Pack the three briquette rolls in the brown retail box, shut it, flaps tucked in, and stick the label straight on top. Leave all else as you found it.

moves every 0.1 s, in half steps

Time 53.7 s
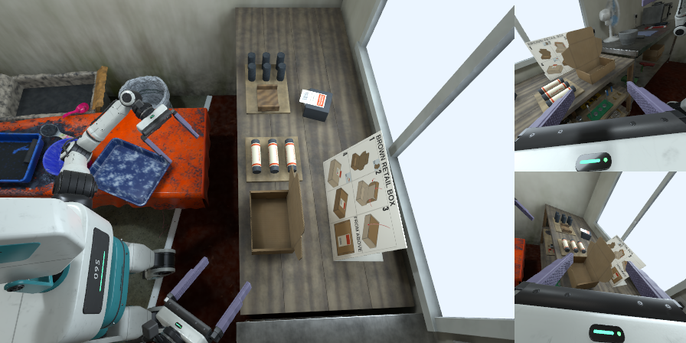C565 R492692271557526578581465452128e448740181 L446737385572533439435503424128e343744383

hold
hold
L506500500501500499500
L516500501501498496500
L527500501503498494500
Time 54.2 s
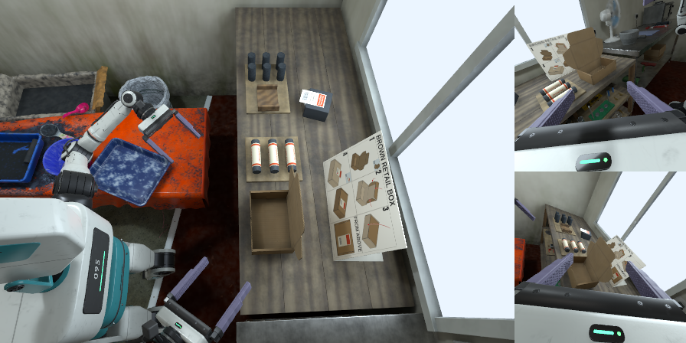C565 R491692271557526578581465452128e448740181 L448737385573532440436505424128e344744383

L537500503504496493500
L545500503504496490500
L555498501507494487500
L565496503508492486500
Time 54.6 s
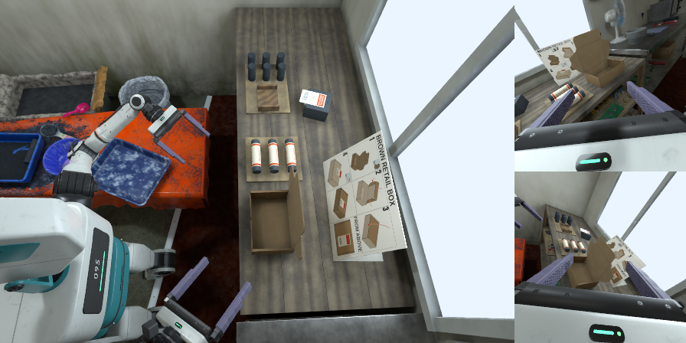C565 R491692271557526578581465452128e448740181 L459736385578529444439513422128e348746384

L572492501510492484500
L579490500513492482500
L586486499516492479500
L591480497517490477500
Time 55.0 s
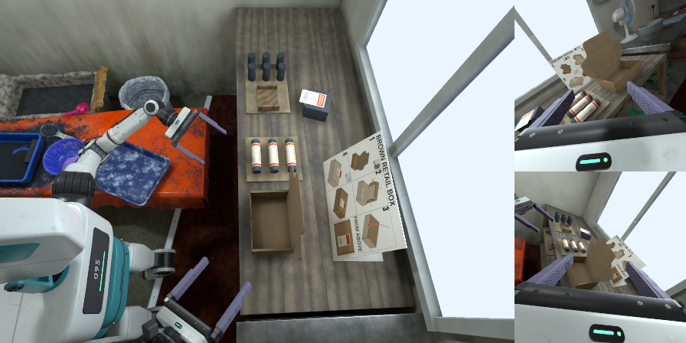C565 R491692271557526578581465452128e448740181 L477734385584523451446529421128e357748387

L595474496520488475500e545500514
L596466494525488472500e547496516
L598458496528486469500e551496514
L599450497534484466500e554494514
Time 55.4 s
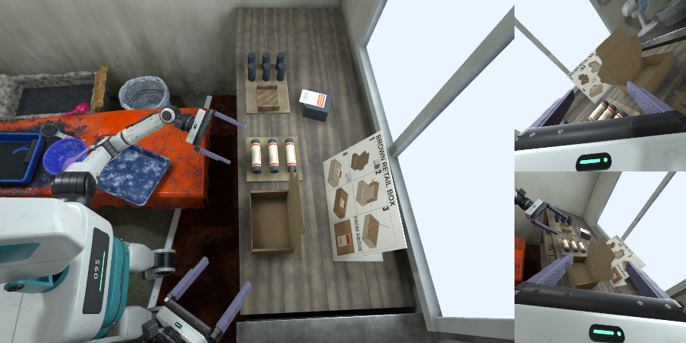C565 R492692271557526578581465452128e448740181 L498726384592512462462554425128e368747390

L596438503545480460500e558490516
L593422514562476455500e558484516
L585404528579470449500e559478517
L569388538593464446500e555472518
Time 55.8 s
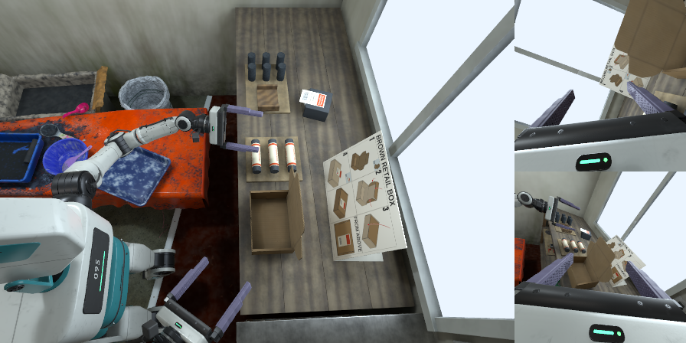C565 R492692271557526578581465452128e448740181 L518708388598493482499592460128e381743394

L548378540600460445500e547470516
L527370535606458448500e540468514
L510368524610456449500
L496370510610454449500
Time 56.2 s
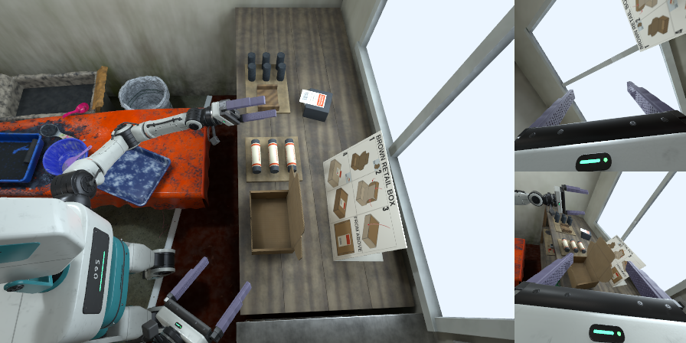C565 R491692271557526578581465452128e448740181 L523680395593463495536583543128e390736397

L486374492610454449500
L476382470612454450500
L469396452612454450500
L467414436612456450500e521466510
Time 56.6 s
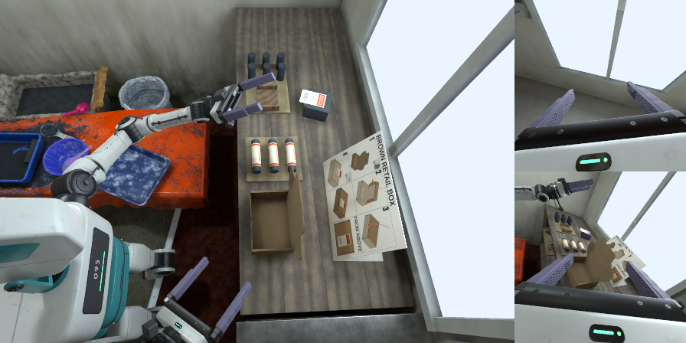C565 R491692271557526578581465452128e448740181 L517656387577439481528505596128e396729400

L467436425610458452500e518466510
L469460418610460452500
L473484417607464452500
L479508419606468453500
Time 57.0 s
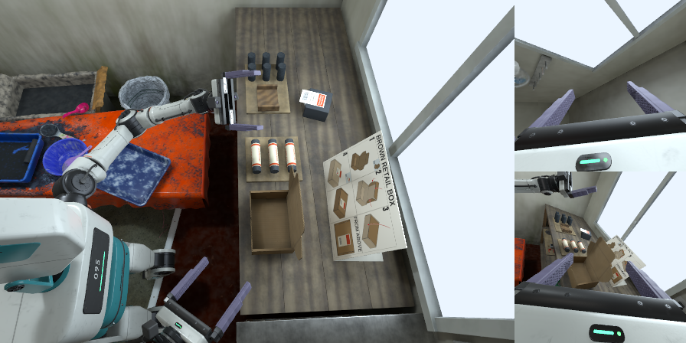C565 R491692271557526578581465452128e448740181 L511649369564442450488428569128e399721402

L486532429605472455500
L490550445602474458500
L496566459599478463500
L500576477595482467500
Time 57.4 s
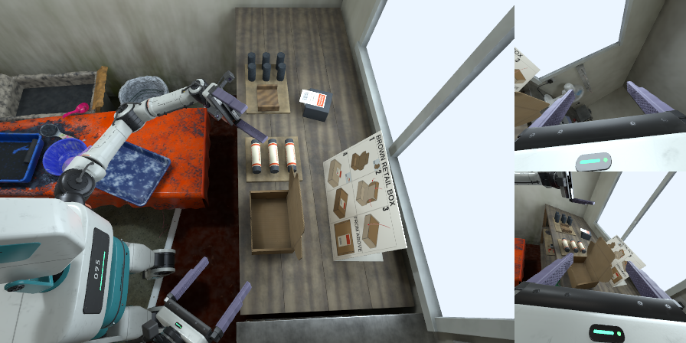C565 R491692271557526578581465452128e448740181 L509660358562472427455410497128e400714404

L504582496590486472500
L506586511586490476500
L504584527582492480500
L503580540575494484500e494472506
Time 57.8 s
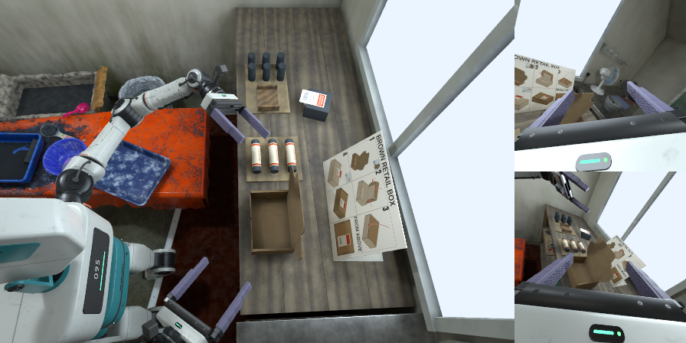C565 R492692271557526578581465452128e448740181 L510679362566509425444440443128e400709405

L500576551568496489500e492474506
L497570557564498493500e496476504
L497562559557498497500
L493552558549498499500
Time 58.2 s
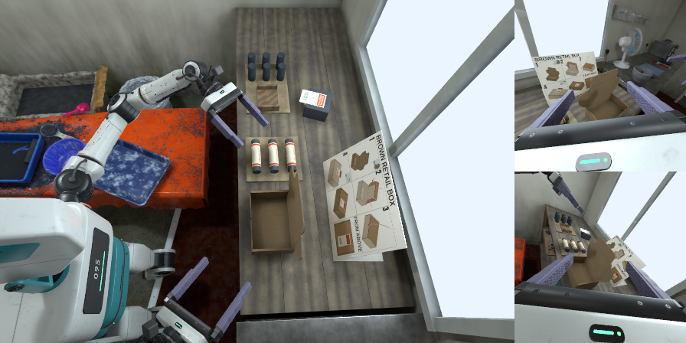C565 R492692271557526578581465452128e448740181 L510693374568537437443474422128e398704406

L492546557542500500500
L490538552537500503500
L492530545531500503500
L492524537524500501500
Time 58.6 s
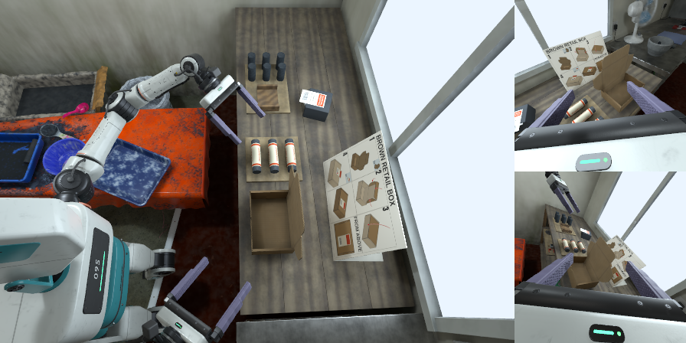C565 R492692271557526578581465452128e448740181 L508701385568553449443495418128e398702406

L493518527518500501500
L494510517511498503500
L497504508
hold
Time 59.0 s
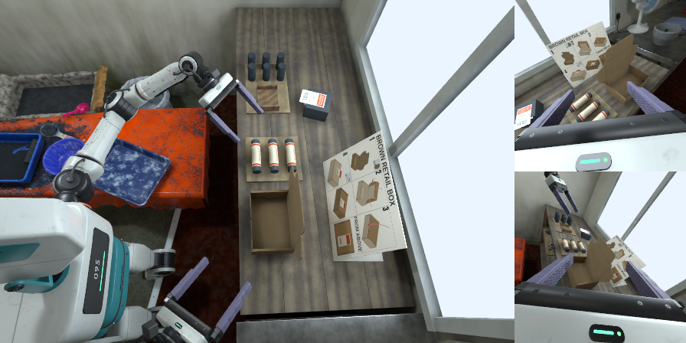C565 R491692271557526578581465452128e448740181 L507703388567557454443500418128e397701406

L501502501500500500500
L500500500
hold
B501500502
B503500509
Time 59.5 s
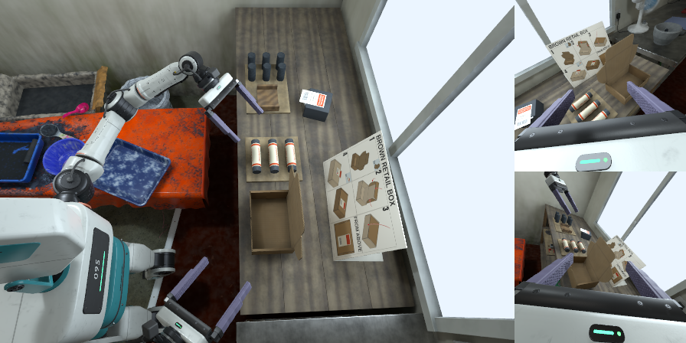C565 R492692271557526578581465452128e449740181 L506703388568557454444500417128e397701406

B506500520
B510500532
R500500503 L500500503 B514501542
L500502503 B517501551
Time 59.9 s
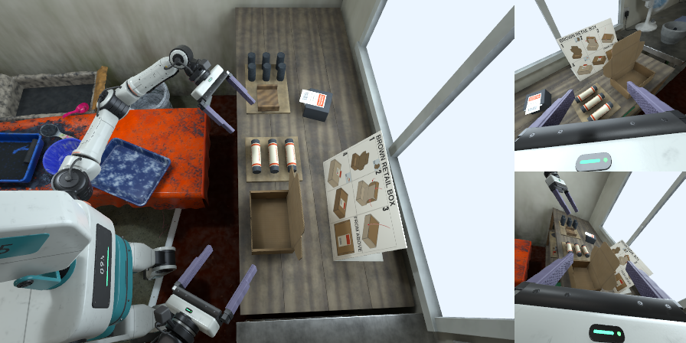C565 R495692282550526583585465460128e460740189 L499703400571557460451500413128e389701408

B520501560
L499500501 B522501567
R501500501 B523501572
R500500503 L499500501 B524502575
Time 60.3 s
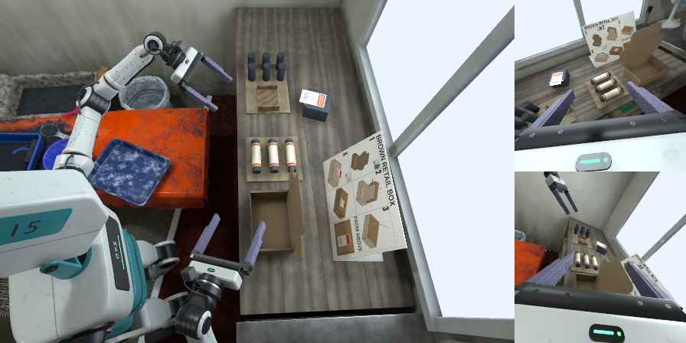C565 R499692308533526591591465477128e483740210 L480703425578557475469500405128e370701411

B525502577
B526502578
B525502577
B524502574
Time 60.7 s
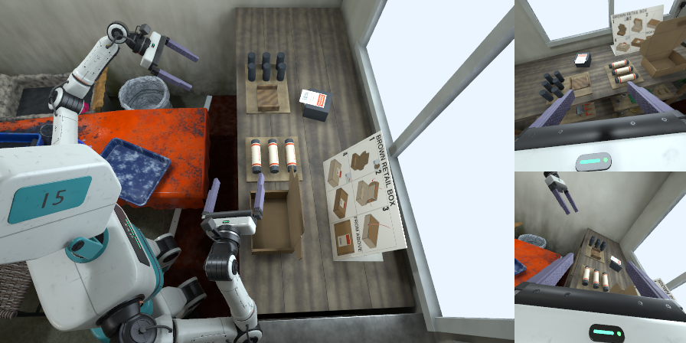C565 R497692340510526596594466499128e505740240 L451703449582557494492500400128e348701409

B522501569
B520501563
B518501555
B515501546
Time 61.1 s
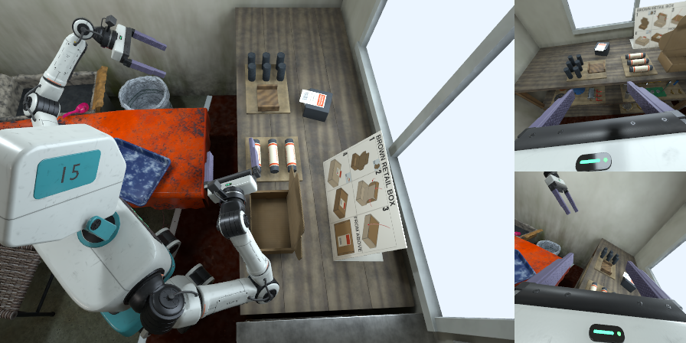C565 R490692364492526596592465517128e517740268 L424703462581557510512500401128e330701403

R501500499 L501500499 B512500537
B509500526
L503500500 B505500515
R503500497 L504500501 B502500504
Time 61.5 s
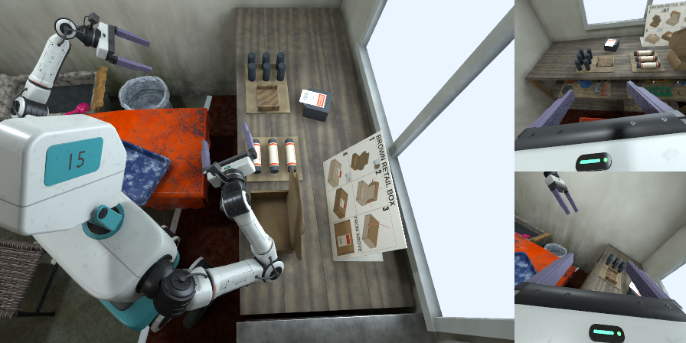C565 R486692375483526595590465525128e521740281 L412703467580557516520500402128e323701400

B500500493
R500500497 B501500482
B502500472
L503502500 B504500463
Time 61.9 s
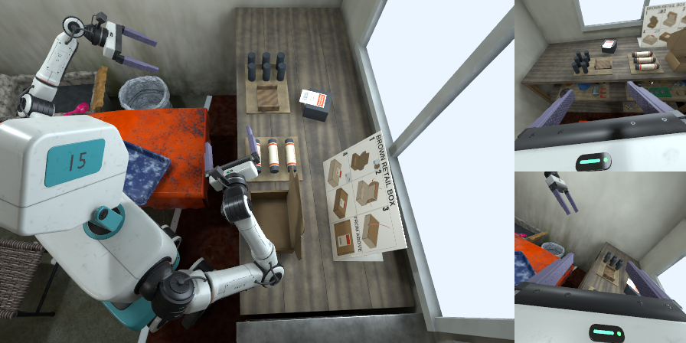C565 R490692370488526596591465521128e521740276 L421703466581557513515500401128e329701404

R503500500 B504500455
L503500500 B505500447
R501500499 B505500439
L501500499 B506499433
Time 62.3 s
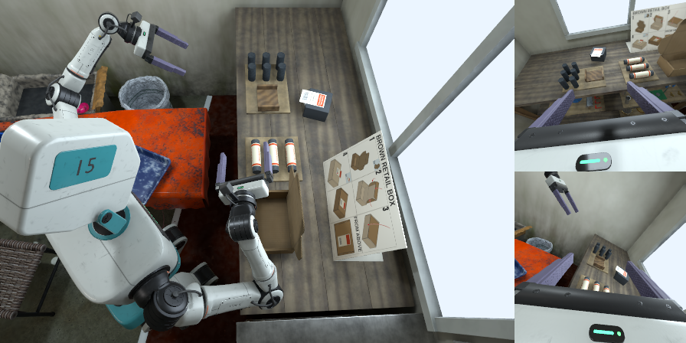C565 R504692357503526597594465506128e519740259 L450703463582557500500500400128e350701416

L501500499 B506499428
B507500424
L500500500500502500500 B507500421
R500500500 L500500500 B507499420
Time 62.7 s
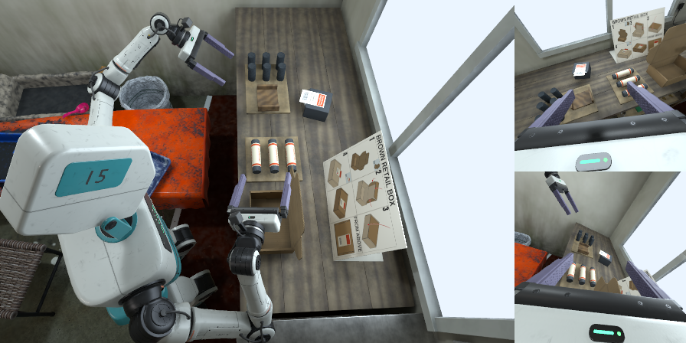C565 R519692335525526593593465485128e511740235 L491703450579557480476500403128e383701427

B507499421
B506500422
B506500424
B506499428
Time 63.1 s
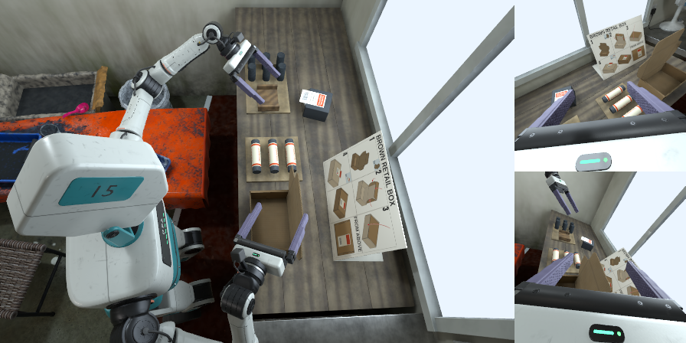C565 R529692308546526585586465463128e498740213 L529703426572557462454499411128e419701430

B506499434
B505500440
B505500446
L499500504 B504500454
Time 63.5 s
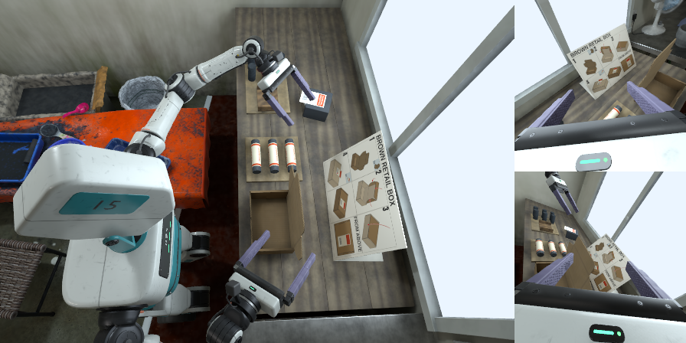C565 R533692286561526575578465448128e484740199 L555703402564557449438500422128e447701426

B503500464
R500500503 B502500473
L497498503 B502500483
R500500503 L497500503500498500500 B501500492
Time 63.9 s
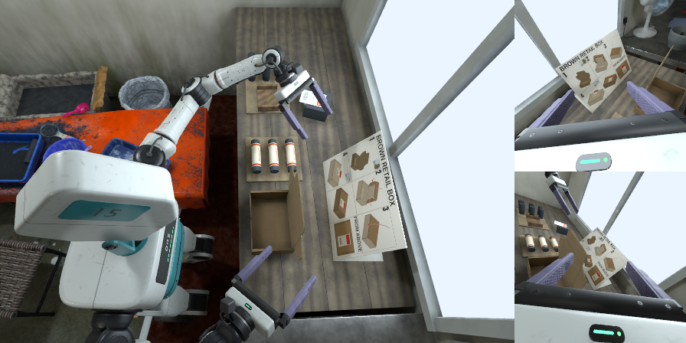C565 R533692275568526569573465441128e477740193 L565703389559558444431500427128e460701423

hold
hold
hold
hold
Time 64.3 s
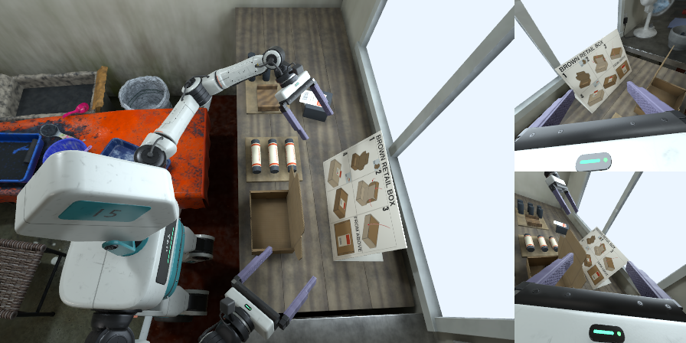C565 R533692275568526569573465441128e477740193 L565703389560558444432500427128e460701423

hold
L486516503500506500460
L472534506501514501460
L453554510503520500460
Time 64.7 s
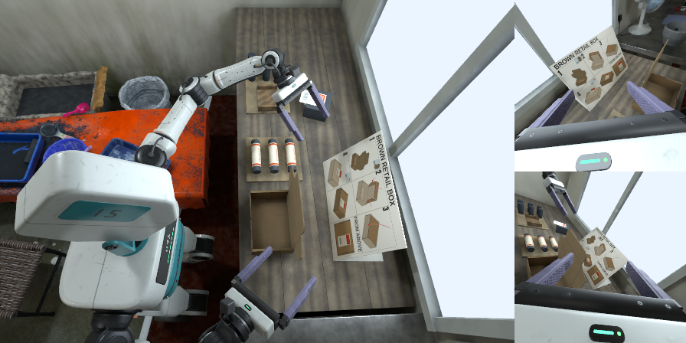C565 R533692275568526569573465441128e477740193 L561708390556558440427500432128e457702424

L441570511503526500500
L434578513503530503460
L432580514503532503460
L429580514503532503500
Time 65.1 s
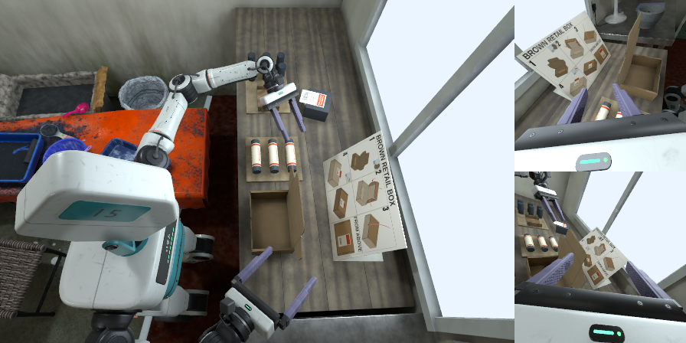C565 R533692275568526569573465441128e477740193 L547725393541560431414501449060e448702427

L428580516504532501500
L428580516504532501500
L429582514503532503500
L431582516503532503500
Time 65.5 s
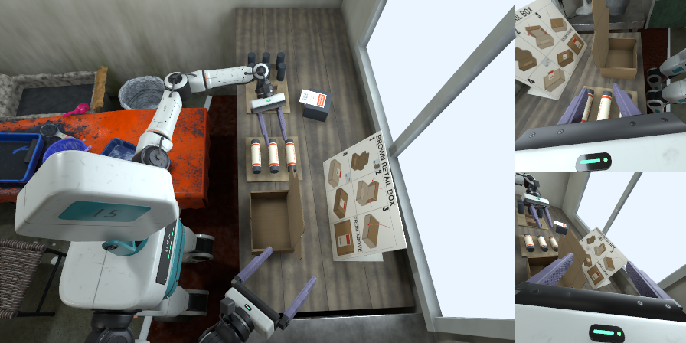C565 R533692275568526569573465441128e477740193 L531743396523562425404501471060e443701428

L431580516504532501500
L432576517504530501500
L439570516504528501500
L452556511503522503500
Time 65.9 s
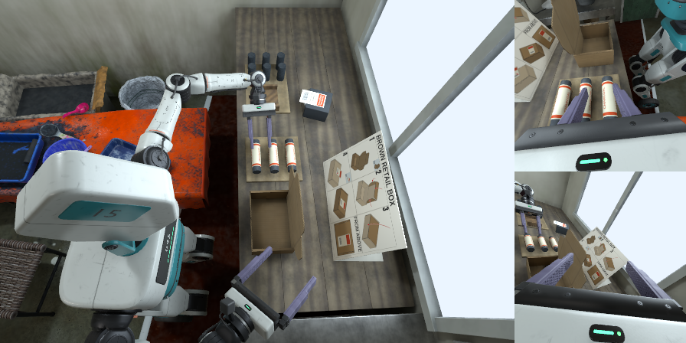C565 R533692275568526569573465441128e477740193 L517758399506564423400501492060e442702428

L467538507501514501500
L483518506501508501500
L494506503
hold
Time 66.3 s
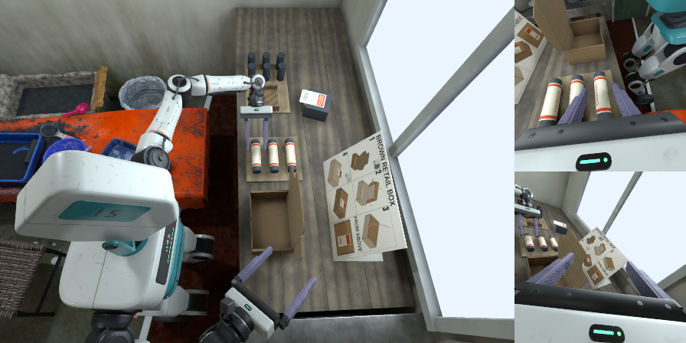C565 R533692275568526569573465441128e477740193 L514762400502564423400500497060e443704427

hold
L501516493
L500532489
L501542490
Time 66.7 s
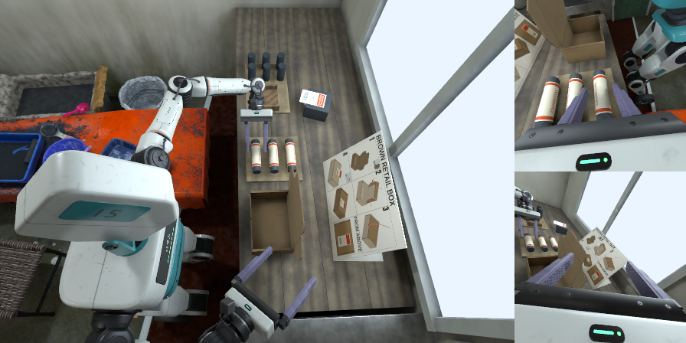C565 R533692275568526569573465441128e477740193 L514766399502564423400500497060e443705427

L500542494
L499538496
L500530497
L501518499
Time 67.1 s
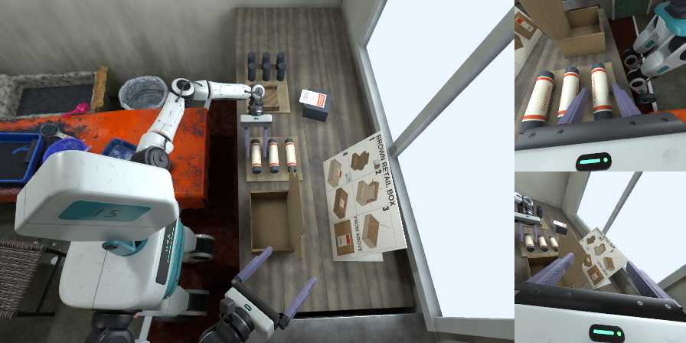C565 R533692275568526569573465441128e477740193 L514774398502564423400500497060e445707427

hold
hold
L500500500
L500500500501500499496
hold
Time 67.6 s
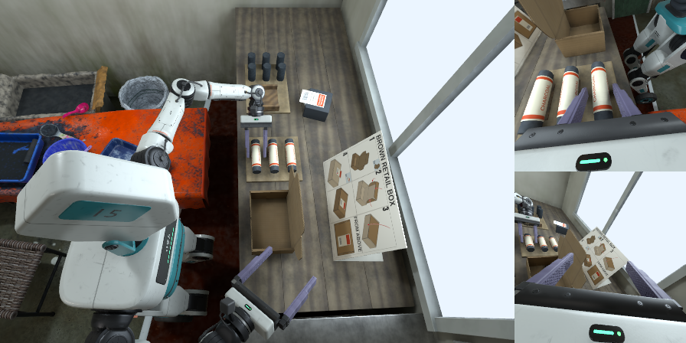C565 R533692275568526569573465441128e477740193 L514774398502564424400500497060e445708427

hold
L500500500500500500496
hold
L500500500500500500496
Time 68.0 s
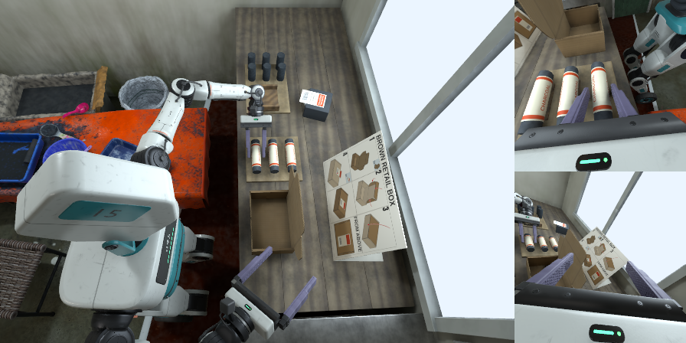C565 R533692275568526569573465441128e477740193 L514774398502565424400500497049e445707427

hold
L500500500500500500496
hold
L500500500500500500496
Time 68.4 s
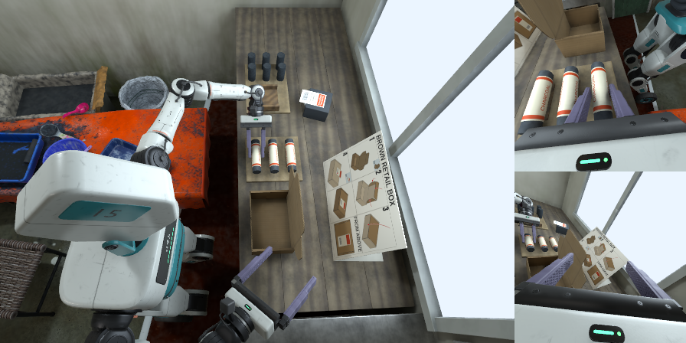C565 R533692275568526569573465441128e477740193 L514774398502565424400500497041e445707427

hold
L500500500500500500496
hold
L500500500500500500496
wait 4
L500498500
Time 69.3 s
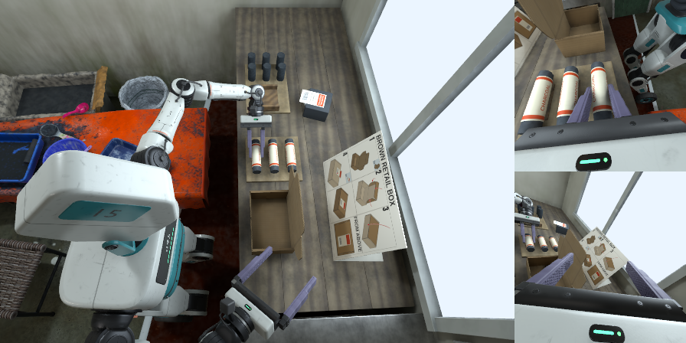C565 R533692275568526569573465441128e477740193 L514774398502565424400500497039e445707427

L500488500
L501474499
L504452490
L506434477499498499500
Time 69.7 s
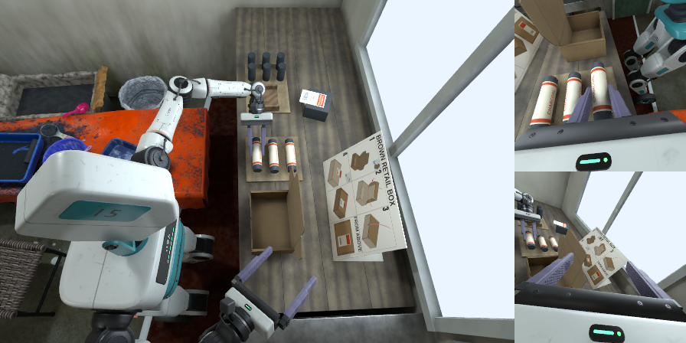C565 R533692275568526569573465441128e477740193 L515767396503565424400500497039e443705427

L514434449499498493500
L525446421499498490500
L528456404499498490500
L530460400500498489500
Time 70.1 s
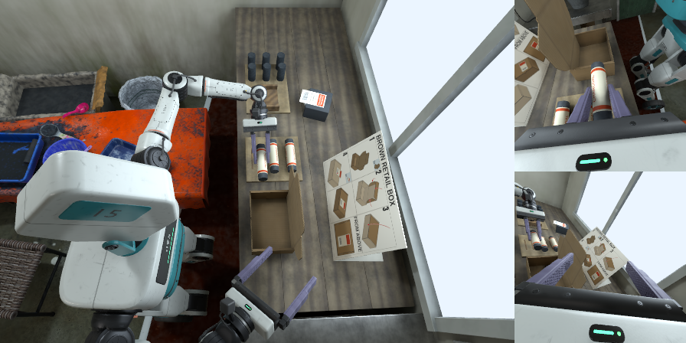C565 R533692275568526569573465441128e477740193 L520756379508565424400507496039e440700428

L528466398500498489500
L525476395499498490500
L521486391497500492500
L518494391499500493500
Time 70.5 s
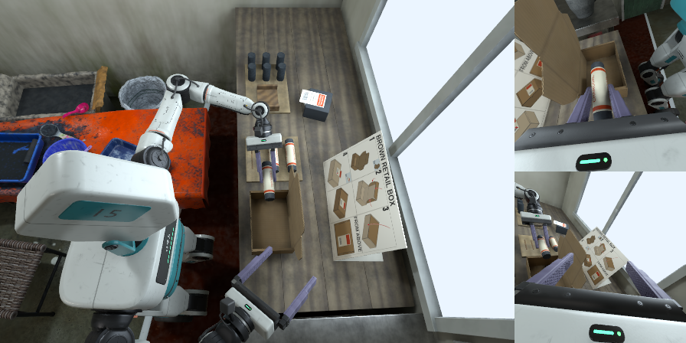C565 R533692275568526569573465441128e477740193 L525751356513564424401514495039e443703428

L515502391500498494500e540530489
L513508391499498496500e542532486
L510512394e545536483
L508514404500500497500e549534479
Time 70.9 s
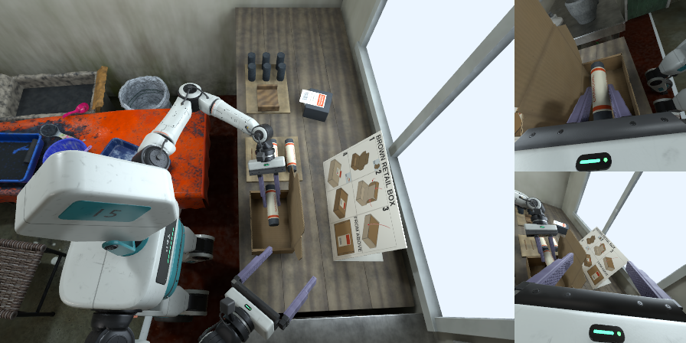C565 R533692275568526569573465441128e477740193 L528753332515564424401516494039e453710424

L507510425500500497500
L504506451
L501504476
hold
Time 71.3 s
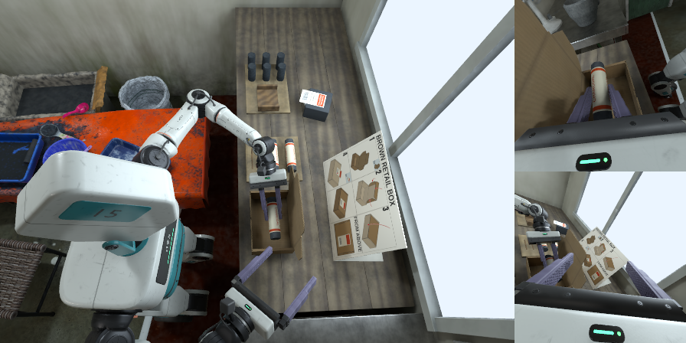C565 R533692275568526569573465441128e477740193 L529755323516563424402517494039e459715421

hold
L500500500
L500502500
L506520500
L510542501
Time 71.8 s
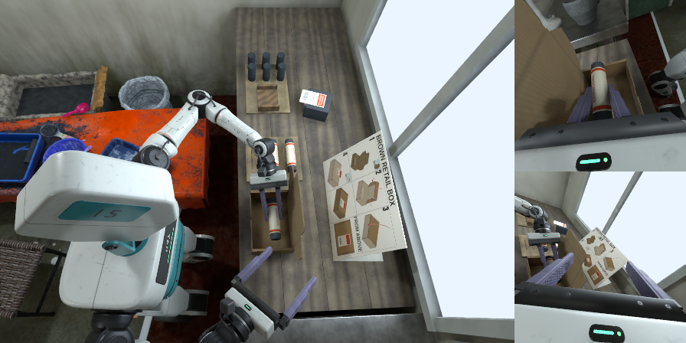C565 R533692275568526569573465441128e477740193 L529758323515563424402517494039e459715421

L514560500
L514568500
L511562500
L510548501
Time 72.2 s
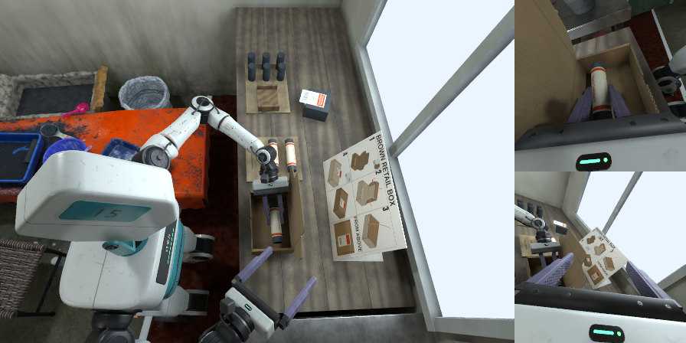C565 R533692275568526569573465441128e477740193 L532771323515563424402517494039e461721419

L507538501
L506530500
L503516500
hold
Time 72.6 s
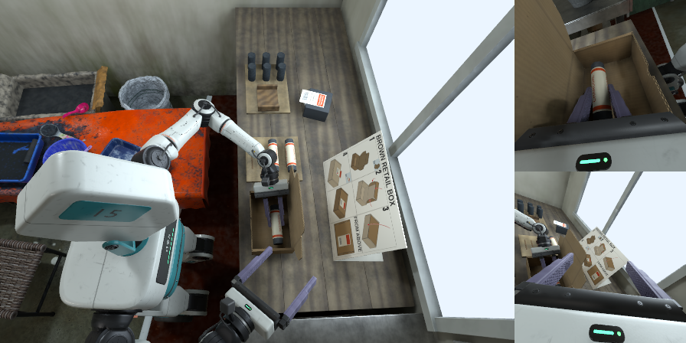C565 R533692275568526569573465441128e477740193 L533776323516563424402517494039e462724417

hold
hold
L500500500500500500510
L500500500500500500508
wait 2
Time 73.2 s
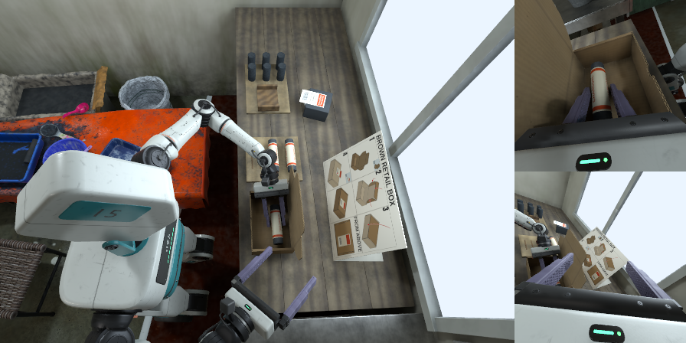C565 R533692275568526569573465441128e477740193 L533776323516563424402517494048e462724417

hold
hold
hold
hold
L500494500
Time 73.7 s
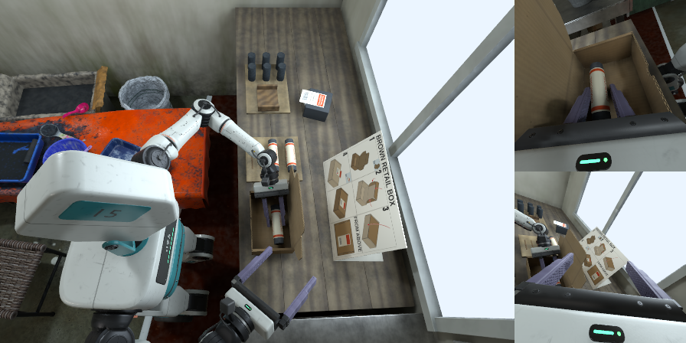C565 R533692275568526569573465441128e477740193 L533776323516563424402517494047e462724417

L497484500
L493464501
L486442503
L480426514
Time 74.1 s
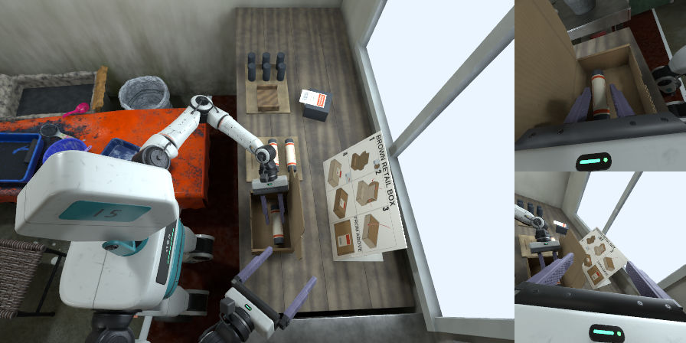C565 R533692275568526569573465441128e477740193 L531767324516563424402517494047e460720419

L475416528
L480428554500500503500
L493456581500502506500
L504478598499502507500
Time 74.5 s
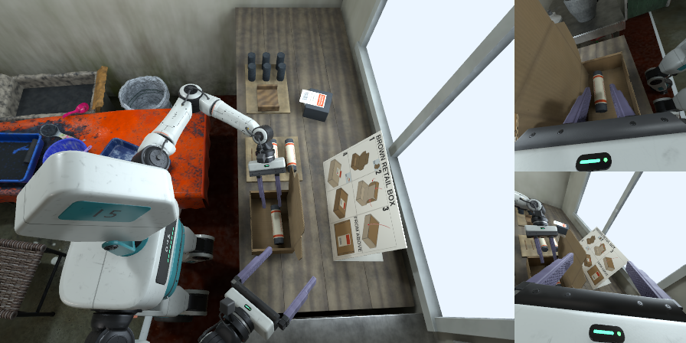C565 R533692275568526569573465441128e477740193 L528754338514564425401515494047e453711424

L509488605497502508500
L509494605499502507500
L511498605499502507500
L511506605500502508500
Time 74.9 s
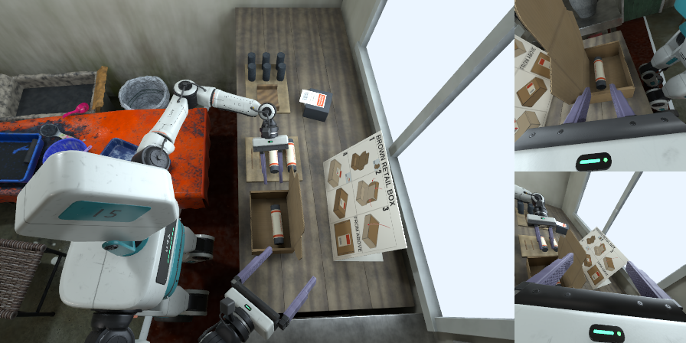C565 R533692275568526569573465441128e477740193 L530753361510563423401509495047e449708426

L509514605501502507500
L509520602501502507500
L509526602501502507500
L511530599501502507500e535516484
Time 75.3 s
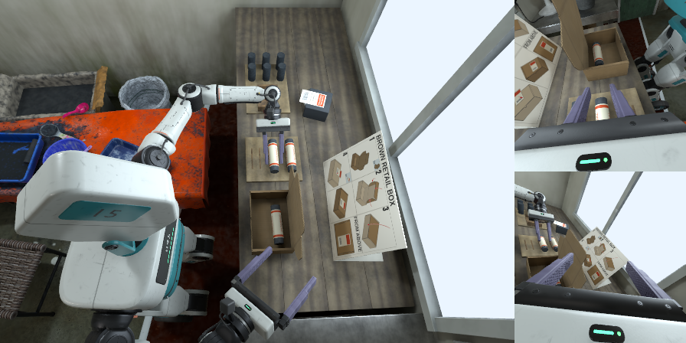C565 R533692275568526569573465441128e477740193 L531757383505564423400504497047e452710425

L511530596501500507500
L509526579503500506500
L506522557503502506500
L503514534
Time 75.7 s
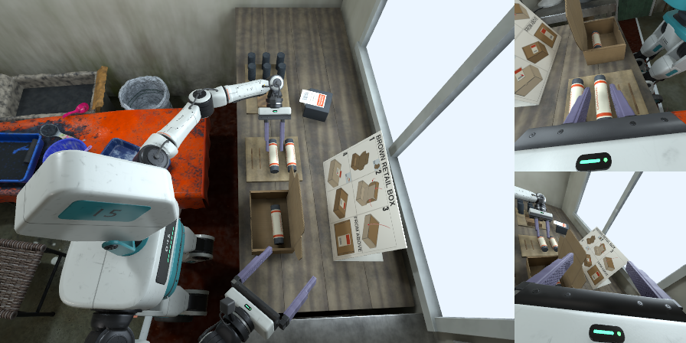C565 R533692275568526569573465441128e477740193 L533761399502564423400500497047e462714420

L503508514
hold
hold
hold
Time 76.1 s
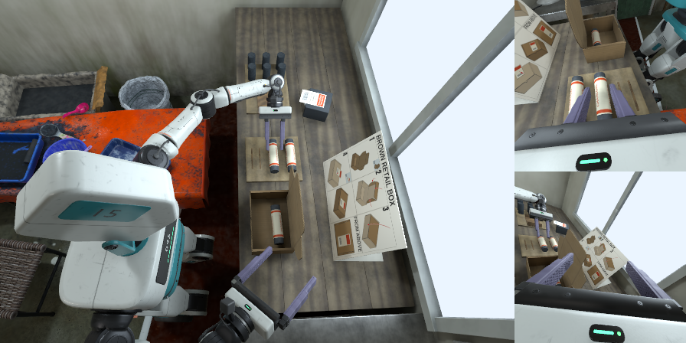C565 R533692275568526569573465441128e477740193 L533762400502564423400500498047e464714419

L500518497500498500513
L500534494
L500542494
L501542496
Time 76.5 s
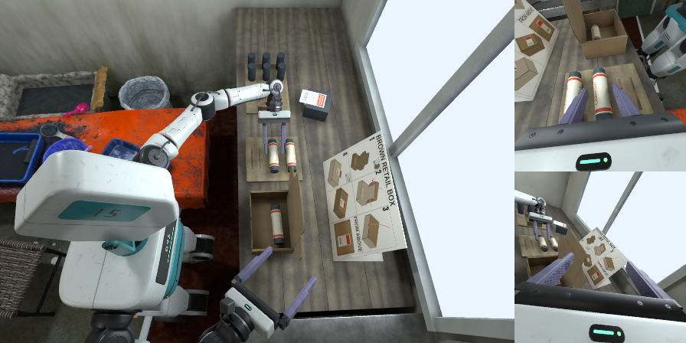C565 R533692275568526569573465441128e477740193 L533769399503564423400500497060e463716419

L500538497
L500532497
L500518497
hold
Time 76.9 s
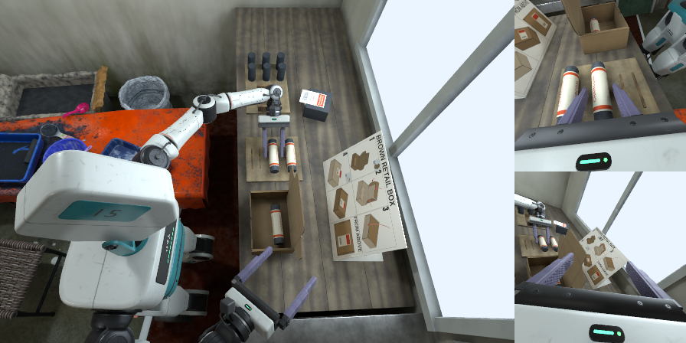C565 R533692275568526569573465441128e477740193 L533774398503564423400500497060e464718418

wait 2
L499500501500500500496
hold
L500500500
hold
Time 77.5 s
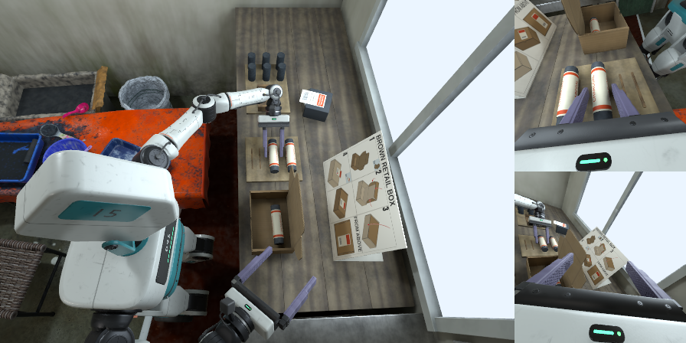C565 R533692275568526569573465441128e477740193 L533774398503564423400500497056e464718418

L500500500500500500496
L500500500
L500500500500500500496
hold
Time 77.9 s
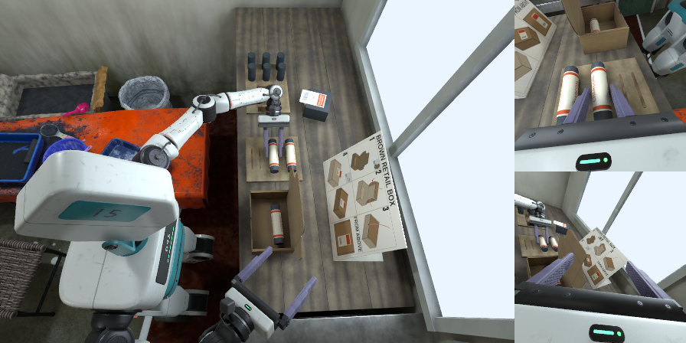C565 R533692275568526569573465441128e477740193 L533774398503564423400500497048e464718418

L500500500500500500496
hold
L500500500500500500496
hold
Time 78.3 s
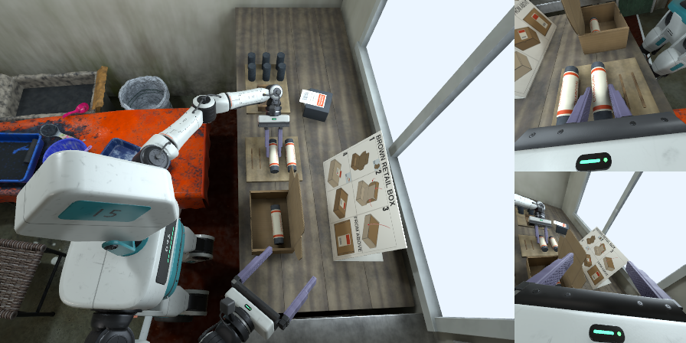C565 R533692275568526569573465441128e477740193 L533774398503564423400500497039e464718418

L500500500500500500496
hold
L500500500500500500496
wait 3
L500498500
L500488500
L501474499
L497450492
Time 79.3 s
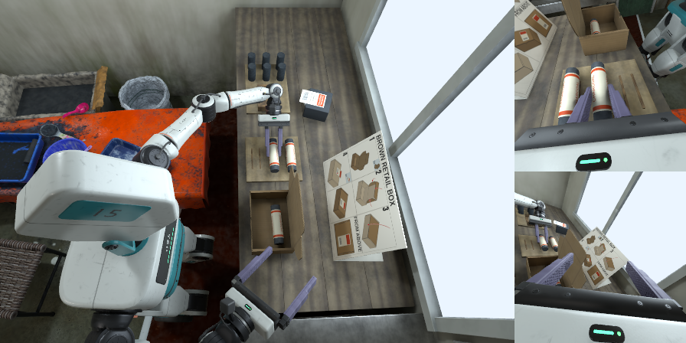C565 R533692275568526569573465441128e477740193 L533772398503564423400500497039e464717418

L493432479
L487432451
L479444422
L473456402
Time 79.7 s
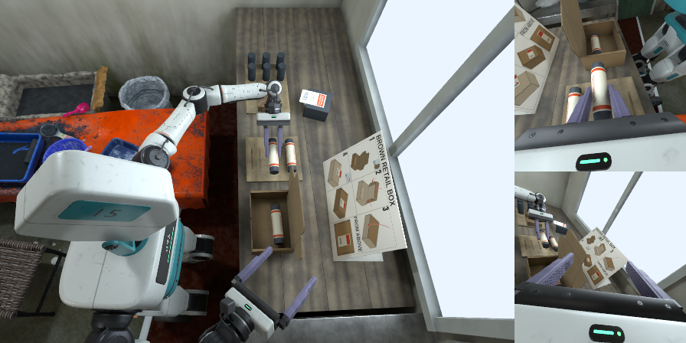C565 R533692275568526569573465441128e477740193 L530759388503565424400500497039e455711424

L473464397
L476476394
L480486393
L483492390
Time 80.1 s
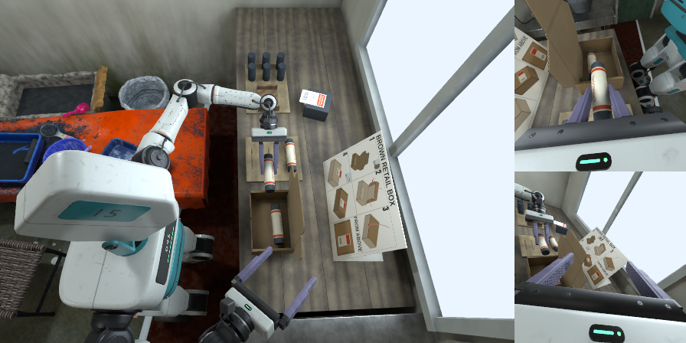C565 R533692275568526569573465441128e477740193 L525753365503565424400500497039e449707426

L484498388
L486504390e517510494
L486506390
L487506394
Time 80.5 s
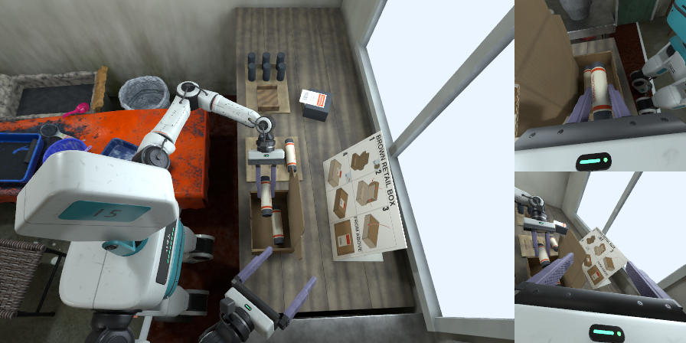C565 R533692275568526569573465441128e477740193 L521754341502565424400500497039e452710425

L489506401
L491504424
L493502448
L497500475
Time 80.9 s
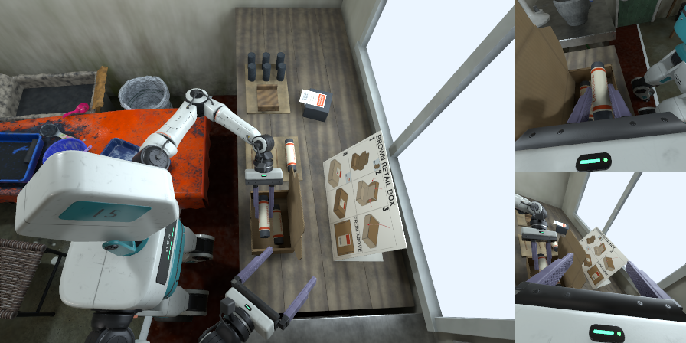C565 R533692275568526569573465441128e477740193 L519755324503564424400500497039e458715422

hold
L500500500
L500500500
L500502500
L500518500
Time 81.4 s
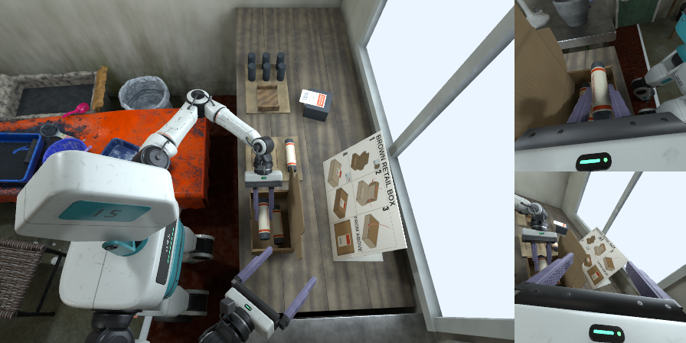C565 R533692275568526569573465441128e477740193 L519755323503564423400500497039e459715421

L500538500
L497556500
L497566500
L499562501
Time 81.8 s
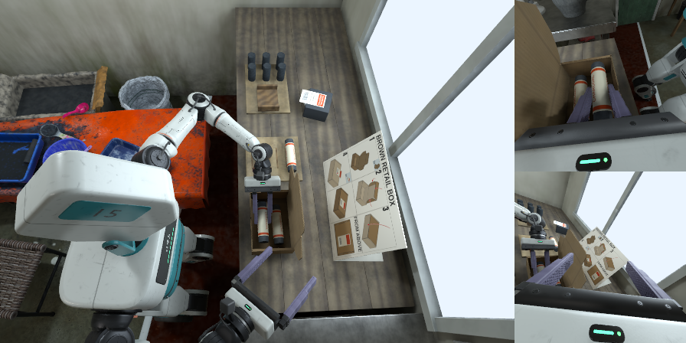C565 R533692275568526569573465441128e477740193 L519768323502564423400500497039e458718421

L501552501
L508540500
L520528500
L528514503
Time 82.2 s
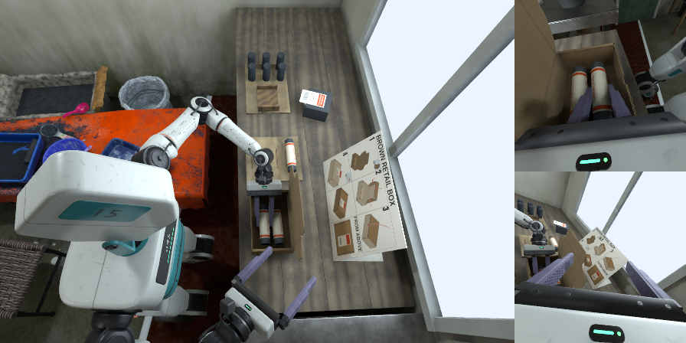C565 R533692275568526569573465441128e477740193 L522776323502564423400500497039e459722419

L533504501
L530502501
L523502500
L513502499
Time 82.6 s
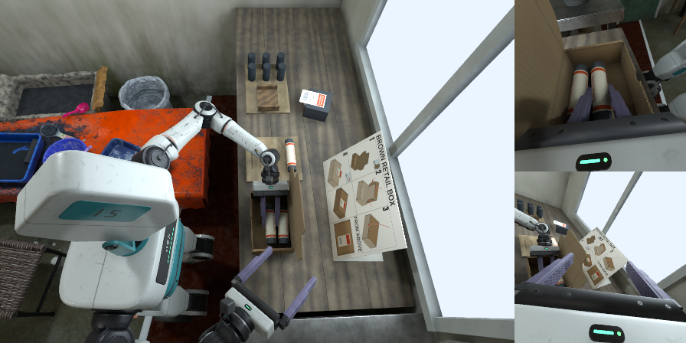C565 R533692275568526569573465441128e477740193 L527776323502564423400500497039e463725416

L506500500
hold
hold
L500500500500500500510
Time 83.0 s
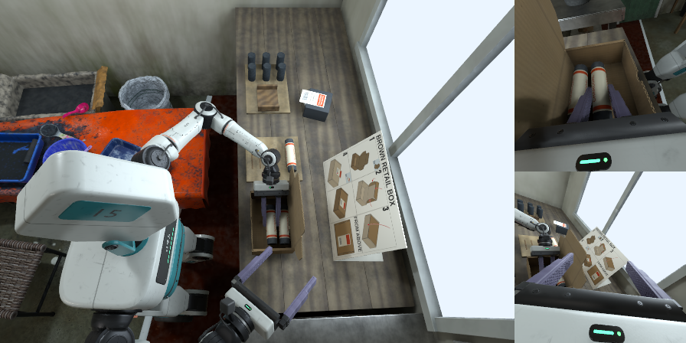C565 R533692275568526569573465441128e477740193 L528776323503564423400500497039e463725416

hold
hold
hold
hold
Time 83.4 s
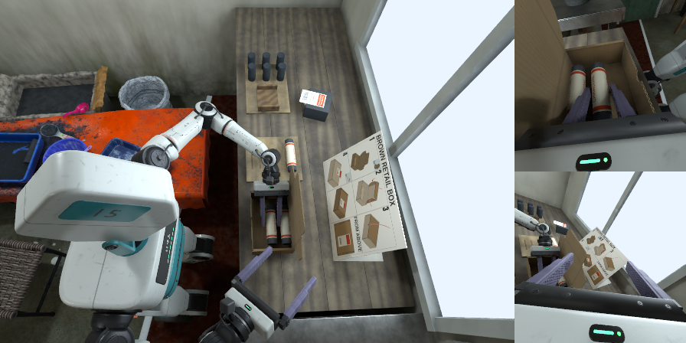C565 R533692275568526569573465441128e477740193 L528776323503564423400500497049e464725416

hold
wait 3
L500496500501500499500
L500492500501500496500
L499490499504500487500
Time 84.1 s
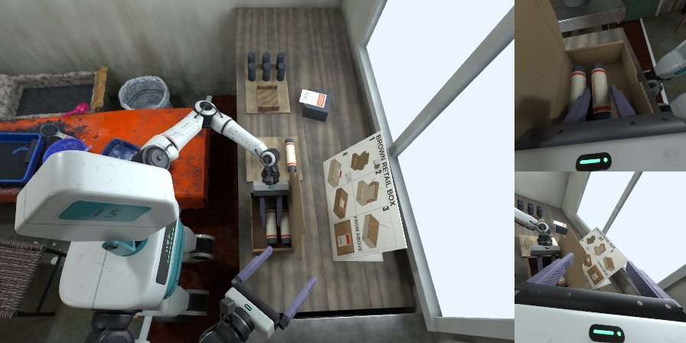C565 R533692275568526569573465441128e477740193 L528775323504565424400503497049e463725416

L499492499510498479500
L499492496513496473500
L500492494514498469500
L499490493513498467500
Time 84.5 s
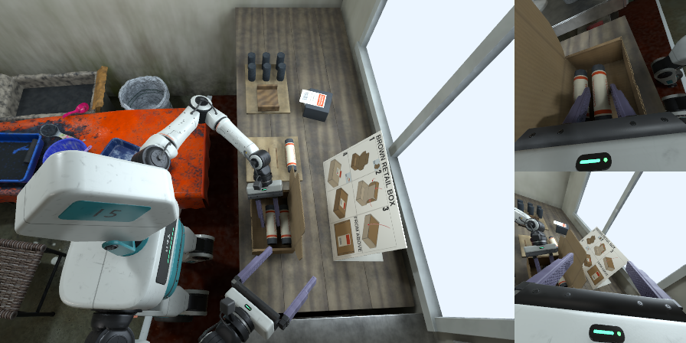C565 R533692275568526569573465441128e477740193 L528773322520569431403524497049e460721419

L497488494513498467500
L500490497511498475500
L507492496508498480500e499488504
L516496499
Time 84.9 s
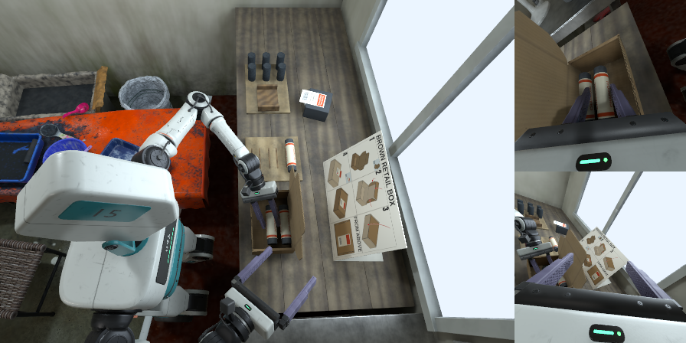C565 R533692275568526569573465441128e477740193 L528771321534570437409542498049e457718421

L520498500501500496500
L518500501
L511500500
L500494500
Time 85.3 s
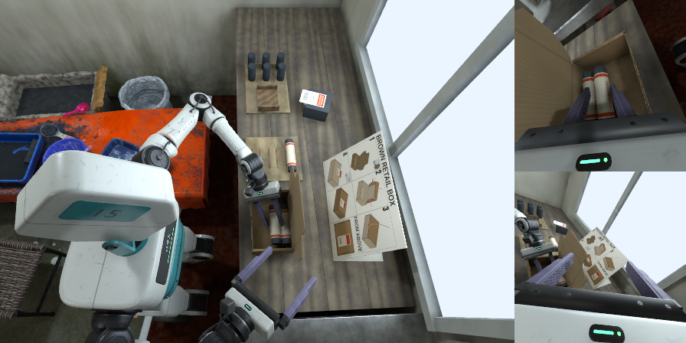C565 R533692275568526569573465441128e477740193 L531771321534570437409542498049e459718420

L486486500
L477462500
L475436500
L480426520500500503500
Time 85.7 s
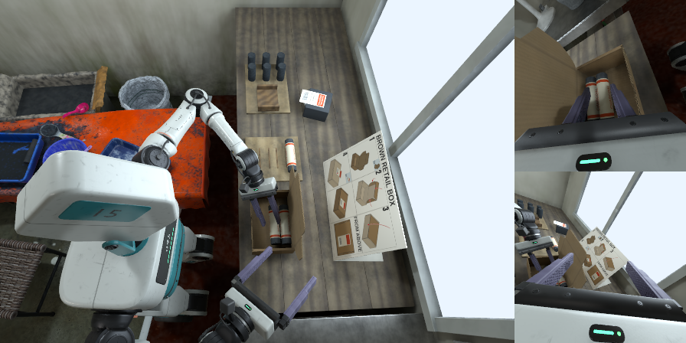C565 R533692275568526569573465441128e477740193 L527761322534570437409542498049e457715422

L489430548501500507500
L497452576501500510500
L503476596501500513500
L509490605503500514500
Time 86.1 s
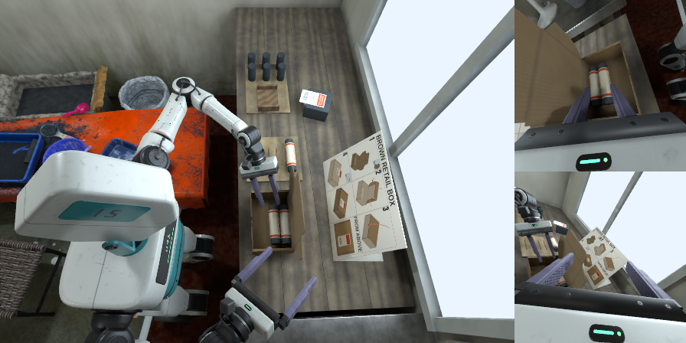C565 R533692275568526569573465441128e477740193 L526752340529573438406535498049e448705426

L511496607503500514500
L516500606503500517500
L520502605503500517500
L530508600506498517500
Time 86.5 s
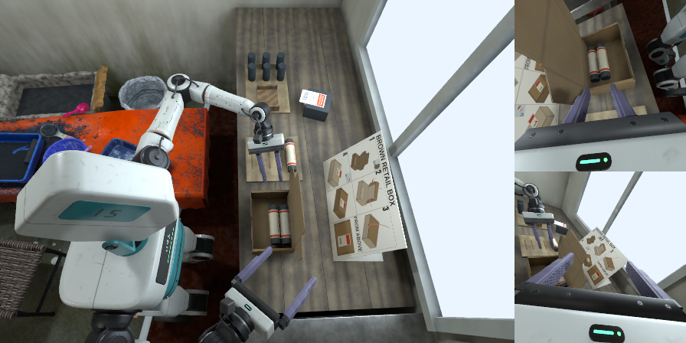C565 R533692275568526569573465441128e477740193 L530752363520577439403523498049e445702427

L541514598506498517500
L552522589504498518500
L562530582506498520500
L565532571507498518500
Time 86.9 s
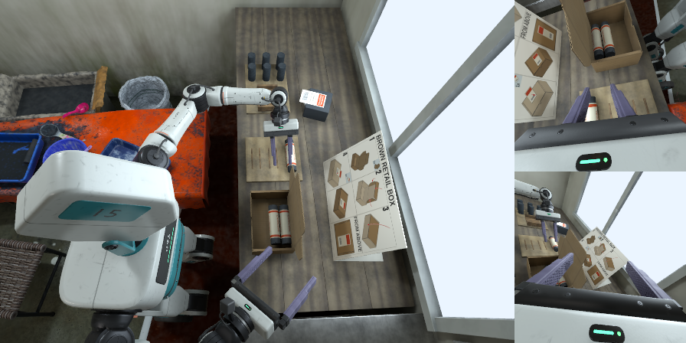C565 R533692275568526569573465441128e477740193 L541757382509580441400510497049e458710423

L564534561506498517500
L554528548506500514500
L541522535507500510500
L524512521506498506500
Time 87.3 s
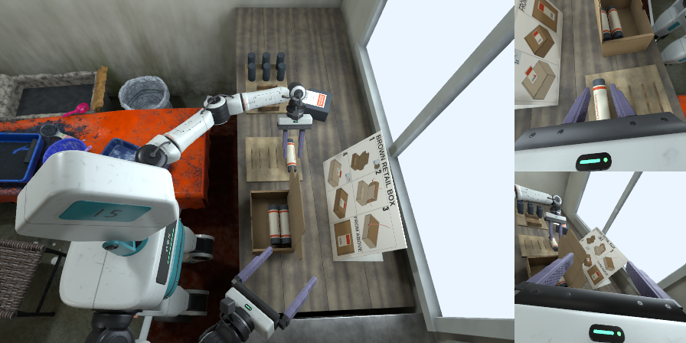C565 R533692275568526569573465441128e477740193 L551762391501582443400500498049e476712412

hold
hold
hold
L501520496501500499511
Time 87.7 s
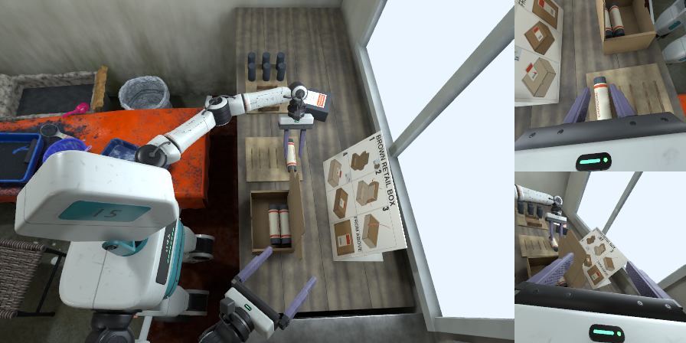C565 R533692275568526569573465441128e477740193 L552762392502583444400500497049e478712411

L501538493
L501544493
L501542493
L500538494
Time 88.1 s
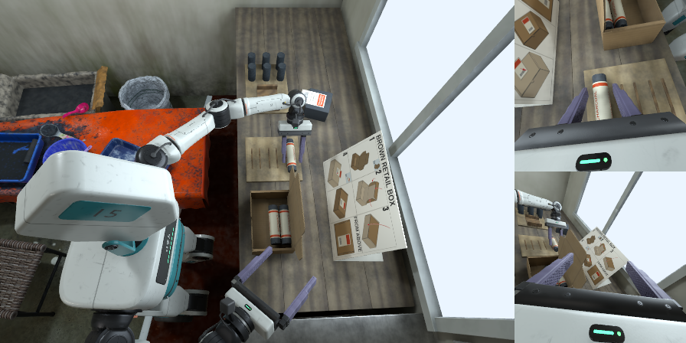C565 R533692275568526569573465441128e477740193 L552772390502583444400500497060e478715410

L500532497
L500520500
hold
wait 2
L500500500500500500496
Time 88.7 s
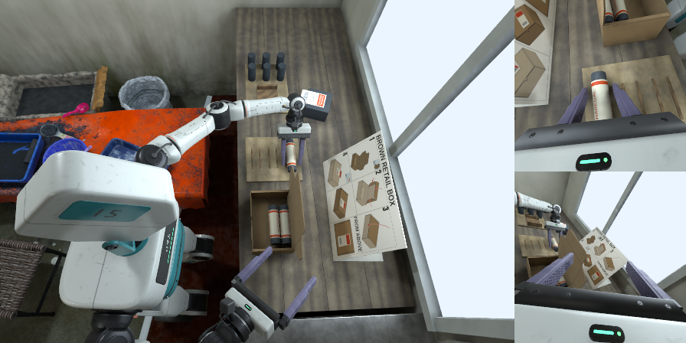C565 R533692275568526569573465441128e477740193 L552775390502583444400500497060e478717410

hold
hold
L500500500500500500496
hold
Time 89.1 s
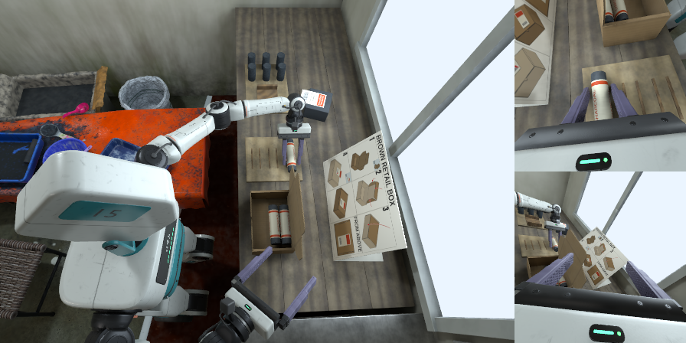C565 R533692275568526569573465441128e477740193 L552775390502583444400500497052e478717410

L500500500500500500496
hold
L500500500500500500496
hold
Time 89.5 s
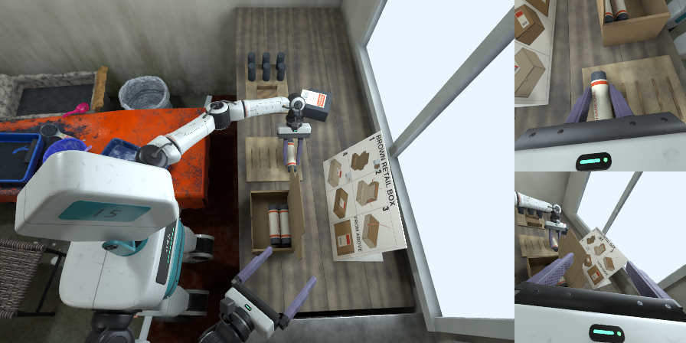C565 R533692275568526569573465441128e477740193 L552775390502583444400500497044e478717410

L500500500500500500496
hold
L500500500500500500496
hold
L500500500500500500496
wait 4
L500494500
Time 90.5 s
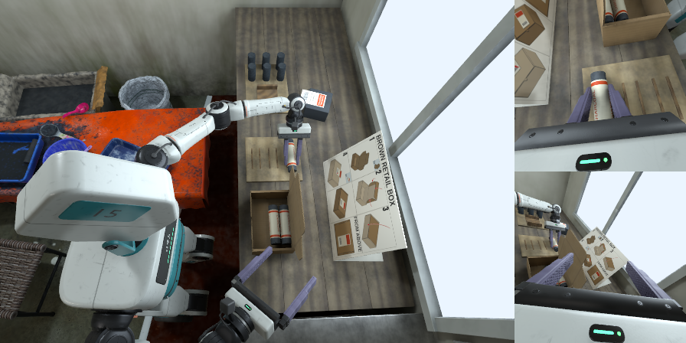C565 R533692275568526569573465441128e477740193 L552775390502583444400500497039e478717410

L500484500
L497464497
L490442493
L475434477e466474531
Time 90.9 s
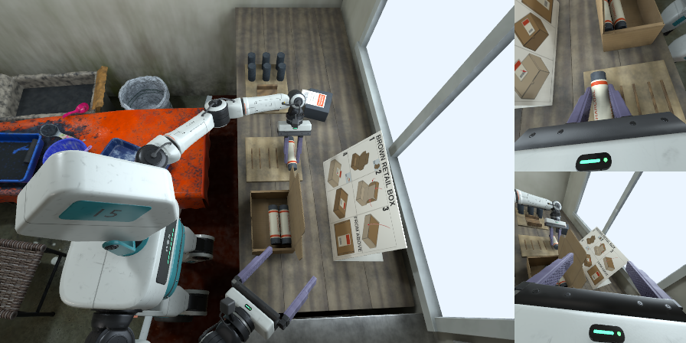C565 R533692275568526569573465441128e477740193 L551768389502583444400500497039e476715412

L453444453
L435458435
L428466428
L431470422
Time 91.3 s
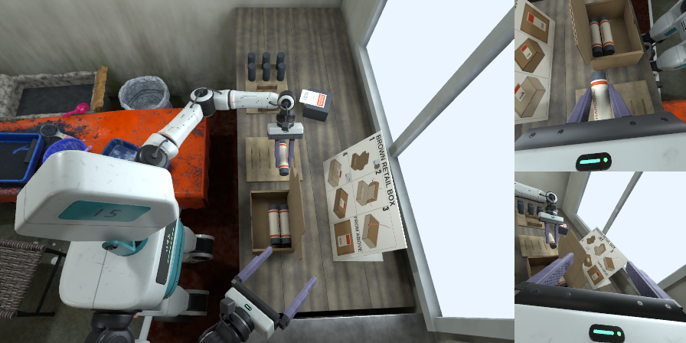C565 R533692275568526569573465441128e477740193 L539758377502583445400501497039e463710421

L438474415
L446482410
L456488402
L466492398
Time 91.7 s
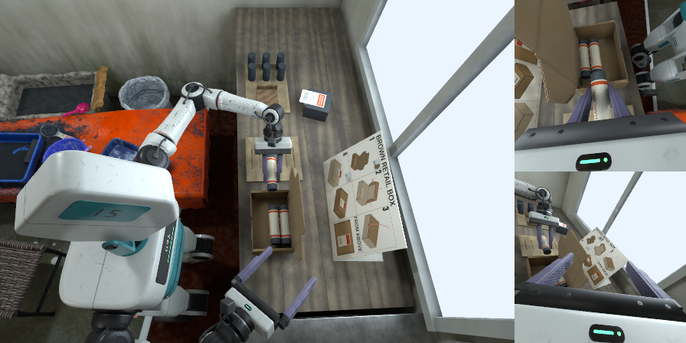C565 R533692275568526569573465441128e477740193 L527754357502583445400501497039e457708423

L474498395
L480502393
L484504394
L487506397
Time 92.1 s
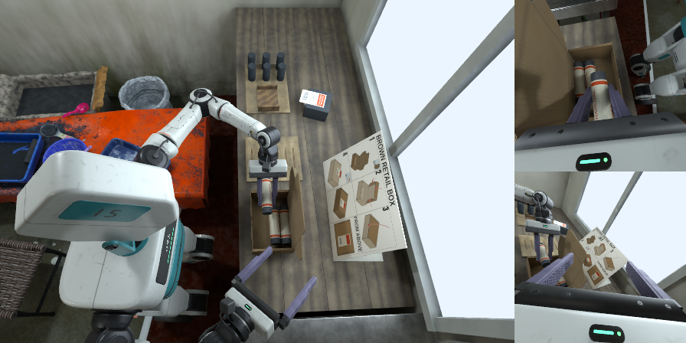C565 R533692275568526569573465441128e477740193 L522754334502583444400500497039e465713419

L489506401
L491504415e548514466
L494502438
L496502465
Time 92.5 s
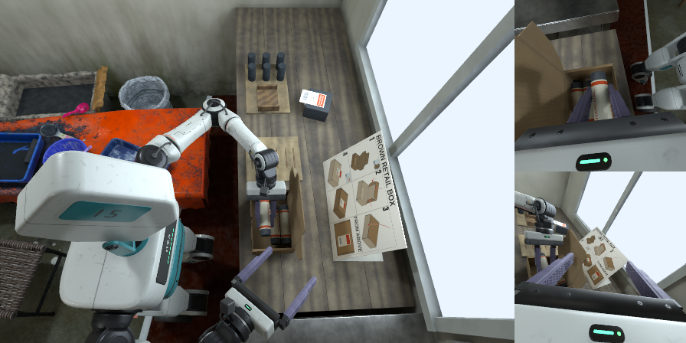C565 R533692275568526569573465441128e477740193 L520755316502583444400500497039e475716412

L497500486
hold
hold
hold
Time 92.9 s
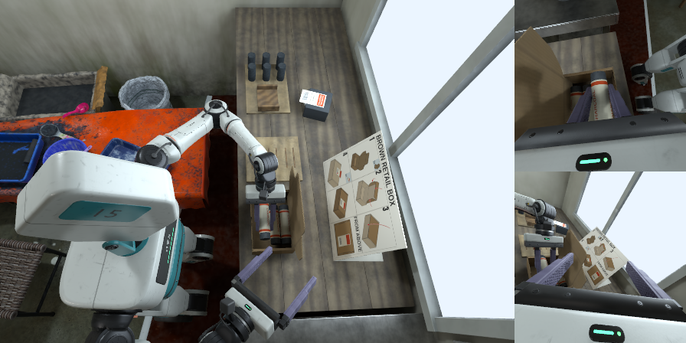C565 R533692275568526569573465441128e477740193 L520755314502583444400500497039e476717411

L501518501
L500536500
L497552500
L497560500
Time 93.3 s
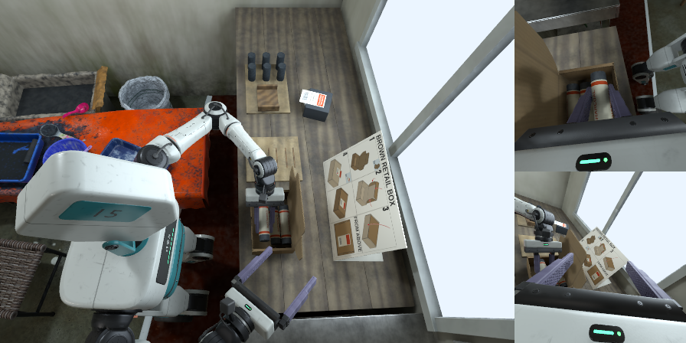C565 R533692275568526569573465441128e477740193 L520764314502583444400500497039e475719411

L497556500
L497544500
L496534501
L496528501
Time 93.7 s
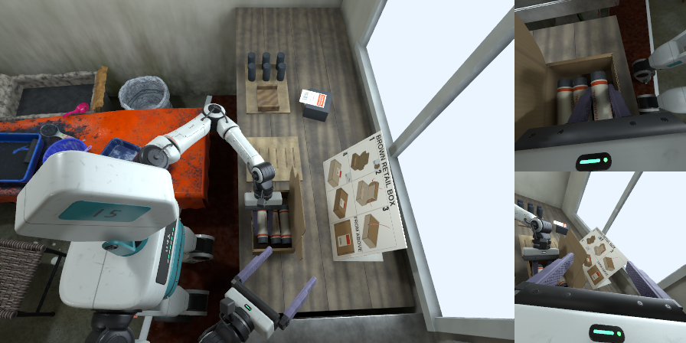C565 R533692275568526569573465441128e477740193 L519773314502583444400500497039e473723411

L500526500
L500522500
L500512500
hold
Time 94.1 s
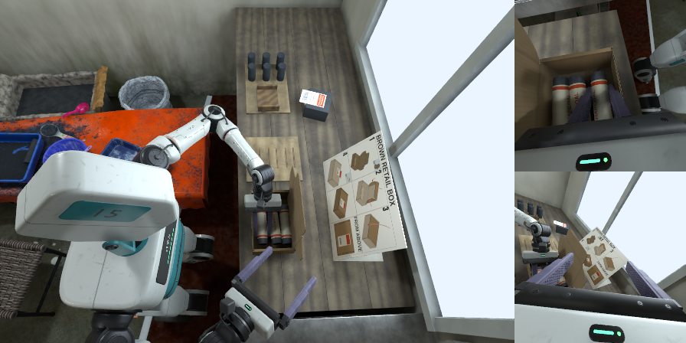C565 R533692275568526569573465441128e477740193 L519777314502583444400500497039e472724411

L500500500
hold
R500500500500500500460 L500500500500500500510
R500500500500500500460 L500500500500500500504
R500500500500500500460
hold
R500500500500500500460
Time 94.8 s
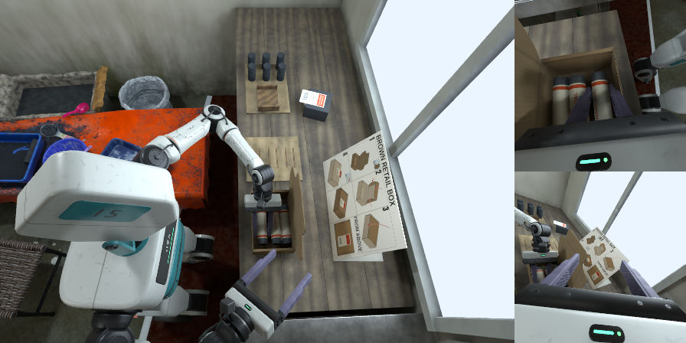C565 R533692275568526569573465441089e477740193 L519777314502583444400500497043e472724411

R500500500500500500462
hold
hold
hold
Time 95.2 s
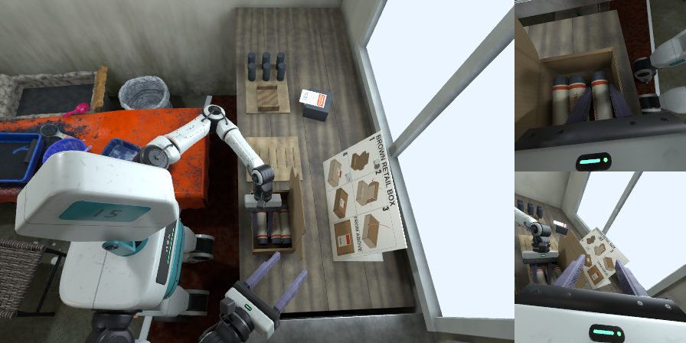C565 R533692275568526569573465441062e477740193 L519777314502583444400500497043e472724411

hold
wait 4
L500498500
R501504499 L500488500
R504510499500502503500 L500474500
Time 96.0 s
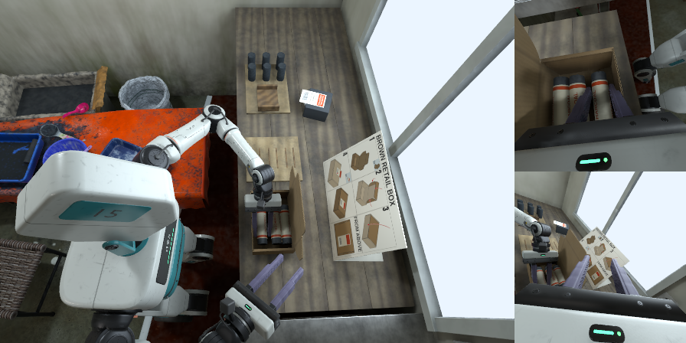C565 R533692275568526569573465441051e477740193 L519776314502583444400500497043e472724411

R507516496500504506500 L500450500
R510518496499504507500 L501428501500498503500
R511522494500504508500 L503414511500492508500
R511524494500506508500 L503412525499484516500
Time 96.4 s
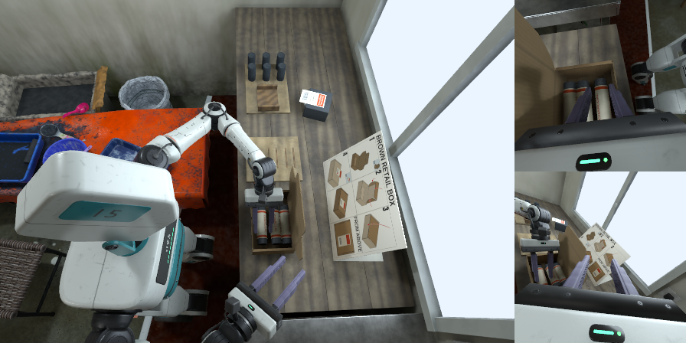C565 R535696274568529567573469439051e476741193 L519762315501583444400498494043e474719412

R513530493499506510500 L496436549497472528500
R514532494499506510500 L492464568496460538500
R517534494500506511500 L493476575494454545500
R517536492499508513500 L493478575494452548500
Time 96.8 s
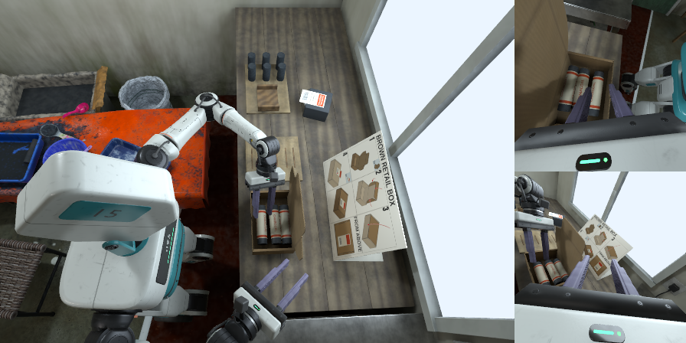C565 R538703273569535563572474436051e475742193 L518751328496581441409472468043e467713418

R518536490499508513500 L496476569496452547500
R517536492499508513500 L496476564496454547500
R517536492499508513500 L499474558496456547500
R517538492499508513500 L501474555494456548500
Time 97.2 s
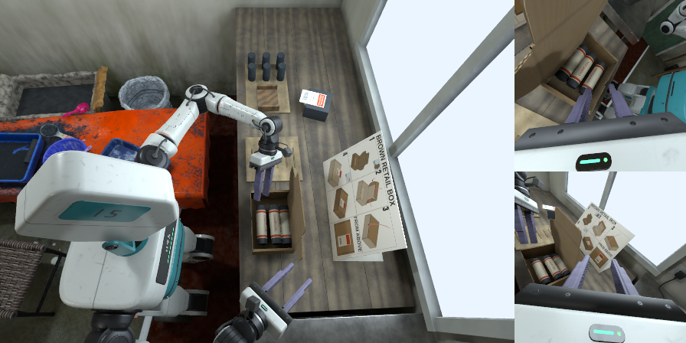C565 R542711271569542559570480432051e474743193 L517746343489575435441443443043e460709422

R517538492500508514500 L504472552494456548500
R517536492501508513500 L507474547496456549500
R517536492500506511500 L510474541494458551500
R516538490499506513500 L513472535493458550500
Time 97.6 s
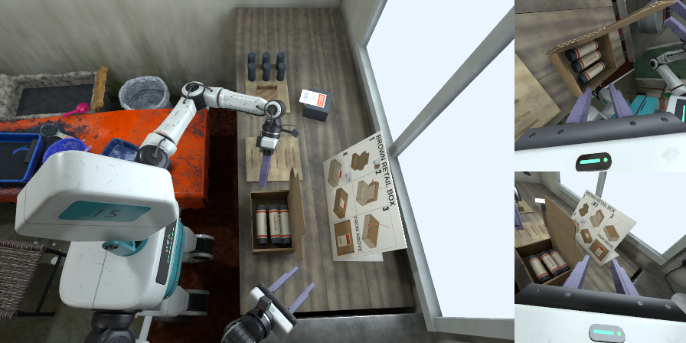C565 R546719269568549555568487428051e473745193 L518740353486567427488426434043e457707423

R516536490499508513500e500506511 L517472531493458550500e503490500
R516536493499508513500 L520472525492460551500
R517536492499508513500 L524472521490460552500
R517538492499508513500 L527472516490462552500
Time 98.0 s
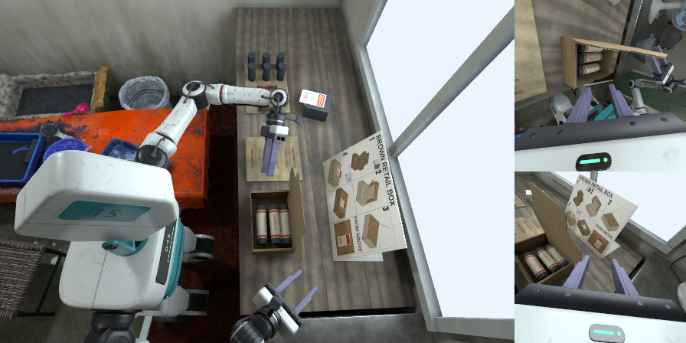C565 R549727267565556551565493424051e473746195 L523734359486556418537426443043e458706423

R514536492499508513500 L531470508490464552500
R514536492499508513500 L534470506489464554500
R516532493500506511500 L538470501486464554500
R513530493500506508500 L541472499486464554500
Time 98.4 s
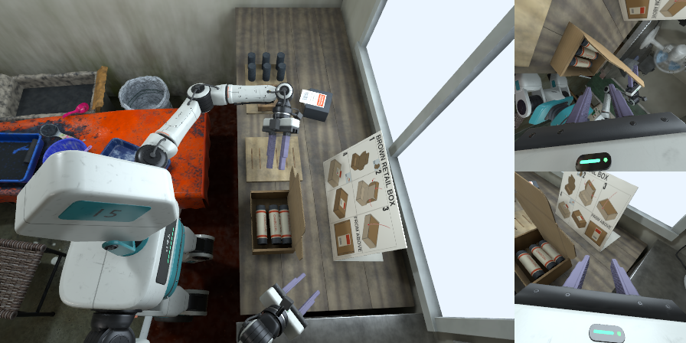C565 R553735266563562547561498421051e473746196 L530727361489543410576445465043e463707421

R511526494500506508500 L545472494484468555500
R510522496500504508500 L547470490482470555500
R510520496499504507500 L549472487480470554500
R507516496499504504500 L547476487482472550500
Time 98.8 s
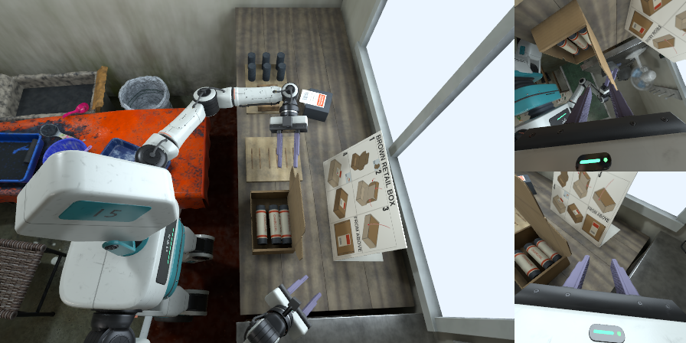C565 R555740264560566545558502419051e474747197 L540721359497527404597479491043e468709418

R504512496500502503500 L535482490486480537500
R503508497500502503500 L524486493492486525500
R501504499 L513492496494492514500
hold
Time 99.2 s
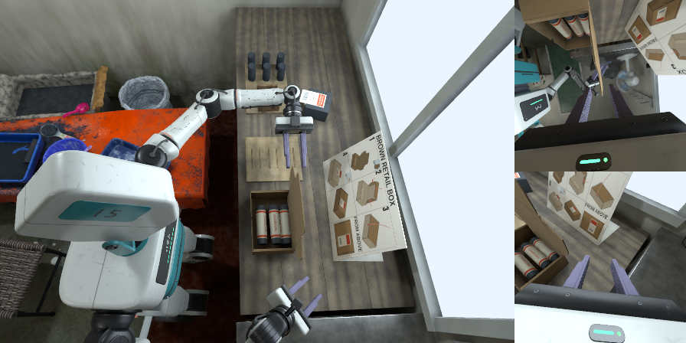C565 R556742264560567543557503418051e474747197 L546717357503519402600500503043e469709417

hold
hold
L500500480501500499496
L500500458
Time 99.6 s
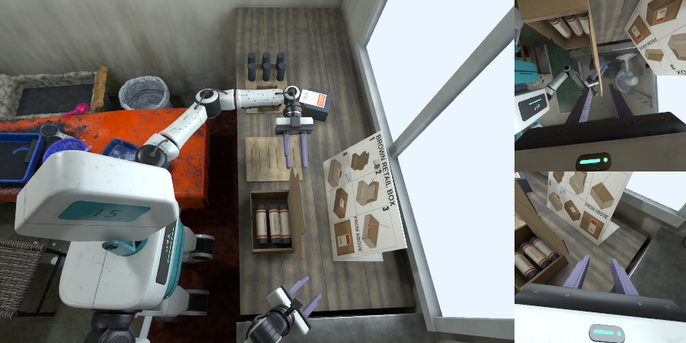C565 R556742264560567543557503418051e474747197 L546718356503519402600500503043e469710417

L503500443
L503500443500500497500
L499500456499500479500
L494500475500500458500
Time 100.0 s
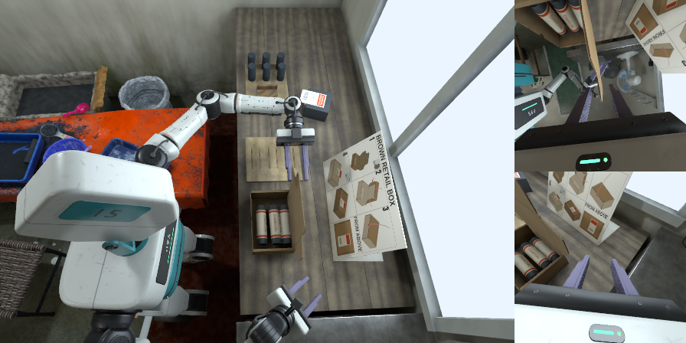C565 R556742264560567543557503418051e474747197 L546718344504519402600493503042e469711417

L493500490501500442500
L492500497501500436496
L484500501501500434500
L477502500501500434496e455490523
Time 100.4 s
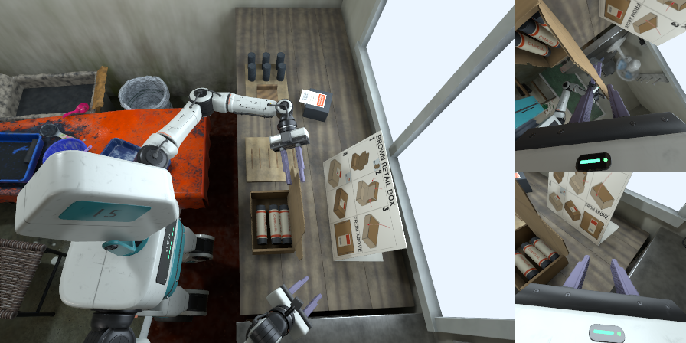C565 R556742264560567544557503418051e474747197 L544718343512517402586449502035e462712421

L475506500500500432500e453490521
L475508500500500432496
L475512500503500432500
L477514500503500432496
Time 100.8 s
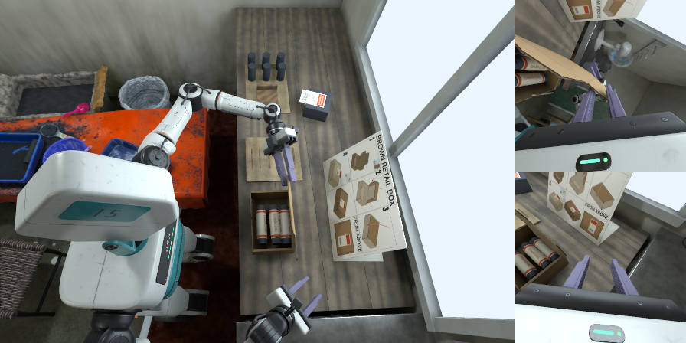C565 R556742264560567544557503418051e474747197 L539719343520509402551414502028e452710425

L480518500503500432500
L484520501503500432496
L489524500503500432500
L492524500501500431496
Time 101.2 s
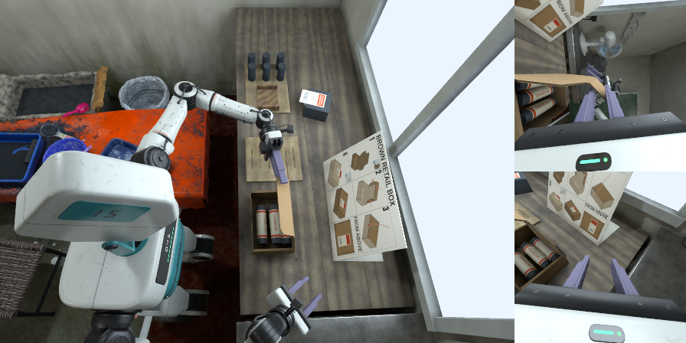C565 R556742264560567544557503418051e474747197 L534722343522500402503400500023e448710426

L496526501501500431500
L500526500501500431496
L503528500503500432500
L503524500503500432496
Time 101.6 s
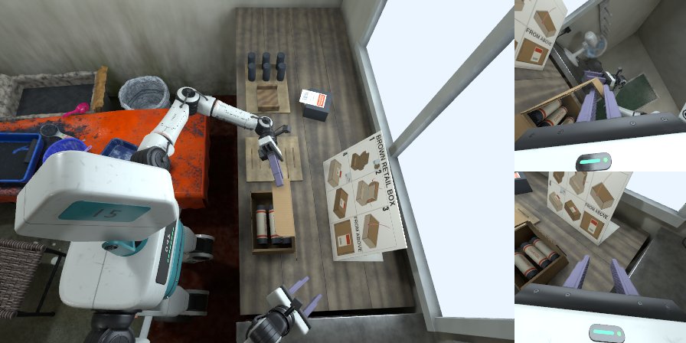C565 R556742264560567543557503418051e474747197 L534727343519491402453412499017e449717424

L506526500503500432500
L507522501501500431500
L510522501501500434500
L511520500501500439500
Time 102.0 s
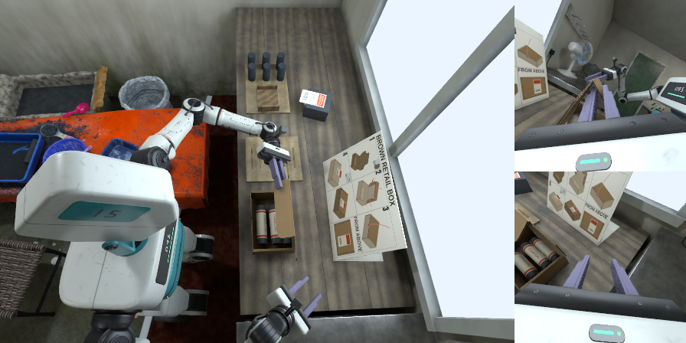C565 R556742264560567543557503418051e474747197 L535731343513484402416445498014e453727419

L510516499501500453500
L506510500
L503506500
hold
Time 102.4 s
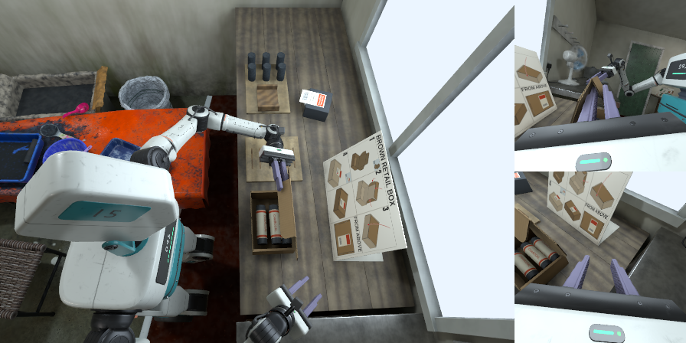C565 R556742264560567543557503418051e474747197 L536733343510482402407464497014e456731416

L500500500500500500500
hold
hold
hold
hold
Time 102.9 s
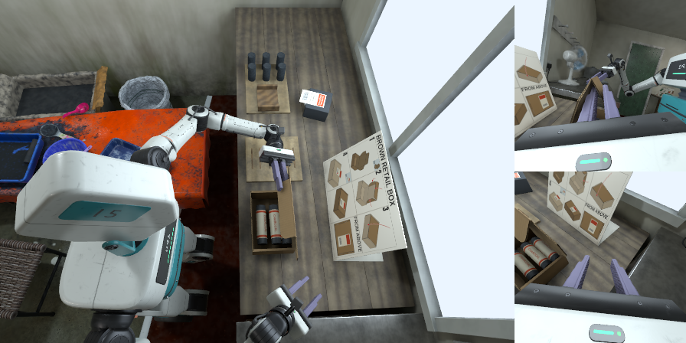C565 R556742264560567543557503418051e474747197 L536733343510482402407464497014e456731417

L503506500500500494500
L504508501500502489500
L504508501
L503504500501500496500
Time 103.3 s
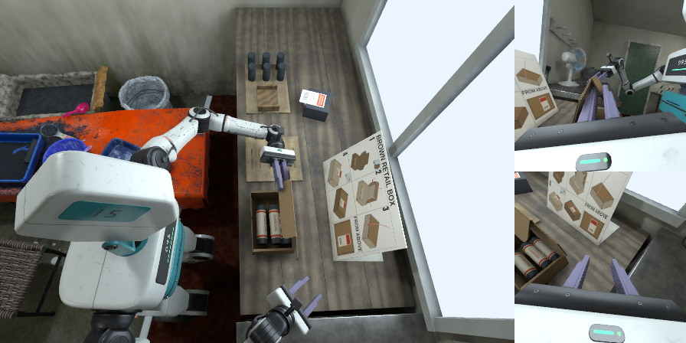C565 R556742264560567543557503418051e474747197 L536733343508481402405469498014e457733415

hold
hold
L499500501500500514506
L499498501500500531500
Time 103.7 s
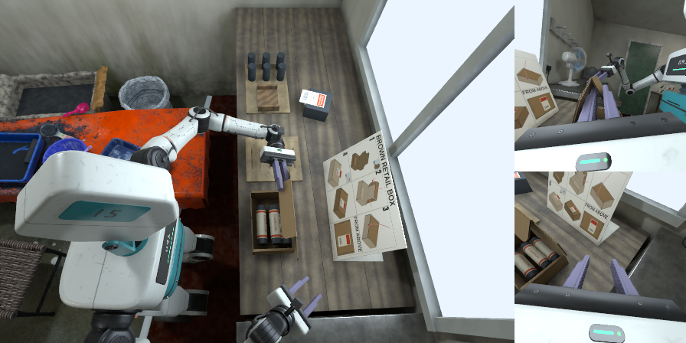C565 R556742264560567543557503418051e474747197 L536733343509482402406466497014e457732416

L496494501500500548500
L496492501499500561500
L496488501499500566500
L497488500499500566500
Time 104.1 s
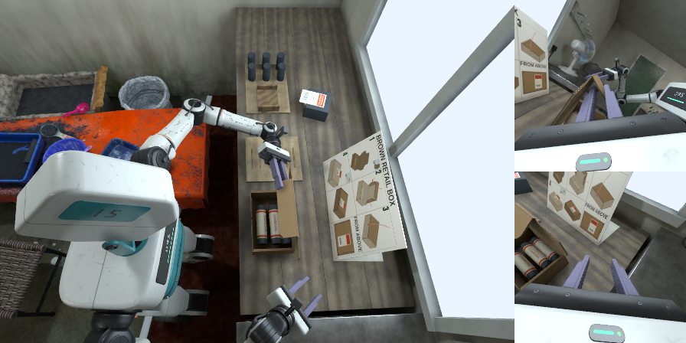C565 R556742264560567543557503418051e474747197 L535731343516486402428430498020e452725421

L497486500499500566500
L499486501499500569500
L500484500499500569500
L503484500500500568500
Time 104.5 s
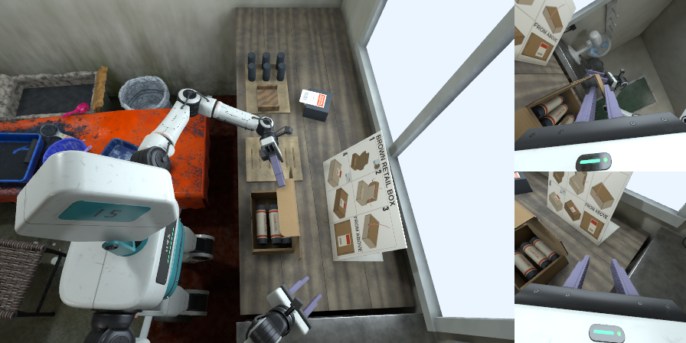C565 R556742264560567543557503418051e474747197 L535728343521495402472404499020e449716424

L503484500499500566500
L504484504497500568500
L503486520499500561500
L503488540501500547500
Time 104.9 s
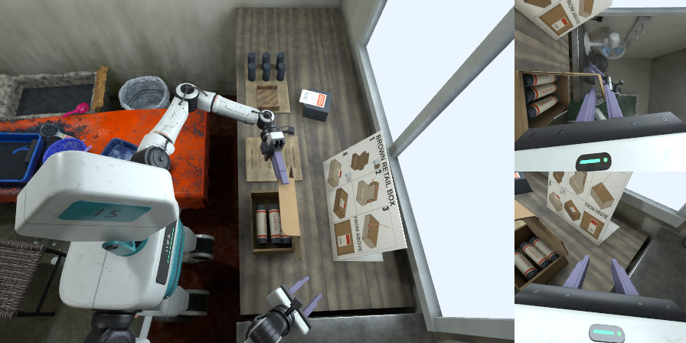C565 R556742264560567543557503418051e474747197 L536725345521504402521402500020e449711425

L503496562508500520500
L506502576518502493500
L511506565534506472500
L517508548545506460500
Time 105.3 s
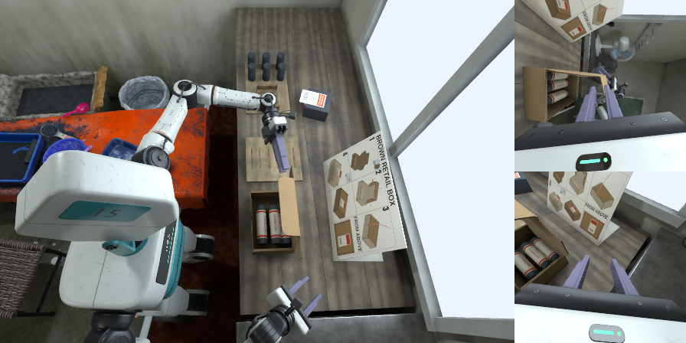C565 R556742264560567543557503418051e474747197 L537725359520518404520403486020e448708426

L521510538551506455500
L521512538552506456500
L523514540552506456500
L523520540551506455500
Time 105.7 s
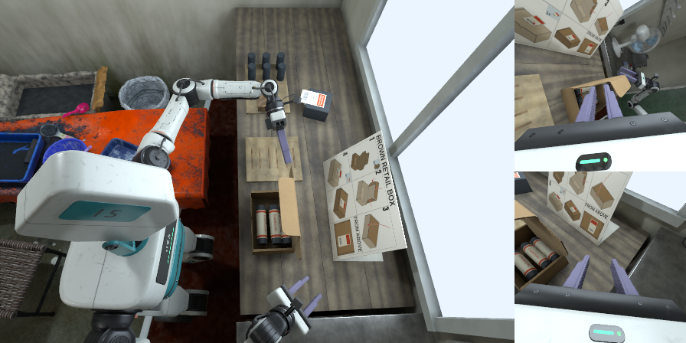C565 R556742264560567543557503418051e474747197 L542727367527546416488415449020e449706426

L523526542551506455500
L524530544552506456500
L525532542552506456500
L525536542551506458500
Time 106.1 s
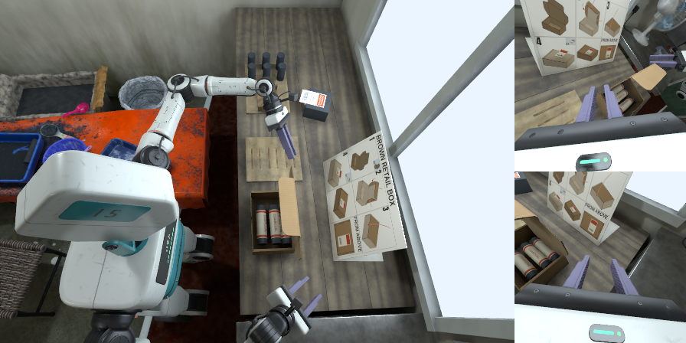C565 R556742264560567543557503418051e474747197 L547734377542564436461449423020e445702427

L524538541548506458500
L523536540545506460500
L517526531537504469500
L513516521524502479500
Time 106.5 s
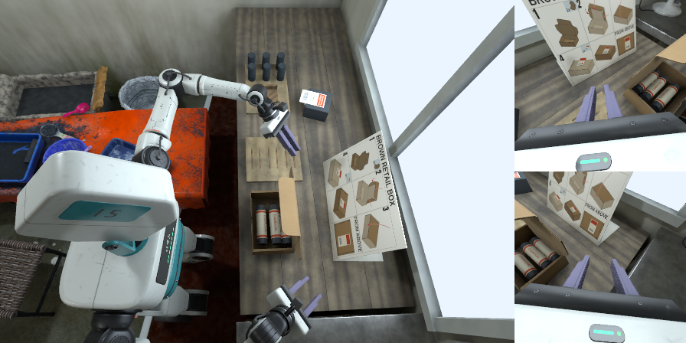C565 R556742264560567543557503418051e474747197 L552741385559568456449490415020e438697428

L507510510513502490500
hold
hold
hold
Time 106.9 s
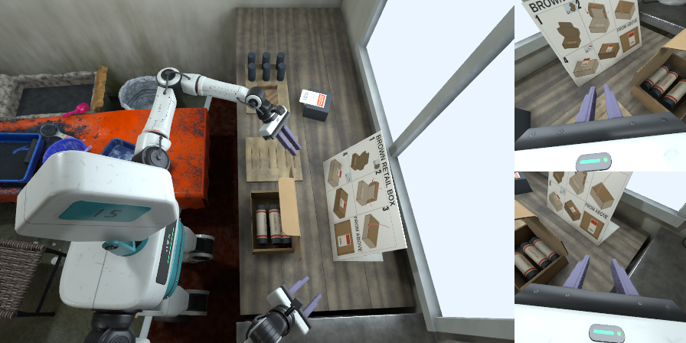C565 R556742264560567543557503418051e474747197 L553742386562568460447497415020e437696428

R500500517 L500500486499498499532
R500500537 L500500472
R499500552 L499502459
R500498557 L501500451
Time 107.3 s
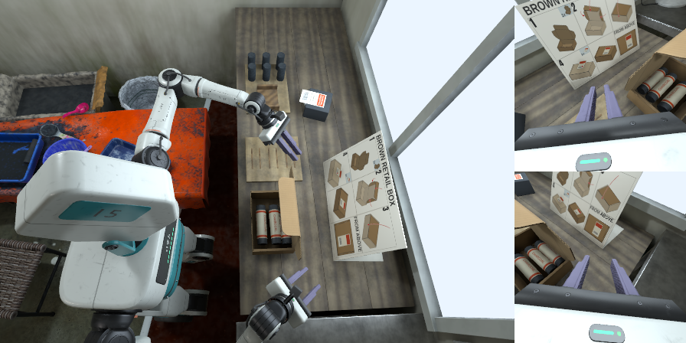C565 R556742272560567543557503418051e476747201 L553742379562567460448497415030e438697428

R500500551 L501500456
R497502537 L499500470
R482498521500504500500 L483498483500496500500
R465496510500510497500 L463498489501490499500
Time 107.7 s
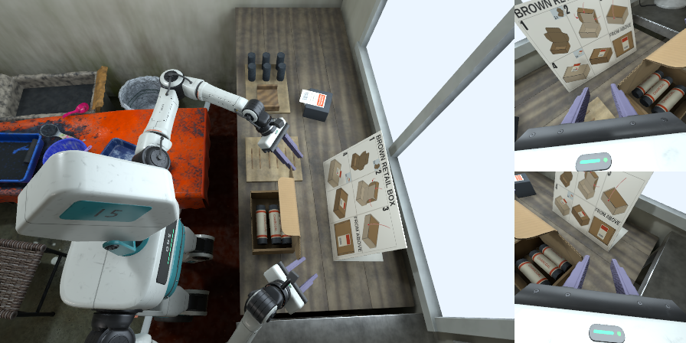C565 R553742279561567541554502416051e479747206 L551742374563567462450498413052e439698428

R452496514501514496500 L452498486501486496500
R448496521501514496500e493512510 L450498476500486494500e455464500
R451498538503506494500e500502506 L455500458497494494500
R459498550503496494500e503500506 L463498446496504493500
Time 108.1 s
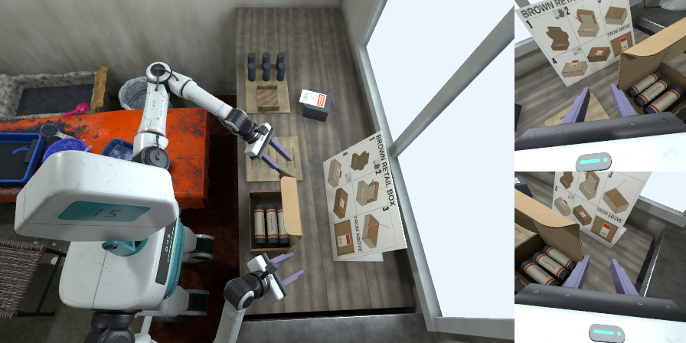C565 R543741283567565536548500412051e478749207 L541741368569564467457501410052e430690428

R479500541497482494500 L480502458503518494500
R496500535492466492500 L497500469508532494500
R506498528490458490500 L507500473511542492500
R510496524489454489500 L511498477513548490500
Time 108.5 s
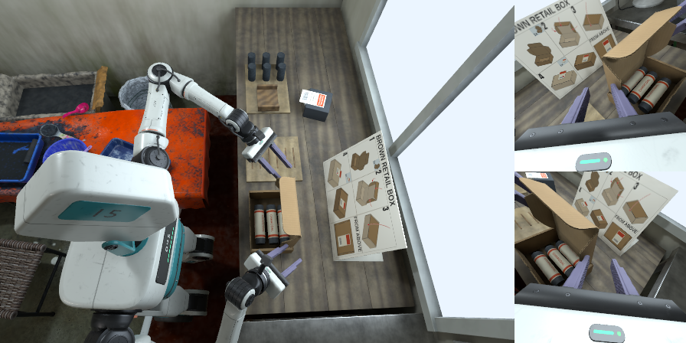C565 R542741290561563548568491427051e478747205 L540741362563563455437509423052e431691428

R513496521487452490500 L514498480513550490500
R513494518489450489500 L514496480514548489500
R511494517489452486500 L511496480513548487500
R508494517489452486500 L511494480511548486500
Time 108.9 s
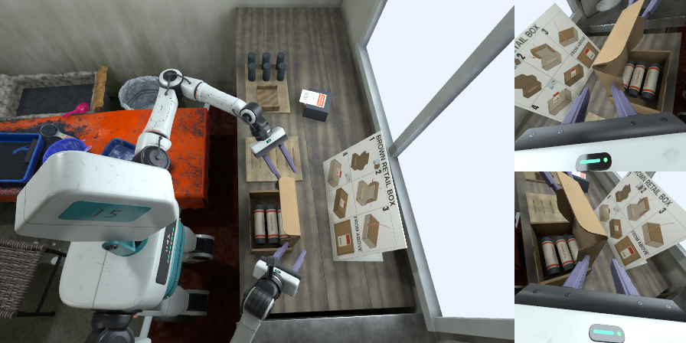C565 R544740294546563562588478457051e481741200 L542740358550563441415522452052e439698428

R508494520489452486500 L510494482513548484500
R507494518489454483500 L508494483513548484500
R506494517489454483500 L507494482511548486500
R507494516490452484500e523480520 L507494484510548484500
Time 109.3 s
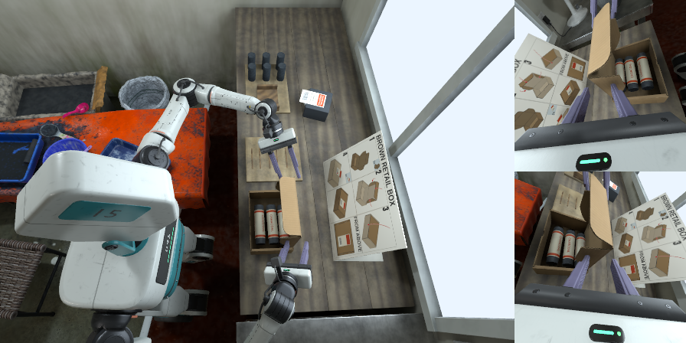C565 R546738298529565570594465493051e485735201 L544738355533565431407535487052e450706426

R504496516492452483500 L504494484508548483500
R499496516493452482500 L501494484508548483500
R497494514494454483500 L500494483507548484500
R497494514494454483500 L499496484506548483500
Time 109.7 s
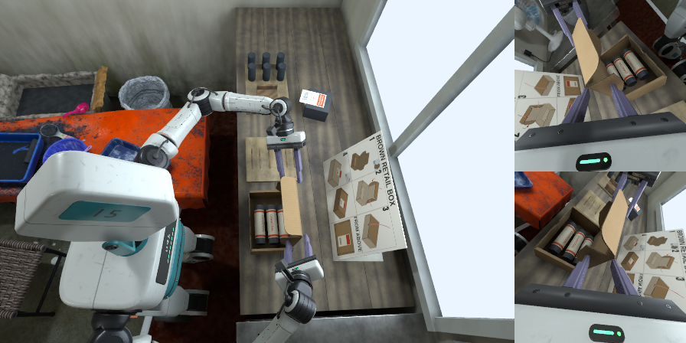C565 R546737301511566575585455527051e489731205 L544737352515566426414546523052e462712421

R494496514496454482500 L496496484506546480500
R490498513497456477500 L492496486506544477500
R477502508496468467500 L480500489504532467500
R466508506497482458500 L466506492503520458500
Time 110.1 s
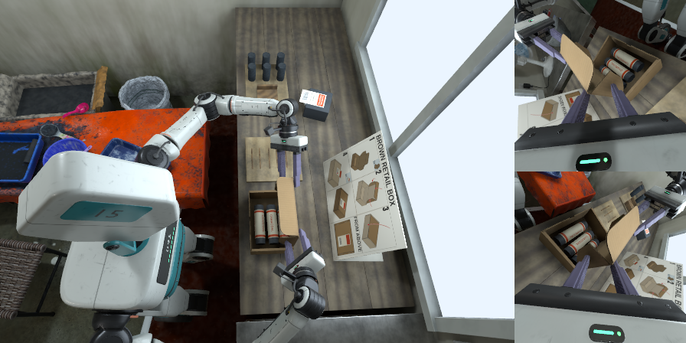C565 R543737303504567574563441550052e492727209 L541737349509567426435560546052e468714417

R455512503499492451500 L455510497503508452500e401472551
R455516500500498449500 L455514497501502451500e384448551
R455522500501500451500e445554453 L456520496500502452500
R458526500503500452500 L458524494500502452500
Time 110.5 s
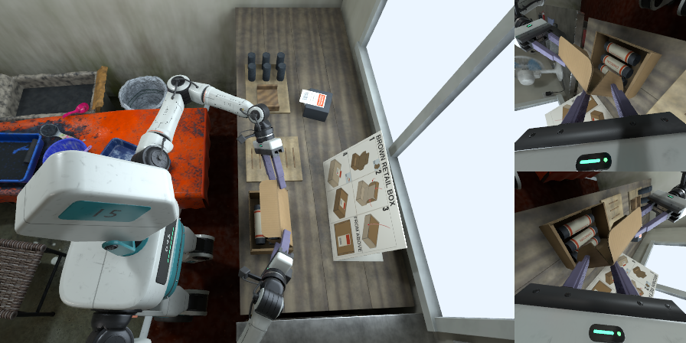C565 R533740303527561575535422551052e483737199 L531741349531561427462579549052e445704427

R460530500503500452500 L462526496500500452500
R465530501501500453500 L465528499500500455500
R476522501501500467500 L477522503501500467500e456470499
R489512500501500484500 L492512503501500482500e476508501
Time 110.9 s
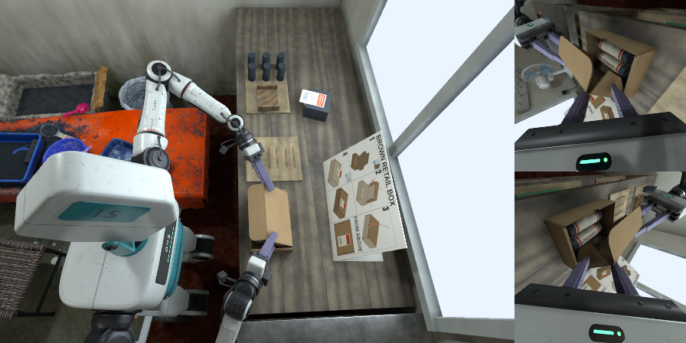C565 R527745302543550575512414550052e470746191 L525746349547550427485586549052e429688428

R494510500500500492500 L496508501500500489500e484518501
R494510500500500492500 L496508501501500490500e484522501
R493510501500500492500e480520503 L494508503501500490500e480530503
R496508501500500492500e479522504 L496508499500502492500e480536500
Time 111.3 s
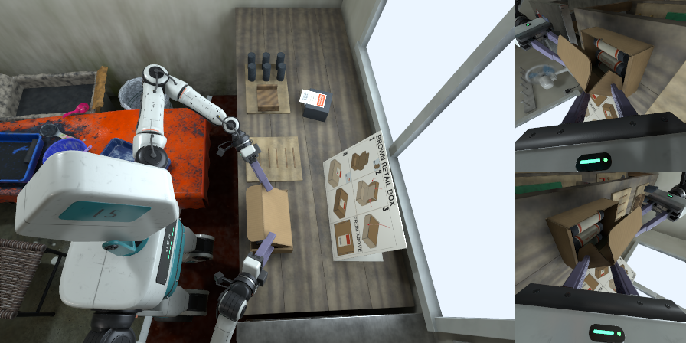C565 R525747302546547575506414550052e466749190 L524747349551547428492586550052e425693428

R494510500500498492500e479518501 L493508499500500492500e480538500
R494510500501498490500e480514497 L493508501500500492500e476540499
R494508500501500490500e482510496 L493508499500500492500e476546496
R493510501500500489500 L493510496500502489500e473558493
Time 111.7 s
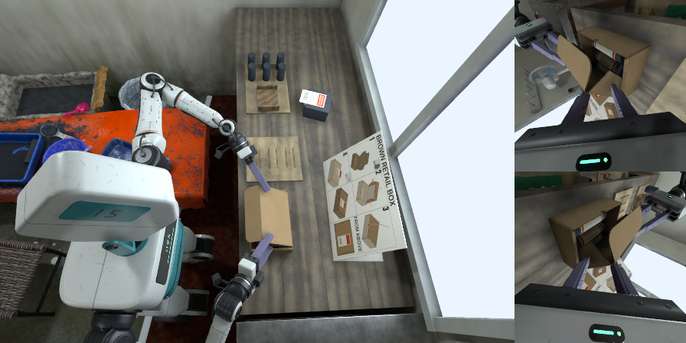C565 R524749302549543576499413550052e462752190 L523749349554543428498586550052e420702428

R490512501500500486500 L492512497500500486500e462570487
R490512501500500486500 L492512497499500487500e466570483
L496508496499502493500e483546489
Le497514497
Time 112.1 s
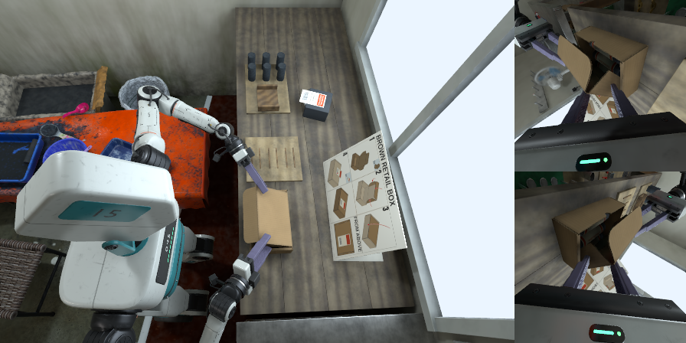C565 R523751302553539576492414550052e457754189 L522751349557539427505586550052e414715425

hold
L499500499
R501498493
R500488475
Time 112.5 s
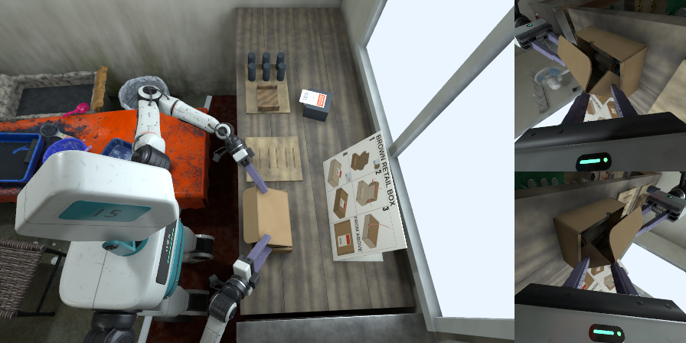C565 R523750301552539576492414550051e457754188 L522751349557539427505586550052e414715425

R501478459503502506500
R500474455504508521500
R497476460507512538500
R494484480510516549500
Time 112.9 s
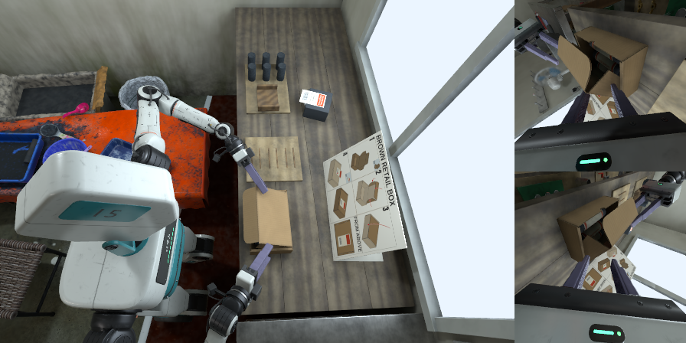C565 R522745292549546574513412546051e458748182 L521751349557539427505586550052e414715425

R493490496511518557500
R493492501511518559500
R490490501510518558500
R490490501510518558500
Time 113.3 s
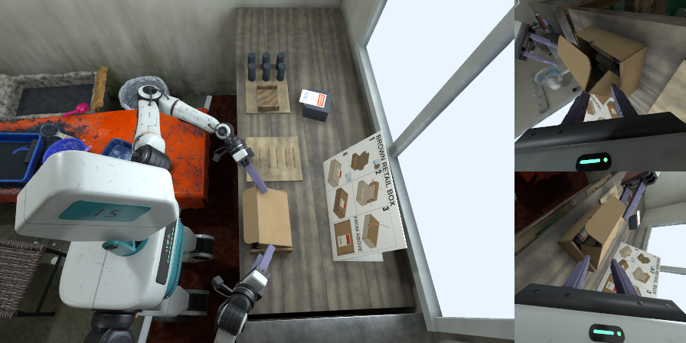C565 R520743292536559572556424534051e467746187 L521751349557539427505586550052e414715425

R490490501511520559500
R490488501513520558500
R490488501511518557500
R490486501510518558500
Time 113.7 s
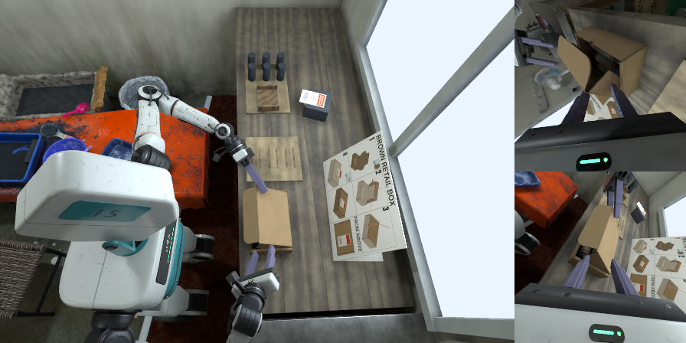C565 R518740292518565574587454519051e474743192 L521751349557539427505586550052e414715425

R489486503510520558500
R489486506511520557500
R489486520511518554500
R490488555510516547500e525506551
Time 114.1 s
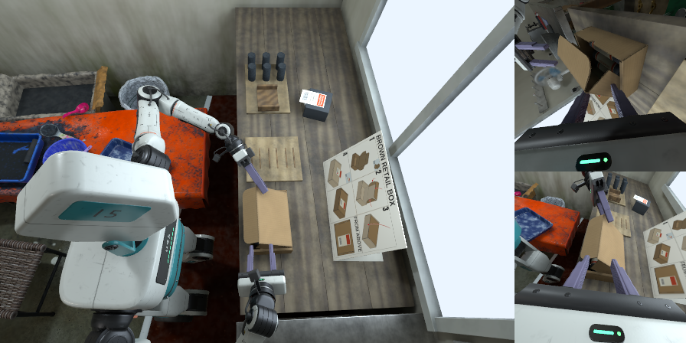C565 R516737296502563577600494503051e478742197 L521751349557539427505586550052e414715425

R492496585507512535500
R494500602503506517500
R497502607
R497504610
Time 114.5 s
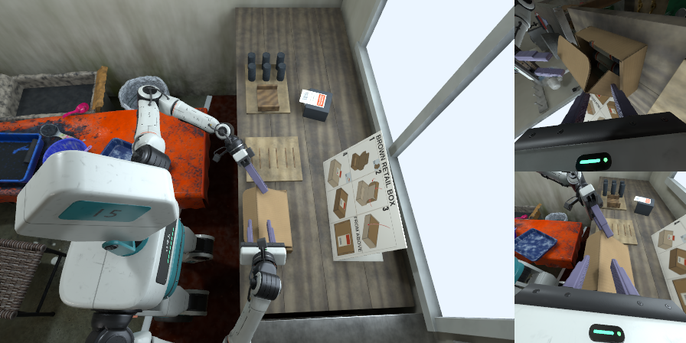C565 R514737318497562578600506500051e485742212 L522751349557539427505586550052e414715425

R499508603501500499500
R499518583e509504562
R500528557e497514542 L500498503
R501536527 L500492514
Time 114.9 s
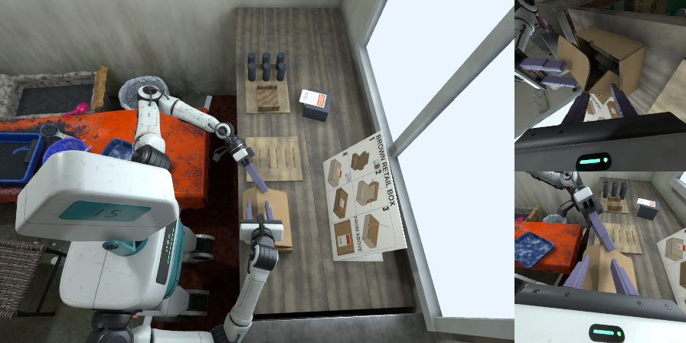C565 R514742334497562579600506500051e487742226 L521751350556539427505586550052e414715425

R501530507 L500486525
R500516500 L499482535
L500482540e482520490
L500484531
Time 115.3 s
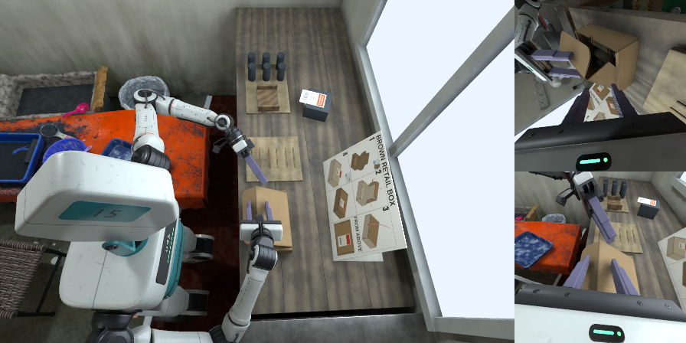C565 R514745334497561579600505500051e486744226 L521747357557539427505586550052e410718424

L501490521
hold
L500498503
hold
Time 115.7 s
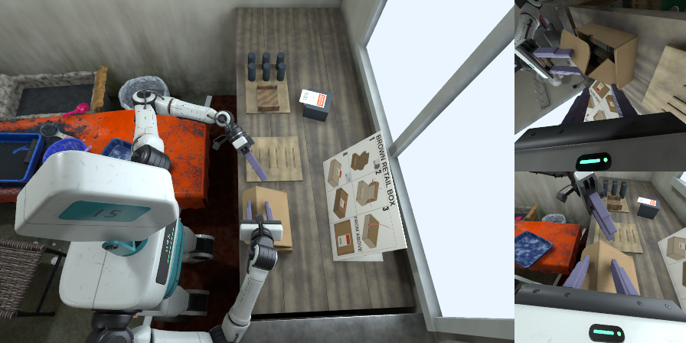C565 R514745334497561579600505500052e486744226 L521746359556539427505586550052e410719423

hold
L513504499499496510496
L527508499494490523500
L541514496493486535500
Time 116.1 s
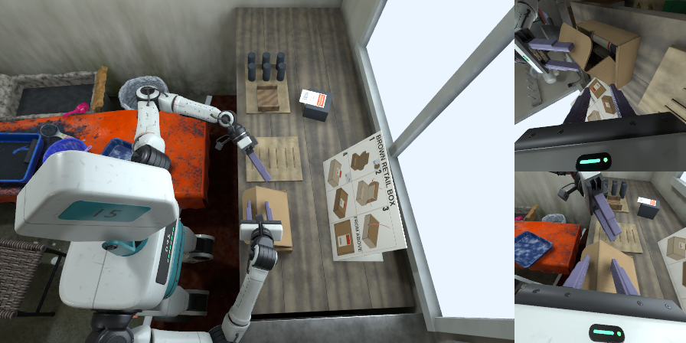C565 R514745334497561579600505500052e486744226 L525747359555543429493588548048e413715425

L548516494492482545496
L555516496492480551500
L555516496490478552496
L555516493490478552500
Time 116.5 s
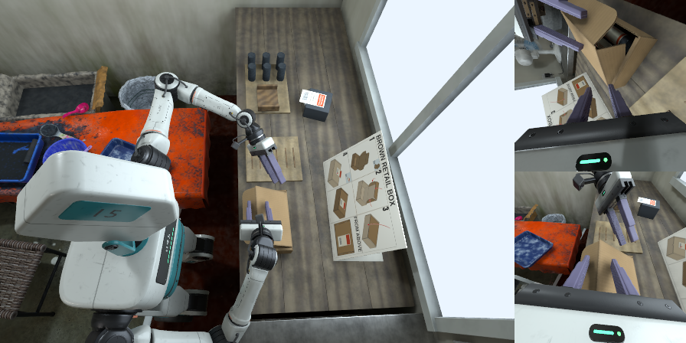C565 R514745334497561579600505500052e486744226 L537750357546558433454580537040e433702429

L552516493490478552496
L554516494490478552500
L552516493490478552496e599470472
L551516489492480551500
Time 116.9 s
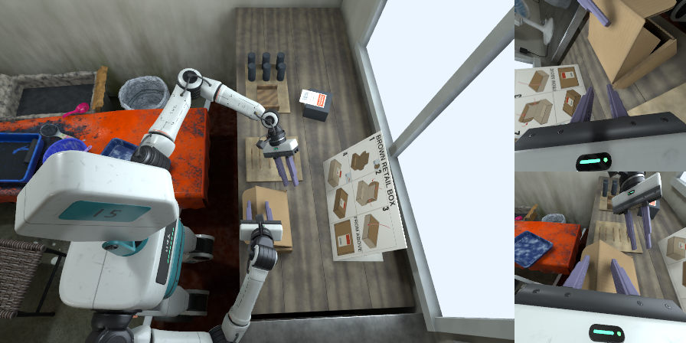C565 R514745334497561579600505499052e486744226 L548754356531568434421557522032e455693425

L547522482492480551496
L537532463490478550500
L521546442492480548496
L507558425493482544500
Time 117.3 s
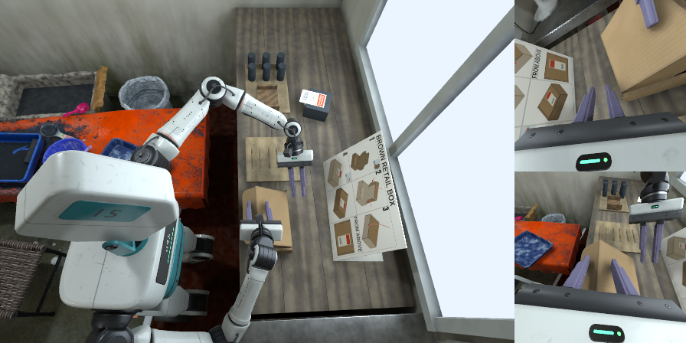C565 R514745334497561579600505499052e486744226 L555762346514572432403524506024e475691414

L499562417493484538496e561512450
L493556422493486533500e552512453
R501502499 L493546436496488527496e537516463
R500504497499500493500 L486534463499492516500e516514484
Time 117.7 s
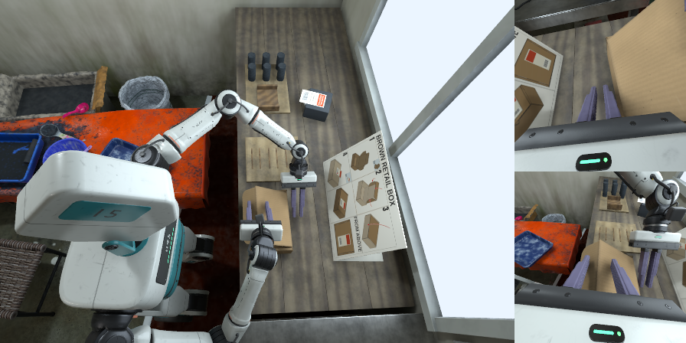C565 R514745334497561579600505500052e486744226 L553773330504571430400501496016e487694404

R499506496497498486500 L479522484497496506496e497504503
R500510497497496477500 L477510497e489498511
R504512499496498470500 L483504500500500500497e489498511
R507514499494500469500 L490502499
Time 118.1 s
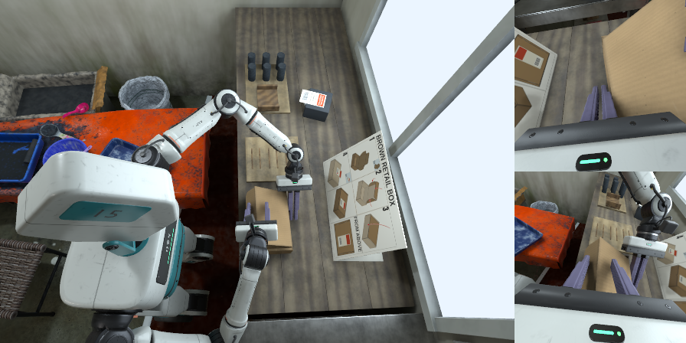C565 R514747334508563577599486501052e485745223 L549775329504571429400500495008e486695405

R511514500494500469500 L493502499500502500497
R511518500496500473500 L496502499
R508520500497502480500
R500526500499502490500
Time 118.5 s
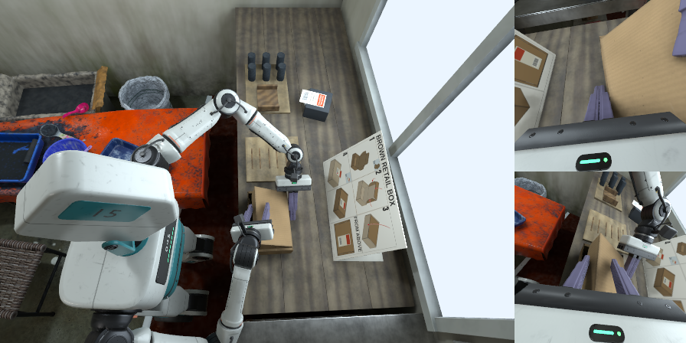C565 R515750334519562576595469501052e484746221 L549776329503571429400500495000e486695405

R496530499
R494536500
R497534500 L503498500
R499524499 L511494506
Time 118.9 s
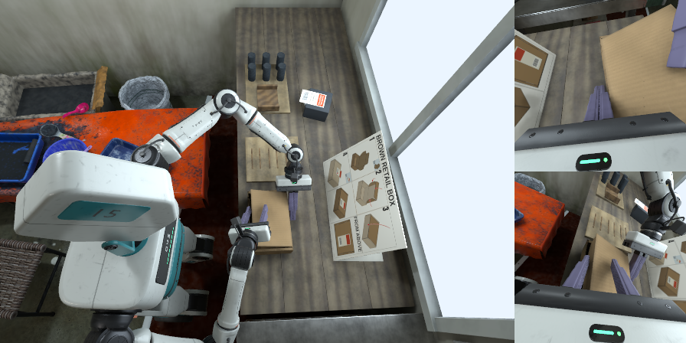C565 R514756334520562576595468501052e481749219 L549775329503571429400500496000e486695405

L523488514
L525486517
L523488514
L513494507
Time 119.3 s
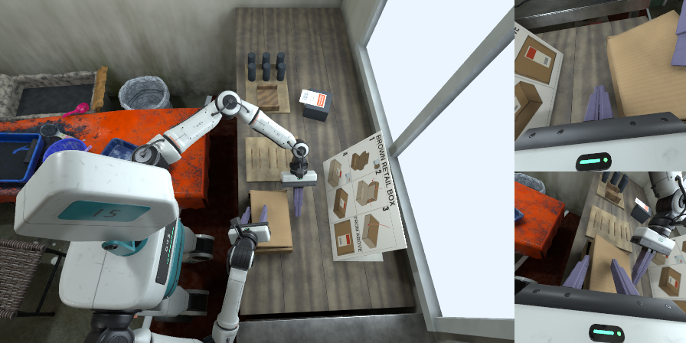C565 R514756334520562576595468501052e481749219 L554773333503571429400500496000e487695404

hold
hold
R503504500499500501510 L516488510500500500540
R501506501497500503500 L531476525501500499540
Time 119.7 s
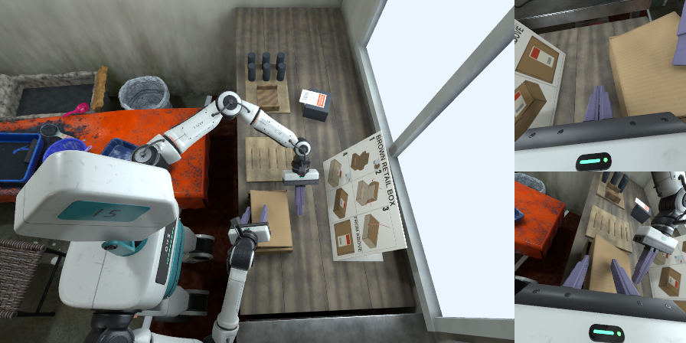C565 R514756334520562576595468501052e481749219 L556771334503571429400500496000e488695403

R497508503499502510500 L533474552507498493540
R493510504499502518500 L526480582511496486540
R492514506497502528500 L516484603517496480537
R493516504499502535500 L506490610520496477500
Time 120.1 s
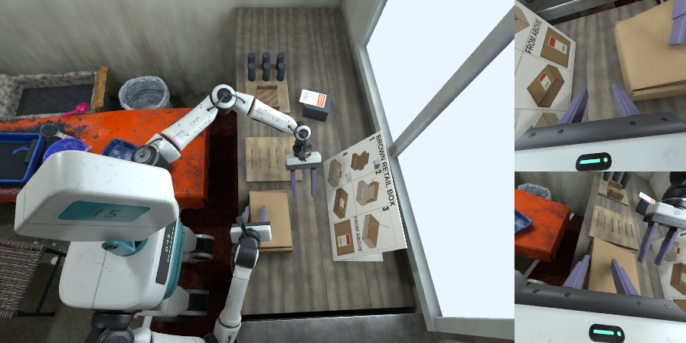C565 R513758334512565575598482500058e481749221 L561766352513576437401512494060e483692407

R497520503499500538500 L503492610520494477500
R497518500499500535500 L501494612520494477500
R499514501499500530500 L503492613520494477500
R499512501499500521500 L503492613520496477500
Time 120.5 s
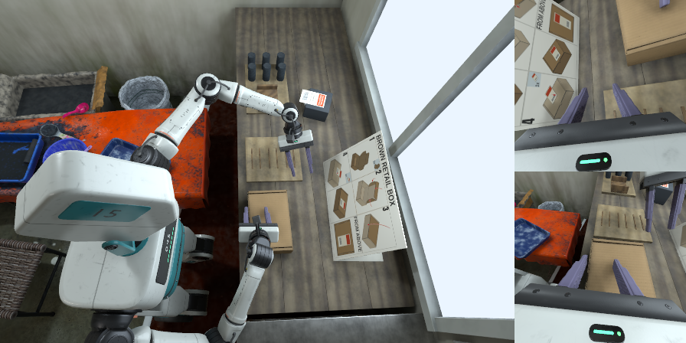C565 R513761335496567574600505500062e483748224 L561765377530581450405530493060e470691417

R500506500500500511500 L504490612520496477500
L504490612520494477500
R500496500 L504490612520494477500
R497482497e507496507 L504490612523494477500
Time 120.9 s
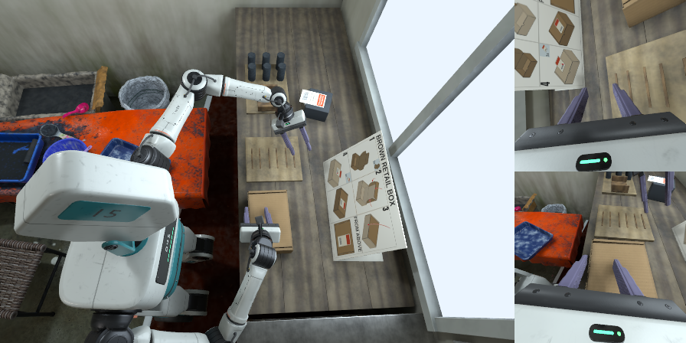C565 R513761334494567574600508500062e483748225 L562762402546581463412547495060e458693423

R489458480e507492493 L503490613523494477500
R479444456e506488472 L503486613520494477500
R467448431e496492448 L503486613520494477500
R460458412e484500434 L504488612520494477500
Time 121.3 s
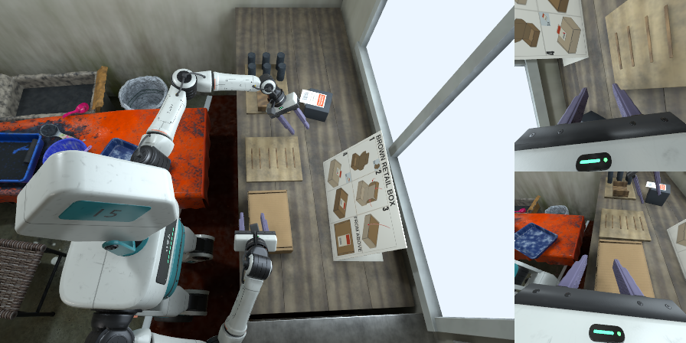C565 R507750323495567574600508500062e483746219 L562760426561576478422562500060e449695426

R456464405 L503488610521496476500
R455464404 L501486612521494476500
R453462405 L501484615520494477500
R453462405 L501486612520494477500
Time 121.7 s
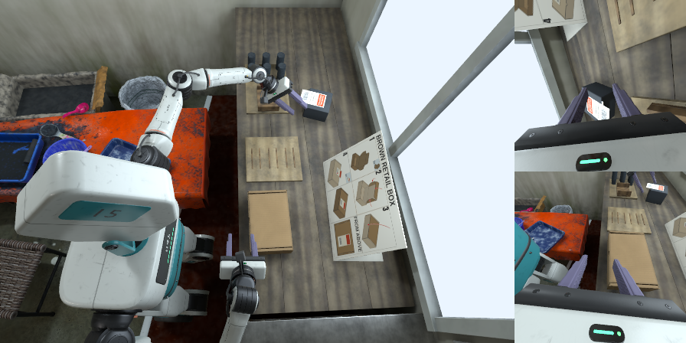C565 R498742302495567574600508500062e478746202 L562756451574567491433574508060e445698427

R456464408 L503486607520494477500
R460468415 L501486600518494479500
R469474432e470490453 L501488578514496483500
R477482455 L501494552511498489500
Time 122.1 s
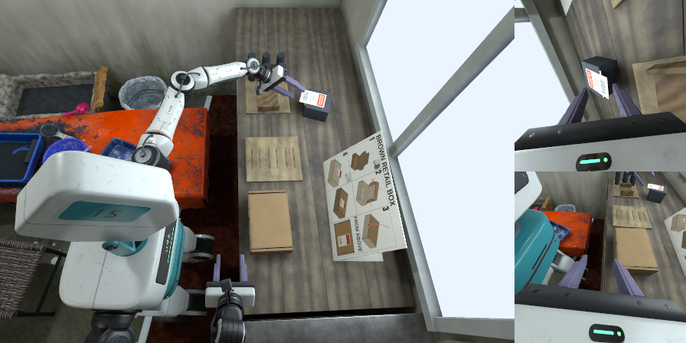C565 R490735285495567574600508500062e470743188 L562754470582557501444581515060e446699427

R489490477 L501498527
R496498493
hold
hold
L500500500
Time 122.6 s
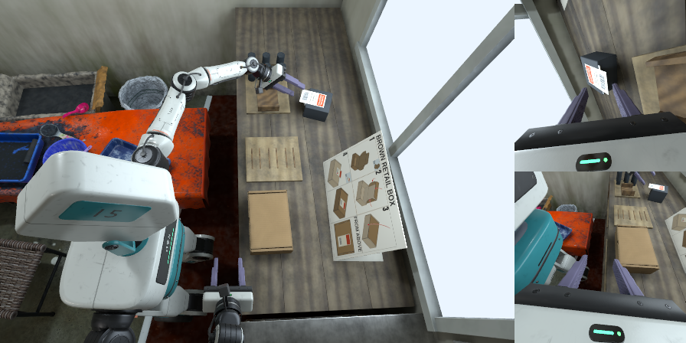C565 R489735284494567574600508500062e469742186 L562753472583556502445582516060e447699427

hold
L507504499
L521514499
L530520499500498500500
L530520499
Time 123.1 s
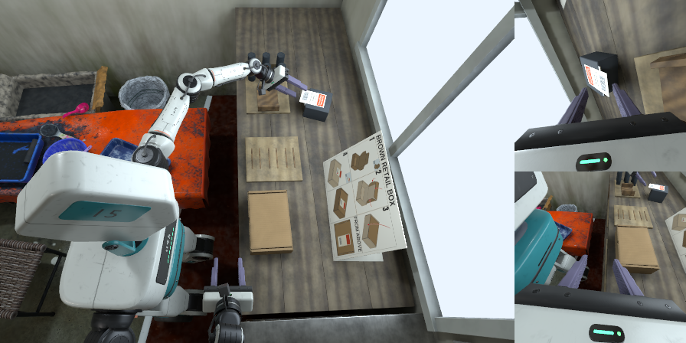C565 R489735284494567574600508500062e469742186 L566756472583556502445582516060e452700426

L527518501
L525516500
L520512500
L508506500
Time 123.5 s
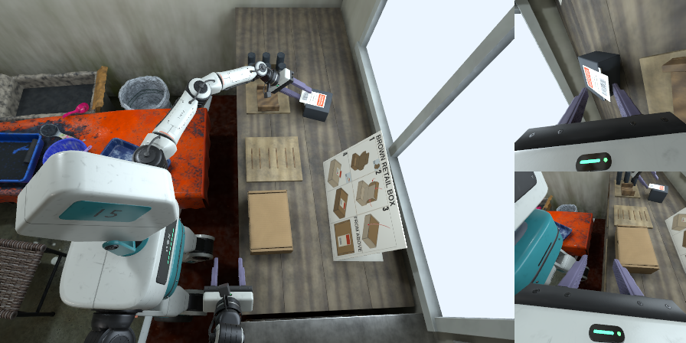C565 R489735284494567574600508500062e469742186 L571759472583556503445582516060e460702423

hold
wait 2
L500500500500500500497
hold
hold
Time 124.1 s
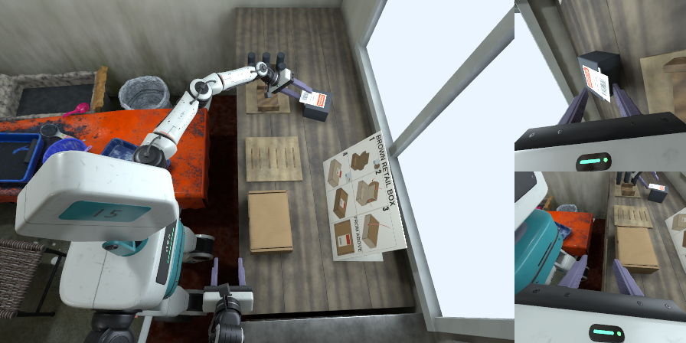C565 R489735284494567574600508500062e469742186 L571759472583556503445582516058e460703422

hold
L500500500500500500497
hold
L500500500500500500497
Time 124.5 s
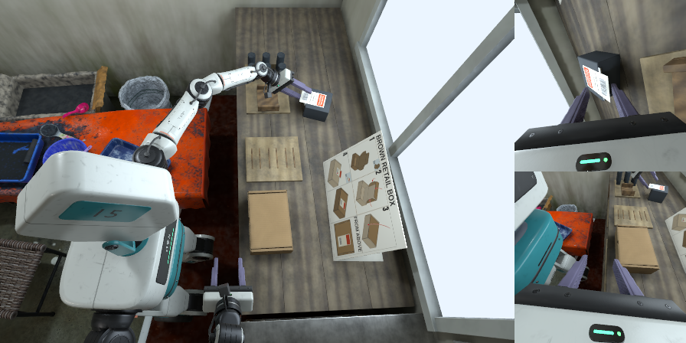C565 R489735284494567574600508500062e469742186 L571759472583556503445582516051e460703422

hold
L500500500500500500497
hold
L500500500500500500497
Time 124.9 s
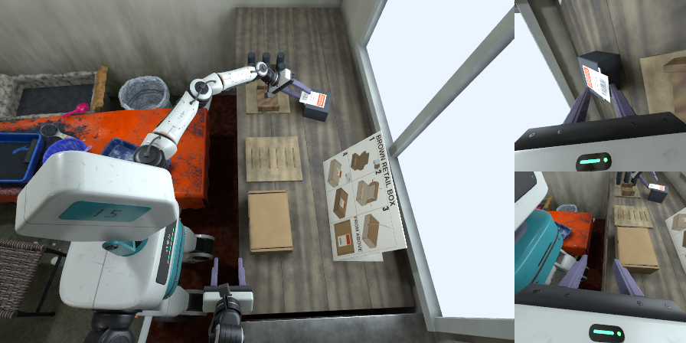C565 R489735284494567574600508500062e469742186 L571759472583556503445582516045e460703422

hold
L500500500500500500497
hold
L500500500500500500497
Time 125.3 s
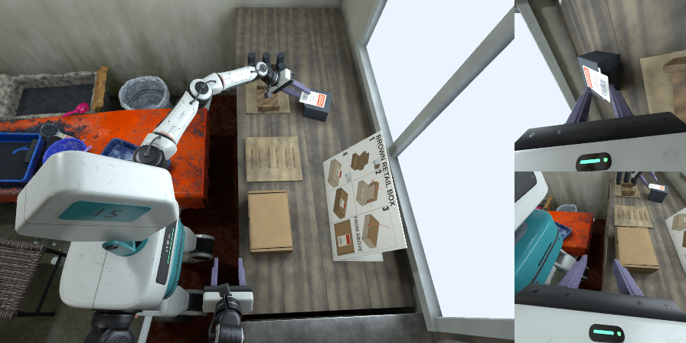C565 R489735284494567574600508500062e469742186 L571760472583556503445582516039e460703422

hold
L500498500500500500497
hold
L503500500500500500497
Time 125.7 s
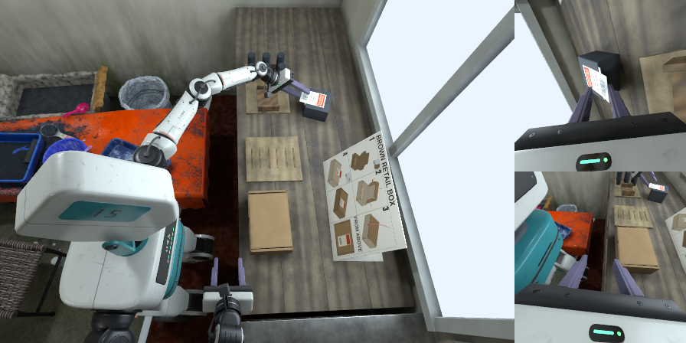C565 R489735284494567574600508500062e469742186 L571759472583556503445582516034e460702423

hold
L503502500501500499497
hold
L504500499500500500497
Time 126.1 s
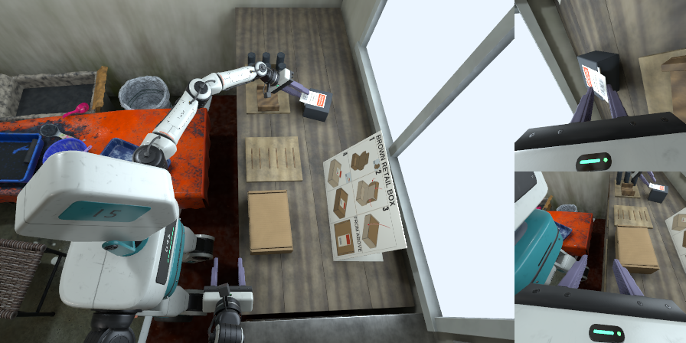C565 R489735284494567574600508500062e469742186 L571759472583556503445582516028e460703423

L504500499
L504502499499500499497
L504502499
L506500497500500500497
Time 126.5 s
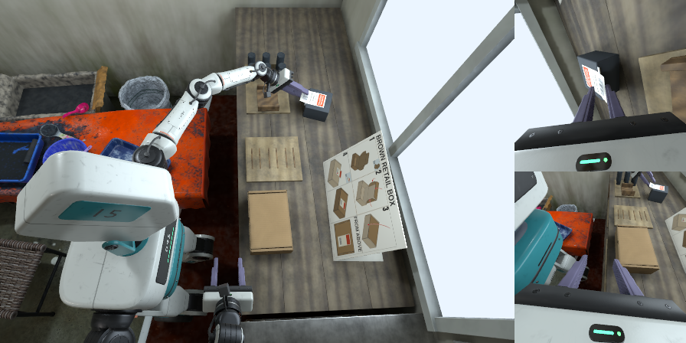C565 R489735284494567574600508500062e469742186 L571759472583556502445582516023e460703423

hold
L506502497501500499497
hold
L500502500500500500497
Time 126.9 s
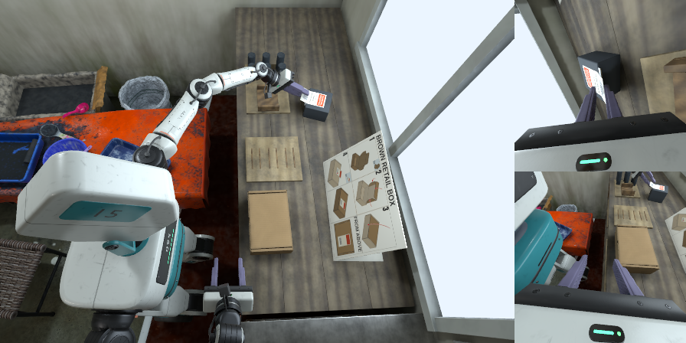C565 R489735284494567574600508500062e469742186 L572760472583555503445582516017e460703423

hold
L500500500500500500497
hold
L500500500500500500497
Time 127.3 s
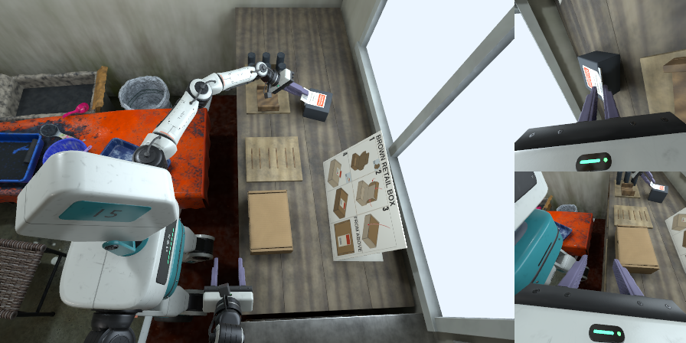C565 R489735284494567574600508500062e469742186 L571759472583555503445582516011e460703423

hold
L500500500500500500497
hold
L500500500500500500497
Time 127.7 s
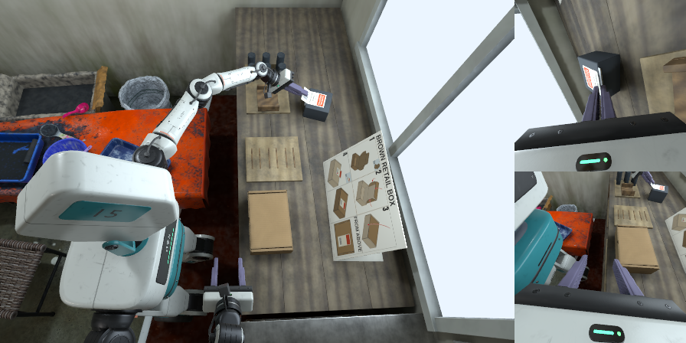C565 R489735284494567574600508500062e469742186 L572759472583555503445582516000e460703423

hold
hold
hold
hold
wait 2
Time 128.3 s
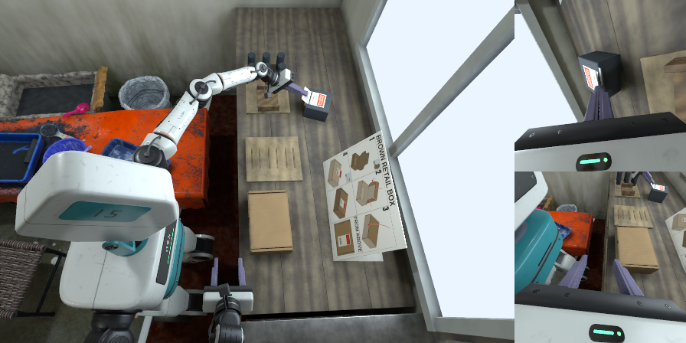C565 R489735284494567574600508500062e469742186 L572759472583555503445582516000e460703423

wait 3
L496496501
L494488503
L487472504
L483460503
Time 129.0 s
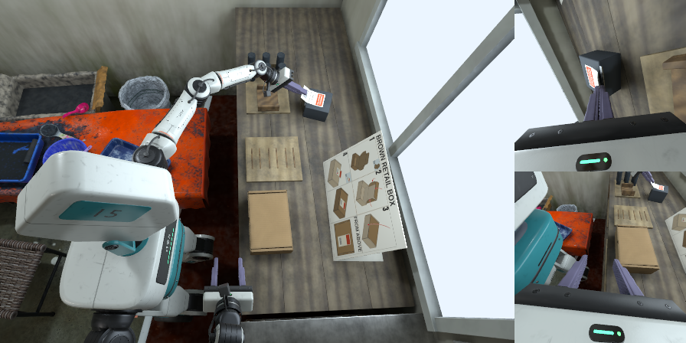C565 R489735284494567574600508500062e469742186 L570757472583555503445582516000e458701424

L472450509
L460444511
L452442514
L449446514
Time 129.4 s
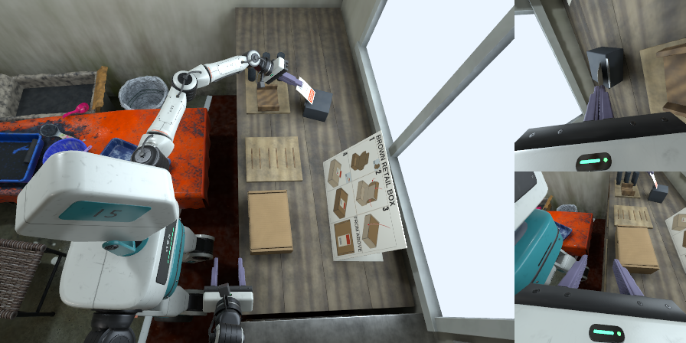C565 R489735284494567574600508500062e469742186 L562745475583555503445582516000e447698427

L456454513
L467464510
L482478507
hold
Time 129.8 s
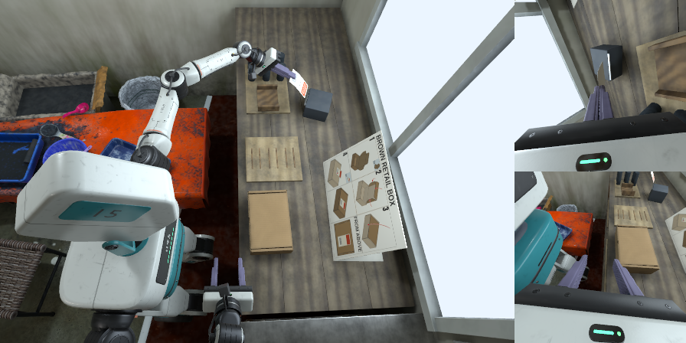C565 R489735284494567574600508500062e469742186 L555737477583555503445582516000e440698428

hold
hold
B499500500
B493500498
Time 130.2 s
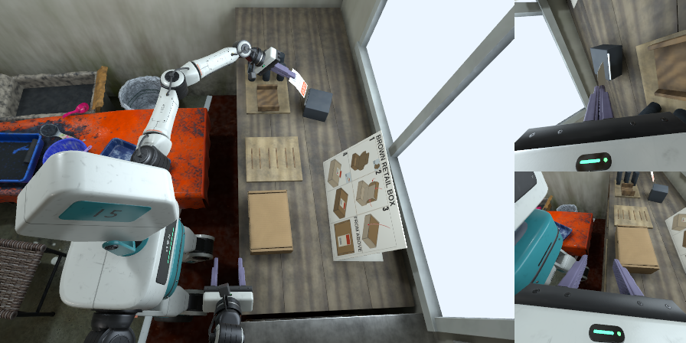C565 R489735284494567574600508500062e469742186 L555737477583555503445582516000e440698428

B480500496
B466500493
R494498500500500500500 B454500491
B446501489
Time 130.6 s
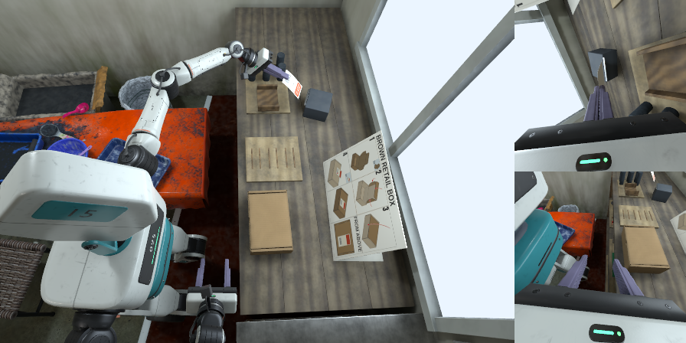C565 R476735283495567574600509499062e454742186 L545737475583555501445582517000e429698428

R500500500 B440501487
B439501487
B441501487
B446501489
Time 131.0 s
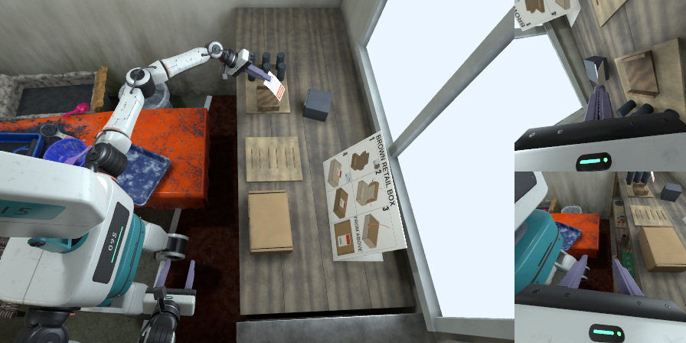C565 R449735283498567575599509495062e424742186 L526737472583555498446582519000e408698430

B455500490
B467500493
B481500496
hold
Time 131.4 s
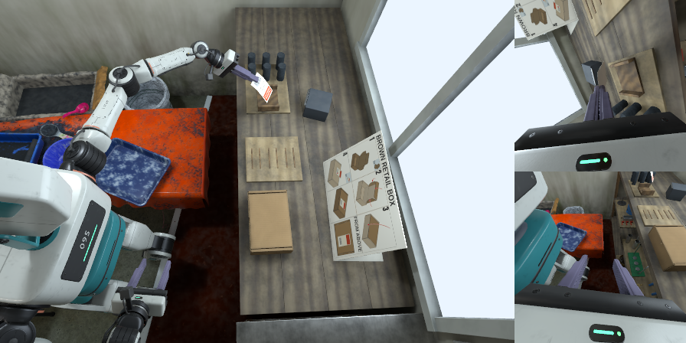C565 R434735283500567575599508492062e406742187 L514737470583555496447582521000e396698431

hold
hold
hold
hold
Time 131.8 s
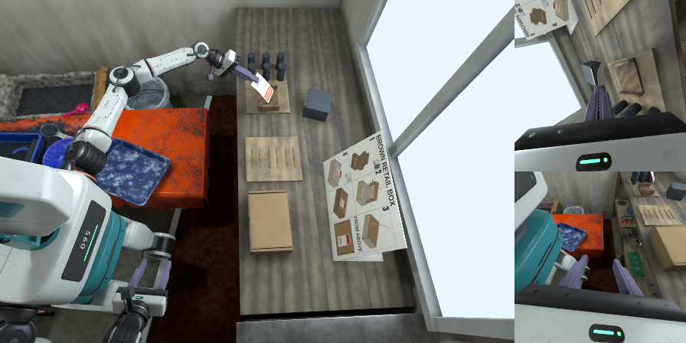C565 R434735283500567574599509492062e406742187 L515737470583555496447582521000e396698431

hold
L501500479500498500500
L501498453500496500500
L504494425500494500500
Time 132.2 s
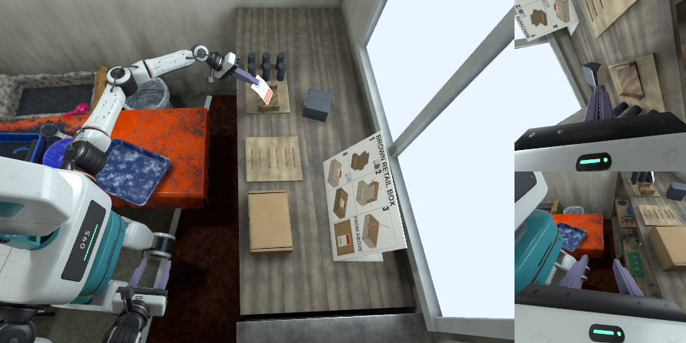C565 R434735283500567574599509492062e406742187 L515737465583555497446582520000e393699432

L506494407500494500500
L506492395500492500500
L504492394500492500500
L506492393500492500500
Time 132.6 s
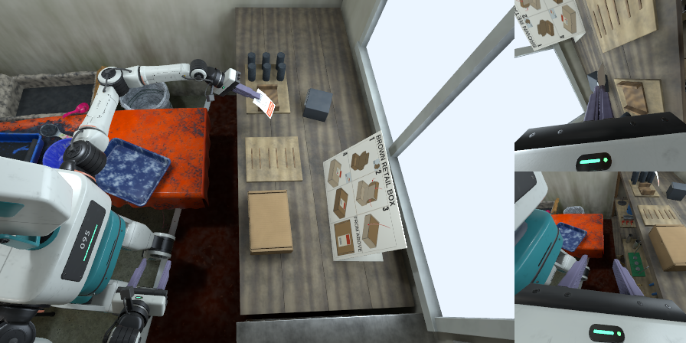C565 R434735283500567574599509492062e406742187 L516735444583555502445582517000e385701432

L506494393499492501500
L506494393497492500500
L506494393499492499500
L507494391500492500500
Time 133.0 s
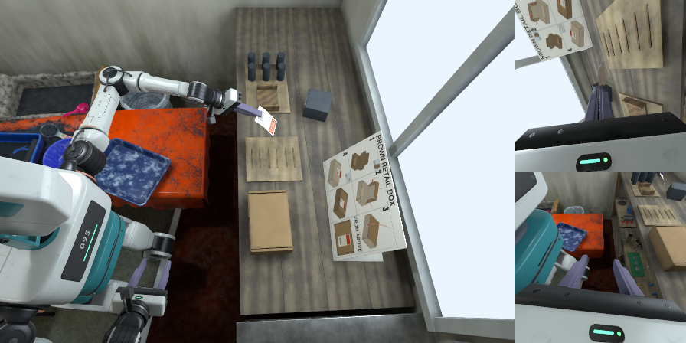C565 R434735283500567574599509492062e406742187 L517734420583555507444582513000e388699432

L506496393499492501500
L506500393497492500500
L506502393499492499500
Re500500500 L506504393500492500500e578480476
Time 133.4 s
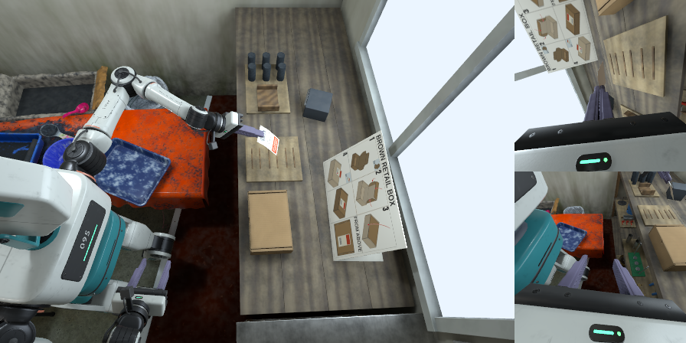C565 R434735283500567574599509492062e406742187 L519733397583555512444582510000e400698430

L504506394500492500500
L506506395500490500500
L504516394499490501500
L506514393500492500500
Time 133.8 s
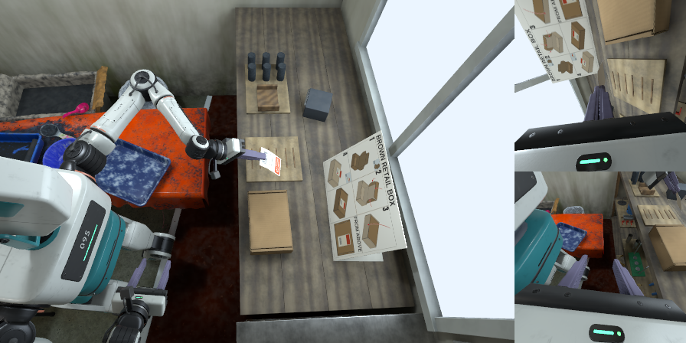C565 R434735283500567574599509492062e406742187 L520735374581555518443582506000e420693421

L506514393500492500500
L504516394500492500500e592490417
L504514394500492500500e583486411
L504514394500492500500
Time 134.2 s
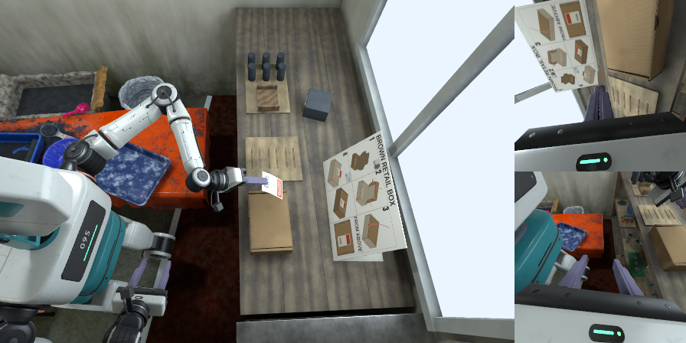C565 R434735283500567574599509492062e406742187 L521738350580555523443582502000e440691404

L504514394500492500500
L504514397499492501500
L503514404499494501500
L503510424500496500500
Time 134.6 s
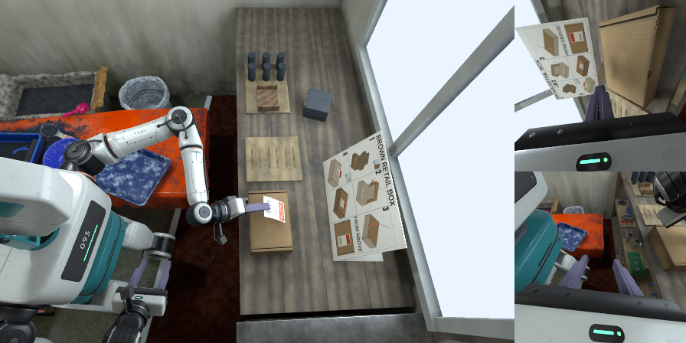C565 R434735283500567574599509492062e406742187 L522741328578556528442582498000e453692382

L503508449500496500500
L501504476
hold
hold
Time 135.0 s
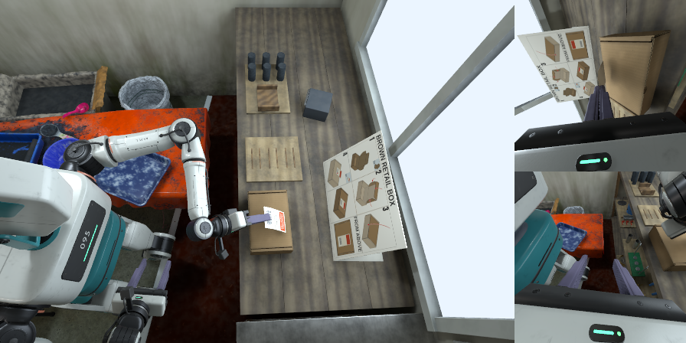C565 R434735283500567574599509492062e406742187 L522743321578556530442582497000e455693374

hold
hold
L501500499
hold
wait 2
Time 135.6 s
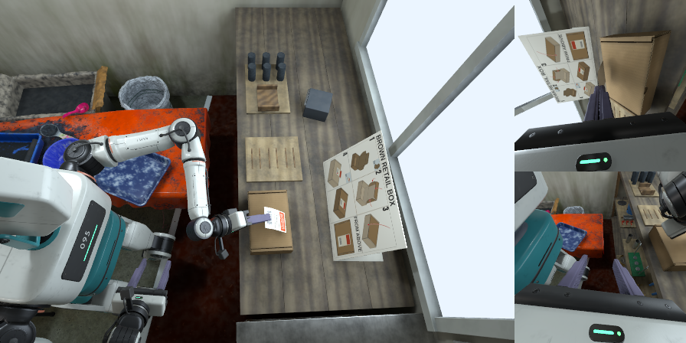C565 R434735283500567574599509492062e406742187 L523742321578556529442582497000e455693374

L500514500
L500530500500498500500
L492536500
L484532499
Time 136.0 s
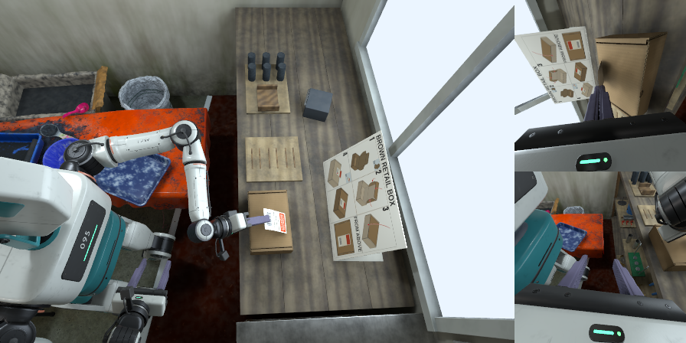C565 R434735283500567574599509492062e406742187 L522748321577556530442582497000e456696373

L480528500
L480530500
L484534499
L489534497e503500494
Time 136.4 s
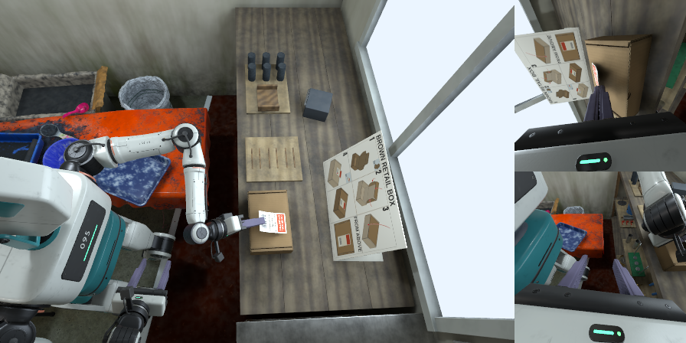C565 R434735283500567574599509492062e406742187 L518754321578555530443582497000e456699373

L492532500e504492490
L494528500e501496493
L497518500500500500500
hold
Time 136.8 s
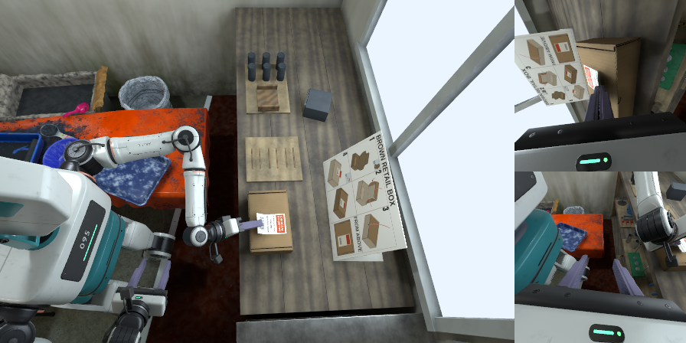C565 R434735283500567575599509492062e406742187 L517760321578555530443582497000e456699371

hold
L500500500
L500500500500500500514
hold
hold
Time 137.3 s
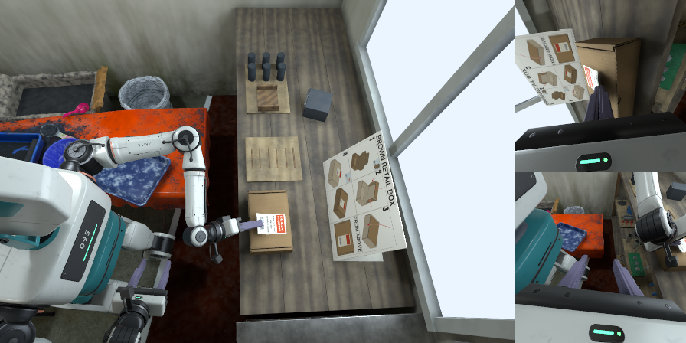C565 R434735283500567574599509492062e406742187 L517760321578555530443582497006e456699371

hold
hold
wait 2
L501498501
L501496501
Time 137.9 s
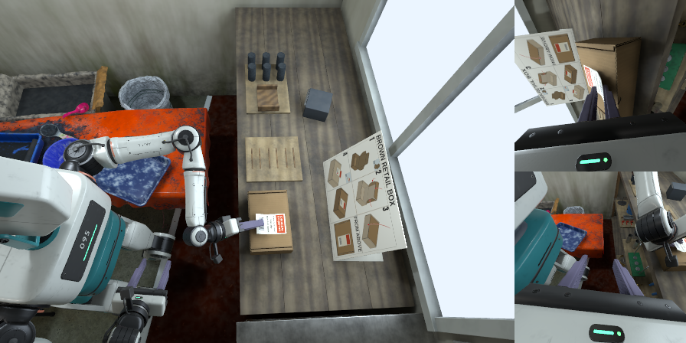C565 R434735283500567574599509492062e406742187 L517760321578555530443582497014e456699371

L497494500
L490492499
L473486499
L459482499e500478497
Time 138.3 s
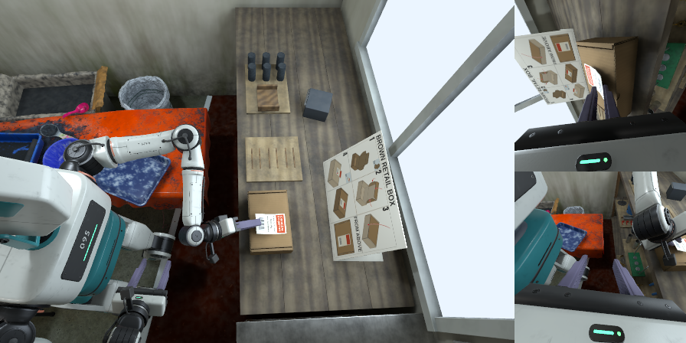C565 R434735283500567575599509492062e406742187 L513758321578555530443582497014e456698372

L455478497e500462494
L460476497e499454490
L483472500e497456492
L504466501e496462499
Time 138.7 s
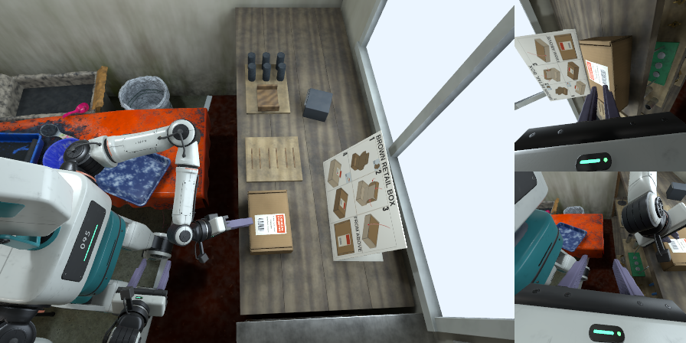C565 R434735283500567575599509492062e406742187 L507751320578555530443582497014e456689370

L508478500e497480503
hold
L501500501
hold
L504500501
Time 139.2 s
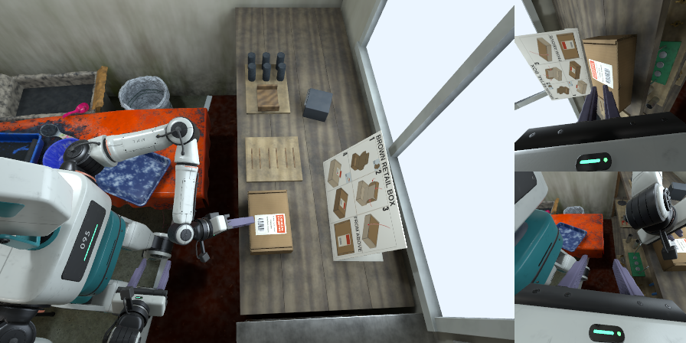C565 R434735283500567574599509492062e406742187 L508750320578555530443582497014e455686371

L523502503
L544504507
L571508511
L589510513
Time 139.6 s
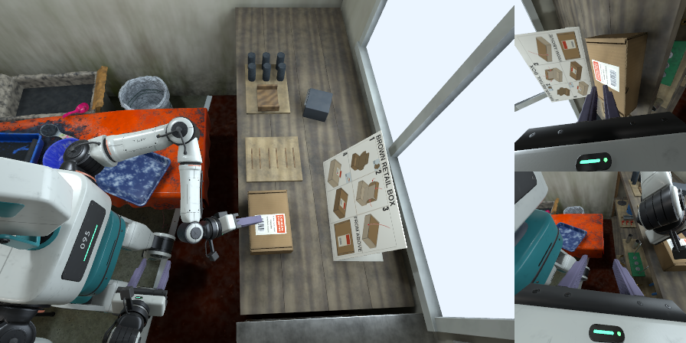C565 R434735283500567574599509492062e406742187 L517751322578555530443582497014e455687371

L591518511
L583526507
L565530503
L544528501
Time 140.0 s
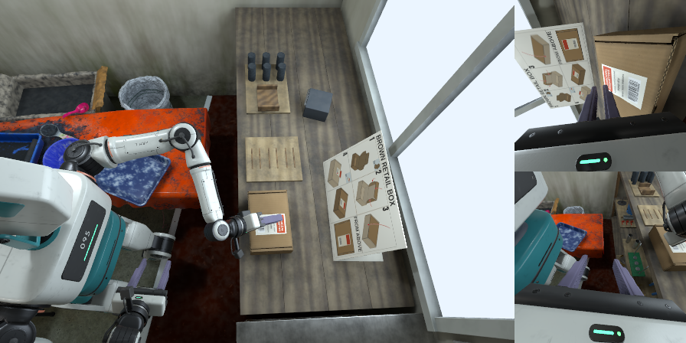C565 R434735283500567574599509492062e406742187 L535756324577556531443582497014e456692369

L521526499
L506522500
L500516500
L500508500
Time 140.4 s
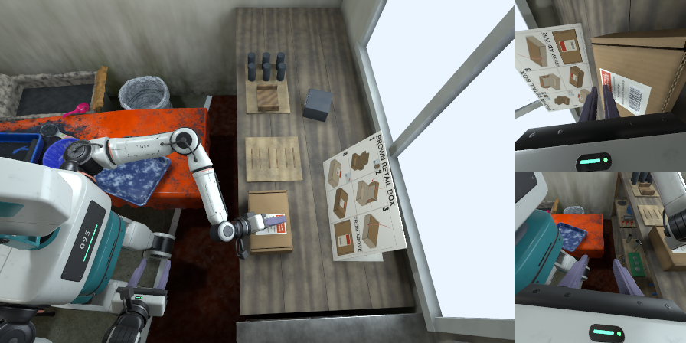C565 R434735283500567574599509492062e406742187 L537759324578555530443582497014e457694367

L497496500
L490484499
L466482497
L446488497
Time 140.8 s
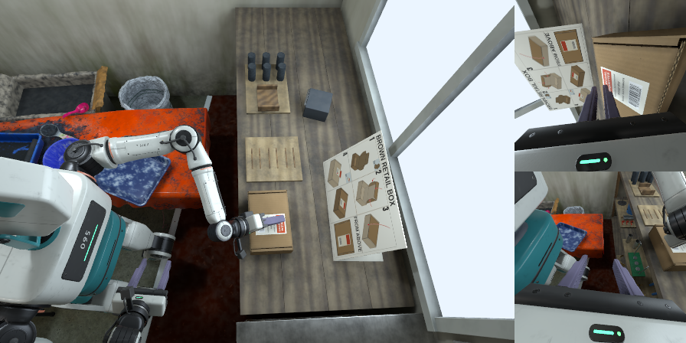C565 R434735283500567575599509492062e406742187 L534757324578555530443582497014e457693369

L456506499
L479518499
L493522501
L497516500
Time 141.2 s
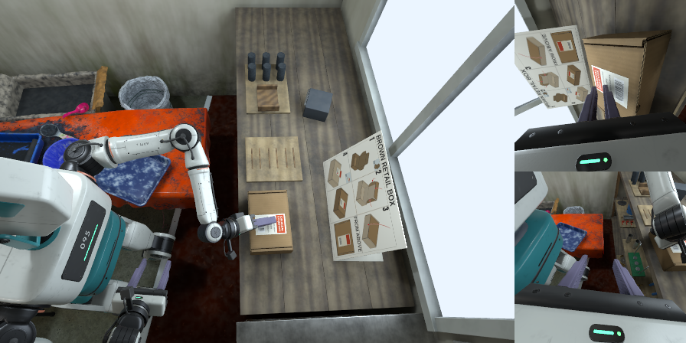C565 R434735283500567575599509492062e406742187 L528760323578555530443582497014e456694370

L500504500
L497498500
L483488500
L465482499
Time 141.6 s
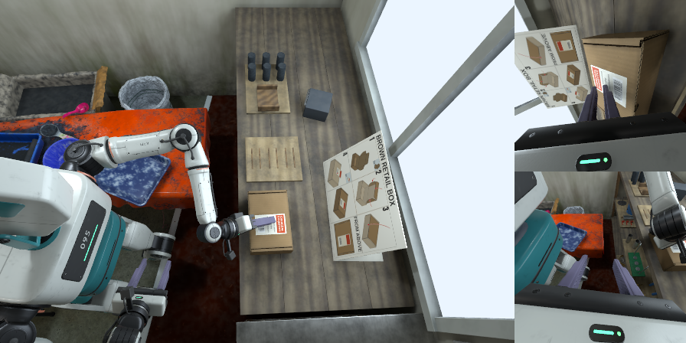C565 R434735283500567574599509492062e406742187 L526759323578555530443582497014e456693370

L456488499e499484501
L459502499
L476514499
L492522500
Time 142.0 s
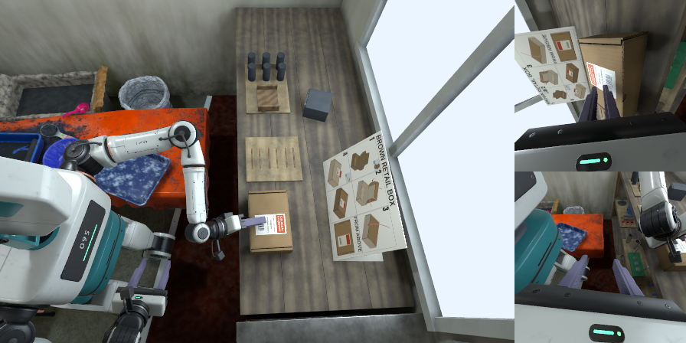C565 R434735283500567575599509492062e406742187 L518759323578555530443582497014e456691371

L500516500
hold
L500492500
L497476500
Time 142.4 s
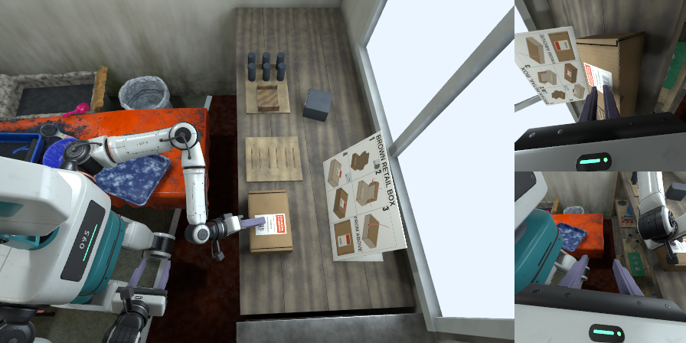C565 R434735283500567574599509492062e406742187 L518760323578555530443582497014e456692371

L494462500
L494460500
L499476499
L500492500
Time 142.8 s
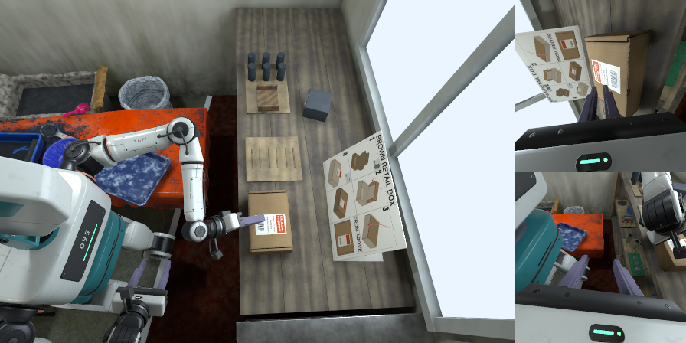C565 R434735283500567574599509492062e406742187 L517752323578555530443582497014e455688372

hold
hold
L496490518500500500540
L492478540500500500540
L484466564500500500540
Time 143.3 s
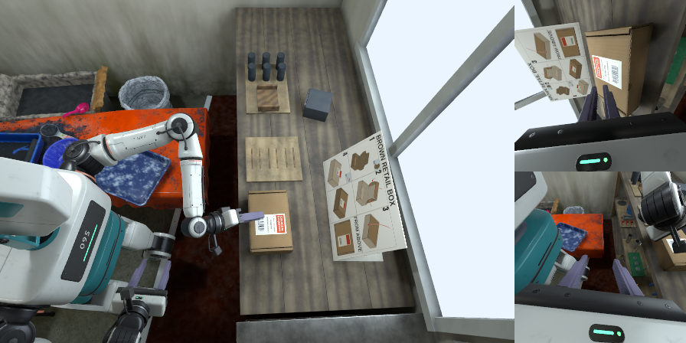C565 R434735283500567575599509492062e406742187 L516750327578555530443582497023e454687377

L480458579500500500538
L477452588
L477452591
L480454588
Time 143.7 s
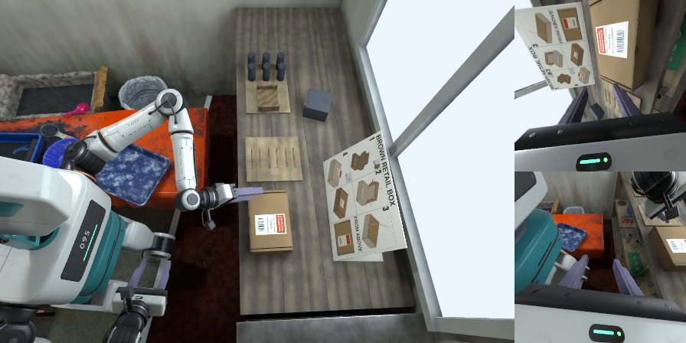C565 R434735283500567575599509492062e406742187 L512740345578555529443582497061e444682396

L482458581
L484466561
L489476542e465492533
L496488521
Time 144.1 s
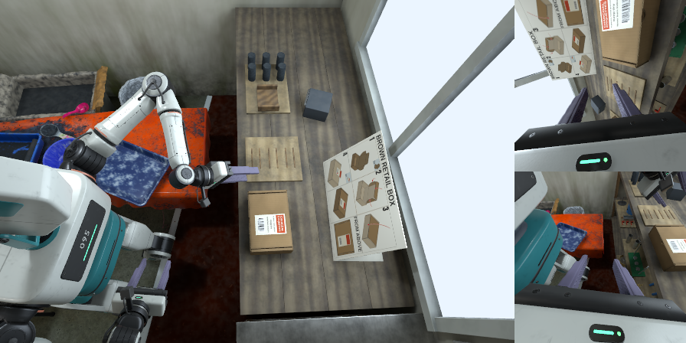C565 R434735283500567575599509492062e406742187 L508733359578555529443582497061e433680409

L499496507
hold
hold
hold
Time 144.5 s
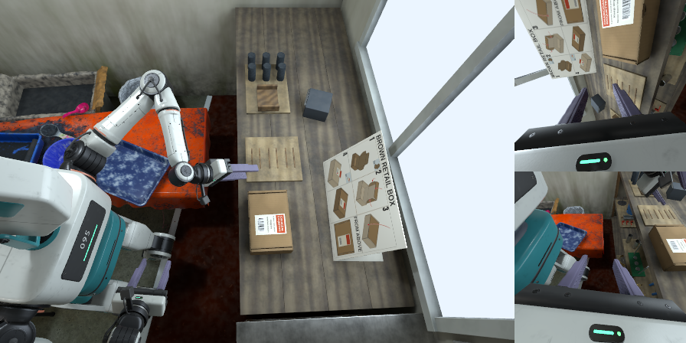C565 R434735283500567574599509492062e406742187 L508732360578555530443582497061e432680410

hold
hold
hold
hold
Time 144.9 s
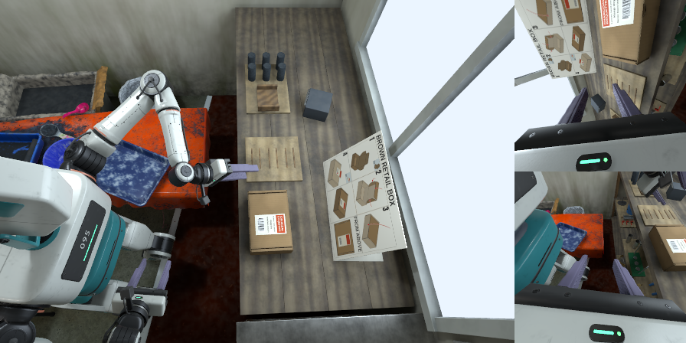C565 R434735283500567574599509492062e406742187 L508732360578555530443582497061e432680410

done
